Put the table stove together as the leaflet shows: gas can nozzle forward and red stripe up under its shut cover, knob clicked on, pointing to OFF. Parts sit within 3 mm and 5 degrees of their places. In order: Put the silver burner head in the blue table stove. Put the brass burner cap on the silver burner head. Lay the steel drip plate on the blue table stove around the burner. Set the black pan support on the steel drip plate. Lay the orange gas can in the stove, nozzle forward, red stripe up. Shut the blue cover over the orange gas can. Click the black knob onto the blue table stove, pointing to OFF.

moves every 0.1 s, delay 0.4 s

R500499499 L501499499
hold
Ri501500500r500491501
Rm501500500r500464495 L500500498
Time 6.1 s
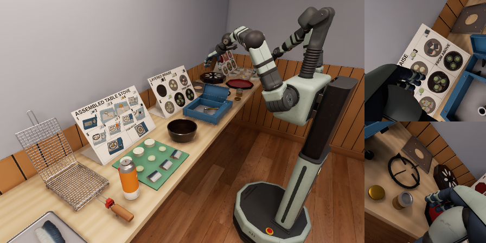C531 R649618619499600500434500575081t513490603i518589604m503590605r489590602e682529547 L551588561499600500566500424081t513510603i518411604m503411605r489410602e577537474

Ri502500500m502500500r502446473
Rr502457456
Rr502481461
Rr501497479
hold
Ri500499501r500500497
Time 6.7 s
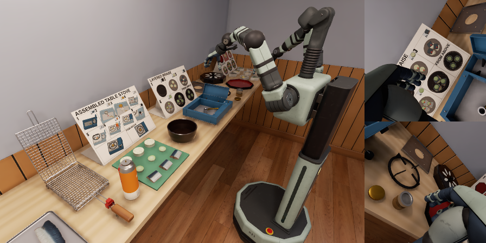C531 R649618619499600500434500575081t513490603i519589604m504590605r489553596e682529547 L551588561499600500566500424081t513510603i518411604m503411605r489410602e577537474

R496506504t500503501i500494501m500496500
R489515512t500505501i500493501m500495500
R482525521i500496500m500495500
R476532528t500504501i500501499m500495500
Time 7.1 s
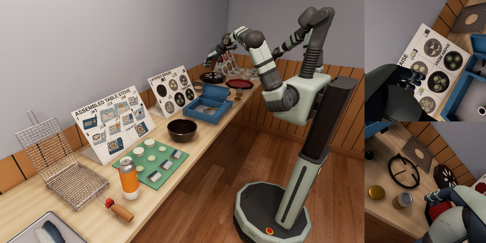C531 R649618619499600500434500575081t513489603i520589604m505590605r492533557e682529547 L551588561499600500566500424081t513510603i518411604m503411605r489410602e577537474

R473536531t500503500i500503498
R472537531501499500500i500504498
R473536530i501504498
R473536530i501504498
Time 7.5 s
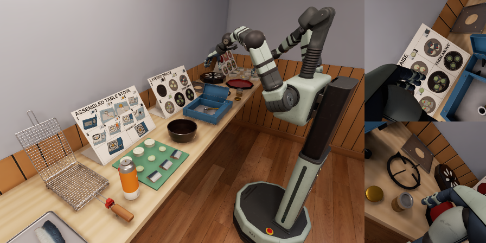C531 R645624624499600500434500575076t513494604i519579607m505585605r492534555e678533554 L551588561499600500566500424081t513510603i518411604m503411605r489410602e577537474

R475533528t500504501i500506499m500498500
R478528524t500512501i500502499m500494500r500500498
R486518515t500499500i500503499m500501500r500500501
R494507505i500499499m500502500r500500501
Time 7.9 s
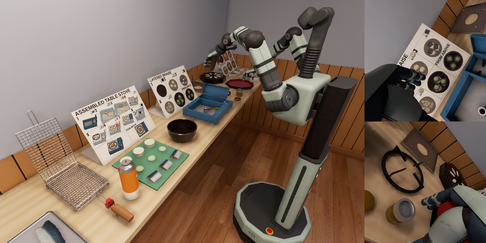C531 R634639637500600500433500574071t513497604i519579607m505582605r492534555e669545571 L550588561499600500566500424081t513510603i518411604m503411605r489410602e577537474

Rr500500501
hold
Rt500499500
hold
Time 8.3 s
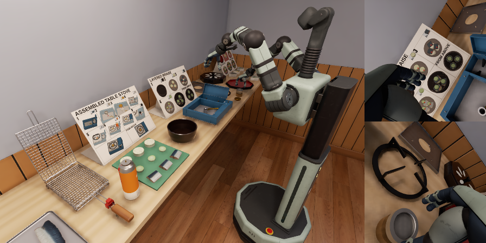C531 R625651648500600500433500575064t513503605i520582606m505578605r492534555e663558581 L550589561499600500566500424081t513510603i518411604m503411605r489410602e577537474

hold
hold
R501498499
hold
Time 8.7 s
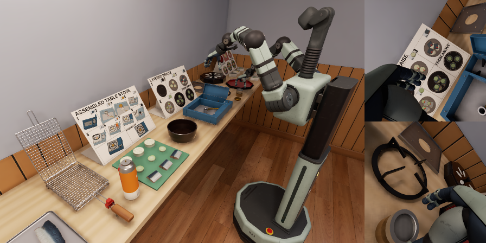C531 R625651648499600500433500575072t513497605i520581605m505581605r492534556e663558581 L551588561499600500566500424081t513510603i518411604m503411605r489410602e577537474

hold
hold
R501507499
R501515499
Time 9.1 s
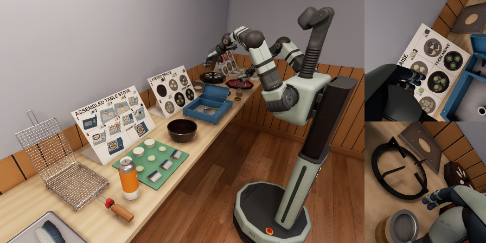C531 R625651648500600500433500575072t513497605i520581605m505581605r492534556e663558581 L551588561499600500566500424081t513510603i518411604m503411605r489410602e577537474

R501519499
R501518499
R501515499
R501511498
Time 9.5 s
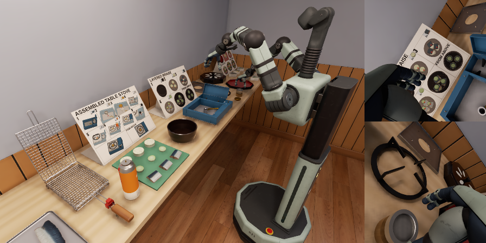C531 R625652648499600500433499575072t513497605i520581605m505581605r492534556e663559581 L551588561499600500566500424081t513510603i518411604m503411605r489410602e577537474

R501506498
hold
hold
hold
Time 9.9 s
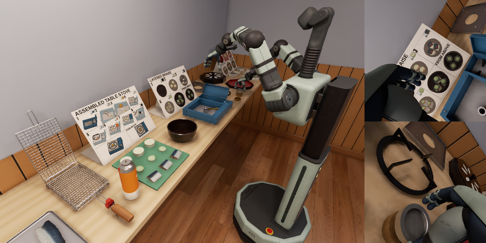C531 R625661648500600500433500575072t513497605i520581605m505581605r492534556e661564584 L551588561499600500566500424081t513510603i518411604m503411605r489410602e577537474

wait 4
R501499498t500503500i500497500m500497500
R501499497t500504500i500495500m500495500
Rm500495500
Rt500503500i500495500m500495500
Rt500503500i500495500m500495500
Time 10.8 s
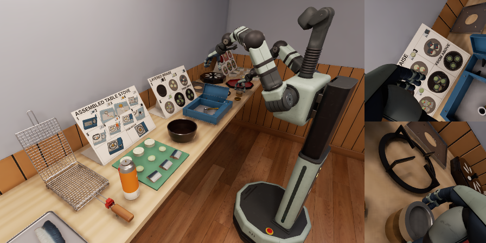C531 R625662648499600500433500575071t513497605i520581605m505581605r492534556e661564584 L551588561499600500566500424081t513510603i518411604m503411605r489410602e577537474

Rt500504500i500495500m500495500
Ri500495500m500495500
Rt500503500i500495500m500495500
Rt500499500i500495500m501500500
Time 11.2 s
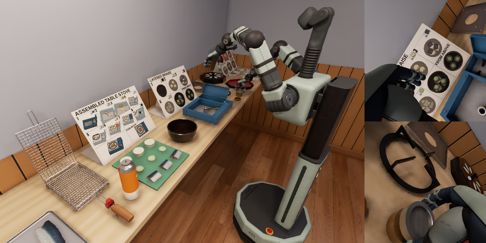C531 R625662648499600500433500575061t513501605i520575605m505575605r492534556e661564584 L551588561499600500566500424081t513510603i518411604m503411605r489410602e577537474

Rt500507500i500498500m500497499r500500499
Rt500516500i500495500m500494499r500500497
R500498499t501524498i499491499m500490498
R500495499t501522498
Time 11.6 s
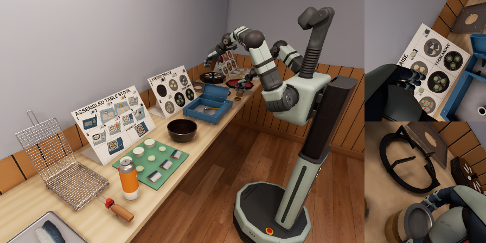C531 R625662648499600500433500575054t513503605i520570605m505571605r492534556e661564584 L551588561499600500566500424081t513510603i518411604m503411605r489410602e577537474

R500492499t501522497i499489499m500488498r500500498
R500489498r500500498
R500487498r500500498
R501486499r500500498
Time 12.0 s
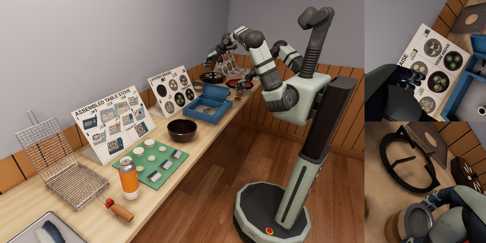C531 R625662648500600500433500575051t513506605i520570605m505570605r492534553e661564584 L551588561499600500566500424081t513510603i518411604m503411605r489410602e577537474

R500484499
R496478496m500489498r500501498
R491470493
R483463487
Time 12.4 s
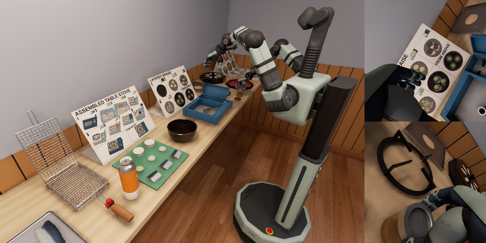C531 R625657647499600500433500575051t513506605i520570605m505570605r492534551e662562583 L551588561499600500566500424081t513510603i518411604m503411605r489410602e577537474

R477457483r500501498 L500499498
R473455480500499500500
R473455480
R473455481
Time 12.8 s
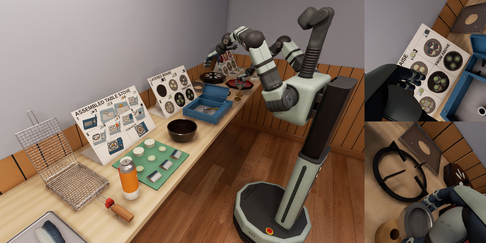C531 R623648646499600500434499575051t513506605i520570605m505570605r492535549e663556579 L551588561499600500566500424081t513510603i518411604m503411605r489410602e577537474

R473456481
R477462483
R481469486
R489482492
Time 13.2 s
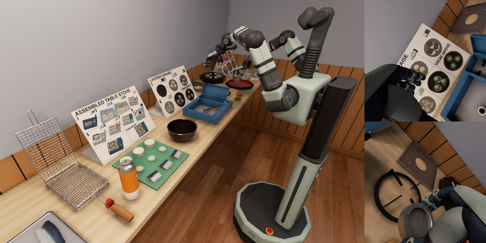C531 R612630638500600500433500574051t513506605i520570605m505570605r491535547e661547569 L550588561499600500566500424081t513510603i518411604m503411605r489410602e577537474

R497493497
hold
hold
hold
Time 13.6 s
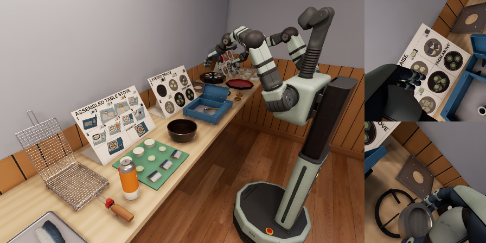C531 R602615632500600500433500574051t513506605i520570605m505570605r491535547e659542559 L550588561499600500566500424081t513510603i518411604m503411605r489410602e577537474

hold
Rt502521498r500501500 B498502505
B494510518
B487519536
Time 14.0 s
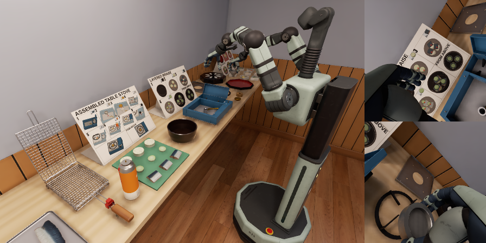C531 R602615632500600500433500574051t513506605i520570605m505570605r491535547e659542559 L550588561499600500566500424081t513510603i518411604m503411605r489410602e577537474

B481528552
B478532562
B478533563
B480529556
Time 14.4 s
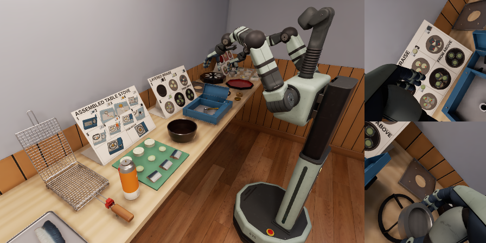C531 R597615629499600499431500572051t513506605i520570605m505570605r491536547e657542558 L548588556499600499568500427081t513510603i518411604m503411605r489410602e577537470

B485522542
B492511524
hold
hold
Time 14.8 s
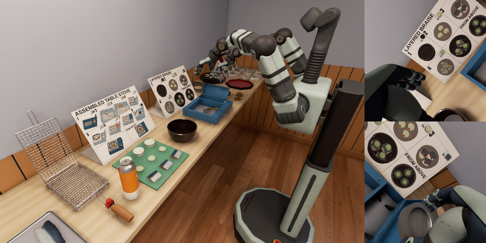C531 R568614596500600501419499559051t514506605i520570605m505570605r491536547e641542540 L532588516500600500580500439081t513510603i518411604m503411605r489410602e576537441

hold
hold
hold
hold
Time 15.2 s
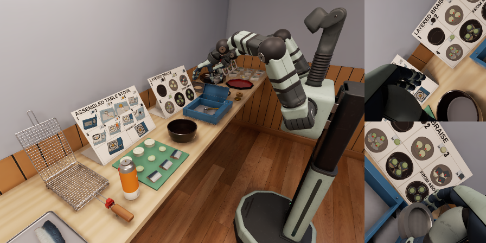C531 R560615587500600500416500554051t514506605i520570605m505570605r491536547e634542532 L529588505500600500583500444081t513510603i518411604m503411605r489410602e578537428

hold
hold
hold
hold
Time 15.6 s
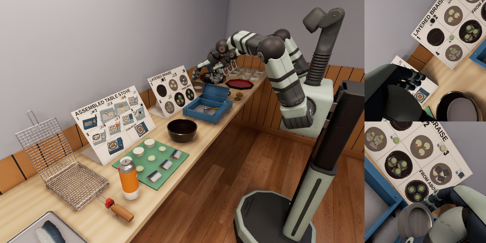C531 R560615587500600500416500554051t514506605i520570605m505570605r491536547e634542532 L529588505500600500583500444081t513510603i518411604m503411605r489410602e578537428

R496508492
R490519485t500521498i498489499
R485530479
R482535476
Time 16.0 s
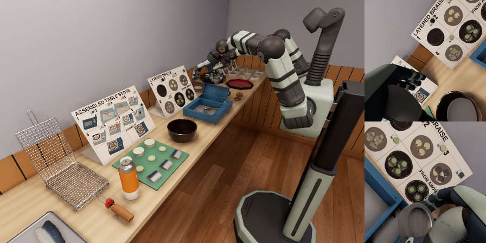C531 R560615588500600500416500554051t514506605i520570605m505570605r491536547e634542532 L529588506500600500583500444081t513510603i518411604m503411605r489410602e578537428

R481537474
R481537474
R482536475
R482536475500499500500e480523500
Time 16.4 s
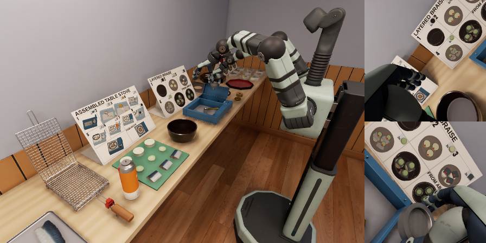C531 R556624582500600500416500554051t513506605i519570605m505570605r491536547e630545531 L529588505499600500583500444081t513510603i518411604m503411605r489410602e578537428

R484531478e485521505
R487525483e489518508
R494514490e493511506
R499504496
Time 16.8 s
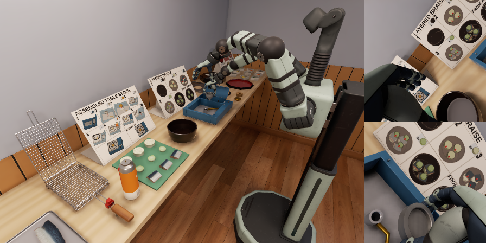C531 R547640571500600500416500554051t513506605i519570605m505570605r491536547e621552527 L529588505500600500583500444081t513510603i518411604m503411605r489410602e578537428

hold
hold
hold
hold
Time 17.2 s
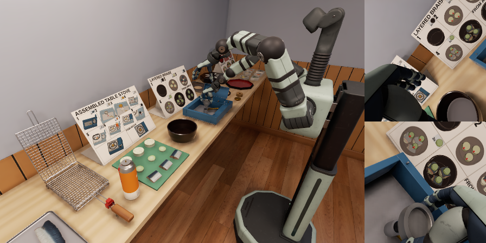C531 R542649566500600500416500554051t513506605i519570605m505570605r491536547e616558529 L529588505500600500583500444081t513510603i518411604m503411605r489410602e578537428

R501499501t499522497i499489499
hold
hold
hold
R498503501500501500500
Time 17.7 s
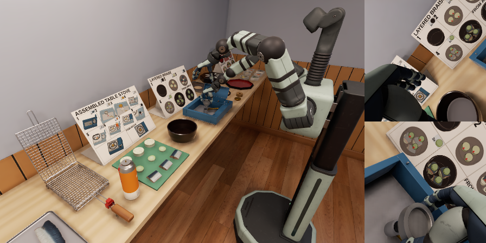C531 R542649565500600500415500553051t513506605i519570605m505570605r491536547e616558529 L529588505500600500583500444081t513510603i518411604m503411605r489410602e578537428

R496507502t502521498
R497510501500501500500
R499510500
R501509499
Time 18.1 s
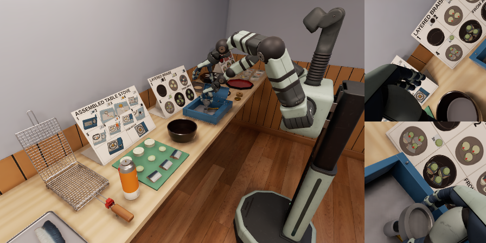C531 R542649566500600500415500553051t511506605i519570605m505570605r491536547e616558530 L529588505500600500583500444081t513510603i518411604m503411605r489410602e578537428

R502507500
R501503500
hold
hold
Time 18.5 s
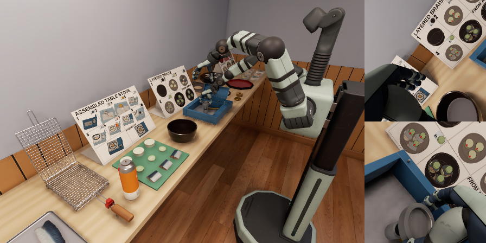C531 R540652566500600500416500555051t512506605i519570605m505570605r491536547e614562530 L529588505500600500583500444081t513510603i518411604m503411605r489410602e578537428

hold
R501502500
R501505500
R501507500t502522498
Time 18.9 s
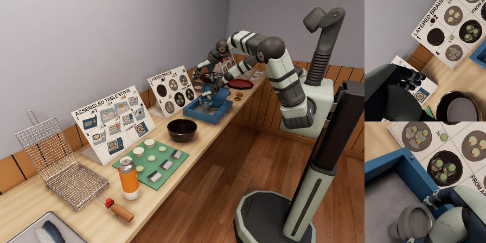C531 R541655566500600500416500555051t512506605i519569605m505570605r491536547e614563531 L529588505500600500583500444081t513510603i518411604m503411605r489410602e578537428

R501506500
hold
hold
hold
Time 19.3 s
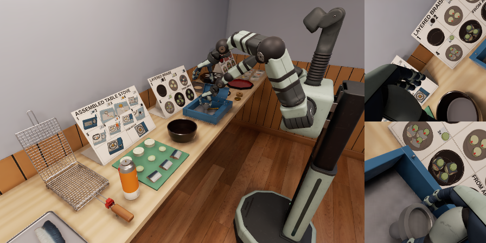C531 R541656566500600500416500555051t512506605i519569605m505570605r491536547e613564531 L529588505500600500583500444081t513510603i518411604m503411605r489410602e578537428

R501502499t501517499i499492499m500493499
Rt500506500i500497500m500497500
R502501500t500499500i500501500m500501500
hold
Ri500501500m500501500
Rt500499500i500501500m500501500
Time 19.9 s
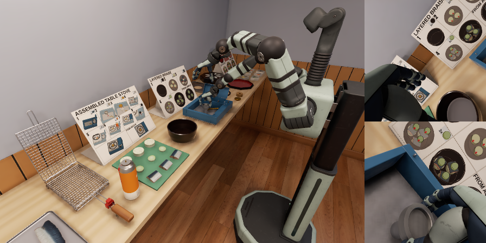C531 R540657566500600500416500555052t512505605i519569605m505570605r491536547e613565531 L529588505500600500583500444081t513510603i518411604m503411605r489410602e578537428

Rt500498500i500503500m500503500
R501499499t500494500i500509500m500508500r500499502
Rt500496500i500507500m500507500r500498505
Rt500499500m500504500r500498506
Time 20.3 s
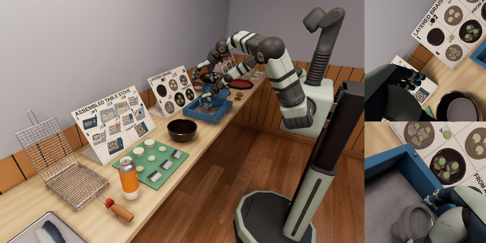C531 R541658567500600500416500555055t512503605i520571605m505571605r491536547e613565531 L529588505500600500583500444081t513510603i518411604m503411605r489410602e578537428

Rr500499505
Rr500499504
hold
hold
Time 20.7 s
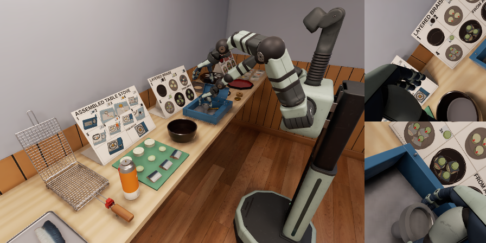C531 R541658566500600500416500555067t512498605i520578605m505578605r492535550e613565531 L529588505500600500583500444081t513510603i518411604m503411605r489410602e578537428

R501495500i500501500m500501500
R501492500
R501488500
R503487500
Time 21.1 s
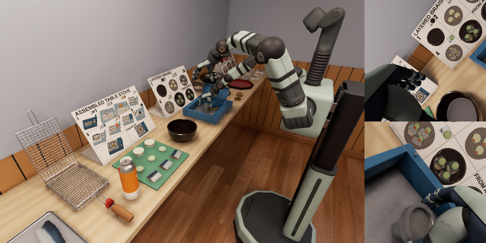C531 R541658566500600500416500555066t512499605i520579605m505578605r492533555e613565531 L529588505500600500583500444081t513510603i518411604m503411605r489410602e578537428

R510485502
R520484505
R535486510
R548489513
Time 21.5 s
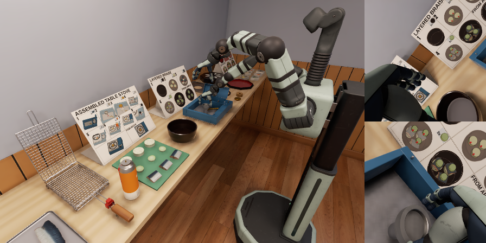C531 R540654566500600500416500555067t512499605i520579605m505579605r492533555e614563531 L529588505500600500583500444081t513510603i518411604m503411605r489410602e578537428

R555491516
R556492516
R556494516
R556494516
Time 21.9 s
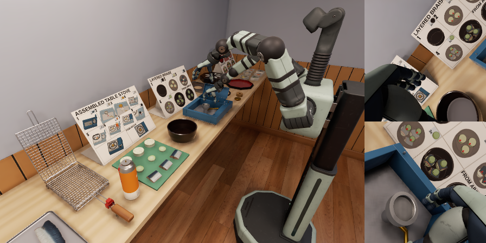C531 R551649569500600500416500555067t512499605i520579605m505579605r492533555e619556531 L529588505500600500583500444081t513510603i518411604m503411605r489410602e578537428

R556494515
R555494515
R554495516500501499500
R553496518
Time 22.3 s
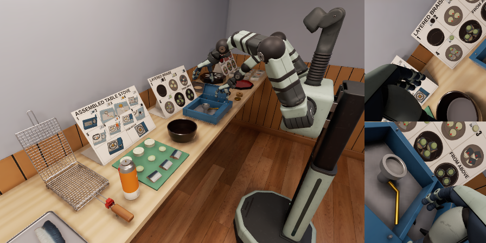C531 R574646576499600500416500554067t512499605i520579605m505579605r492533555e631546536 L529588505500600500583500444081t513510603i518411604m503411605r489410602e578537428

R547498521
R541501525
R533506530
R525509536
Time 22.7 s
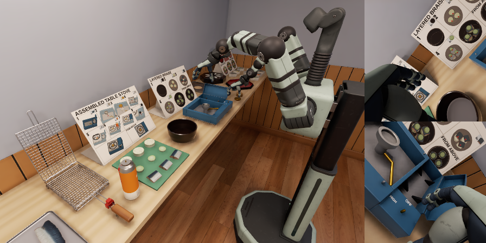C531 R596644582500600500416500555067t512499605i520579605m505579605r492533555e645540541 L529588505500600500583500444081t513510603i518411604m503411605r489410602e578537428

R517514541
R510517545
R505520549
R502521550
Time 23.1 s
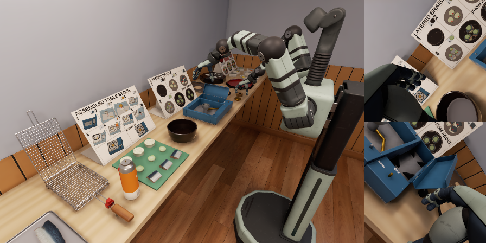C531 R612646594500600500416500555067t512499605i520579605m505579605r492533555e658540549 L529588505499600500583500444081t513510603i518411604m503411605r489410602e578537428

R500519544500500500500
R500515534
R500507519
R500501505501500500500
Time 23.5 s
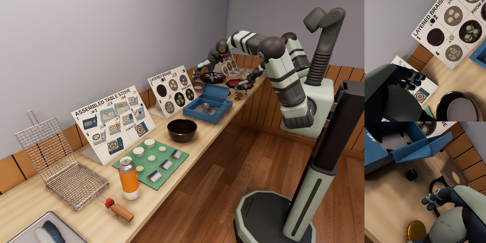C531 R616653613500600500416501555067t512499605i520579605m505579605r492533555e660550562 L529588506499600500583500444081t513510603i518411604m503411605r489410602e578537428

hold
hold
hold
hold
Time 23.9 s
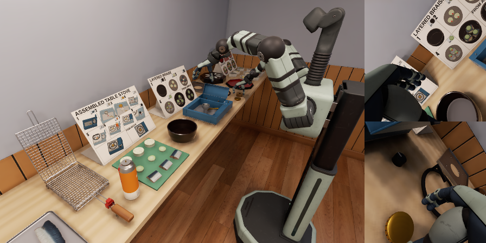C531 R616659626501600499416501555067t512499605i520579605m505579605r492533555e660561571 L529588506499600500583500444081t513510603i518411604m503411605r489410602e578537428

hold
R500499498
hold
hold
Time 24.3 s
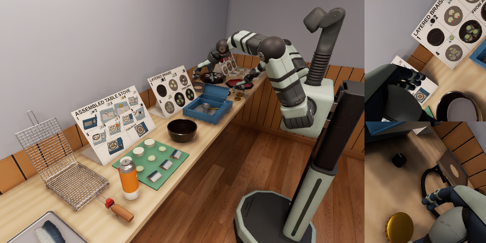C531 R616659626501600500416501555067t512499605i520579605m505579605r492533555e660561571 L529588505499600500583500444081t513510603i518411604m503411605r489410602e578537428

hold
R500499499
R500504499
R501513499
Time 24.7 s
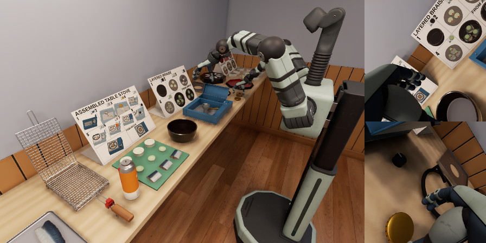C531 R616659626501600500416501555067t512499605i520579605m505579605r492533555e660561571 L529588505499600500583500444081t513510603i518411604m503411605r489410602e578537428

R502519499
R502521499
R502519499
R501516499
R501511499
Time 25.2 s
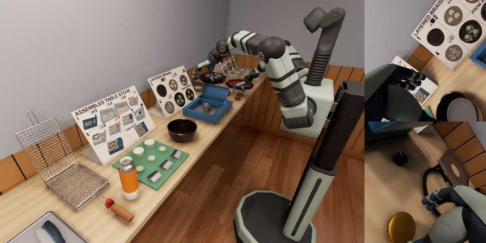C531 R616661626501600500416501555067t512499605i520579605m505579605r492533555e659562571 L529588505499600500583500444081t513510603i518411604m503411605r489410602e578537428

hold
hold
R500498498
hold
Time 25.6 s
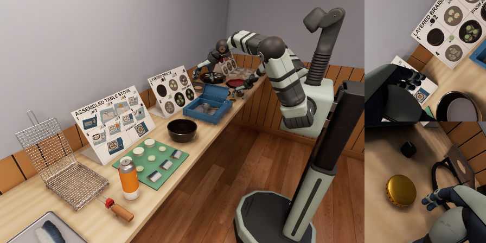C531 R616670626501600500416501555067t512499605i520579605m505579605r492533555e658569575 L529588506499600500583500444081t513510603i518411604m503411605r489410602e578537428

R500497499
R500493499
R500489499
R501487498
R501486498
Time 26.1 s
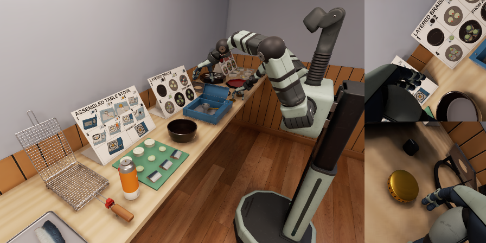C531 R616671626501600500416501555067t512499605i520579605m505579605r492533555e658569575 L529588505499600500583500444081t513510603i518411604m503411605r489410602e578537428

R500485499
R498484498
R494484495
R487487491
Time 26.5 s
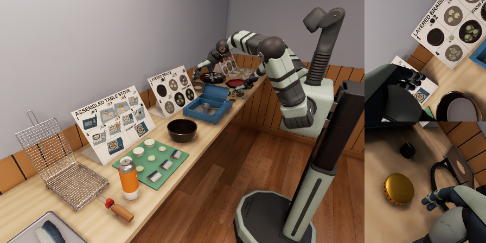C531 R616668626501600500416501555067t512499605i520579605m505579605r492533555e658567574 L529588506499600500583500444081t513510603i518411604m503411605r489410602e578537428

R478491485
R474495483
R475498484
R483499488
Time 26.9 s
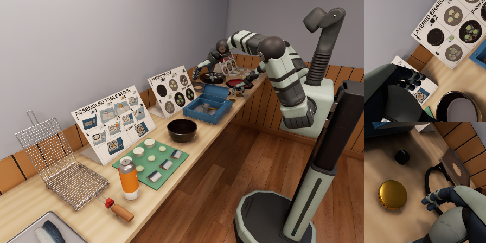C531 R615662625501600500416501555067t512499605i520579605m505579605r492533555e658562571 L529588506499600500583500444081t513510603i518411604m503411605r489410602e578537428

R492499494
hold
R501499499
hold
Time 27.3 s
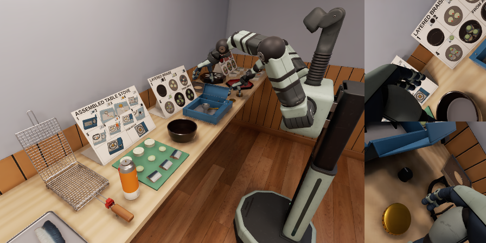C531 R606660620501600500416501555067t512499605i520579605m505579605r492533555e653560568 L529588505500600500583500444081t513510603i518411604m503411605r489410602e578537428

R501503498
R500512498
R500518498
R500520499
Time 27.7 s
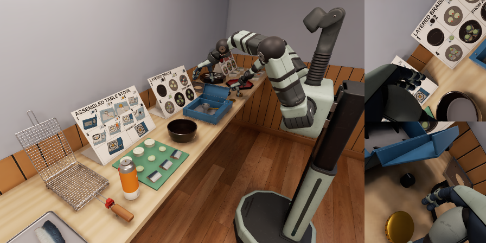C531 R604660619501600500416501555067t512499605i520579605m505579605r492533555e651560567 L529588506499600500583500444081t513510603i518411604m503411605r489410602e578537428

R500518499
R501515498
R501510498
hold
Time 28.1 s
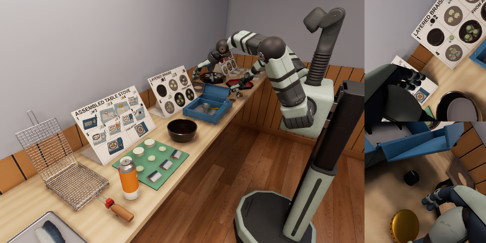C531 R603664618501600500416501555067t512499605i520579605m505579605r492533555e650563569 L529588505499600500583500444081t513510603i518411604m503411605r489410602e578537428

hold
hold
hold
hold
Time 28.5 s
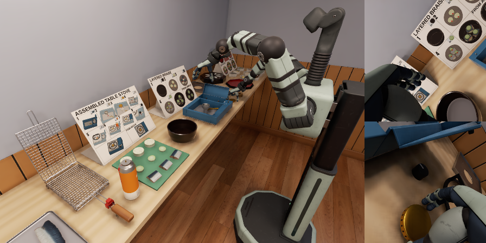C531 R603671618501600500416501555067t512499605i520579605m505579605r492533555e649568571 L529588506499600500583500444081t513510603i518411604m503411605r489410602e578537428

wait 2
Rt500503500i500497500m500497500
Rt500504500i500495500m500495500
Rt500504500m500495500
Rt500504500i500495500m500495500
Rt500504500i500495500m500495500
Rt500504500i500495500m500495500
Rt500504500i500495500m500495500
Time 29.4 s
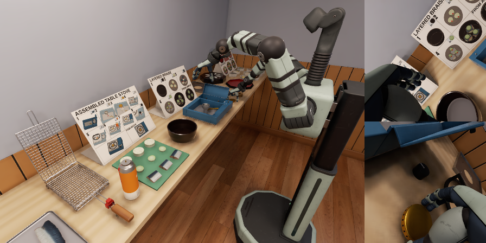C531 R603671618501600500416501555062t512502605i520577605m505577605r492533555e649568571 L529588506499600500583500444081t513510603i518411604m503411605r489410602e578537428

Rt500504500i500495500m500495500
Rt500499500i501500500m500499500
Rt500507500i500498500m500498500
Rt501514499i499495500m500495499r500500498
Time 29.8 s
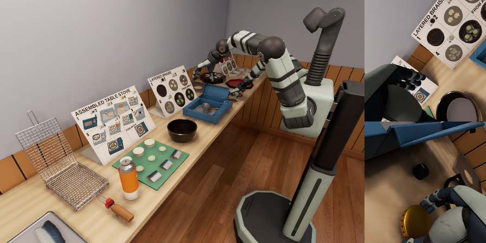C531 R603671618501600500416501555051t513506605i520570605m505570605r492533555e649568571 L529588506499600500583500444081t513510603i518411604m503411605r489410602e578537428

Rt501519498i499492499m500492498
Rr500500497
Rt501518498i499490499m500490498
Rr500500498
Rr500500498
Rr500500498
R501497498
R501494498r500501498
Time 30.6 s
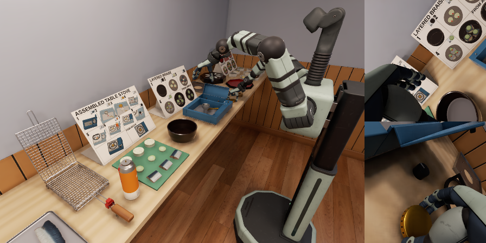C531 R603671618501600500416501555047t513508605i520568605m505569605r492533552e649568571 L529588506499600500583500444081t513510603i518411604m503411605r489410602e578537428

R500491499
R500489499
R501483498r500501498
R504473495
R507462491
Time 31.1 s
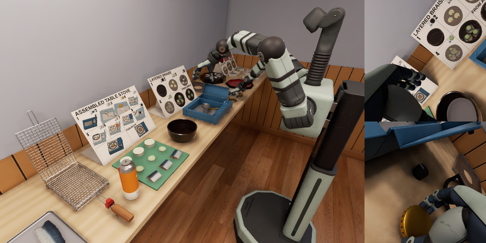C531 R604670618501600500416501555047t513508605i520568605m505569605r492534549e649567571 L529588506499600500583500444081t513510603i518411604m503411605r489410602e578537428

R511454486
R511451483
R510452482
R505456480
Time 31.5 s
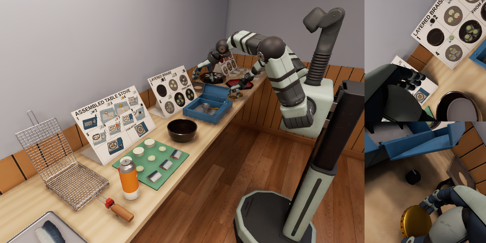C531 R604662617501600500416501555047t513508605i520568605m505568605r492535547e651562568 L529588506500600500583500444081t513510603i518411604m503411605r489410602e578537428

R500462478
R492469475
R484476472
R476483469
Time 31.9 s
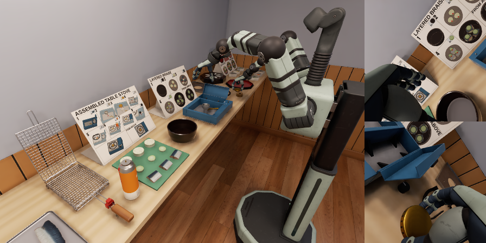C531 R609642611500600500416500555047t513508605i520568605m505568605r492535547e657547559 L529588505499600500583500444081t513510603i518411604m503411605r489410602e578537428

R469490466
R463496466
R460501466500499500500
R458505468
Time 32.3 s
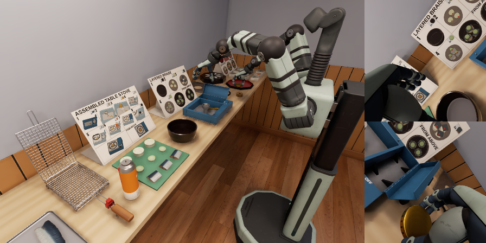C531 R604631600501600500416501555047t513508605i520568605m505568605r492535547e659538547 L529588506499600500583500444081t513510603i518411604m503411605r489410602e578537428

R457508470
R456511473
R456514475
R455516477
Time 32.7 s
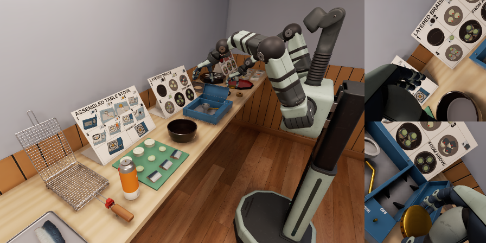C531 R588630587501600500416501554047t513508605i520568605m505568605r492535547e650536538 L529588505500600500583500444081t513510603i518411604m503411605r489410602e578537428

R455519479
R454520481
R454521481t500518497r500501500
R458519482
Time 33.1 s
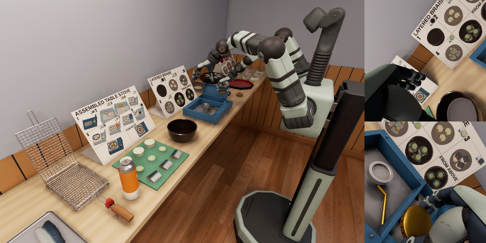C531 R567636575501600500416501554047t513508605i520568605m505568605r492535547e633543532 L529588505499600500583500444081t513510603i518411604m503411605r489410602e578537428

R465516485
R476511490
R489505495
hold
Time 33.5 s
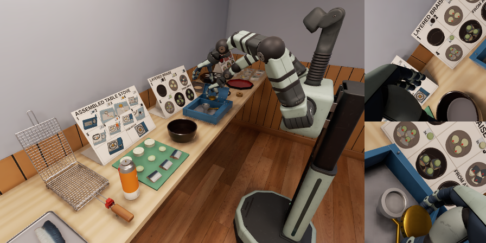C531 R550644569502600500416501554047t513508605i520568605m505568605r492536547e623551530 L529588505500600500583500444081t513510603i518411604m503411605r489410602e578537428

R502498500
R502498500500499500500
hold
hold
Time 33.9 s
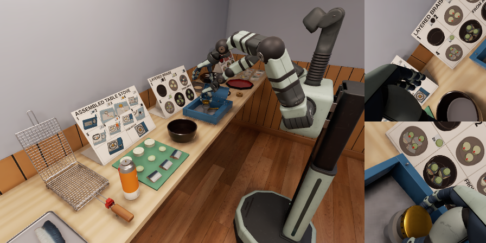C531 R541648565501600500416501554047t512508604i520568605m505568605r492536547e616559529 L529588505500600500583500444081t513510603i518411604m503411605r489410602e578537428

R501503501
R500507501499501500500
R500509501
R501509501
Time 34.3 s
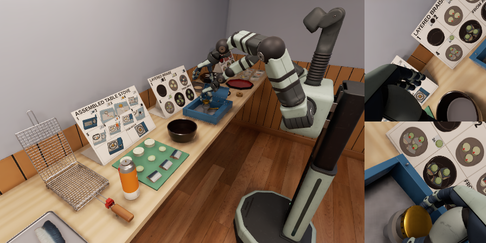C531 R541648565501600500416501554047t512508604i520568605m505568605r492536547e616559529 L529588505500600500583500444081t513510603i518411604m503411605r489410602e578537428

R501507501
R501506500
R501505499
R501504499
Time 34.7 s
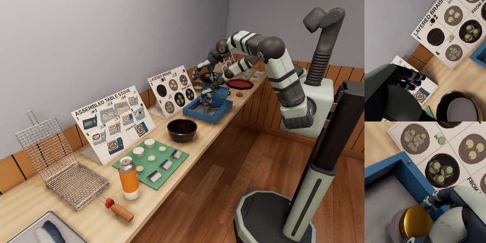C531 R541651566502600499416502554047t512508604i520568605m505568605r492536547e615561530 L529588505500600500583500444081t513510603i518411604m503411605r489410602e578537428

hold
hold
hold
Rt501509500i500496500m500495500
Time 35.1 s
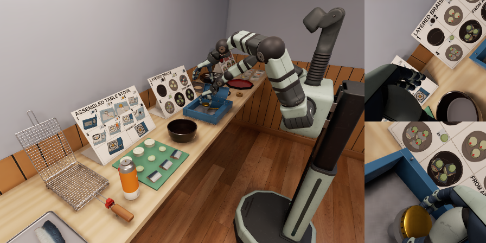C531 R541654566501600499416502554047t512508604i520568605m505569605r492536547e614562530 L529588505500600500583500444081t513510603i518411604m503411605r489410602e578537428

Rt501500500i500499500m500499500
Rt500499500i500501500m500501500
hold
Rt499500500i500501500m500501500
Rt500499500i500501500m500501500
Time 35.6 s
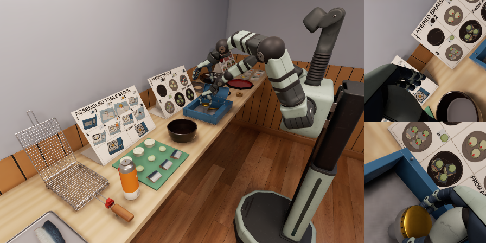C531 R540654566501600499416501555048t512508604i520568605m505569605r492536547e614563530 L529588505500600500583500444081t513510603i518411604m503411605r489410602e578537428

Rt500496500i500506500m500505500
Rt500494500i500509500m500508500r500499504
Rt500496500i500506500m500508500r500498505
Rt501499500i500502500m500503500r500498506
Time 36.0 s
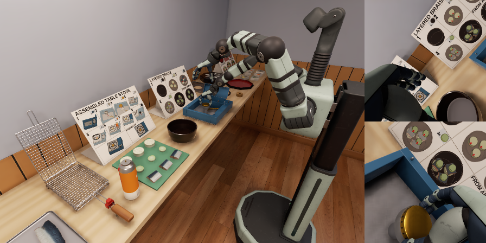C531 R541654566501600499416502554051t512506604i520570605m505570605r492536547e614563530 L529588505500600500583500444081t513510603i518411604m503411605r489410602e578537428

Rr500499504
Rm500498500r500500503
Rm500499500r500500502
hold
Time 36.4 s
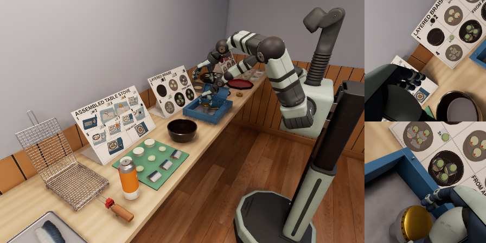C531 R541654566502600499416502554064t512501604i520577606m505578605r492535551e614563530 L529588505500600500583500444081t513510603i518411604m503411605r489410602e578537428

hold
hold
R502499500
R502499501
R502499501
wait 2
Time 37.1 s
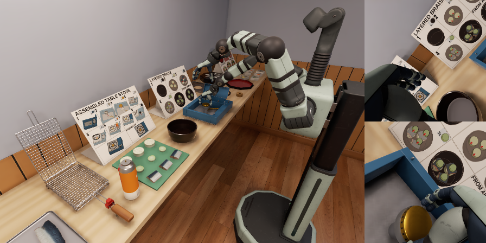C531 R541654566502600499416502554063t513501604i520577606m505577605r492534555e614563530 L529588505500600500583500444081t513510603i518411604m503411605r489410602e578537428

hold
Li501500500r500507501
Lm501500500r500532497
Li502500500m502500500r501553476
Lr502546460
Lr501523459
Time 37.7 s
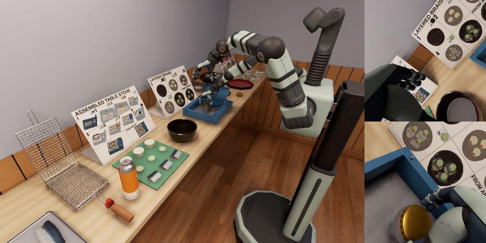C531 R541654566502600499416502554063t513501604i520577606m505577605r492534555e614563531 L529588505500600500583500444081t513510603i518411604m503411605r489410602e578537428

hold
Lr501499491
Lr501500497
R501498499t500505500i500498500m500496500 Lr500500498
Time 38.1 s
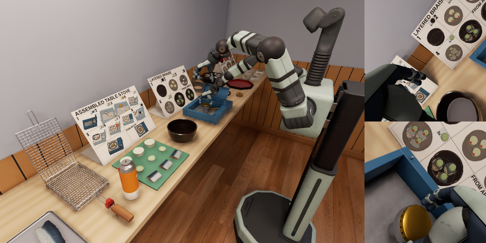C531 R541654566502600499416502554063t513501604i520577606m505577605r492534555e614563531 L529588505500600500583500444081t513510603i520411604m505411605r491465572e578537428

R501494500t500508500i500494500m500493500
R501490500t500511500i500491500m500490500
R501487500t500511500i500490500m500489500
R502485499500498501500t500512500i500489500m500489500
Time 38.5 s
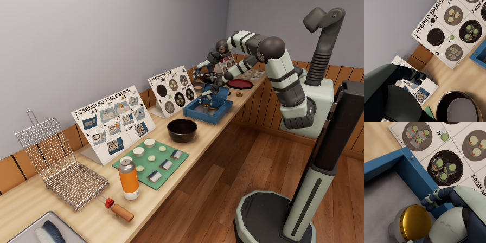C531 R541654566502600499416502554063t513501604i520577606m505577605r492534555e614563531 L529588505500600500583500444081t513511603i520411604m505411605r492466557e578537428

R503481499500496500500t500510500i500489500m500489500
R504478499500493500500t500509500i500489500m500489500
R506477498500488500500t500507500i500494500m500495500
R507476498499485500500t500503500i500495500m500496500
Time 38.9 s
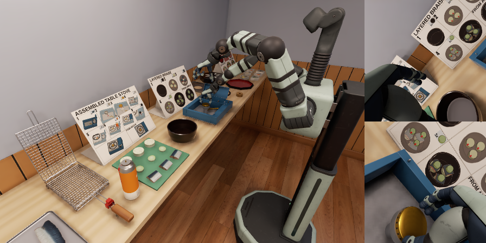C531 R541650566501600499416502554040t513514604i520567606m505565605r492534555e616560530 L529588505500600500583500444081t513511603i520411604m505411605r491466555e578537428

R507474499499484500500i500498500m500499500
R507475499500484500500t500503499i500496499m500497499
R507476498500484501500t500501500i500499500m500499500
R507476497499484501500t500502499i500498499m500499499
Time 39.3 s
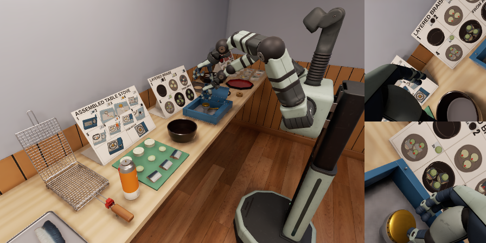C531 R542643566501600499411501545019t513523604i520556606m505554605r492534555e619556531 L529588505500600500583500444081t513511603i520411604m505411605r491466555e578537428

R507476497499484500500t500508498i499496499m500496499r500500499
R507478498500485500500t499500500i500499500m501500500r500500501
R506481498500487500500t500504499i500498499m500498499r500500499
R504486499500491500500t500496502i500503501m500503501r500500501
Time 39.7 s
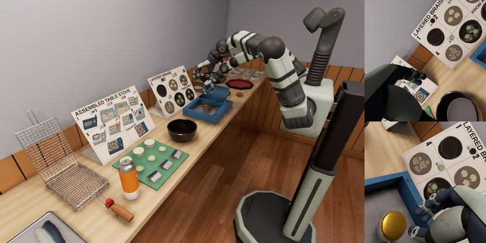C531 R545632565501600499403501524014t513526604i520552605m505552605r492534555e625550534 L529588505500600500583500444081t513511603i520411604m505411605r491466555e578537428

Rt500497501m500502501
hold
hold
hold
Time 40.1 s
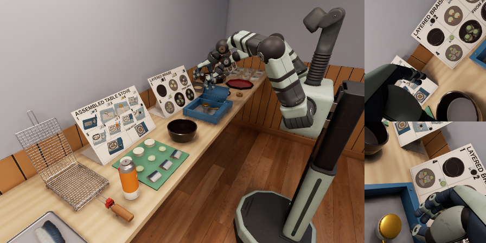C531 R547624564501600500400501502009t513529603i520550605m505551604r492534555e630547537 L529588505500600500583500444081t513511603i520411604m505411605r491466555e578537428

hold
B501499500
B503495500
B507489500
B512482500
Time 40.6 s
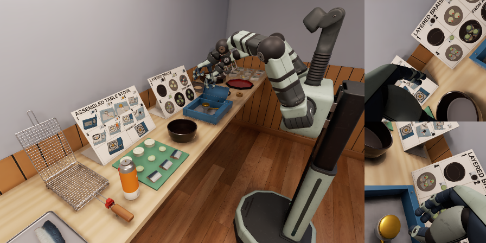C531 R547622564501600500400501499014t513526604i520553606m505552605r492534556e630547538 L529588505500600500583500444081t513511603i520411604m505411605r491466555e578537428

B516476500
B519471501
B523466501
B526460501
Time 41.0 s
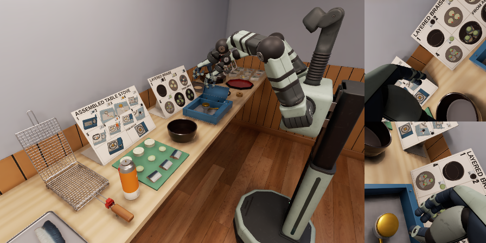C531 R547622567501600500400501499014t513526604i520553606m505552605r492534556e630547540 L529588508500600500583500444081t513511603i520411604m505411605r491466555e578537431

R502499499500499500500 B529456500
B532452500
B535448500
R501500501 B537444501
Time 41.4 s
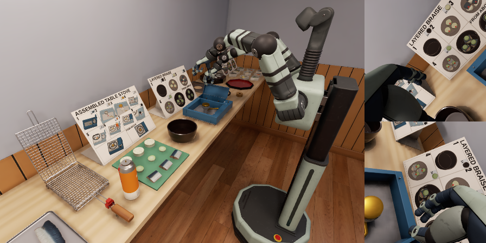C531 R547622583501600500400501499014t513526604i520553606m505552605r492534556e630548554 L529588524500600500583500444081t513511603i520411604m505411605r491466555e578537445

B538442501
B540440501
B541438500
B542437501
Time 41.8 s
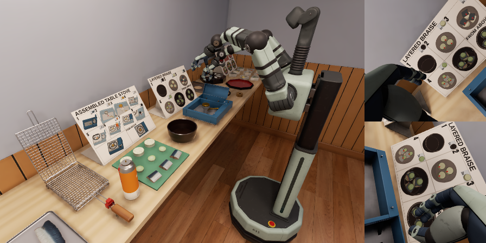C531 R547622607501600500400501498014t513526604i520553606m505552605r492534556e630548578 L529588548500600500583500444081t513511603i520411604m505411605r491466555e578537468

B542437501
R501499500 B542437501
B541438500
B540439500
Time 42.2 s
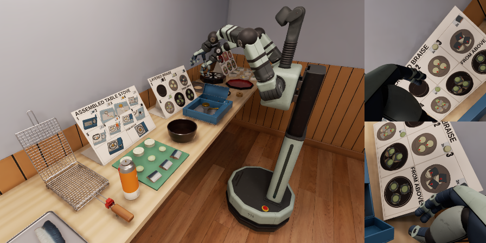C531 R547622641501600500400501497014t513526604i520553606m505552605r492534556e630547615 L528588582500600500583500445081t513511603i520411604m505411605r491466555e577537505

B538441501
B537444501
B535447501
B533451500
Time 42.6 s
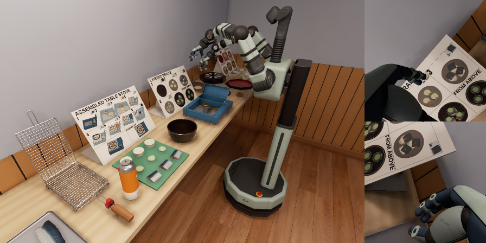C531 R546622669501600499400501497014t513526604i520553606m505552605r492534556e629547639 L528588610500600500583500445081t513511603i520411604m505411605r491466555e577537529

B529455500
B527459500
B524464501
B520470501
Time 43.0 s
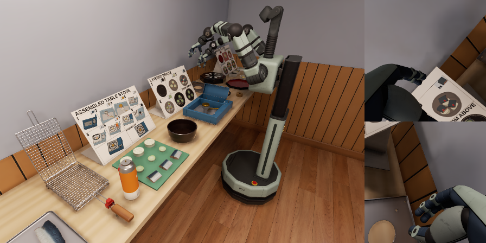C531 R546622696501600499400501497014t513526604i520553606m505552605r492534556e629547667 L528588637499600500584500445081t513511603i520411604m505411605r491466555e577537557

B516476500
B512481500
B508487500
B504493500
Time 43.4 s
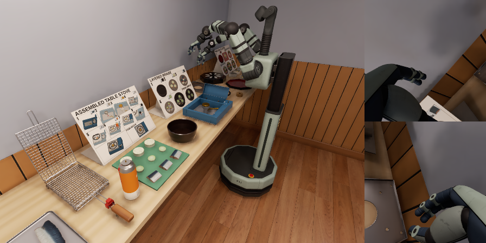C531 R546622716501600499400501497014t513526604i520553606m505552605r492534556e629547688 L528588657499600499584500445081t513511603i520411604m505411605r491466555e577537577

hold
hold
hold
hold
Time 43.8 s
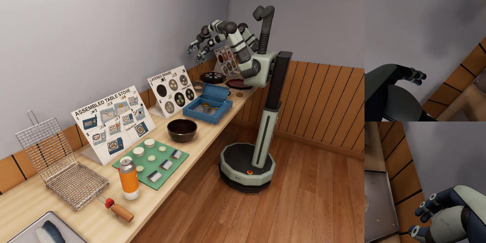C531 R545622724501600499400501497014t513526604i520553606m505552605r492534556e629547697 L528588665500600499584500445081t513511603i520411604m505411605r491466555e577537587

hold
hold
hold
hold
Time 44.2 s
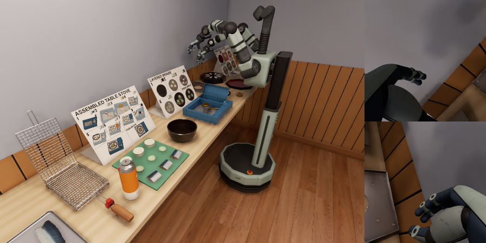C531 R545622724501600500400501497014t513526604i520553606m505552605r492534556e629547698 L528588664500600500584500445081t513511603i520411604m505411605r491466555e577537588

hold
hold
R502506499500495500500 L500511502499505500500t500498501i500505501m500502500
R504514499500490500500 L500523504499510499500t500495501i500508501m500506500
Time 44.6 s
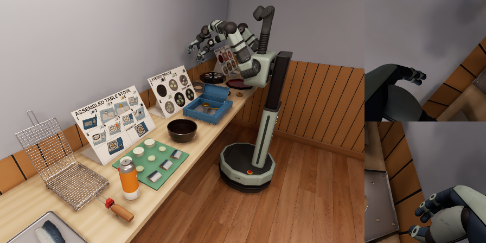C531 R545622724501600499400501497014t513526604i520553606m505552605r492534556e629547698 L528588665500600500584500445081t513511603i520411604m505411605r491466555e577537588

R505521499500486500500 L498535505498514499500t500492501i500510501m500509500
R505524499500483501500 L497539506497517499500t500490501i500510500m500510500
R506526498500482501500 L498542507497518498500t500489500i500510500m500510500
R506526498500482500500 L499542507498519498500t500489500i500511500m500511500
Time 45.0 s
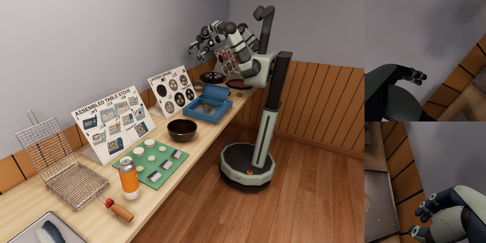C531 R546624724501600500400501492014t513526604i520553606m505552605r492534556e629548699 L528591665500600499581500441081t513509604i520414605m505412605r491466555e576537588

R506525498499482500500 L499542507498519499500t500489500i500511500m500511500
R506526498499481500500 L499543506498518499500t500489500i500511500m500511500
R506526498500482501500 L499542507497518499500t500489500i500511500m500511500
R506526499500482501500 L498542507497518499500t500490500i500511500m500511500
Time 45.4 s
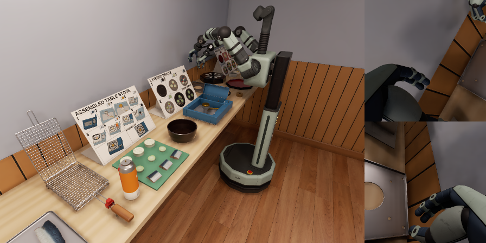C531 R547634723501600500405501469014t513526604i520553606m505552605r492534556e626554705 L526608668501600495565495424059t513497605i520427605m505424605r491466555e568543588

R506525498500482500500 L499542507498518499500t500490500i500506500m500511500
R507526498500482500500 L499543506498518498500t500491500i500505500m500505500
R506526497500482501500 L499542507497519498500t500496500m500504500e484530518
R505525497499482501500 L498542507497519499500t500500499m500501500
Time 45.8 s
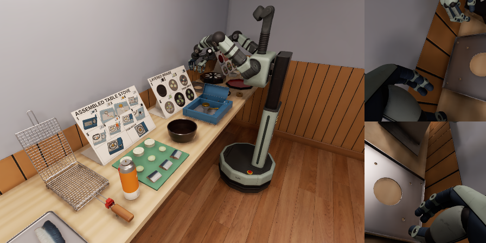C531 R549645723500600500416501445014t513526604i520553606m505552605r492534556e623563711 L525625671501600490542491410032t513484605i520441606m505438605r491466555e561551590

R505522498499484500500 L499542507498518499500t500493498i500504499m500506499r500500499
R505517499500488500500 L499541506498518499500t500498500i500500499m500501500r501500500
R504509499500493500500 L499536505498516499500i500499500
R503503498 L500528504498512499500r500500501
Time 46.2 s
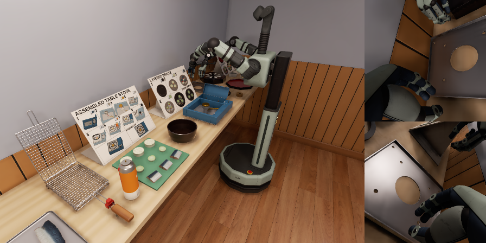C531 R551656723500600500434500425014t513526604i520553606m505552605r492534556e620575716 L525643674500599486516486402016t513476605i520447606m505446605r491466555e554561597

L501515502499507499500
L501505500
hold
hold
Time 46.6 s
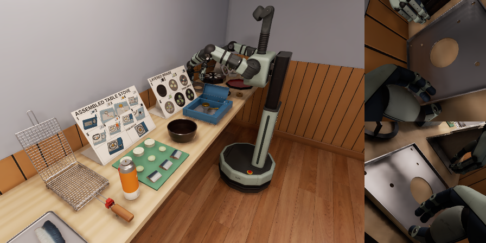C531 R552662723500600500446500416014t513526604i520553606m505552605r492534556e619585719 L523660677498599483492483402013t513474604i520448605m505448605r492466555e551572605

hold
hold
R501499498 L501498499
hold
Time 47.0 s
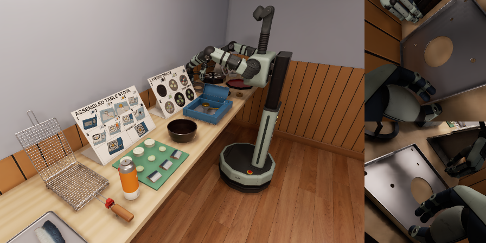C531 R552662723500600500446500416014t513526604i520553606m505552605r492534556e619586719 L523662678498598482488482402014t513474605i520447606m505447605r492466556e550576608

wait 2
R504507499 L506506499
R506514499500499500500 L511513498500499501500
R505518499 L510518498
R503516499 L504519499
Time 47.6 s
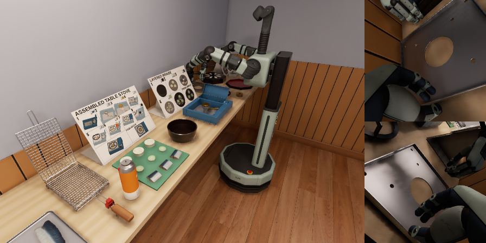C531 R552662722500600500446500416014t513526604i520553606m505552605r492534556e618586719 L523662678498598482488482402014t513474605i520447606m505447605r492466556e550576607

R502514499 L501518499
R502511499 L501514499
R502506499 L501508499
R502503499
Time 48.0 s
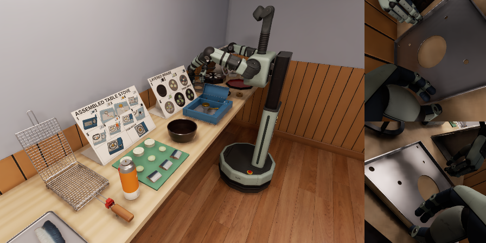C531 R554668723500600500446500416014t513526604i520553606m505552605r492534556e618588719 L526668677498598482489482402014t513474605i520447606m505447605r492466556e550577608

Ri501500500
hold
Rt500501500i501499500m500499500 Lt500498500i500500501m500501500
R502502499t500505500i500495500m500495500 L501502498t500494500i500503501m500505500
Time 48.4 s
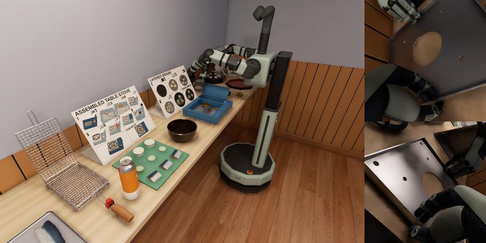C531 R554671722500600500446500416014t513526604i519552605m505552605r492534556e618592719 L526672678498599483489483402013t513474605i520449605m505448605r492466556e549580609

R502501499 L501500498i500504500
R502501499t500504500i500495500m500495500 Lt500495500i500505500m500505500
R502501499t500504500i500494500m500495500 Lt500495500i500506500m500500499
Rt500504500i500494500m500495500 Lt500500499
Rt500506498i499496499m500498499 Lt502485494i499506497m499508496r500500499
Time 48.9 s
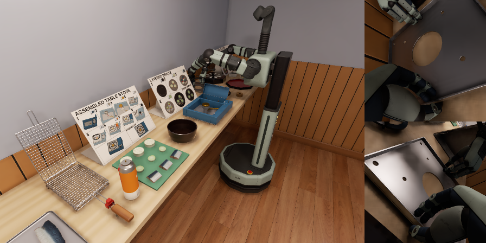C531 R553671722500600500446499416011t513527604i520551605m505551605r492534556e618592719 L526672678498599483489483402010t513472605i519450605m505449605r492466556e549581609

Rt502521491i497490495m499492495r500500498 Lt504472485i497511493m499517492r500500497
Rt505533480i496485491m498486490 Lt506463476i496516490m499522488
Rt506535477i496483490m498483489r500500497 Li497514492
Rt506535477i496482490m498482488 Lt509464477i498512493r500500498
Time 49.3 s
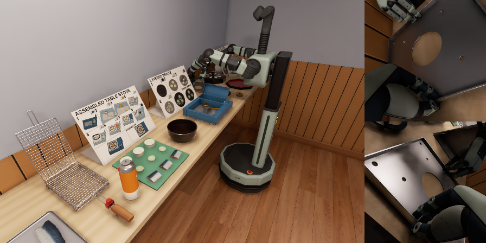C531 R553671722500600500446500416001t513531605i520545606m505545605r492534556e618592719 L526672678498598483489482402003t512468605i520456606m505450605r492466556e550580609

Rt506534478r500500498 L500499499r500500498
R502497499r500500498 L500496499r500500498
R502494499r500500498 L500493499
R502490499 L500490499i498513493m499522487r500500498
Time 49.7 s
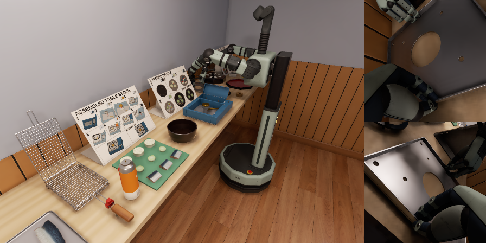C531 R554671722500600500446500416000t512534603i519544605m506544604r492534554e618592719 L527672678498598483489483402000t510466603i518459603m504451605r492466553e549580609

R502486498r500500498 L501487498
R503480495 L503480495
R505474490 L505474490t510466477r500499498
R508467482r500501498 L507468483
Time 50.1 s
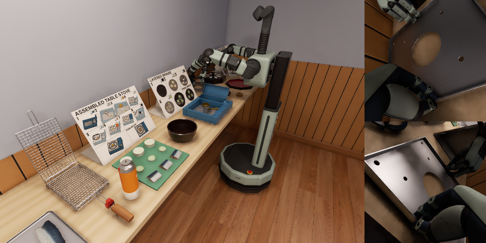C531 R553671722500600500446500416000t513534603i520544605m505544604r492534551e618591719 L526671678498598483489483402000t510465603i518458604m505451605r492466551e550580608

R511463475 L510464476e503475474
R512461472 L511462472
R512461472 L511462472t510466477m498522486r500499499
R512462472r500501499 L511462472
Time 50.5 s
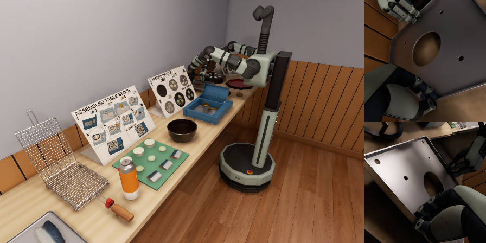C531 R555662720500600500446500416000t513534603i520544605m505544604r492534549e618579716 L527662675498598483489483402000t510465603i519458604m506451605r492466548e551571603

R512463472 L512462472499500499500
R512463472 L512462472
R512462472 L512463472
R512462471 L512463472
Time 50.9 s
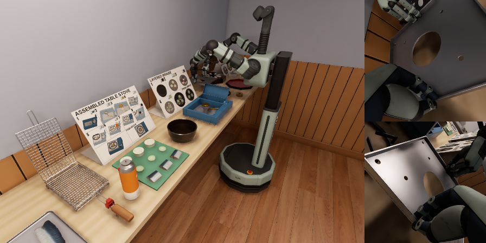C531 R559646709500600500446500416000t513534603i520544605m505544604r492535548e622561707 L531647664497599483489483402000t510465603i519459604m506451605r492465547e554559589

R512463471 L513462472
R512463471 L513462472t511466477i498512493r500499500
R512463472 L512463473
R511467476 L511467477
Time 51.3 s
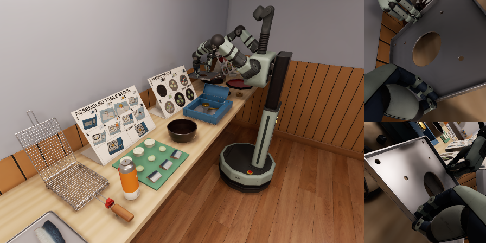C531 R563633698500600500446500416000t513534603i520544605m505544604r492536547e626551699 L535633654498599483488483402000t510465603i519458604m506451605r492464547e558552579

R509474481 L509474482e512496482
R505486489i496483491 L505485490e505499491
L502494497e501499499
Lm498523485
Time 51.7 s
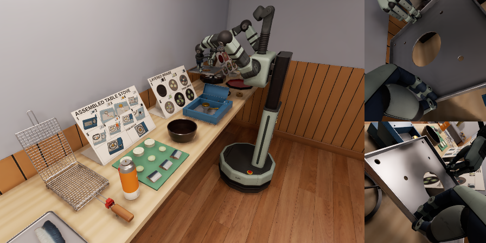C531 R567618686500600500446500416000t513534604i520543605m505544604r492536547e634540690 L540618642498598483489483402000t510465603i517458603m505451605r492464547e567546566

hold
hold
R503498499 B497505500
Lt512465476i499512494 B491515500
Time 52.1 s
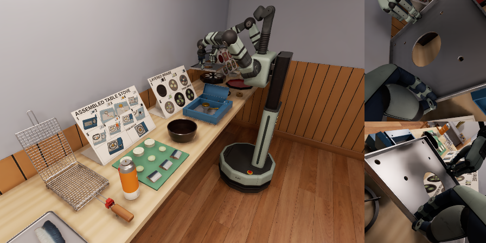C531 R569611681500600500447500415000t512534604i519544605m505544604r492536547e638537687 L542611636498598483488483402000t510465603i517458603m505451605r492463547e570545560

B484526499
B477536499
Lt512465476i496508496m498523484 B472544499
B468551499
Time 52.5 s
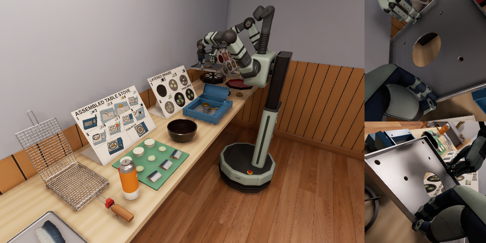C531 R569612681500600499447500415000t512534604i519544605m505544604r492536547e638536684 L542611636498598482488482402000t510465603i517458603m506451605r492463547e570545557

B466555499
B464557499
B464557499
B466555498
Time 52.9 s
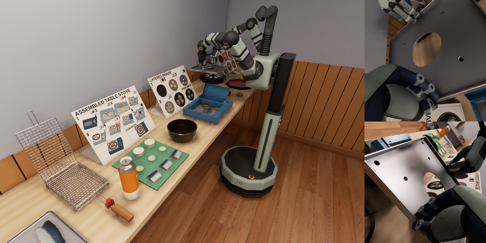C531 R569611665500600500446500416000t512534604i519543605m505544604r492536547e638536669 L542611621498598482488482402000t511465603i522460603m506451605r492463547e570545543

B469551498
B472544499
Lt513464475i497509495 B477536500
B483527500
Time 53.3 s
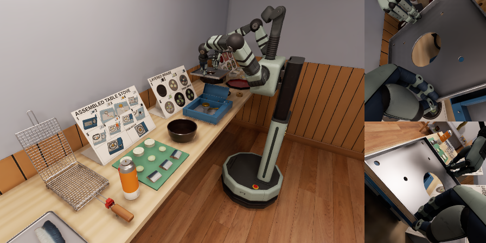C531 R569612637500600500446500416000t512534604i519544605m505544604r492536547e638537642 L541611593498598482488482402000t511465603i520459603m505451605r492463547e569545516

B490517499
hold
hold
hold
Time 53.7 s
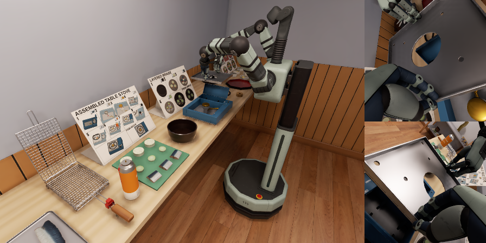C531 R569611614500600500446500416000t512534604i519544605m505544604r492536547e637537620 L540611570498598483487483402000t511465603i520459603m505451605r492463547e568545495

Rt505535478i497484492m498482488
Lt514464475i496508496m498524483
hold
hold
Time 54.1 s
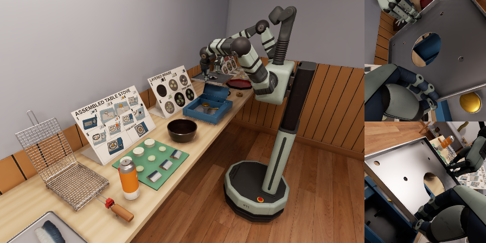C531 R568612611500600500446500416000t512534604i519544605m505544604r492536547e637537616 L540612567498598482487482402000t511465603i521460603m505451605r492463547e568545490

hold
hold
hold
R499507494 L499508494500500500500
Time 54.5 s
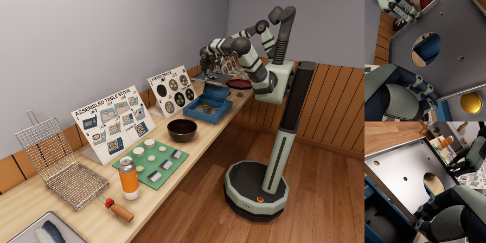C531 R569611610500600500446500416000t512534604i520543605m505543604r492536547e637536615 L541611566498598483487482402000t511465604i519459603m506451605r492463547e568545489

R496517488 L496517487
R492526482 L492526482
R490530480 L489530480
R489532479 L489533479
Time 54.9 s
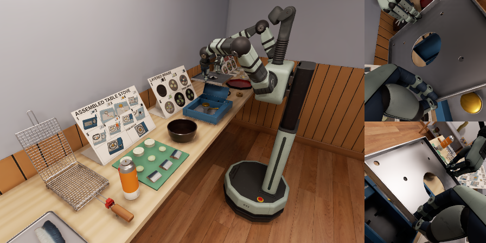C531 R568612611500600500446500416000t512534604i520543605m505543604r492536547e637537615 L540611567498598482487482402000t511465604i518459603m506451605r492463547e568545490

R490532480e479515496 L490533479
R491532480500499500500e481515500 L491532480t515464474m498524482
R491532480e482516504 L491532480499498501500
R490531480e483518507 L490532479
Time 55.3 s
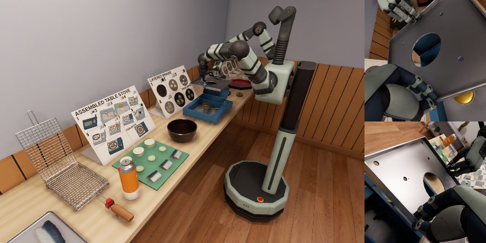C531 R565621604500600500446500416000t512534604i520543605m505543604r492536547e631540612 L537621560498599483486483402000t511465604i518458604m506451605r492463547e566549486

R490530480e484519509 L490531479
R492527482e485518509 L491527482
R494521486501500501500e488516507 L493522486
R497511492e493510504 L497512492
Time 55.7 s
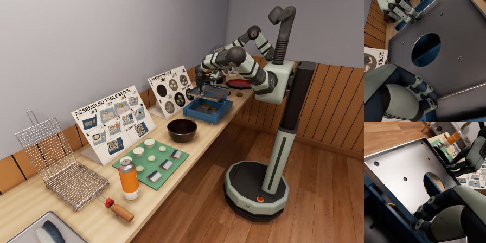C531 R560635596501600500446500416000t512534604i520544605m505544604r492536547e623546612 L532635552499599483487483402000t512465604i518458604m506451605r492463547e562555482

hold
R502498500500500500500 L502498500499499501500
hold
R502499500
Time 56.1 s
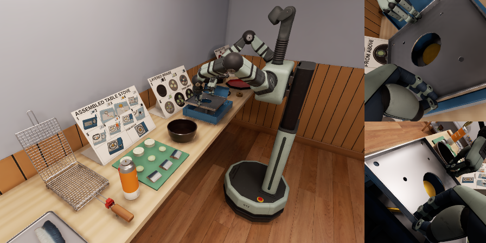C531 R555647588501600500446500416000t512534604i520544605m505544604r492536547e617553615 L528647544499599483487483402000t512465604i518458604m506451605r492463547e559561479

hold
hold
R502499501
R503499502
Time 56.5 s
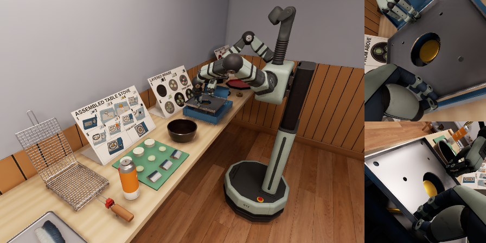C531 R555648588500600500446500416000t512534604i520544605m505544604r492536547e617554615 L527648544498598483488483402000t512465604i518458604m506451605r492463547e559561479

hold
hold
hold
R503503501 L502504500
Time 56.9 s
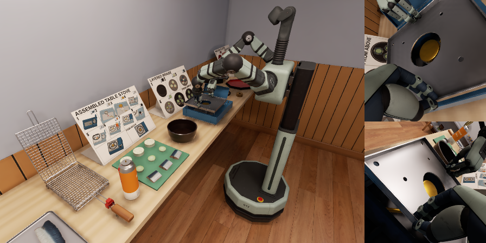C531 R555648588500600500446500416000t512534604i520544605m505544604r492536547e617554615 L527648544498598483487483402000t512465604i518458604m506451605r492463547e559561479

R504508502 L502508501
R504511502 L502511501t515464474i499508496m498525482
R503510501 L501510501
R502509501 L501509500
R502508501 L501508499
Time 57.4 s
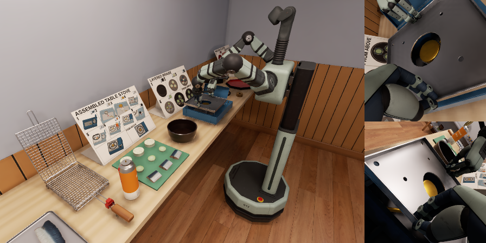C531 R555648588500600500446500416000t512535604i520544605m505544604r492536547e617554615 L528648544498598483487483402000t512465603i518458604m506451605r492463547e559561479

R502506501 L501506499
R502505500 L501505500
L501503500
hold
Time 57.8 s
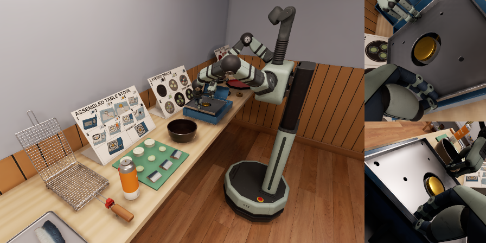C531 R556653588500600500446500416000t512535604i520544605m505544604r492536547e615556616 L528653544498598483487483402000t512465603i520458604m506451605r492463547e557563480

R502501501500500499500 L501500500499499500500
hold
hold
Rt503527485i497488495m498485491 L501500499500500500500t512471483i498505498m498520487
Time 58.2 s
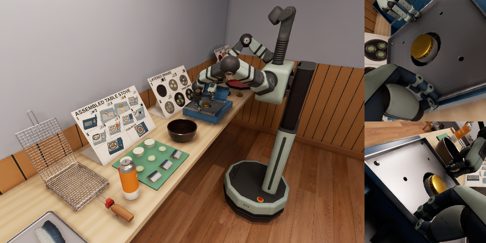C531 R556655588500600500446500416000t512535604i520544605m505544604r492536547e614558616 L528655544498598483487483402000t512465603i520458603m506451605r492463547e556564480

Rt501510496i499496498m499495497 Lt505489496i499502499m499507496
Rt500499500i500501500m499500500 Lt500501500i500500499m500499500
Rm500501500 Li500500499
Ri500501500 Lt500501500i500499500m500499500
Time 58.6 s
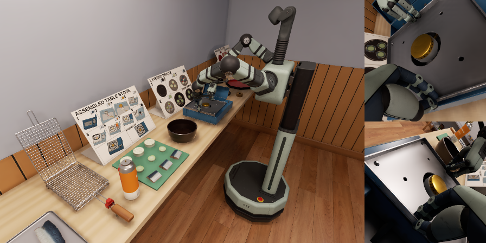C531 R556655588501600500446500416000t512535604i520544605m505544604r492536547e614558616 L528655544499598483487483402000t512465603i520458603m506451605r492463547e556564481

Rt500500499i500501500m501501500 Lt501501500m500499500
Rt500498500i500503500m500503500 Lt501503499i500497500m500497500
Rt500494500i500508500m500507500r500499502 Lt501507500i500494501m500494501r500501502
Rt500494501i500509500m500508500r500498505 Li500492501m500494501r500502505
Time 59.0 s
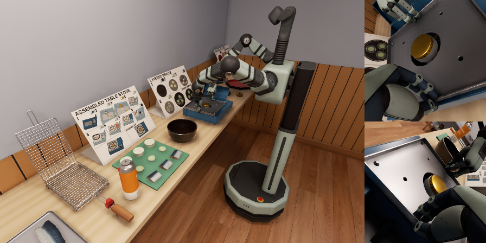C531 R556655588501600499446500416000t512532604i520545605m505545605r492536547e614558616 L528655544499599483487483402001t511467604i520457603m506450605r492463547e556564480

R502501500i500509500m500508500r500498507 Li500494501m499494501r500502505
Ri500507501m500506501r500499505 Lt501501501i500496501m499494502r500502505
Rr500500504 Li500497501r500501504
R501500500 L501500501i500497501m500495502
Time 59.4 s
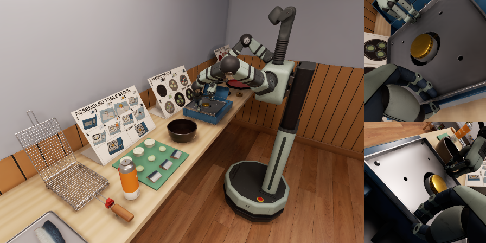C531 R556655589501600500446500416010t512528604i520550604m505551604r492535549e614558616 L528655544499598483487483402011t512472604i520451604m506447604r492465549e556564480

Li500497501
Ri500502501m500501501 Li500497501r500500501
hold
Ri500501501m500500501 Li500497501m500496502
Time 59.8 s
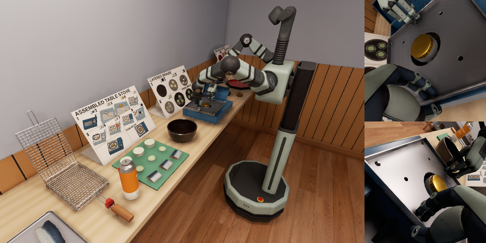C531 R556655588501600500446500416017t512526605i520555605m505555605r492534555e614558616 L528655544499598483487483402015t513474605i520448605m505444605r492467555e556564480

L502500501t500501500i500496501m501495502
R501497501m500500501 L502497501
R501493501 L501493501i500496501
R501488500i501500500 L501488500t500501500i500499500
R502484500500501501500i500498500m500499500 L502484501i500502500m500502500
R504478505500504501500 L506482509500499500500i500502499m500505499
R507473510500507500500 L509479519501498500500i500502499m500506499
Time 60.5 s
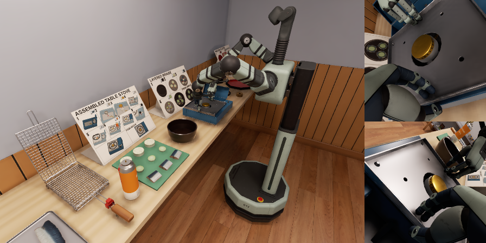C531 R556654589501600500446500416017t512525605i520555606m505555606r492534555e614558616 L528654544499598483487483402019t513474605i520445606m506441606r492467555e556564480

R511469519500512500500 L514479533501497501500
R515467526500516500500 L518480545502496501500e496491522
R518469531500519500500 L520482551502495500500e494491528
R519474533500519500500 L521482552502494500500m500501500e495490532
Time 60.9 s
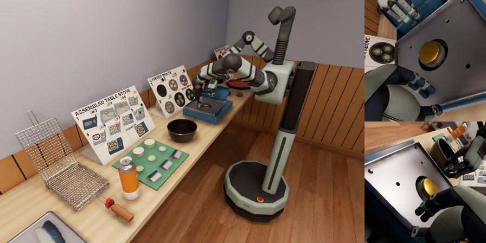C531 R556647590500600500443500418016t512525605i520554606m505554606r492534555e617553616 L529648546499598483488483402018t513475605i520446605m506443606r492467555e558561480

R520481534500519500500 L521483552503494501500
R521486537501520500500 L521483553503495501500
R523491540501520500500 L520483553503495500500
R524495541500520500500 L521483553503495500500
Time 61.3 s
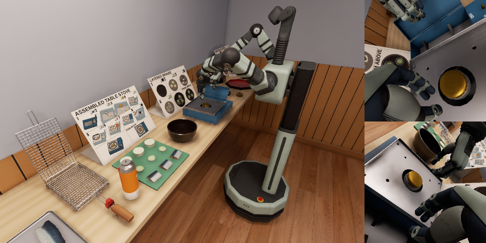C531 R562634600500600499426500433016t512525605i520554606m505554606r492534555e629542617 L536640564500599485494485401016t513475605i520447605m506446606r492467555e557557488

R525499542500520500500 L521483553503495501500
R525502542501520500500 L521483552502494501500
R524505542501520500500 L521484552502494500500
R523507540500519500500 L520488550503495500500
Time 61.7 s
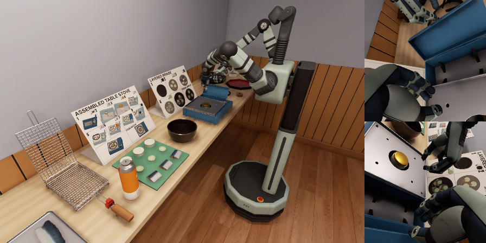C531 R571629616500600500410500457016t512525605i520554606m505554606r492534555e642535619 L544634586500599488502488401016t513475605i520447605m506446606r492467555e558552504

R522512539500519500500 L519495548503495501500e508505541
R522516537501520499500 L518502546503495501500
R521520535501520499500 L517512543503495501500
R521523534501520500500 L516520540503495500500
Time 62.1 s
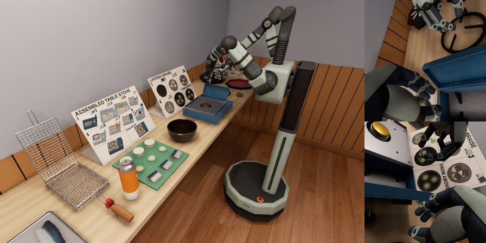C531 R581631633500600500401500484016t512525605i520554606m505554606r492534555e651533623 L553627608501600491510491401016t513475605i520447605m506446606r492467555e562548521

R520526534501520500500 L516529538503494500500
R520527534500520500500 L515536536503494501500
R520528534500519500500 L514542534503495501500
R520527533501519500500 L513542533503495501500
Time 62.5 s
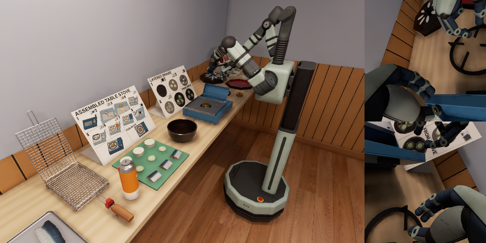C531 R590638649500600499401500513016t512525605i520554606m505554606r492534555e653534628 L560630627500600494517495402016t513475605i520447605m506446606r492467555e566551538

R517523528501517500500 L512538528502495501500
R514518521501514500500 L510530522502496501500
R508510511 L506516511
L502505502
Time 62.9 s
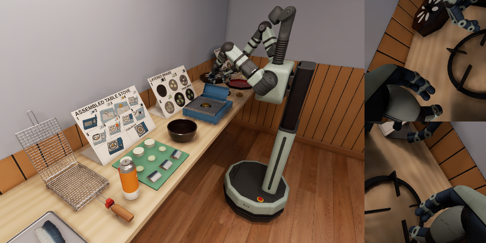C531 R598650664500600499408500540016t512525605i520554606m505554606r492534555e651540637 L567646643501600498525498403016t513475605i520447605m506446606r492467555e569561555

R500498498500500500500
hold
R500499499
hold
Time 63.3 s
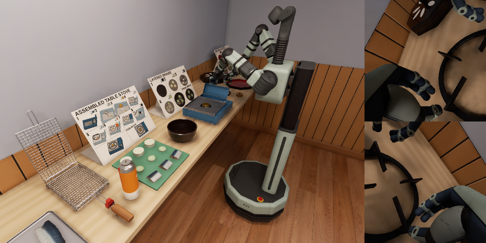C531 R603657672500600500416500554016t512525605i520554606m505554606r492534555e649545643 L570656651500600500529500404016t513475605i520447605m506446606r492467555e574572566

hold
R500499498
R499499497
hold
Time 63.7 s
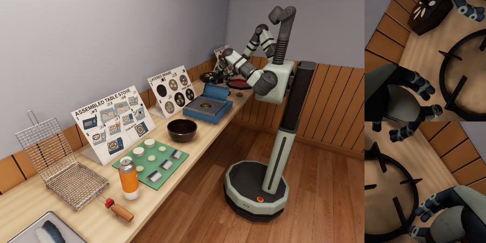C531 R603657672500600499416500554016t512525605i520554606m505554606r492534555e649545643 L570656651500600500529500404016t513475605i520447605m506446606r492467555e574572566

hold
hold
R501506499500501500500 L503506500500501500500
R501513498 L506513500
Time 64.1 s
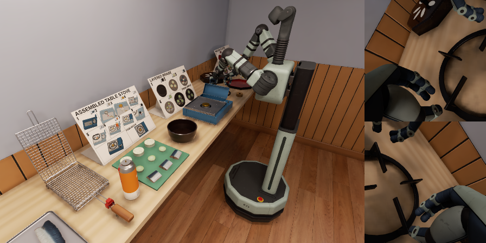C531 R602657671500600499416500554016t512525605i520554606m505554606r492534555e648545643 L570656651500600500529500404016t513475605i520447605m506446606r492467555e574572566

R501516498 L505518500500501500500
R500515499 L502517499
R500513498 L501515498
R500510498 L501511498
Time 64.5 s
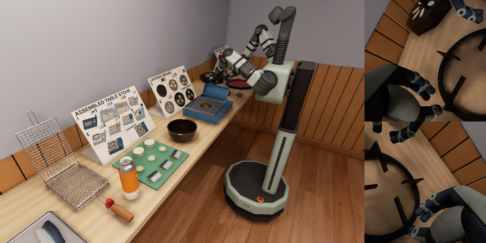C531 R602658671500600499416500555016t512525605i520554606m505554606r492534555e648546643 L571658651500600500529500404016t513475605i520447605m506446606r492467555e574573566

R501505498 L501506498
L500502499
hold
hold
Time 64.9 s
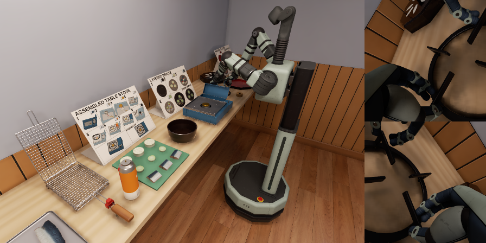C531 R602665671500600499416500555016t512525605i520554606m505554606r492534555e645550647 L571665651500600500528500404016t513475605i520447605m506446606r492467555e574577568

hold
hold
L500499498
L500499497
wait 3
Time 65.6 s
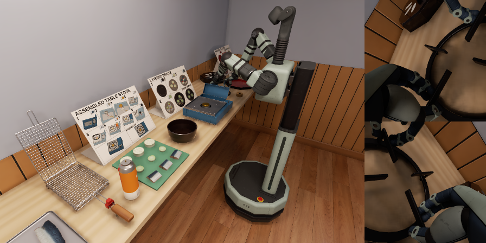C531 R602666671500600499416500555016t512525605i520554606m505554606r492534555e644552648 L571666652500600500528500404016t513475605i520447605m506446606r492467555e574578569

Rt500504500i500495500m500495500 Lt500496500i500502501m500504500
Rt500505500i500493500m500494500 Lt500495500i500504501m500506500
Rt500505500i500498499m500494499 Lt500495500i500505500m500506500
Rt500505500m500494499 Lt500495500i500507500m500506500
Rt500501500m500494500 Lt500495500i500507500m500506500
Rm500495500 Lt500495500i500507500m500505500
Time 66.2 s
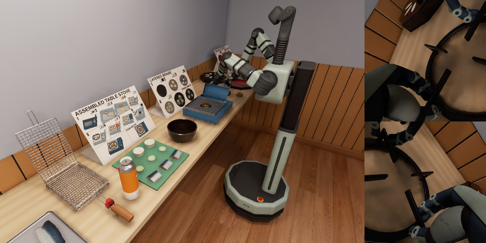C531 R602666671500600499416500555014t512526605i520553606m505553606r492534555e644552648 L571666651500600500528500404015t513474605i520447605m506447606r492467555e574578568

Rt501508497i500496499m500498498 Lt501493497i499506497m499504497
Rt502520492i499491497m499494495r500500498 Lt503477489i497513493m498510493r500500498
Rt503528486i498487495m499490493 Lt505465478i495519489m498515489
Rt503527485i497486494m499489493r500500497 Lt505462475i495520489m499515490r500500497
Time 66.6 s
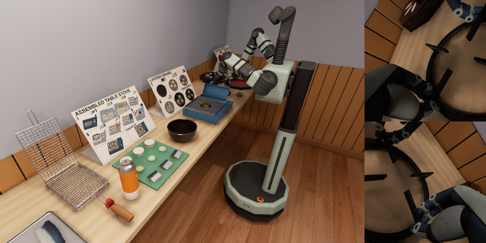C531 R603666671500600499416500555005t512530605i520551605m505544606r492534555e644552648 L571666651500600500528500404002t513469605i520453607m506456606r492467555e574578568

Rt503529483i497484493m499488492 Lt505464476i495521489
Rt504531481i497482492m499486491r500500498 L501498499t504465477r500500498
Rt504532479i497481491m499485490r500500498 Lr500500498
Rt504533479r500500498 Lr500500498
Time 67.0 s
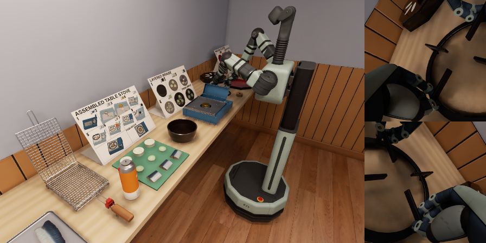C531 R603666671500600499416500555000t513534604i520550605m505543604r492534554e644552648 L571666651500600500528500404000t514467604i520454605m503458604r492466554e574578568

Rr500500498
R499497498r500500498 L501497499r500500498
R499493497 L501493499
R500489497 L501489499
R500486497t502534478m499487491r500501499 L502485499t503465477m498515491r500499499
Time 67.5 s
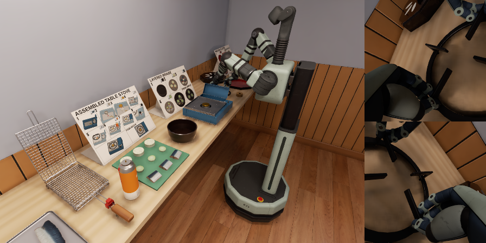C531 R603666671500600500417500555000t515535603i522549605m505542604r492534550e644552648 L571666651500600500528500404000t514466604i519454605m505458604r492466550e573578568

R499481498 L502481498
R498475500501497500500 L503475497500498499500e500488495
R497467501501493500500 L504466496500494499500e503482493
R496459503500489500500t501534478m500488492r500501499 L505458494501490500500r500499499e508476493
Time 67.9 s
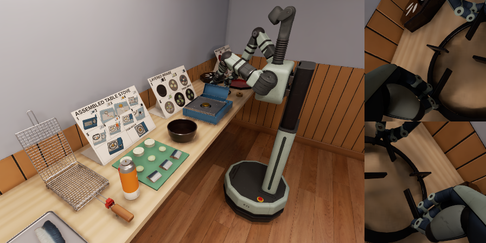C531 R603664671500600499417500555000t515535604i522549605m505542603r492534549e645550647 L571664651500600500528500404000t514466604i519454605m505458604r492466549e574577568

R495454504499487500500 L507453493500488500500
R494452504500487500500 L508451493500487500500
R492453502500486500500i494480490 L507453491500487500500
R490456499500486500500 L506456489500487500500
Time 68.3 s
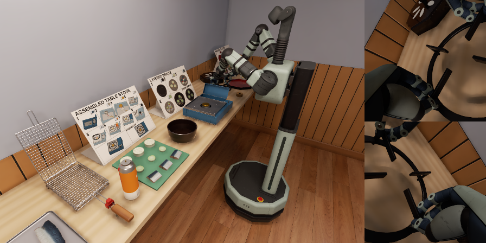C531 R602654672500600500415500552000t515535603i522549605m504542603r492535548e650544642 L571655650500600500532500405000t514466604i519454605m505458604r492465548e574571566

R486462495500486500500 L503462485500486499500
R483468490500485500500 L500468481500486499500
R479475484500485500500 L496474476500487500500
R476480478499486501500t501533478m500487492 L493480471500487500500
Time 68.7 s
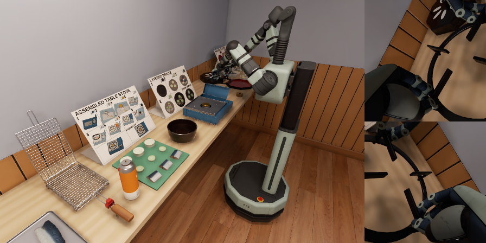C531 R600636674500600500407500536000t515535603i521549605m504542603r492536547e659536635 L574636647500600500548500412000t514466604i519454605m505458604r492465547e580559562

R472487472499486501500 L491486466500486500500
R469492467500485500500 L488492461500486500500
R466496463500485500500 L485496459500486500500e488492478
R465498461500486500500 L484498458500486499500t502465477m498514491r500499499
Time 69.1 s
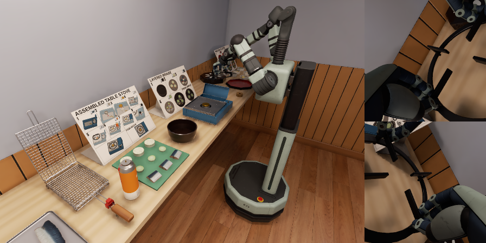C531 R594623672500600500401500517000t514535603i519549604m504542603r492536547e662534631 L573623640500600500564500423000t514466604i519454606m505458604r492465547e583550556

R467499463500487500500 L485499461500488499500
R473499467500488500500 L488499467500490500500
R482499476499491501500 L492499478500492500500
R491499487 L498498490
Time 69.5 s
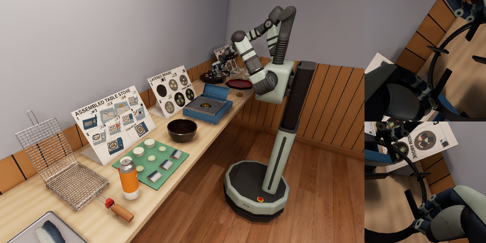C531 R582619660500600500400500498000t513535603i519549604m504542604r492536547e656534630 L567619625500600500578500438000t513466604i519454606m505458604r492465547e581545547

Rt501533479m500488492 L501498498
hold
hold
B498504500
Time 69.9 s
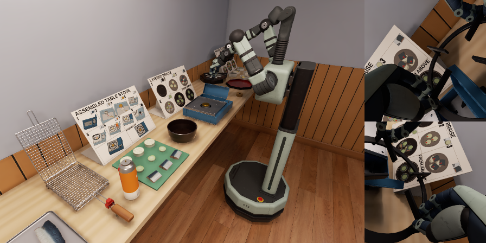C531 R570619649500600500402500483000t513535603i519549604m504542604r492536547e649536628 L561620612500600500587500450000t513466604i519454606m505458604r492464546e577543540

B493514501
B485528501
Rt500532479 B479541502
B475548502
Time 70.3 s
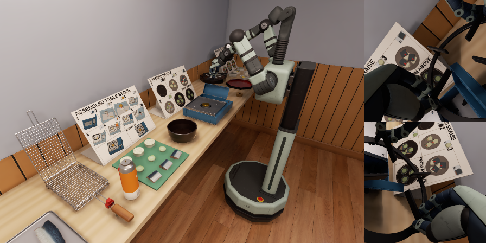C531 R570619648500600500402500482000t513535603i519549604m504542604r492536547e648536628 L561619611500600499587499451000t513466604i519454606m505458604r492464546e577542539

B475549502
B478543501
B484532501
B491517501
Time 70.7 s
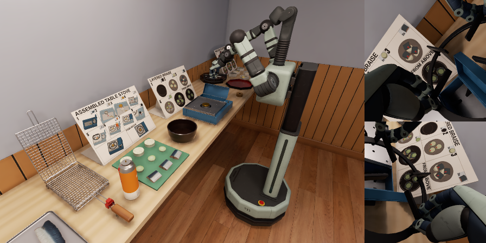C531 R569620638500600499402499481000t513535603i519549604m504542604r492536547e647536616 L560620601500600499587499451000t513466604i519454606m505458604r492464546e576542527

hold
hold
hold
hold
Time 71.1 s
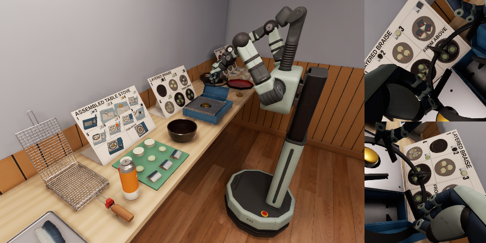C531 R565618614500600500402500481000t513535603i519549605m504542604r492536547e644536597 L557619577501600500588500452000t513466604i519454606m505458604r492464546e574542507

Lt502465477m498513492
Rt499532479i497479489m500488493
hold
hold
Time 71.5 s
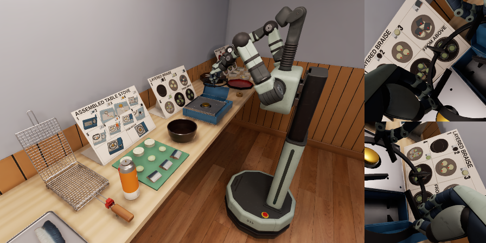C531 R566620616500600499402500481000t513535603i519549605m504543604r492536547e644536596 L557620579500600499588499452000t513466604i519454606m505458604r492464546e574543506

hold
Rm499489494
R499500494 L501500498501500500500
R493505487500496500500 L499505491501497500500
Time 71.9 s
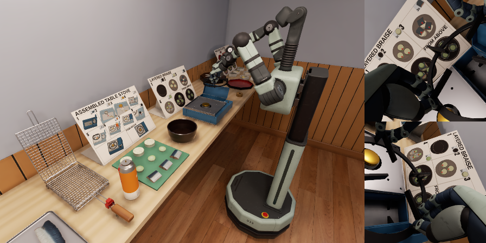C531 R565619615500600500402500481000t513535603i519549604m505543604r492536547e644536595 L557619577500600500588499452000t513466604i519454606m506457604r492464546e574542506

R486512480500492500500m498490494 L496511483501494500500
R479517474500489500500 L492516477500491500500
R475520470500488500500 L490519473500489500500
R474521468500487500500m497491495 L490521471500488500500
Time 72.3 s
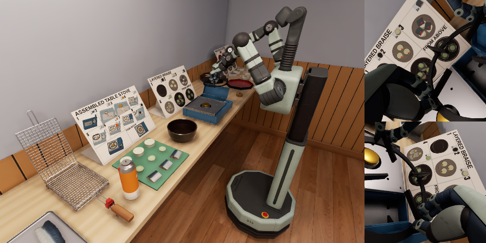C531 R565619615500600500402500481000t513535603i519549604m506543604r492536547e644536595 L557620578500600499588499452000t513466604i519454606m506457604r492464546e574542506

R475522467499487500500 L490521471501488500500
R475522466499487500500m499489494 L490521471501488501500
R475522466500487501500t500532480m501487492 L491521471500488501500
R475521466500486501500m502486491 L491521472500488500500
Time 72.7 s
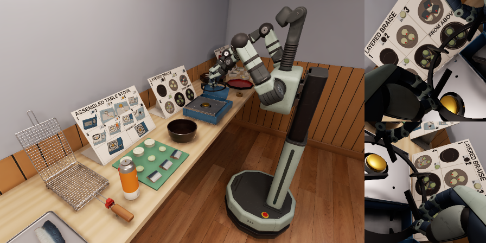C531 R558626607500600500405500469000t513534603i519548604m507543604r492536547e636540595 L554626569500600499593499463000t513466604i519454606m506457604r492464546e571543504

R476521467499487500500 L490520473500489500500
R479519470499488500500m500489494 L491518477500490500500
R484515475500491500500 L493514482500492500500
R492508485500494501500 L497507491
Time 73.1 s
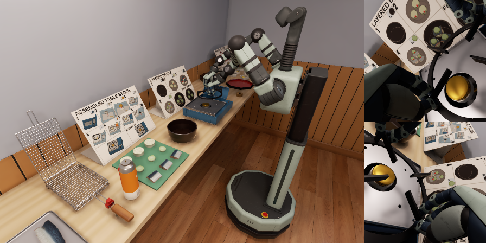C531 R547635595500600500411500454000t511535603i519549605m503542604r492536547e624548594 L550635557500600500598500480000t513466604i519454606m506457604r492464546e567545503

R499502492m500488493 L500501497501498501500
Rm501487492
Rm500488493
R502500497m499490494 L501500502500501501500
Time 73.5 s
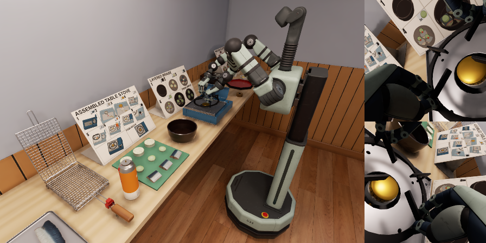C531 R537642585500600500419500441000t512535603i519549605m503543604r492536547e614557592 L546643547501600499600499494000t513466604i519454606m506457604r492464546e564548502

R505502499501501504500 L502504501501502504500
R508503501502503507500m500489493 L503507500502503507500
R507501501i497479488m501487491
R504500500501501502500 L503501500501501502500
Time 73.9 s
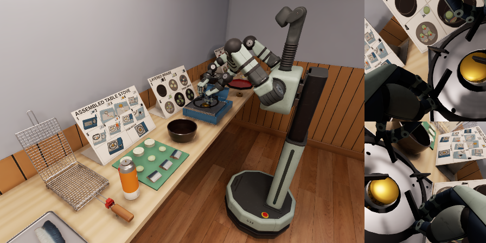C531 R536643584500600500420500440000t512535603i519549604m505543604r492536547e613558592 L546643546500600500600500496000t513466604i519454606m506457604r492464546e563549502

Rm500488493
Rm499490494 L500500499t501465477i495522488m498513493
R501500499 L500500499
R502504498m498491495 L501504499
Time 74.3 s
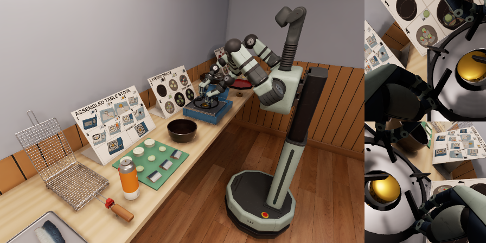C531 R538644584493600502418496442000t512535603i519549604m504543604r492536547e615555592 L546645546494600501600506493000t513466604i519454606m506457605r492464546e565549506

R502508498t498533480m497492496 L501509499501501501500
R502510498 L501510499
R501508499m498490494 L501509500
R501507499t499532480m499488493 L501507500
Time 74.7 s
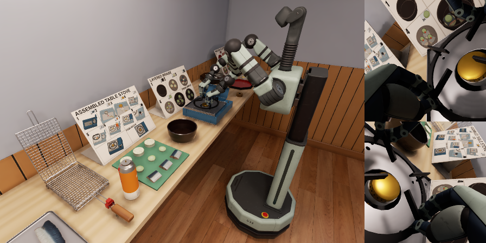C531 R538644584493600502418496443000t513534603i519548604m507543604r492536547e615555591 L546646546494600502600506493000t513466604i520454606m505457605r492464546e565550506

R502505498 L501507499
R502504498m498489494
hold
hold
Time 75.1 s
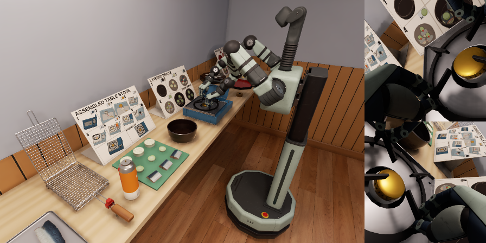C531 R538648584493600502418496443000t512535603i519549604m506543605r492536547e613558592 L546650546493600503599507492000t513466604i521454606m505458605r492464546e564552509

hold
Rt499523488i498484493m499492496 Lt500474486i496515493m499508496
Rt499507497i500495498m500498499 Lt499492497i499505498m500503499
R501499498t500499500i499500500m500501500 Lt500501500i499500500m500499500
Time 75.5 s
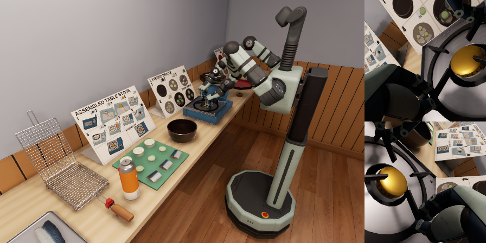C531 R538649584493600502418495443000t512535603i519549604m505543605r492536547e613558592 L546651546493600503599507493000t513466604i521454606m505458605r492464546e563553510

Ri499501500 Li499499500
Rm500501500 Li500499500m500499500
Rt500500499i500501500m500501500 Lt499500500i500499500m500499500
Rt500498500i500503500m500503500 Lt499502500i500496500m500496500
Rt500497499i500504499m500504499 Lt499506500i500493500m500491500r500501503
Ri500503500m500503500 Lt499506499i499495499m500492500r500501504
Rt500497500m500504500r500499502 Lt499504500r500501504
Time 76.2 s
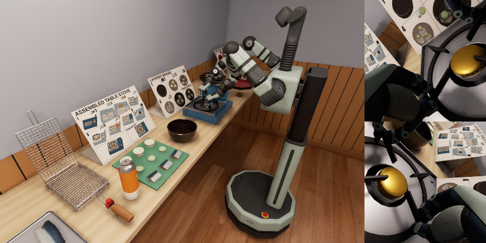C531 R538650584493600502418496442003t512532604i519551605m506545605r492536547e613558592 L546651546493600503599507492002t514469604i521452606m505456605r492464546e563553510

Rt500497501i501501501m500504501r500499504 Lt500501500i499500500r500501505
Rr500499504 Lr500501504
Rt501498501i501499500r500499505 Lt500499500i500501500r500501504
Ri500498500r500499504
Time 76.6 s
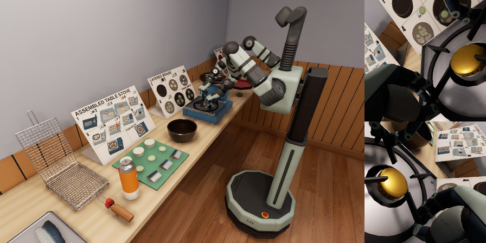C531 R538649584493600502418496442010t512529603i519554604m506549605r492536547e613558592 L546651546493600503599507492014t513474604i520447605m505448605r492465549e563553510

Ri500498500r500499504
Rr500500502
Ri500499500
hold
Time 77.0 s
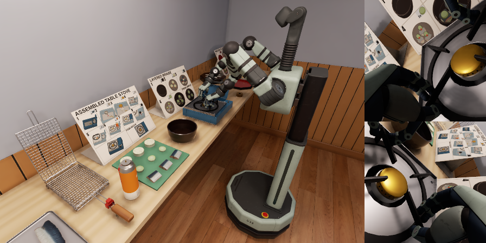C531 R538649584493600502418496442015t512526604i520555605m506552605r492534553e613558592 L546651546493600503599507492015t513475604i520447605m505447605r492466555e563553510

hold
R502499499 L501499500
hold
R502499500
L502499500
hold
Rt500499500m500501500
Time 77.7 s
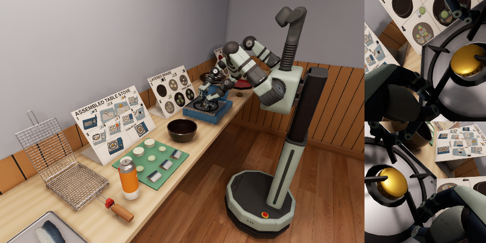C531 R538649584493600502418496442014t513526604i520553605m506552605r492534555e613558592 L546651546493600503599507492014t513474604i520448605m505447605r492466555e563553510

R501497499t500496500i500504500m500504500 L501497499
R501493499t500493500i500509500m500508500 L501493499
R501489499t500490500i500511500m500510500 L501489499
R501486499t500489500i500511500m500511500 L501487499
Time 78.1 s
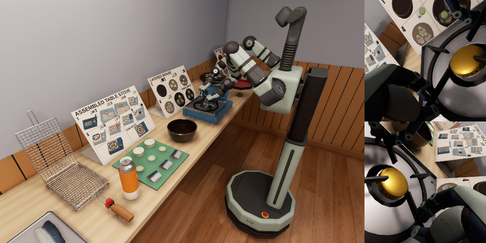C531 R538649584493600502418496442014t513526604i520553605m506552605r492534555e613558592 L546651546493600503599507492014t513474604i520448605m505447605r492466555e563553510

R503484498500499499500t500488500i500510500m500511500 L497483498
R505484496499498497500t500488500i500510500m500511500 L492479495499499499500
R508486493496495494500t500488500i500511500m500511500 L482474489500498499500
R511490489494492490500t500488500i500511500m500511500 L472472483500498498500
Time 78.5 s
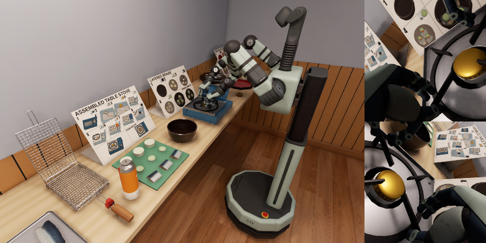C531 R538646584493600502418496442031t513518604i520562605m506561605r492534555e614557592 L546648546493600503599507492014t513474604i520448605m505447605r492466555e564551508

R514493487493490487500t500489500i500510500m500511500 L466471480500497498500
R515495486493490486500t500489499i500510499m500511500 L464470479499497498500
R516495486492490486500i500507499m500508500 L464470479499497498500
R516495486492490486500 L465470479499497499500
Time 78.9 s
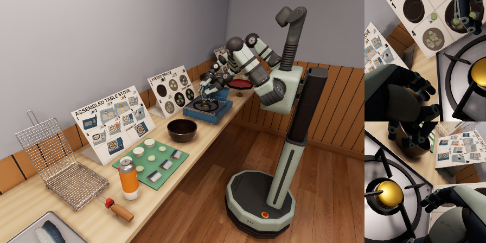C531 R542640581501600497422499437063t512501605i520578605m506577605r492534555e616554592 L539637543495600502600506494014t513474604i520448605m505447605r492466555e563546495

R516495486492489486500 L465471479499497499500
R516496485492489487500 L464471479499497498500
R515496487493491488500 L467473481500497498500
R513497489494492489500 L472477484500497499500e497503490
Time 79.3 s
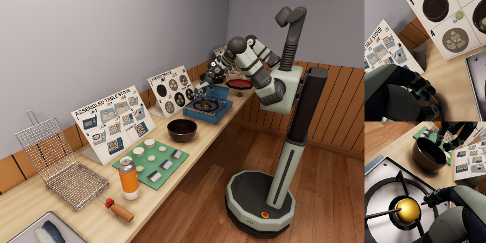C531 R547638576520597489432506427081t512491604i520587605m506588606r492534555e615557595 L525627535497600501600503498014t513474604i520448605m505447605r492466555e562544482

R509497493496494493500 L483484489
R505499497 L493493495
R503499499
hold
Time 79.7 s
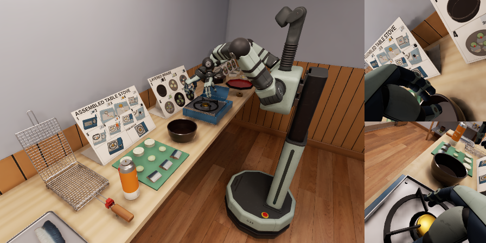C531 R554637570539591484444509418081t512491604i520588604m506588606r492534555e613564599 L511616527500600501600500502014t513474604i520448605m505447605r492466555e562544472

hold
hold
hold
L502499501
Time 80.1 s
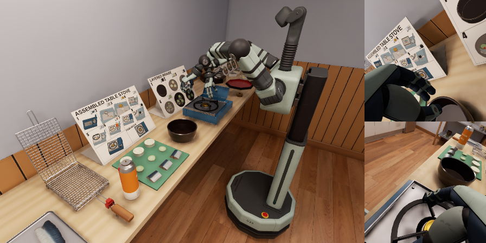C531 R555636569543589483448510415081t512491604i520588604m506588606r492534555e611566600 L507613525500600500600500503014t513474604i520448605m505447605r492466555e562544470

hold
hold
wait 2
B502503502
B506508505
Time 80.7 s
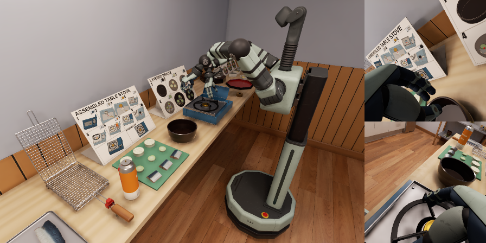C531 R555636569543589483448510415081t512491604i520588604m506588606r492534555e611566600 L507613526500600500600500503014t513474604i520448605m505447605r492466555e562544471

B510513509
B514519513
B518524517
B522529519
B525534522
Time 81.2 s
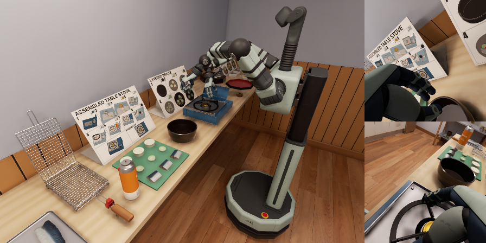C531 R554636568543589483448509415081t512491604i520588604m506588606r492534555e609566599 L507612525500600500600500504014t513474604i520448605m505447605r492466555e561544470

L501500499 B528539526
B531543529
B533546531
B536550533
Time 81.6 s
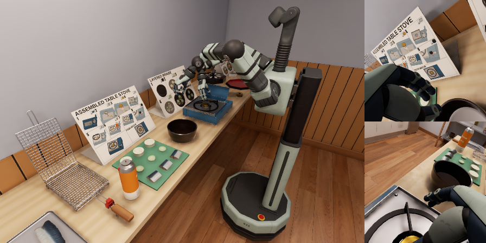C531 R540636559544589485452509413081t512491604i520588604m506588606r492534555e594567593 L494613514500600500600500508014t513474604i520448605m505447605r492466555e552544462

B538553536
B540557538
B541559539
B543560540
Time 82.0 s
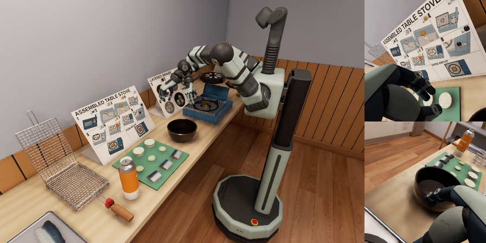C531 R517636542545589489459509409081t512491604i520588604m506588606r492534555e568567580 L475613493500600500599500516014t513474604i520448605m505447605r492466555e536544445

B544561541
B544563542
B544563542
B544562541
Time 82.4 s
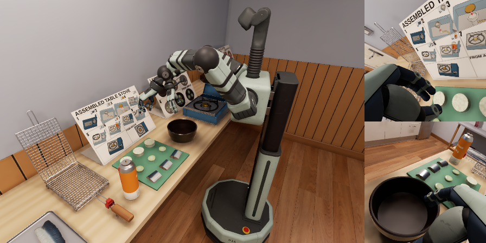C531 R488636516546589494469509405081t512491604i520588604m506588606r492534555e536566559 L452613463500600500596500527014t513474604i520448605m505447605r492466555e518544422

B544562541
B543561540
B542559539
B540556538
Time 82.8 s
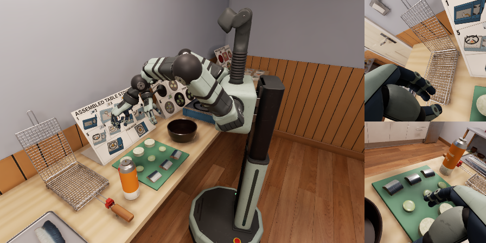C531 R456636479546589500482510402081t512491604i520588604m506588606r492534555e494566525 L428613421500600500592500540014t513474604i520448605m505447605r492466555e497544387

R502499501500500500500 B538554536
B537551534
B534547531
B532543529
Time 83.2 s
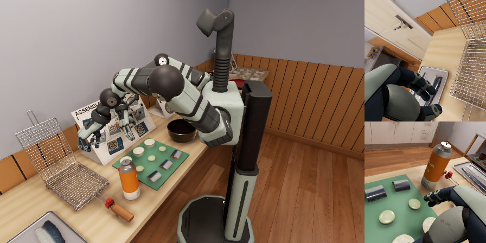C531 R436636449546589505492510401081t512491604i520588604m506588606r492534555e472566502 L413613388500600500587500549014t513474604i520448605m505447605r492466555e487544365

B529540527
R502499503 B526535524
B521530520
B518525517
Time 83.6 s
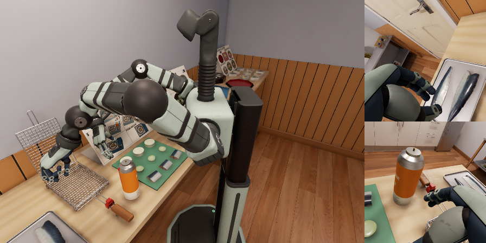C531 R419636417546588510502510401081t512491604i520588604m506588606r492534555e449566474 L402613354500600500582500557014t513474604i520448605m505447605r492466555e478544339

B515520513
B511514510
B507509506
hold
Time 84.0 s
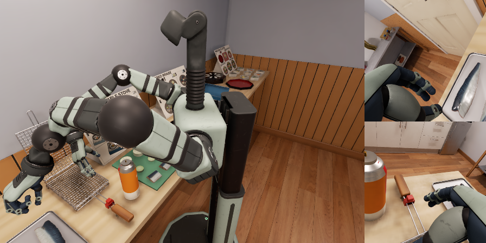C531 R408636392545588513510510401081t512491604i520588604m506588606r492534555e433566449 L396613328500600500577500563014t513474604i520448605m505447605r492466555e473544317

hold
hold
hold
hold
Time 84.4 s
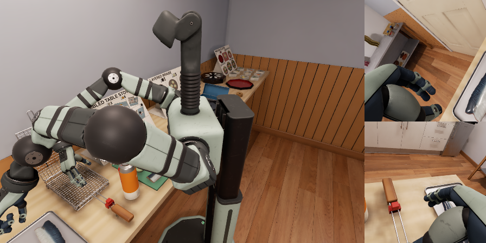C531 R405636384544588514512510401081t512491604i520588604m506588606r492534555e430566443 L395613320500600500576500565014t513474604i520448605m505447605r492466555e472544312

hold
R507501500501497496500
R514503500501494492500
R519506499502492488500
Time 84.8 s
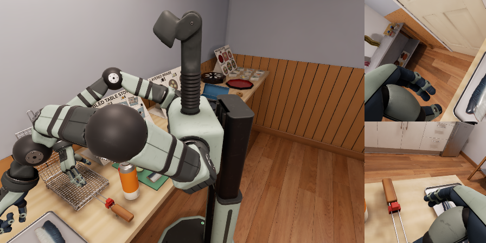C531 R405636384544589514512510401081t512491604i520588604m506588606r492534555e429567443 L395613320500600500576500565014t513474604i520448605m505447605r492466555e472544311

R522507498503490486500
R524508498503489485500 L501499501
R524507497503489485500
R524507497503490485500
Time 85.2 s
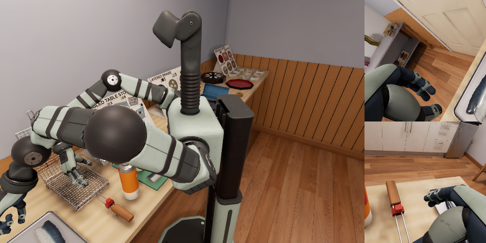C531 R408637383549586517517510402081t512491604i520588604m506588606r492534555e428569443 L395613320500600500576500565014t513474604i520448605m505447605r492466555e472544311

R525507498502490485500
R525508498502489485500
R524507498503489486500
R521506498503491488500
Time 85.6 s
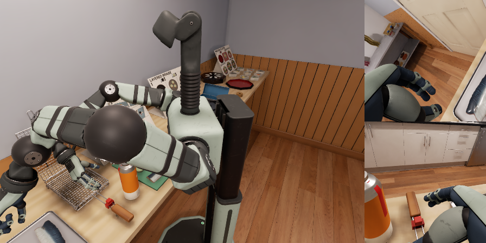C531 R417640382562573528533509406081t512491604i520588604m506588606r492534555e424581441 L395613320500600500576500565014t513474604i520448605m505447605r492466555e472544311

R517505499502493490500
R511503500501496494500
hold
hold
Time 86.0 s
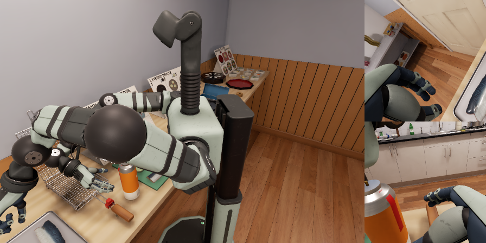C531 R426643381570558541548503412081t512491604i520588604m506588606r492534555e423593437 L395613320500600500576500565014t513474604i520448605m505447605r492466555e472544311

hold
hold
hold
R501499502
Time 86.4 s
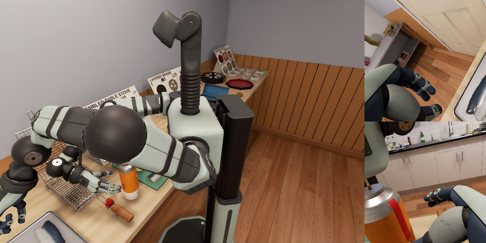C531 R431644381573550547554500416081t512491604i520588604m506588606r492534555e423598435 L395613320500600500576500565014t513474604i520448605m505447605r492466555e472544311

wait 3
R505503508500499500500
R510507514
R513510515500499500500
R515510513
R516510512
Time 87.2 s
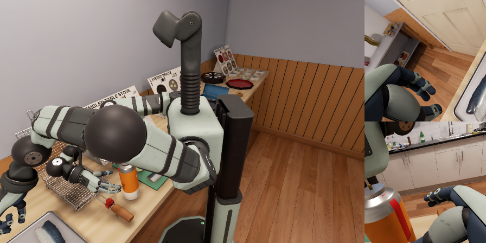C531 R431644381573550547554500416081t512491604i520588604m506588606r492534555e423598436 L395613320500600500576500565014t513474604i520448605m505447605r492466555e472544311

R516509511
R513508509
R511506508
R507503505
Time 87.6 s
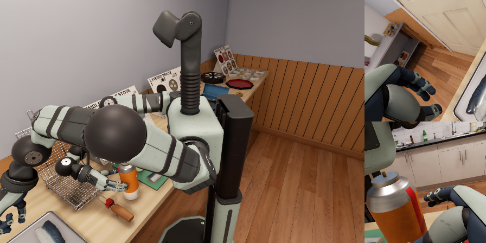C531 R436648387572550548555500417081t512491604i520588604m506588606r492534555e422595438 L395613320500600500576500565014t513474604i520448605m505447605r492466555e472544311

hold
hold
hold
R499500501t500506501i500493501m500497500
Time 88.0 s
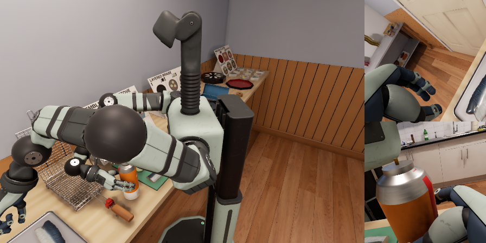C531 R441652390572550548555500417081t512491604i520588604m506588606r492534555e422592439 L395613320500600500576500565014t513474604i520448605m505447605r492466555e472544311

R498501501t500508501i500492501m500496500
Ri500493501m500496500
Rt500504500i500495500m500496500
Rt500504500i500495500m500496500
Rt500504500i500501500m500496500
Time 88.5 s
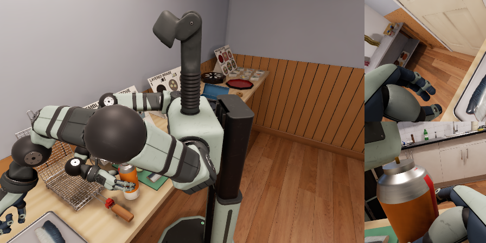C531 R441652390572550548555500417079t513494604i520584605m506587606r492534555e422592439 L395613320500600500576500565014t513474604i520448605m505447605r492466555e472544311

Rt500504500m500495500
Rt500504500m500495500
Rt500504500m500495500
Rt500499500m500499500
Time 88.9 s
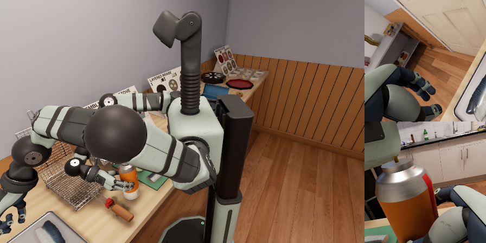C531 R440652390572550548555500417067t513500605i520578605m506582605r492534555e422592439 L395613320500600500576500565014t513474604i520448605m505447605r492466555e472544311

Rt501515500i500493501m500493500r500500499
Rt502532496i499484501m499485498r500500498
R501499501t503544489i499478500m499478496r500500497
hold
Rt503542488i498478498m500477495r500500498
Rr500500498
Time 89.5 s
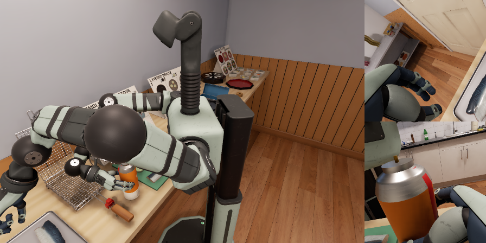C531 R440652390572550548555500417062t513503605i520579606m506577606r492534555e422592439 L395613320500600500576500565014t513474604i520448605m505447605r492466555e472544311

Rr500500498
Ri499479499r500500498
hold
Rr500501498e499509498
hold
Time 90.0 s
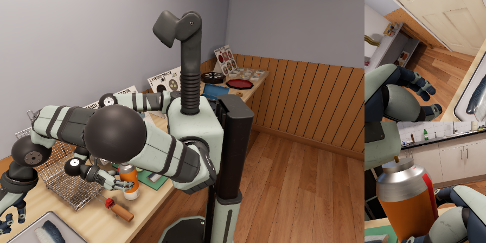C531 R440652390572550548555500417058t512506605i520577606m505576605r492534550e422592439 L395613320500600500576500565014t513474604i520448605m505447605r492466555e472544311

R501499501e500516496
R501499501499500499500r500501499e500519498
R502499501e499521498
Re500520499
Re501522499
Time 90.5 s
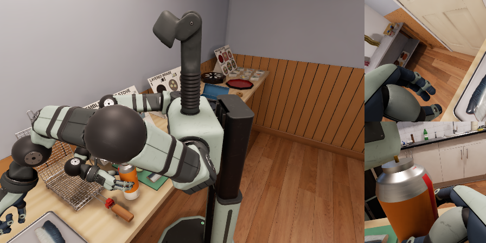C531 R440652390572550548555501417058t512506605i520577606m505576605r492535549e422594438 L395613320500600500576500565014t513474604i520448605m505447605r492466555e472544311

Re501523500
R502497501e500520501
R502494501e499508502
R502490502e499497504
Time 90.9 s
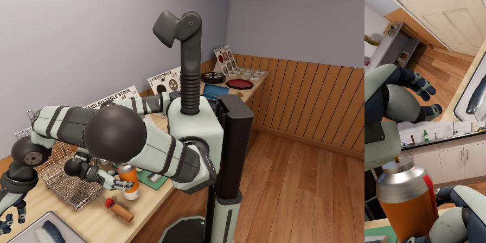C531 R440652390572550548555500417058t512506605i520577606m505576605r492536548e422602437 L395613320500600500576500565014t513474604i520448605m505447605r492466555e472544311

R502486502e498491505
R500483503500500501500t506542488r500501499
R495478509499501503500
R487474517498502506500
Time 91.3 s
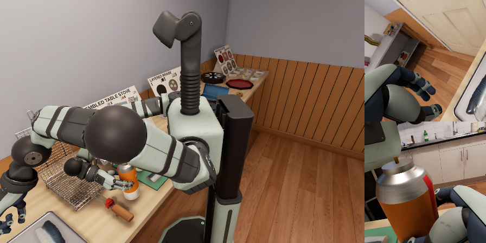C531 R440651390572550548555500417058t511506605i520577606m505576605r492536548e423606437 L395613320500600500576500565014t513474604i520448605m505447605r492466555e472544311

R477471528496503510500
R471470535495504513500
R468470538494504515500
R468471539494504515500
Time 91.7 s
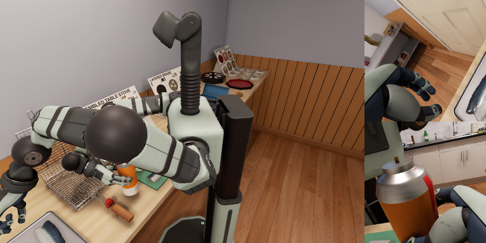C531 R439645391571552547555501416058t512506605i520577606m505576605r492536547e422600439 L395613320500600500576500565014t513474604i520448605m505447605r492466555e472544311

R468471539495505515500
R468471538495505516500
R467471538494504516500
R469473536495504515500
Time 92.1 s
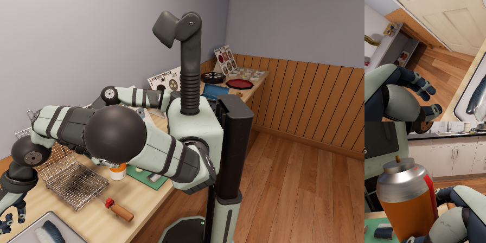C531 R427633404563567540550504413058t512506605i520577606m505576605r492537547e422586451 L395613320500600500576500565014t513474604i520448605m505447605r492466555e472544311

R474477531496504513500
R482483523497503509500
R491490511498501505500
hold
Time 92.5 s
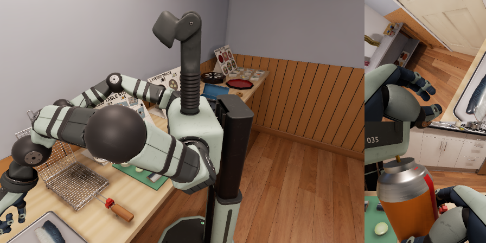C531 R412622419549582530543508410058t513506605i520577606m505576605r492537547e425577465 L395613320500600500576500565014t513474604i520448605m505447605r492466555e472544311

hold
hold
hold
hold
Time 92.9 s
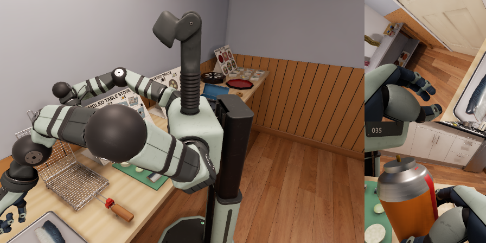C531 R404615429538589524537508408058t513506605i520577606m505576605r492537547e428574473 L395613320500600500576500565014t513474604i520448605m505447605r492466555e472544311

R503500500
R503500499
hold
hold
hold
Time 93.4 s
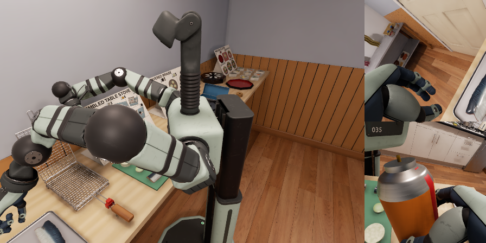C531 R403615429538589524538509408058t513506605i520577606m505576605r492537547e428574473 L395613320500600500576500565014t513474604i520448605m505447605r492466555e472544311

B499499499
B495496496
B489492490
B482487483
B475482477
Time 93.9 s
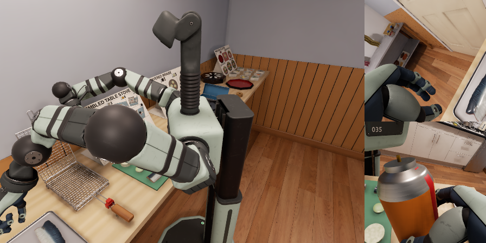C531 R404615429538589524538509408058t513506605i520577606m505576605r492537547e428574473 L395613320500600500576500565014t513474604i520448605m505447605r492466555e472544311

B468477471
B462473466
B457469461
B453466457
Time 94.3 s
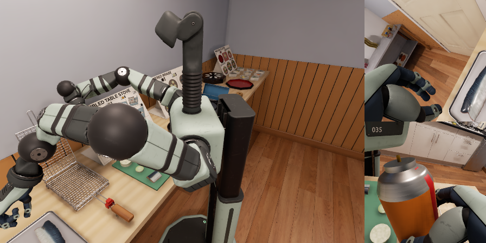C531 R407615434539589523535509407058t513506605i520577606m505576605r492537547e434574478 L396613326500600500578500563014t513474604i520448605m505447605r492466555e474544316

B448464453
B445462450
B442460448
B440459446
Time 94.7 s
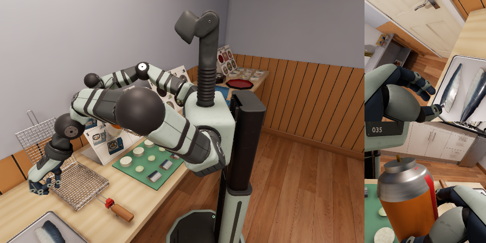C531 R429615461541589519525509404058t513506605i520577606m505576605r492537547e463574504 L405613354500600500584500554014t513474604i520448605m505447605r492466555e482544338

Rt503542488i498479499m500478496 B438458445
B438458444
B439458445
B441460447
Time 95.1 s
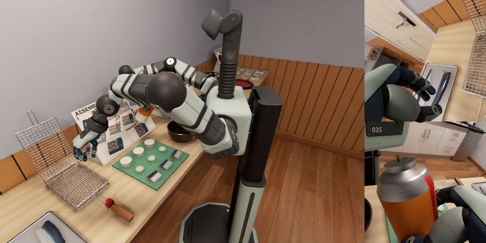C531 R456615487543589513512509401058t513506605i520577606m505576605r492537547e491574523 L419613385500600500590500543014t513474604i520448605m505447605r492466555e491544356

B443461449
B446463451
B450465455
B455468459
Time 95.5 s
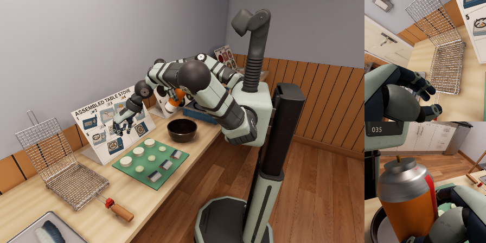C531 R495615516544589506496509400058t513506605i520577606m506576605r492537547e535574545 L442613420500600500596500528014t513474604i520448605m505447605r492466555e509544380

B460471464
B466475468
B472480474
B478485480
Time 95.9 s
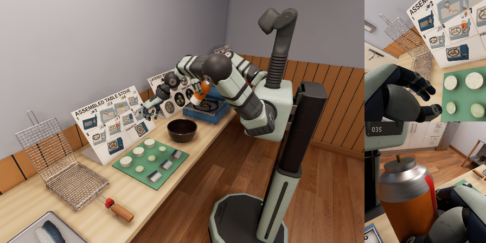C531 R533615535545589500482508402058t513506605i520577606m506576605r492537547e577574559 L467613448500600500599500514014t513474604i520448605m505447605r492466555e527544399

B485489486
B492494492
hold
hold
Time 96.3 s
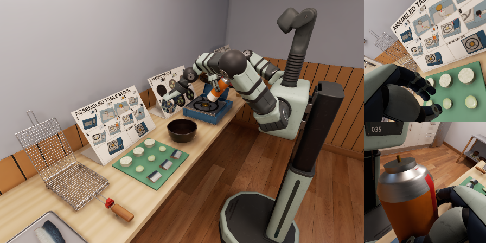C531 R559615545544589495473508404058t513506605i520577606m506576605r492537547e605574564 L486613465500600500600500505014t513474604i520448605m505447605r492466555e540544410

hold
hold
hold
hold
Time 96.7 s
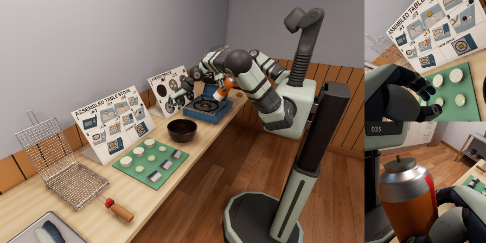C531 R567615547544589494470509405058t513506605i520577606m506576605r492537547e613575565 L491613469500600500600500502014t513474604i520448605m505447605r492466555e544544413

hold
hold
hold
hold
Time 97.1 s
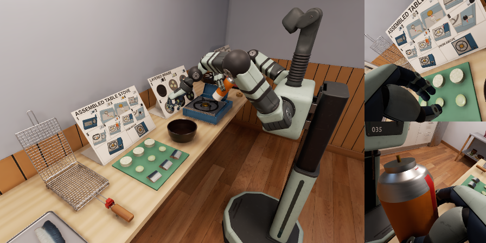C531 R567615547544589494471509405058t513506605i520577606m506576605r492537547e613574565 L491613468500600500600500502014t513474604i520448605m505447605r492466555e545544413

R502499501501504501500
R502499502501507502500e501489495
R501499504501508503500e502472487
R500500511503511506500e502463480
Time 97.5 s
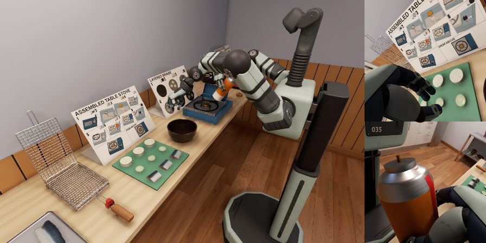C531 R566615547545589494471509405058t513506605i520577606m506576605r492537547e613574565 L490613468500600500600500502014t513474604i520448605m505447605r492466555e544544413

R500500520505514510500e503464477
R500501528506513513500e505471480
R500503535507511516500e507479487
R499506539508508517500e510486495
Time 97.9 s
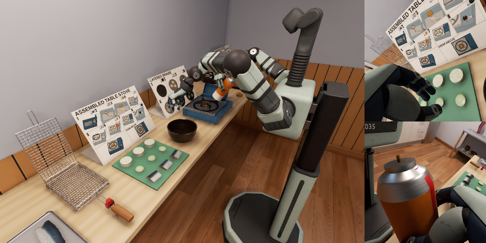C531 R566616548542590492464509407058t513506605i520577606m506576605r492537547e614568563 L491613469500600500600500502014t513474604i520448605m505447605r492466555e545544413

R499509541508504518500e512493502
R498512542509502518500e512499509
R498516543509500518500e507508511
R498520542509499517500e502515515
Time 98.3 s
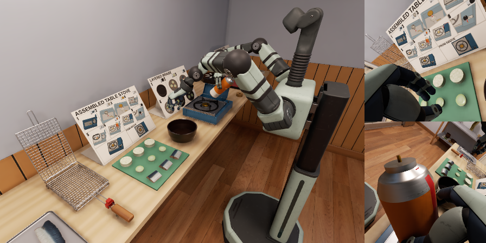C531 R565617559525597493447508416058t513506605i520577606m506576605r492537547e616555554 L491613468500600500600500502014t513474604i520448605m505447605r492466555e545544413

R498526541510497517500e500520518
R498533538509497516500e499526519
R499539534508497515500
R500540526506498512500
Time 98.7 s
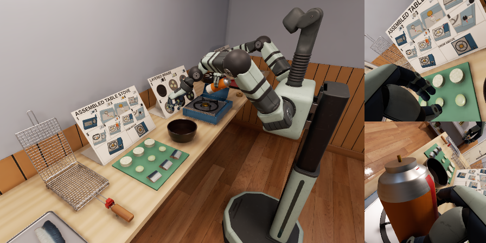C531 R563622577500600504442503419058t513506605i520577606m506576605r492537547e620554556 L491613468500600500600500502014t513474604i520448605m505447605r492466555e544544413

R500537517504499508500
R500525507503500504500
hold
R501499497
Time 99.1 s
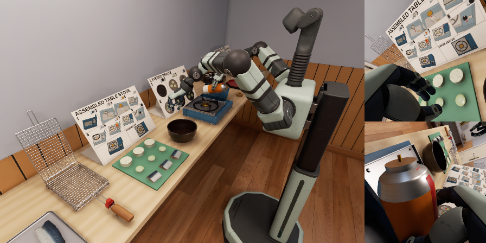C531 R561636594477596516445500417058t513506605i520577606m506576605r492537547e620564564 L491613469500600500600500502014t513474604i520448605m505447605r492466555e544544413

hold
R501498498
hold
hold
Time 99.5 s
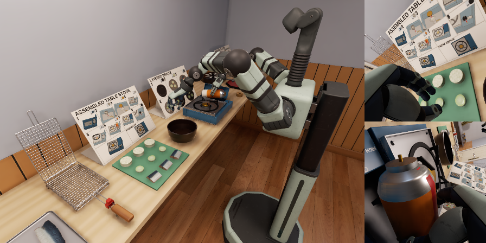C531 R561647600470593519445500416058t513506605i520577606m506576605r492537547e619571567 L491613469500600500600500502014t513474604i520448605m505447605r492466555e545544413

R500498499500500501500
hold
R500497498
hold
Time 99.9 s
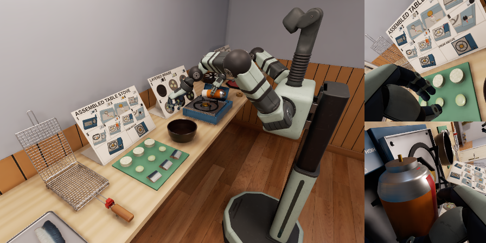C531 R561647599470593520445500416058t513506605i520577606m506576605r492537547e619571567 L491613469500600500600500502014t513474604i520448605m505447605r492466555e545544413

hold
R499502500498499499500
R499506502496499498500t502542488
R500509503
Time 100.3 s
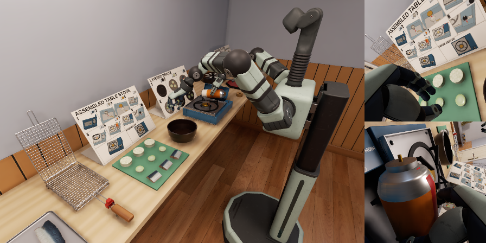C531 R561647599469593519445499416058t513506605i520577606m506576605r492537547e619572568 L491613469500600500600500502014t513474604i520448605m505447605r492466555e545544413

R501509501
R501509499500500500500
R501509497
R501508497
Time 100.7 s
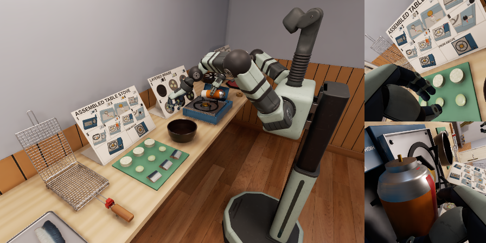C531 R560649600471594516446498416058t513506605i520577606m506576605r492537547e620577570 L491613468500600500600500502014t513474604i520448605m505447605r492466555e545544413

R501507498
R501506499
R501504499
R501502498
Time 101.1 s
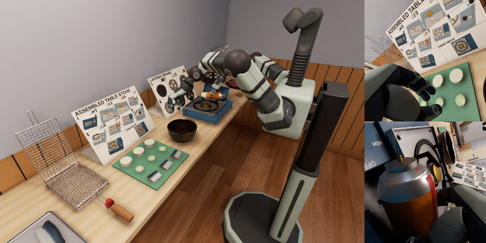C531 R560653601471595516446497416058t513506605i520577606m506576605r492537547e620580571 L491613469500600500600500502014t513474604i520448605m505447605r492466555e545544413

hold
hold
R500502498t501532494i499484500m500483498
Rt500511500i500495501m500494500
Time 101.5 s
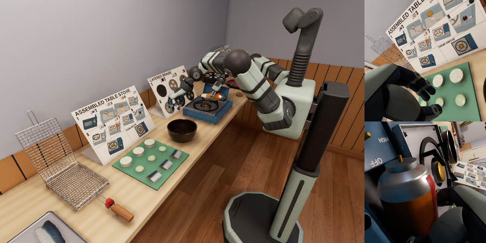C531 R560656601471594515446497416058t513506605i520577606m506576605r492537547e620582571 L491613469500600500600500502014t513474604i520448605m505447605r492466555e545544413

Rt500499500i500501500m500501500
hold
Rt500499500m500502500
Rt500499500i500501500
Rt500496499i500503500m500505499
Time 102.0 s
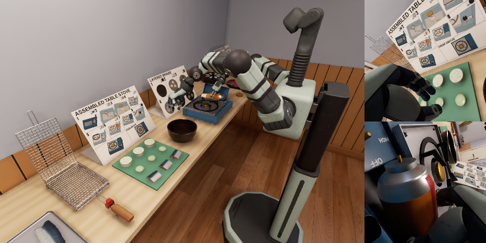C531 R560656601470594515446497416059t512505605i520578606m506576605r492537547e620582572 L491613469500600500600500502014t513474604i520448605m505447605r492466555e544544413

Rt500492499i500507500m500510500r500499502
Rt500487499i500511498m500514499r500498505
Rt500485499i499512497m500515499r500498505
Rt500483498i500514495m500516498r500498505
Rt500482497i500516494m500518498r500499504
Rt500480496i500518493m500519497
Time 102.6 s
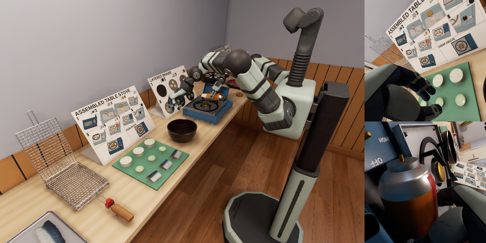C531 R560656601470594515446497416060t513506604i520580606m505577605r492536547e620582572 L491613469500600500600500502014t513474604i520448605m505447605r492466555e544544413

R500502497t501478496i500519492m500521496r500500502
Rt501476495i500521491m500522496
R499501497t501474494i500522490m500523495
R499500497t501482497i500515495m501510498
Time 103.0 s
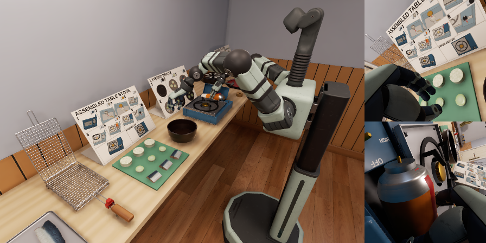C531 R560656601471594516446498416060t512507605i520580607m505579606r492534554e620582571 L491613469500600500600500502014t513474604i520448605m505447605r492466555e544544413

R499499497t501499500i500503499m500498499r500500499
R499498496t501510499i500497501m500491499r500500497
R500497497t500515499i499495501m500491499
R500497497t500513499i499498500m500494499
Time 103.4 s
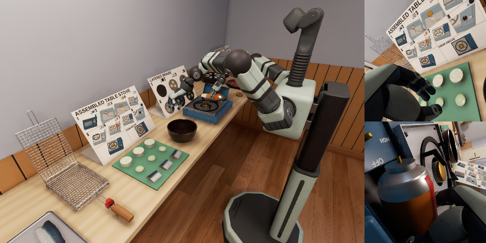C531 R560656601471594517445498416060t512508606i520581607m505580606r492534555e619581571 L491613469500600500600500502014t513474604i520448605m505447605r492466555e544544413

Rt500509500i499502500m500498500r500500498
Rt500504500i500504499m500499500r500500498
R500497498t500501500i500505499m500501500r500500498
Rt500499500i500506499m500501500r500500498
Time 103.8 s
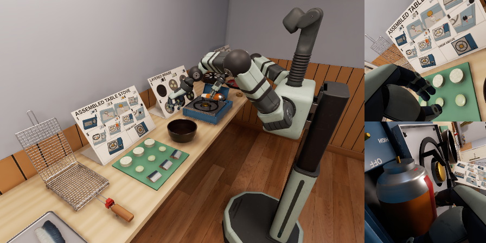C531 R560656601471595516446498416060t513506606i520579607m505577606r492534553e619581571 L491613469500600500600500502014t513474604i520448605m505447605r492466555e544544413

Rt499497500m500502500r500501498
R501497497t499496499i499507498r500501500
R501495497t499495499r500501501
R501493498t499496499r500500502
R501493497t500497500i500504499r500500502
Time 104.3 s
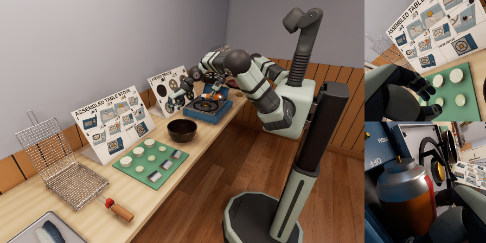C531 R560655601471595516446498416060t513506606i520579607m505578605r492534550e619581571 L491613469500600500600500502014t513474604i520448605m505447605r492466555e545544413

R501493498t500496500i501503498m500502500r500499505
R501490498i501503497
R501485498
R501481498i500499499
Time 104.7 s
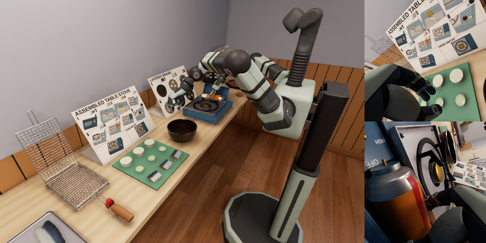C531 R560654601471594516446498416066t512501605i519581607m505580605r492535551e620580571 L491613469500600500600500502014t513474604i520448605m505447605r492466555e545544413

R501479498i500498501
R501485499
hold
hold
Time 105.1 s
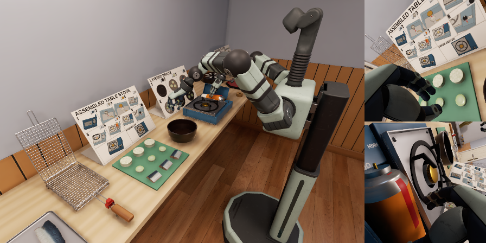C531 R560649601471594516446497416072t512498605i520583604m505581605r492534555e620578571 L491613469500600500600500502014t513474604i520448605m505447605r492466555e544544413

hold
hold
hold
R502499498
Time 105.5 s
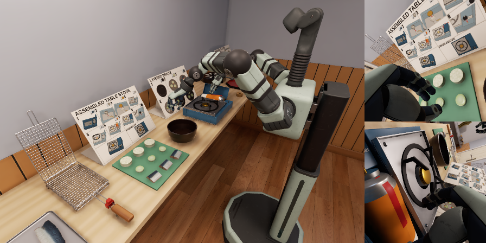C531 R560644601471594516446497416071t512497605i520581605m505581605r492534555e621575570 L491613468500600500600500502014t513474604i520448605m505447605r492466555e544544413

hold
R501499498
hold
hold
Rm500499500
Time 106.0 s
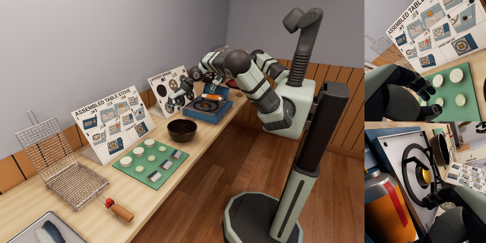C531 R560644601471594516446497416071t512497605i520581605m505581605r492534555e621575570 L491613468500600500600500502014t513474604i520448605m505447605r492466555e544544413

Rt500498500i498503500m499488498
Rt500495499i495505499m499467485
Rt501493499i494507499m499461469
Ri495505499m501471461
Rt500496499i498503499m500487473
Ri499500500m501497491
Ri499500500m500499496
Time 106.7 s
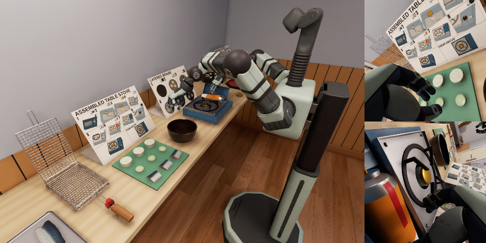C531 R560644601471594516446497416067t512495605i518584605m505566602r492534555e621575570 L491613469500600500600500502014t513474604i520448605m505447605r492466555e544544413

hold
R506495495499500499500t500503501i499496501
R516487488499500497500t500507501i500492501
R526484481498500495500t500510501i500489501
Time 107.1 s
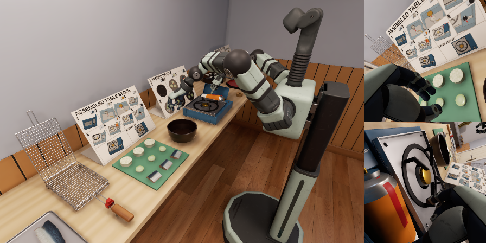C531 R560644601471594516446497416060t513489603i513588604m505537565r492534555e621575570 L491613469500600500600500502014t513474604i520448605m505447605r492466555e544544413

R533489476497501494500t500511500i500490500e505468485
R534501476497501494500t500510500i500490500e506475487
R530512479497501494500t500511500i500495500
R521514486498500495500t500506500i500495500
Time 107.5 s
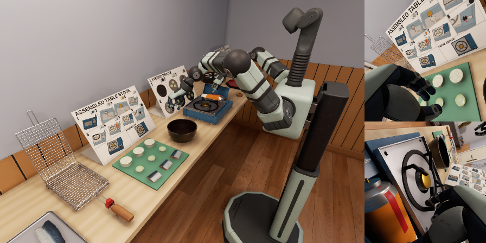C531 R564642598474595515446498416052t513494604i513582605m505537563r492534555e622571569 L491613469500600500600500502014t513474604i520448605m505447605r492466555e544544413

R510508493t500504500i500496500
Rt500515498i501483498m500500498r500500499
Rt500501500i500499500m501500500r499500500
Rr500500501
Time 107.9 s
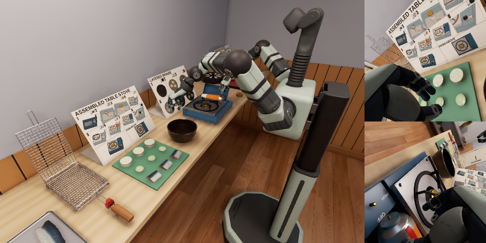C531 R577643589482598510444499417034t513507605i513572605m505537563r492534555e623560563 L491613468500600500600500502014t513474604i520448605m505447605r492466555e545544413

R501502499m500500501r500500501
R502509500499499500500
R502514500499498500500t500499500
R502515500
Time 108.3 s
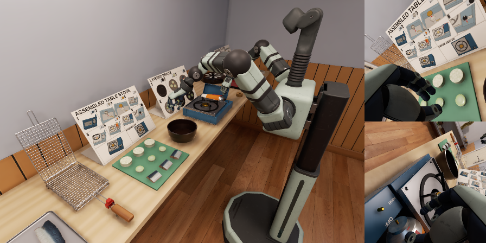C531 R578645588483598510445499417023t513515604i513563605m505536562r491534555e623559562 L491613469500600500600500502014t513474604i520448605m505447605r492466555e544544413

R501514499
R501512498
R501511498
R501509499
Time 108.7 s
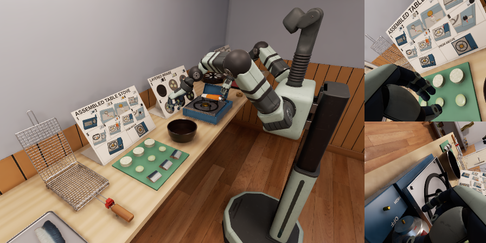C531 R579649588483598509446498416030t513510604i513568605m505536562r492534556e622562564 L491613469500600500600500502014t513474604i520448605m505447605r492466555e544544413

R501506499
hold
hold
hold
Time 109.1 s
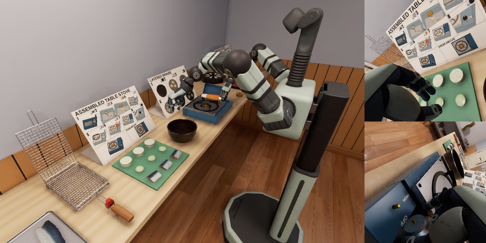C531 R579655588483598509446498416030t513510604i513568605m505536562r492534556e620566565 L491613468500600500600500502014t513474604i520448605m505447605r492466555e544544413

R500499500t500504500i500497500
Rt500505500i500495500
R500500500t500505500i500495500
Rt500504500i500495500
Rt500504500i500495500
Rt500504500i500499500
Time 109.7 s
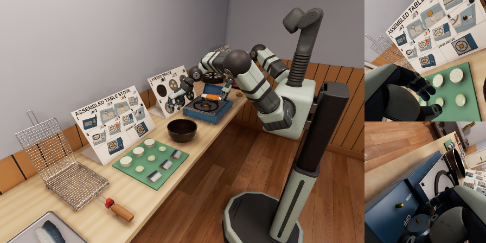C531 R579655588483598509446498416029t513511604i513568605m505536562r492534556e620566565 L491613468500600500600500502014t513474604i520448605m505447605r492466555e544544413

Rt500504500i500501500
Rt500499500i500499500
Rt501507498i501490498m500500499r500500499
Rt501515496i502482496m500500497r500500497
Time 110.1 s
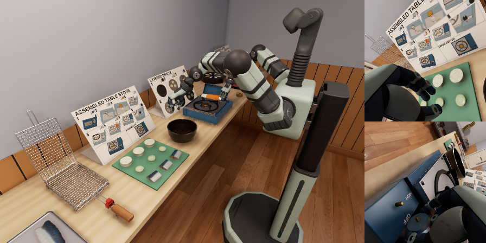C531 R578655588483598509446498416020t513517604i513562605m505536562r492534556e620567566 L491613468500600500600500502014t513474604i520448605m505447605r492466555e544544413

Rt502521494i503478493
R498498500i502480494m500500497
R496498501t501521494i502480494m500500497r500500498
R496500501502500500500t501521494r500500498
R497502501504500501500m500500497r500500498
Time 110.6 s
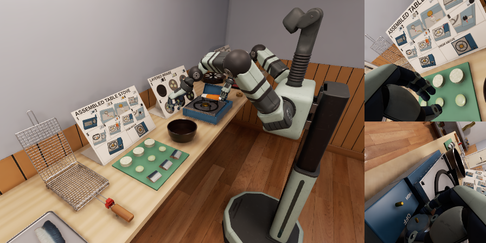C531 R578656588483598509446498416017t513519604i513560605m505536561r492534555e620567566 L491613469500600500600500502014t513474604i520448605m505447605r492466555e545544413

R498506499507500503500
R500509498510500505500m500500498r500500498
R501510497511500504500m500500498
R501509498509500503500
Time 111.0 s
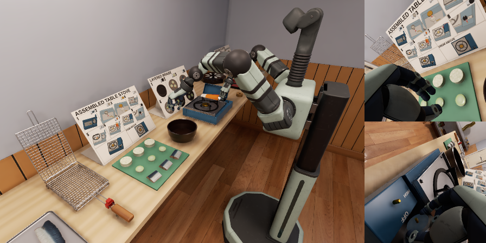C531 R577656589483598510446499416016t513519604i513559605m505537557r492534552e620567566 L491613469500600500600500502014t513474604i520448605m505447605r492466555e544544413

R501508499506500502500m500501498r500501498
R501507499
hold
hold
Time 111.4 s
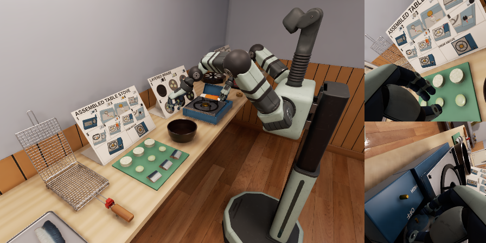C531 R576659589478595521446506416016t513519604i513559605m505537555r492534550e616565562 L491613469500600500600500502014t513474604i520448605m505447605r492466555e545544413

Rr500501499
hold
hold
hold
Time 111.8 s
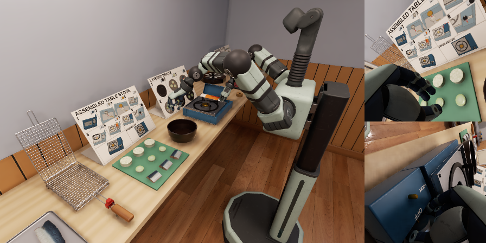C531 R576662589476594526446510416017t513519604i513559605m505538553r492535547e614566561 L491613468500600500600500502014t513474604i520448605m505447605r492466555e545544413

R501499500
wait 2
Rt501516496i502485496
Rt501505499i501495499
Rt500499500i500501500
hold
Rt500499500
Rt500499500i500501500
Rt500497500i500502500
Rt500495500i500505500m500499503r500499502
Ri500505500m500499506r500499504
Ri500503500m500499506r500498505
Rm500500505r500499505
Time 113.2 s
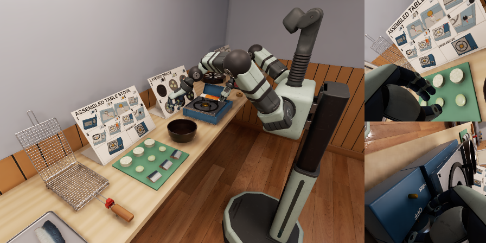C531 R576662589476594526446510416020t513517604i512562605m505538553r492536547e614566561 L491613468500600500600500502014t513474604i520448605m505447605r492466555e544544413

Rm500500504r500500504
Rr500500503
hold
Rr500500501
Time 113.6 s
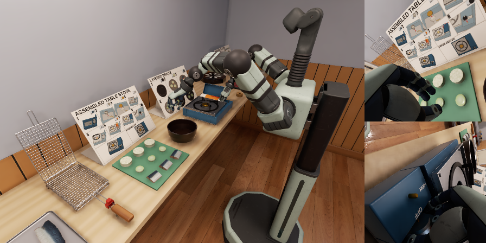C531 R576662590476594526446510416026t513512604i512567605m505536559r492534551e614566561 L491613468500600500600500502014t513474604i520448605m505447605r492466555e544544413

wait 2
R500493499t500496500i500503500
R500487499t500493500i500507500
R501483499t500492500i500507500
R501482499t500495500
R501480499
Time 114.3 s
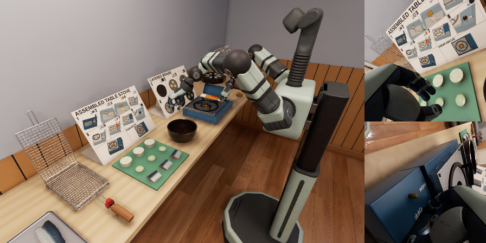C531 R576662590476594526446510416027t513512604i512567605m505536562r492534555e614566561 L491613468500600500600500502014t513474604i520448605m505447605r492466555e545544413

R501478500
R500477501498503500500
R500477502496506500500
R500478504492510499500
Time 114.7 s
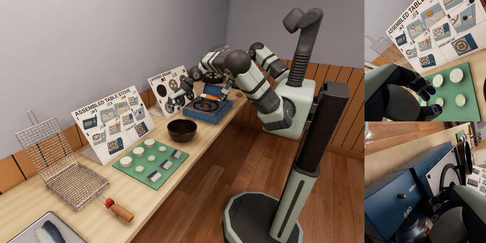C531 R576655589476594526446510416038t512505604i512574605m505536562r492534555e615561559 L491613468500600500600500502014t513474604i520448605m505447605r492466555e544544413

R500479505489512499500
R500479507488514499500
R500479507488515498500
R500480507488516498500
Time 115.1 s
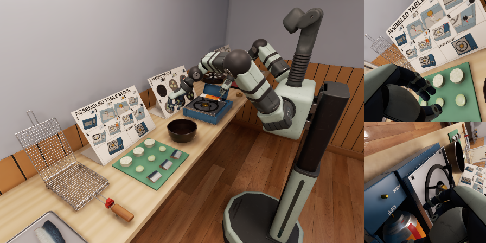C531 R576647590478594525443508418038t512504604i512574605m505536562r492534555e618557557 L491613468500600500600500502014t513474604i520448605m505447605r492466555e545544413

R500482507488516498500
R500484508488516499500
R500486510488515499500
R500488512488515498500
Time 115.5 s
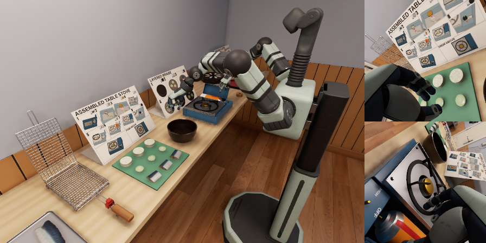C531 R576639593483598512428497431038t512504604i512574605m505536562r492534555e626556561 L491613469500600500600500502014t513474604i520448605m505447605r492466555e544544413

R500491514488515498500
R500494516488516498500
R500497517488516499500
R500498519488516499500
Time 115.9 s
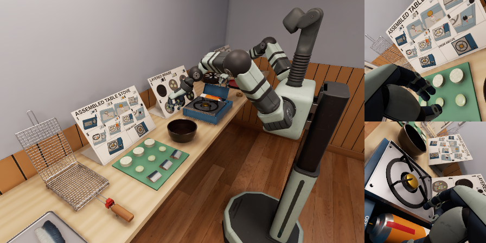C531 R576632596487599499414488450038t512504604i512574605m505536562r492534555e633556564 L491613468500600500600500502014t513474604i520448605m505447605r492466555e544544413

R500499519488515498500
R501500519488515498500
R501502519488516499500
R500503519488516499500
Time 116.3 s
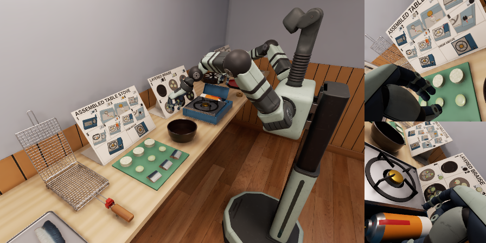C531 R576629603487598484405483473038t512504604i512574605m505536562r492534555e639561569 L491613469500600500600500502014t513474604i520448605m505447605r492466555e544544413

R500503519488515498500
R500504518488515498500
R501505518489516498500
R501506517489516498500
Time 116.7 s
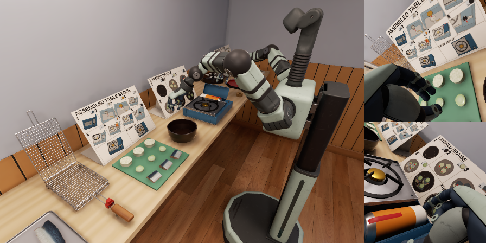C531 R576630611484594469402483498038t512504604i512574605m505536562r492534555e644570575 L491613469500600500600500502014t513474604i520448605m505447605r492466555e544544413

R500507517488516499500
R501508517488516499500
R501508517489515498500
R501506514490513498500
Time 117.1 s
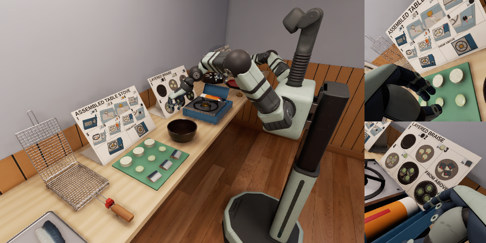C531 R576631619479588457403487523038t512504604i512574605m505536562r492534555e646578578 L491613469500600500600500502014t513474604i520448605m505447605r492466555e544544413

R501505510492511499500
R500502505496507500500
hold
R500498498
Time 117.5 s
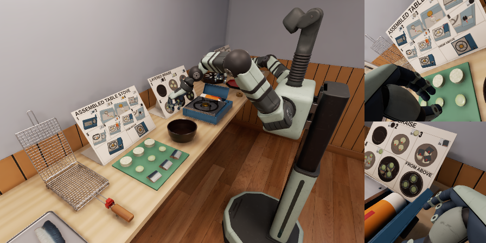C531 R576635627470580448411495545038t512504604i512574605m505536562r492534555e647586580 L491613469500600500600500502014t513474604i520448605m505447605r492466555e544544413

hold
hold
hold
R500498497
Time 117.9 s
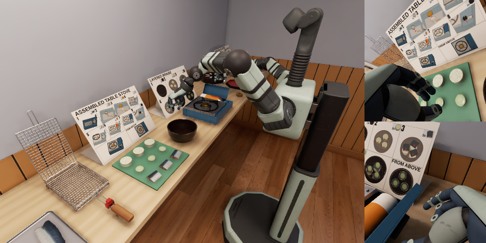C531 R576636630465576446416500555038t512504604i512574605m505536562r492534555e647589580 L491613469500600500600500502014t513474604i520448605m505447605r492466555e544544413

R500498496
hold
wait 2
R500504493
R498510488
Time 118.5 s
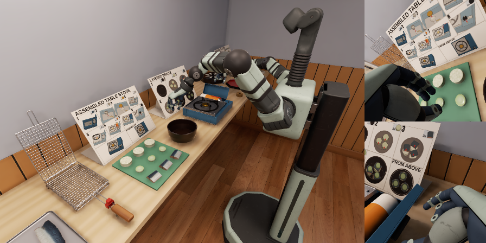C531 R576636630465576446416500555038t512504604i512574605m505536562r492534555e647589580 L491613469500600500600500502014t513474604i520448605m505447605r492466555e544544413

R496512485
R496512487
R496510489
R497508492
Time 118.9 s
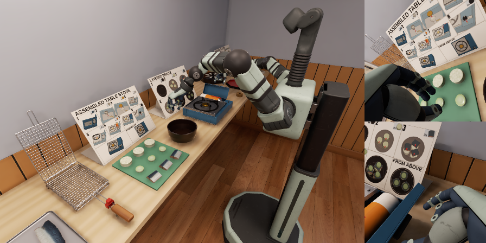C531 R576637628465576446416500555038t512504604i512574605m505536562r492534555e647588580 L491613469500600500600500502014t513474604i520448605m505447605r492466555e544544413

R498504495
hold
hold
hold
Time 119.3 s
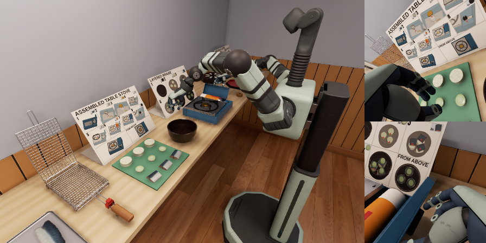C531 R573642624465576446416500555038t512504604i512574605m505536562r492534555e647586580 L491613469500600500600500502014t513474604i520448605m505447605r492466555e544544413

Rt500505500i500496500
Rt500506500i500495500
Rt500506500i500495500
Rt500505500i500495500
Rt500504500i500499500
Rt500503500
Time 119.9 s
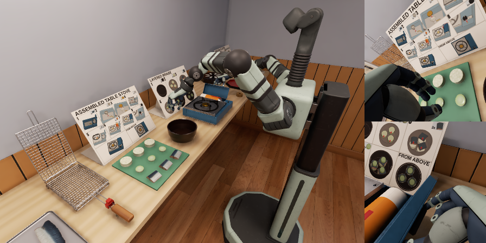C531 R573643623465576446416500554035t512506604i512572605m505536562r492534555e647586580 L491613469500600500600500502014t513474604i520448605m505447605r492466555e544544413

Rt500504500
hold
Rt500504500
Rt500501500i500498500
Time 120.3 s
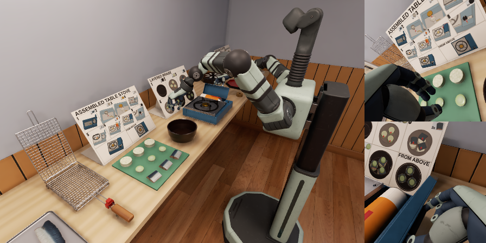C531 R573643624465576446416500554028t512513604i512570605m505536562r492534555e647586580 L491613469500600500600500502014t513474604i520448605m505447605r492466555e544544413

Rt501504500i501493500r500500499
Rt501509499i501488500m500500497r500500497
Rt501510498i501487499
R501499497t501511498
Ri501488498m500500497r500500498
Rr500500498
Rm500500497r500500498
R499497496501500499500
R497493493503500498500m500500498r500500498
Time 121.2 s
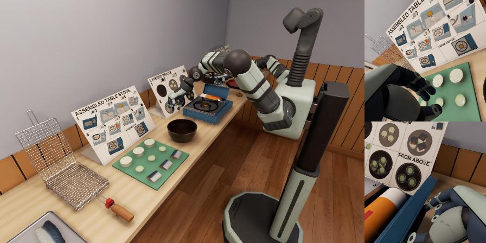C531 R573643624465576446416500555024t513516604i512569605m505536559r492534552e647586580 L491613469500600500600500502014t513474604i520448605m505447605r492466555e544544413

R495489488505500497500
R493487484508500495500m500500498r500501498
R491487482509499494500
R489488480510499494500
R489490478510500494500m500501499r500501499
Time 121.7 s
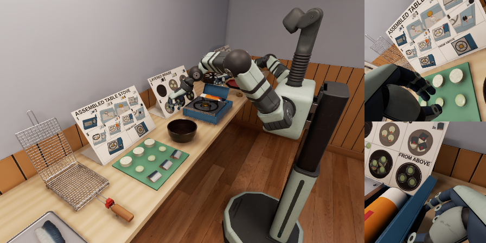C531 R572643623466578447416500555024t513516604i512568605m505536555r492534550e646583579 L491613469500600500600500502014t513474604i520448605m505447605r492466555e545544413

R488492477510500493500
R488495477510500493500
R488498477510500494500
R488501477510500494500
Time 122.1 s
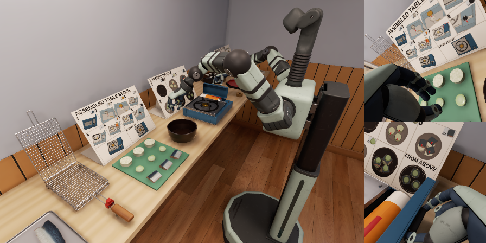C531 R568638617472586457416500554024t513516604i512569605m505536554r492535548e642569574 L491613468500600500600500502014t513474604i520448605m505447605r492466555e544544413

R488504477510500494500
R489507478510500494500
R490510479510500493500
R490512480510499493500
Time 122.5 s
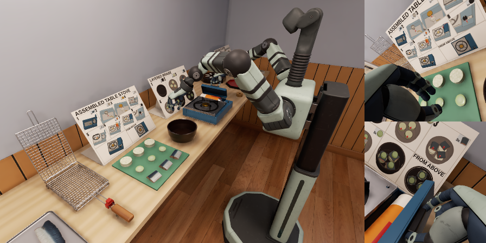C531 R562637607481594471416500554024t512516604i512569605m505537553r492536547e632555563 L491613469500600500600500502014t513474604i520448605m505447605r492466555e545544413

R492514482509499494500
R493514485508500495500
R495514487507500496500
R497512490506500496500
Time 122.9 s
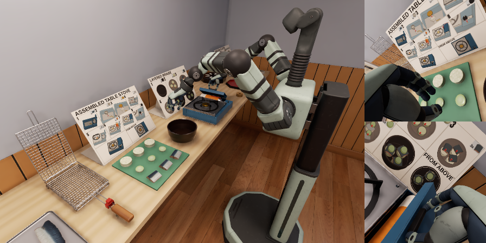C531 R558640601489598483416500555024t512517604i512569605m505537553r492536547e625551556 L491613469500600500600500502014t513474604i520448605m505447605r492466555e545544413

R498509493504500497500
R499506495
hold
hold
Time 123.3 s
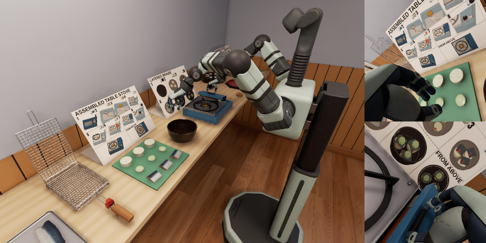C531 R555646596497600496416500554024t513517604i512570605m505537553r492536547e616551549 L490613468500600500600500502014t513474604i520448605m505447605r492466555e545544413

hold
hold
Rt500504499i501493500
Rt501500500i500499500
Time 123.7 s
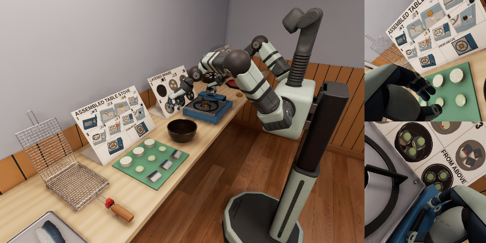C531 R554649594500600500416500555024t513517604i512570605m505537553r492536547e613552547 L491613468500600500600500502014t513474604i520448605m505447605r492466555e545544413

Rt500499500i500501500
hold
R501499499500500500500t500499500i501500500
Rt500498500i500501500
Rt500494500i500504500
Rt500491500i500504500m500499504r500499504
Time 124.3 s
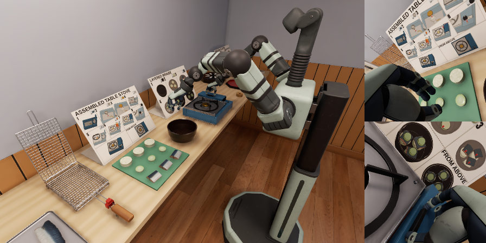C531 R554649594500600500416500555026t513517604i512572605m505537553r492536547e613552547 L491613468500600500600500502014t513474604i520448605m505447605r492466555e545544413

Rt500492500i500502500m500499506
Ri500499500m500499506r500499505
Ri500498500m500500505r500499505
Ri500497500m500500504
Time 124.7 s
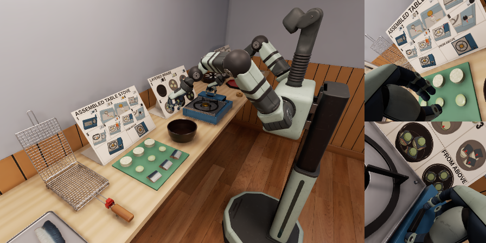C531 R554649594500600500416500555029t513514604i512574605m505537553r492536547e613552547 L491613468500600500600500502014t513474604i520448605m505447605r492466555e545544413

R501499499
Rr500500501
hold
hold
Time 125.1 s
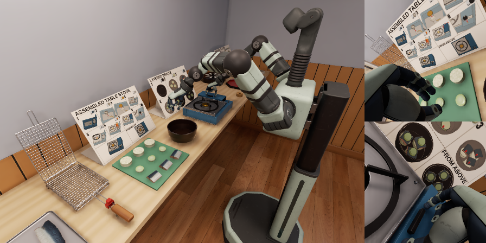C531 R554649594500600500416500555036t513507604i512575605m505536560r492534553e613552547 L491613468500600500600500502014t513474604i520448605m505447605r492466555e544544413

hold
hold
R501500501
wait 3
R501489500
R501481500
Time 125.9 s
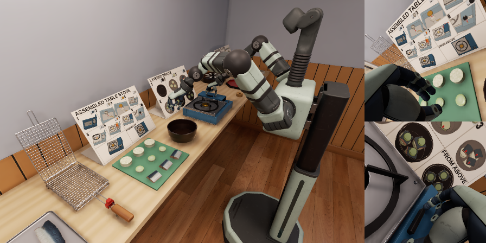C531 R554649594500600500416500555036t513506604i512573605m505536562r492534555e613552548 L491613468500600500600500502014t513474604i520448605m505447605r492466555e544544413

R501484499
R502494499
hold
hold
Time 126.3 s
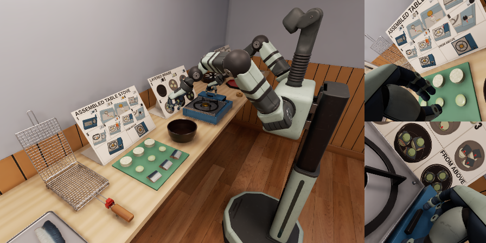C531 R554645595500600500416500555036t513506604i512573605m505536562r492534555e614550546 L490613468500600500600500502014t513474604i520448605m505447605r492466555e544544413

hold
R501499499
Rt500499501m500500501
Rt500496501i502504501m499501510
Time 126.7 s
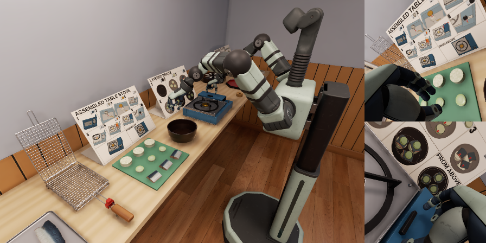C531 R554644594500600500416500555036t513506604i512573605m505536562r492534555e614549546 L491613468500600500600500502014t513474604i520448605m505447605r492466555e544544413

Rt500490500i504508501m499513529
Rt500487499i505514499m499532539
Rt500488498i505509499m501549531
Ri504507498m501540514
Ri502503499m501525502
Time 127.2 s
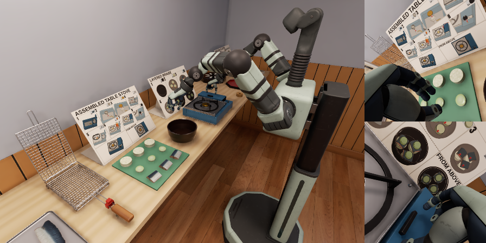C531 R554644594500600500416500555038t513505605i513574605m505536565r492534555e614549546 L491613468500600500600500502014t513474604i520448605m505447605r492466555e545544413

hold
Rt500499500
hold
hold
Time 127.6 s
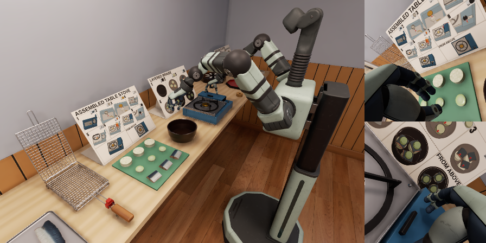C531 R554644594500600500416500555081t513491603i519588604m505584606r492534555e614549546 L491613468500600500600500502014t513474604i520448605m505447605r492466555e544544413

hold
R511499511t500503501i500492501m500496500
R521499523500499500500t500507502i500488502m500493500
R530499533t500510501i500487501m500490500
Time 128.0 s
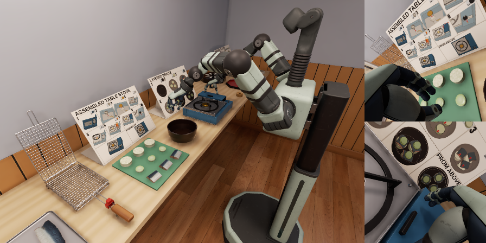C531 R554644594500600500416500555081t513489603i520589604m505590605r492534555e614549546 L491613468500600500600500502014t513474604i520448605m505447605r492466555e544544413

R534501537500498500500t500511500i500489500m500490500
R533507536t500511500i500496500m500489500
R529513531500498500500t500509500i500496500m500495500
R525518527t500504500m500495500
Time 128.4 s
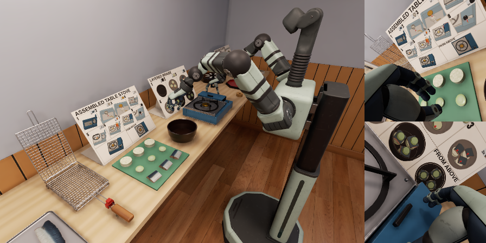C531 R558644599500600500416500554080t513492604i520582605m505586605r492534555e617549549 L490613468500600500600500502014t513474604i520448605m505447605r492466555e544544413

R521522522500499500500t500501500i500499500m500499500
R513528513500499500500t500505500i500497500m500496500r500500499
R506530504t500501500i501500500m500498500r500500501
R501520499t500503500i500498500m500498500r500501500
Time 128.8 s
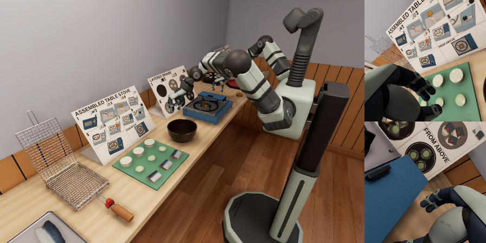C531 R571647613500600500415500552056t513505605i519573605m505574605r492534555e625554558 L491613469500600500600500502014t513474604i520448605m505447605r492466555e544544413

R500507498t500499500i500501500r500500501
hold
hold
hold
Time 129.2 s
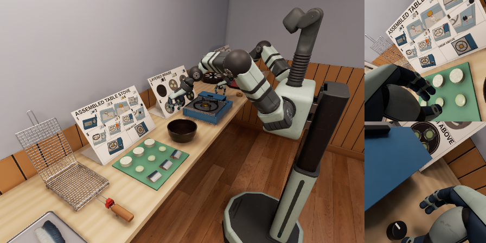C531 R577658620500600499414501551049t513509605i520570605m505571605r492534555e626562566 L491613469500600500600500502014t513474604i520448605m505447605r492466555e544544413

hold
R502504500500495500500
R504510501500491500500
R505515501500493500500
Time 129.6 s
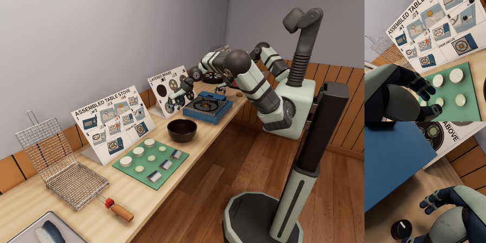C531 R577660620500600500414500551049t513509605i520571605m505570605r492534556e626563566 L491613468500600500600500502014t513474604i520448605m505447605r492466555e545544413

R502515500500496500500
R501515499
R501515499
R501513499
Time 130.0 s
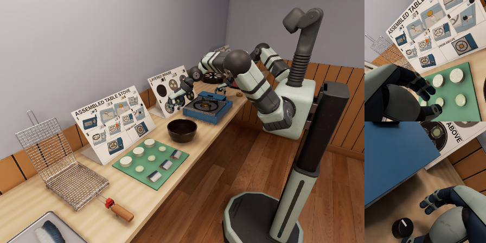C531 R578662620500600499411500545049t513508605i520571605m505570605r492534556e626566568 L491613468500600500600500502014t513474604i520448605m505447605r492466555e544544413

R500510499
R500505499
hold
R501499498
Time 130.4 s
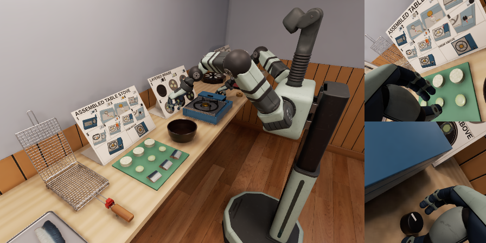C531 R578669620500600499409501542050t513508605i520571605m505570605r492534556e626571570 L491613469500600500600500502014t513474604i520448605m505447605r492466555e545544413

hold
Rt500501500i500498500m500498500
R500498499t500504500i500495500m500495500
R500497499m500495500
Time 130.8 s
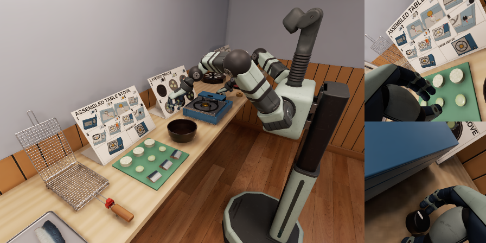C531 R578672621500600499409500542050t513508605i520571605m505570605r492534556e625573571 L491613469500600500600500502014t513474604i520448605m505447605r492466555e544544413

Rt500504500i500495500m500495500
R501498498t500504500i500495500m500495500
Rt500504500i500495500m500495500
Rt500504500i500495500m500495500
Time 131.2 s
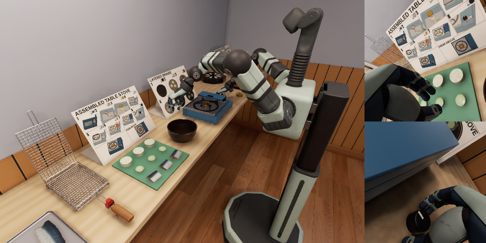C531 R578672620500600499409500542045t513510605i520568605m505567606r492534556e625573571 L491613469500600500600500502014t513474604i520448605m505447605r492466555e545544413

Rt500505500i500495500m500494500
Rt500505500i500495500m500495500
Rt500505500i500495500m500494500
Rt500502500i500499500m500499500
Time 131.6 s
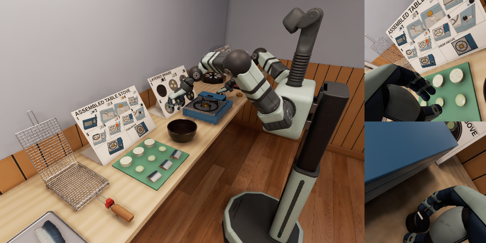C531 R578671620500600499409500542033t513515605i520561605m505561606r492534556e625573571 L491613469500600500600500502014t513474604i520448605m505447605r492466555e544544413

Rt500508498i500497499m500497498r500500499
Rt501514496i499495498m500494497r500500497
Rt501517496i499492498m500492497
R501496499t501516496
R501493499i499492498m500491497r500500498
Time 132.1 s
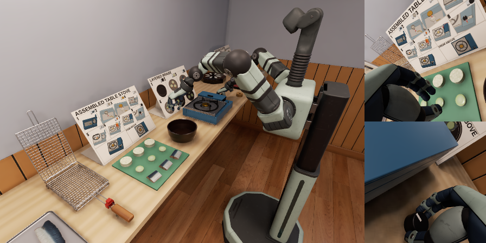C531 R578671620500600499409500542027t513517605i520557606m505557606r492534556e625573571 L491613469500600500600500502014t513474604i520448605m505447605r492466555e545544413

R500490499r500500498
R501488499500501500500i499492498r500500498
R503484497500503500500
R505481494500506500500m500492497r500500498
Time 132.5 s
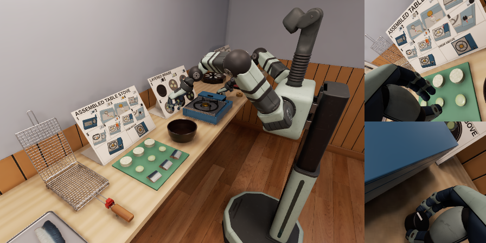C531 R578671620500600499409500542025t513520604i520557605m505557605r492534553e625572571 L491613469500600500600500502014t513474604i520448605m505447605r492466555e545544413

R509482489500511500500
R512483485500516500500
R513484484501518500500r500501498
R514484484501518500500
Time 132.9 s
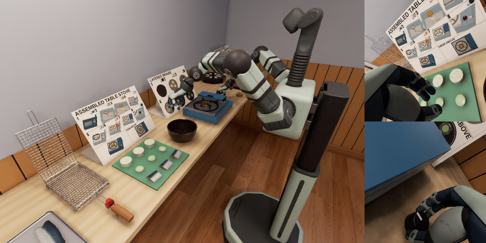C531 R579665620500600499411500545025t513519604i520557605m505556605r492534551e626566568 L491613469500600500600500502014t513474604i520448605m505447605r492466555e545544413

R514485483500518500500
R514485483500518499500
R514486483500518499500r500501499
R514486484500519500500
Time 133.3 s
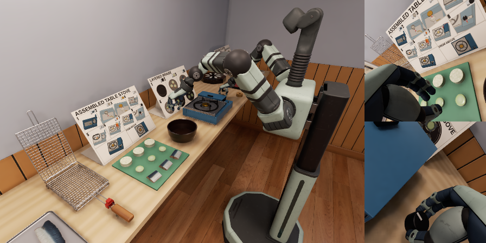C531 R582660615500600499421500561025t513519604i520557605m505556605r492534549e627558563 L491613468500600500600500502014t513474604i520448605m505447605r492466555e545544413

R514486483500519500500
R514486483500518500500
R513486483500518500500
R511487484500519500500
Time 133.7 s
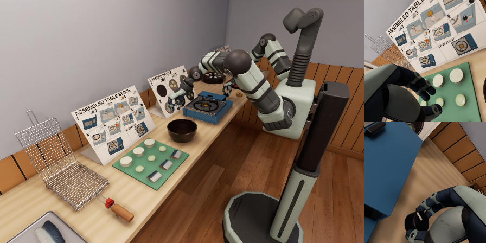C531 R588654608500600500439500579025t513519604i520557605m505556605r492535548e627549555 L491613469500600500600500502014t513474604i520448605m505447605r492466555e544544413

R508490484500519499500
R505493484500518499500
R501496483500518500500
R497498483500519500500
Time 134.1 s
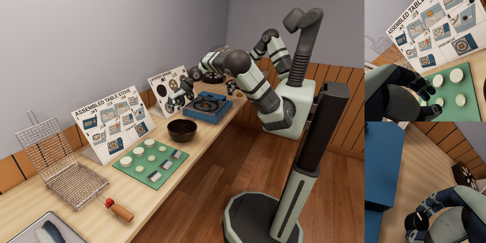C531 R593648601499600499463500593025t513519604i520557605m505556605r492536547e625542545 L491613468500600500600500502014t513474604i520448605m505447605r492466555e544544413

R492501483500519500500
R488504483500519500500
R486506483500518500500
R486507483500518500500
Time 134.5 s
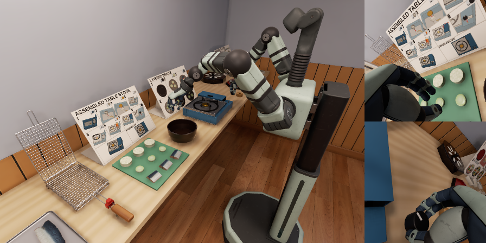C531 R595645595500600499489501599024t513519604i520557605m505556605r492536547e619540536 L491613468500600500600500502014t513474604i520448605m505447605r492466555e544544413

R487506486500516500500
R490504489500513500500
R494502493500507500500
hold
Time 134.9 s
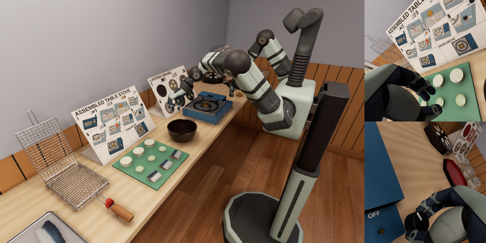C531 R591647588500600499516501599024t513519604i520557605m505556605r492536547e610542528 L490613468500600500600500502014t513474604i520448605m505447605r492466555e544544413

hold
hold
hold
hold
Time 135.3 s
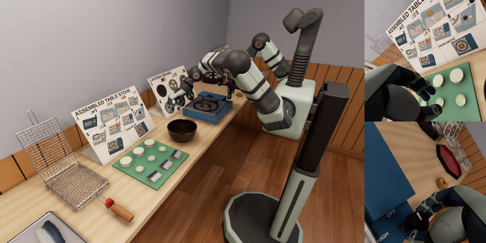C531 R586649583500600499534501594024t513519604i520557605m505556605r492536547e605546525 L490613468500600500600500502014t513474604i520448605m505447605r492466555e544544413

R501499501
hold
hold
hold
R500504500
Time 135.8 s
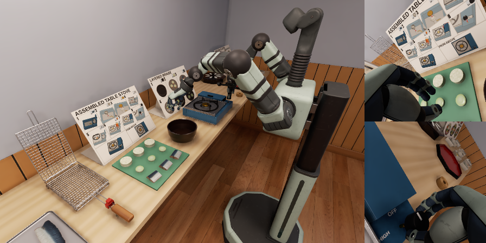C531 R586649583500600499534501594024t513519604i520557605m505556605r492536547e605546525 L490613468500600500600500502014t513474604i520448605m505447605r492466555e544544413

R500508500
R499510500
R499509500
R500506500
R502505499
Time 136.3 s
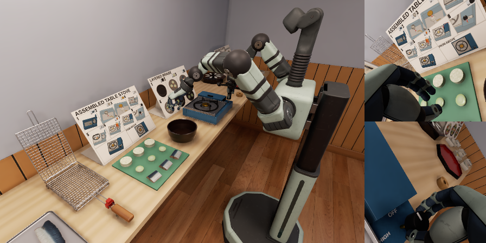C531 R586650583500600499534501594024t513519604i520557605m505556605r492536547e604546525 L491613468500600500600500502014t513474604i520448605m505447605r492466555e544544413

R503504500
R502504500
hold
R501501500
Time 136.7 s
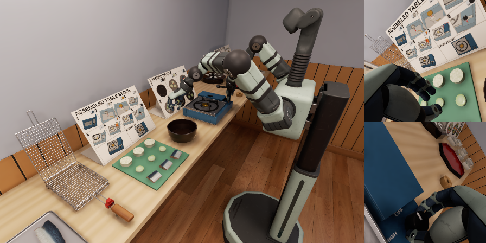C531 R585653583500600499534501594024t513519604i520557605m505556605r492536547e602549527 L490613468500600500600500502014t513474604i520448605m505447605r492466555e544544413

hold
hold
R501501500
R501503500500501500500
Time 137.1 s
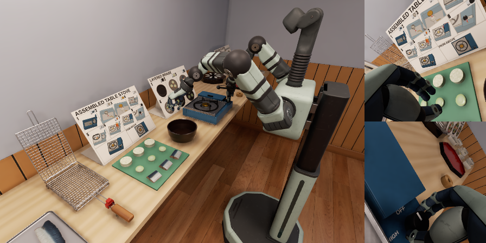C531 R585655583500600499534501594024t513519604i520557605m505556605r492536547e601550527 L491613468500600500600500502014t513474604i520448605m505447605r492466555e544544413

R501504500
R501505500
R501505500
R501505500
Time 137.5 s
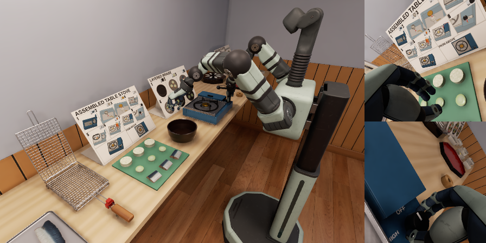C531 R585655584500600499534501594024t513519604i520557605m505556605r492536547e601550528 L491613468500600500600500502014t513474604i520448605m505447605r492466555e544544413

hold
hold
hold
R500499500
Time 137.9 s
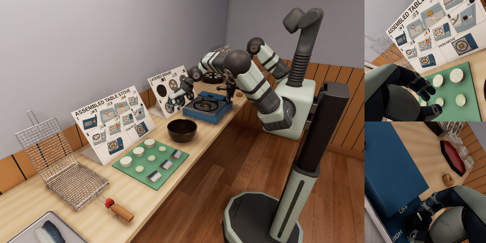C531 R585657584500600499534501594024t513519604i520556605m505556605r492536547e600551528 L491613468500600500600500502014t513474604i520448605m505447605r492466555e544544413

R500497500
R501497500
hold
hold
Rt501508499i499496499m500496499
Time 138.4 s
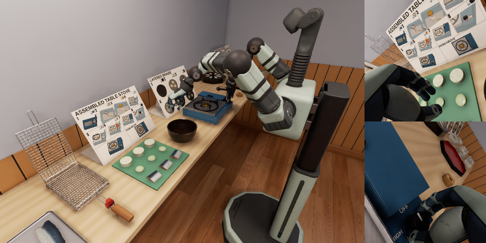C531 R585657583500600499535501594024t513519604i520556605m505556605r492536547e600552528 L491613468500600500600500502014t513474604i520448605m505447605r492466555e544545413

R500498500t500499500i500499500m500499500
Ri500501500m500501500
hold
Rt500500499i500501500m500501500
Rt500499500i500502500m500501500
Rt500496500i500505500m500505499
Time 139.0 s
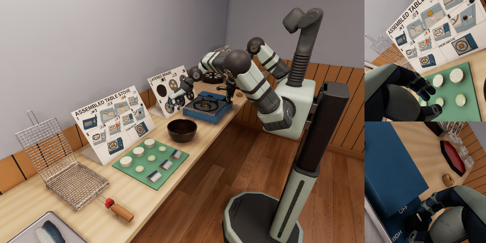C531 R585657584500600499535501594028t513517605i520557605m505557606r492536547e600551528 L491613468500600500600500502014t513474604i520448605m505447605r492466555e545544413

Rt500495500i500506500m500508499r500499504
Rt500498500m500506500r500498505
R502500500m500502500r500498506
Rt500501500r500499505
hold
R501501499
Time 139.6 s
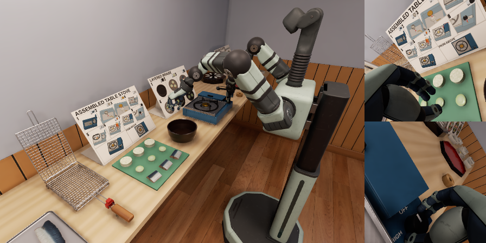C531 R585657584500600499534501594038t513513604i520563605m505564605r492535549e600551528 L490613468500600500600500502014t513474604i520448605m505447605r492466555e544544413

hold
hold
hold
R501494500t500497500i500503500m500503500
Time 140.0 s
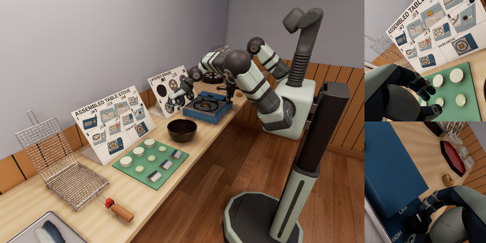C531 R585657584500600499534501594038t513514604i520564605m505565605r492533555e600551528 L491613468500600500600500502014t513474604i520448605m505447605r492466555e544544413

R502489500
R502485500i500503500
R502482500
R506477501
R512472503
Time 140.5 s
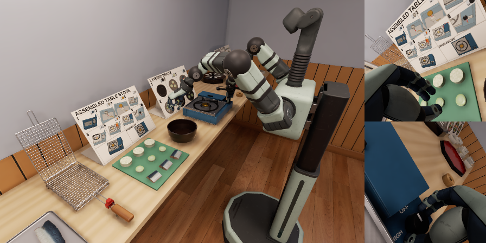C531 R585656584500600499534501594041t513513604i520565605m505566605r492534555e601550528 L490613468500600500600500502014t513474604i520448605m505447605r492466555e544544413

R522466505
R530461506
R534459507
R533459507
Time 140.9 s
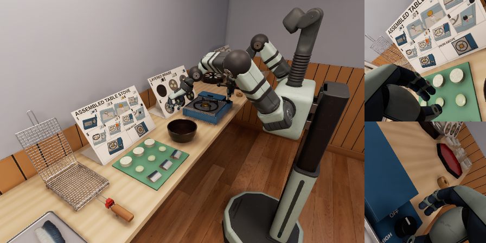C531 R586649584500600499534501594044t513511604i520567605m505568605r492534555e605546526 L490613468500600500600500502014t513474604i520448605m505447605r492466555e544544413

R528465506
R523472504
R514484503
R506494501
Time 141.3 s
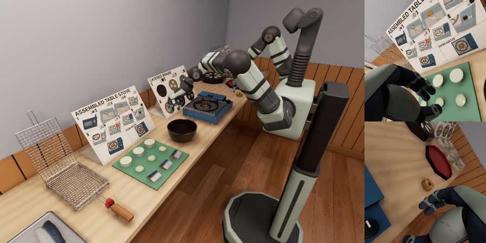C531 R597634586500600499534501594044t513511604i520567605m505568605r492534555e618536521 L491613468500600500600500502014t513474604i520448605m505447605r492466555e544544413

hold
hold
hold
hold
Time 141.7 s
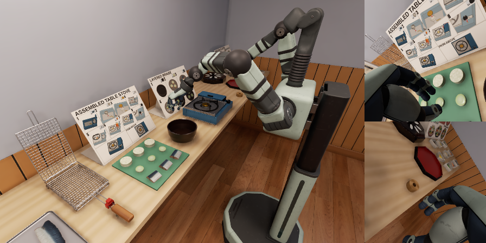C531 R606622588499600499534501594044t513511604i520567605m505568605r492534555e628531517 L491613468500600500600500502014t513474604i520448605m505447605r492466555e544545413

hold
R501499499
hold
hold
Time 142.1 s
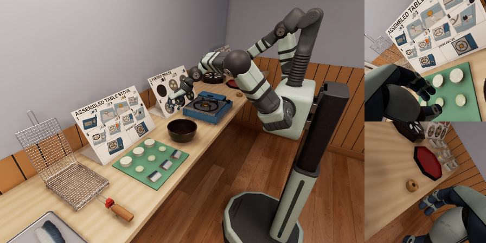C531 R606622588500600499534501594044t513511604i520567605m505568605r492534555e628531517 L490613468500600500600500502014t513474604i520448605m505447605r492466555e544545413

hold
hold
hold
hold
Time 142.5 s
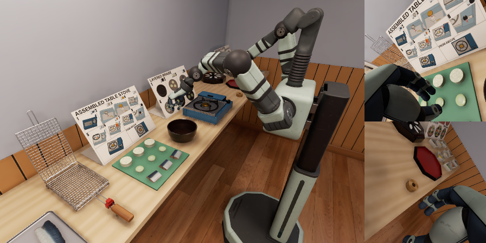C531 R606622588500600499534501594044t513511604i520567605m505568605r492534555e628530517 L491613468500600500600500502014t513474604i520448605m505447605r492466555e544544413

hold
hold
hold
hold
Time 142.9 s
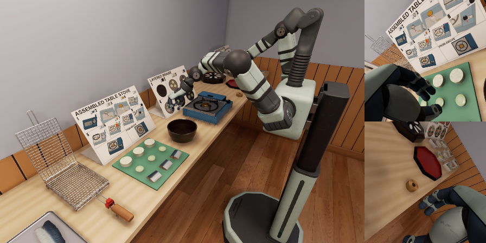C531 R606622588500600499534501594044t513511604i520567605m505568605r492534555e628530517 L491613468500600500600500502014t513474604i520448605m505447605r492466555e544544413

done
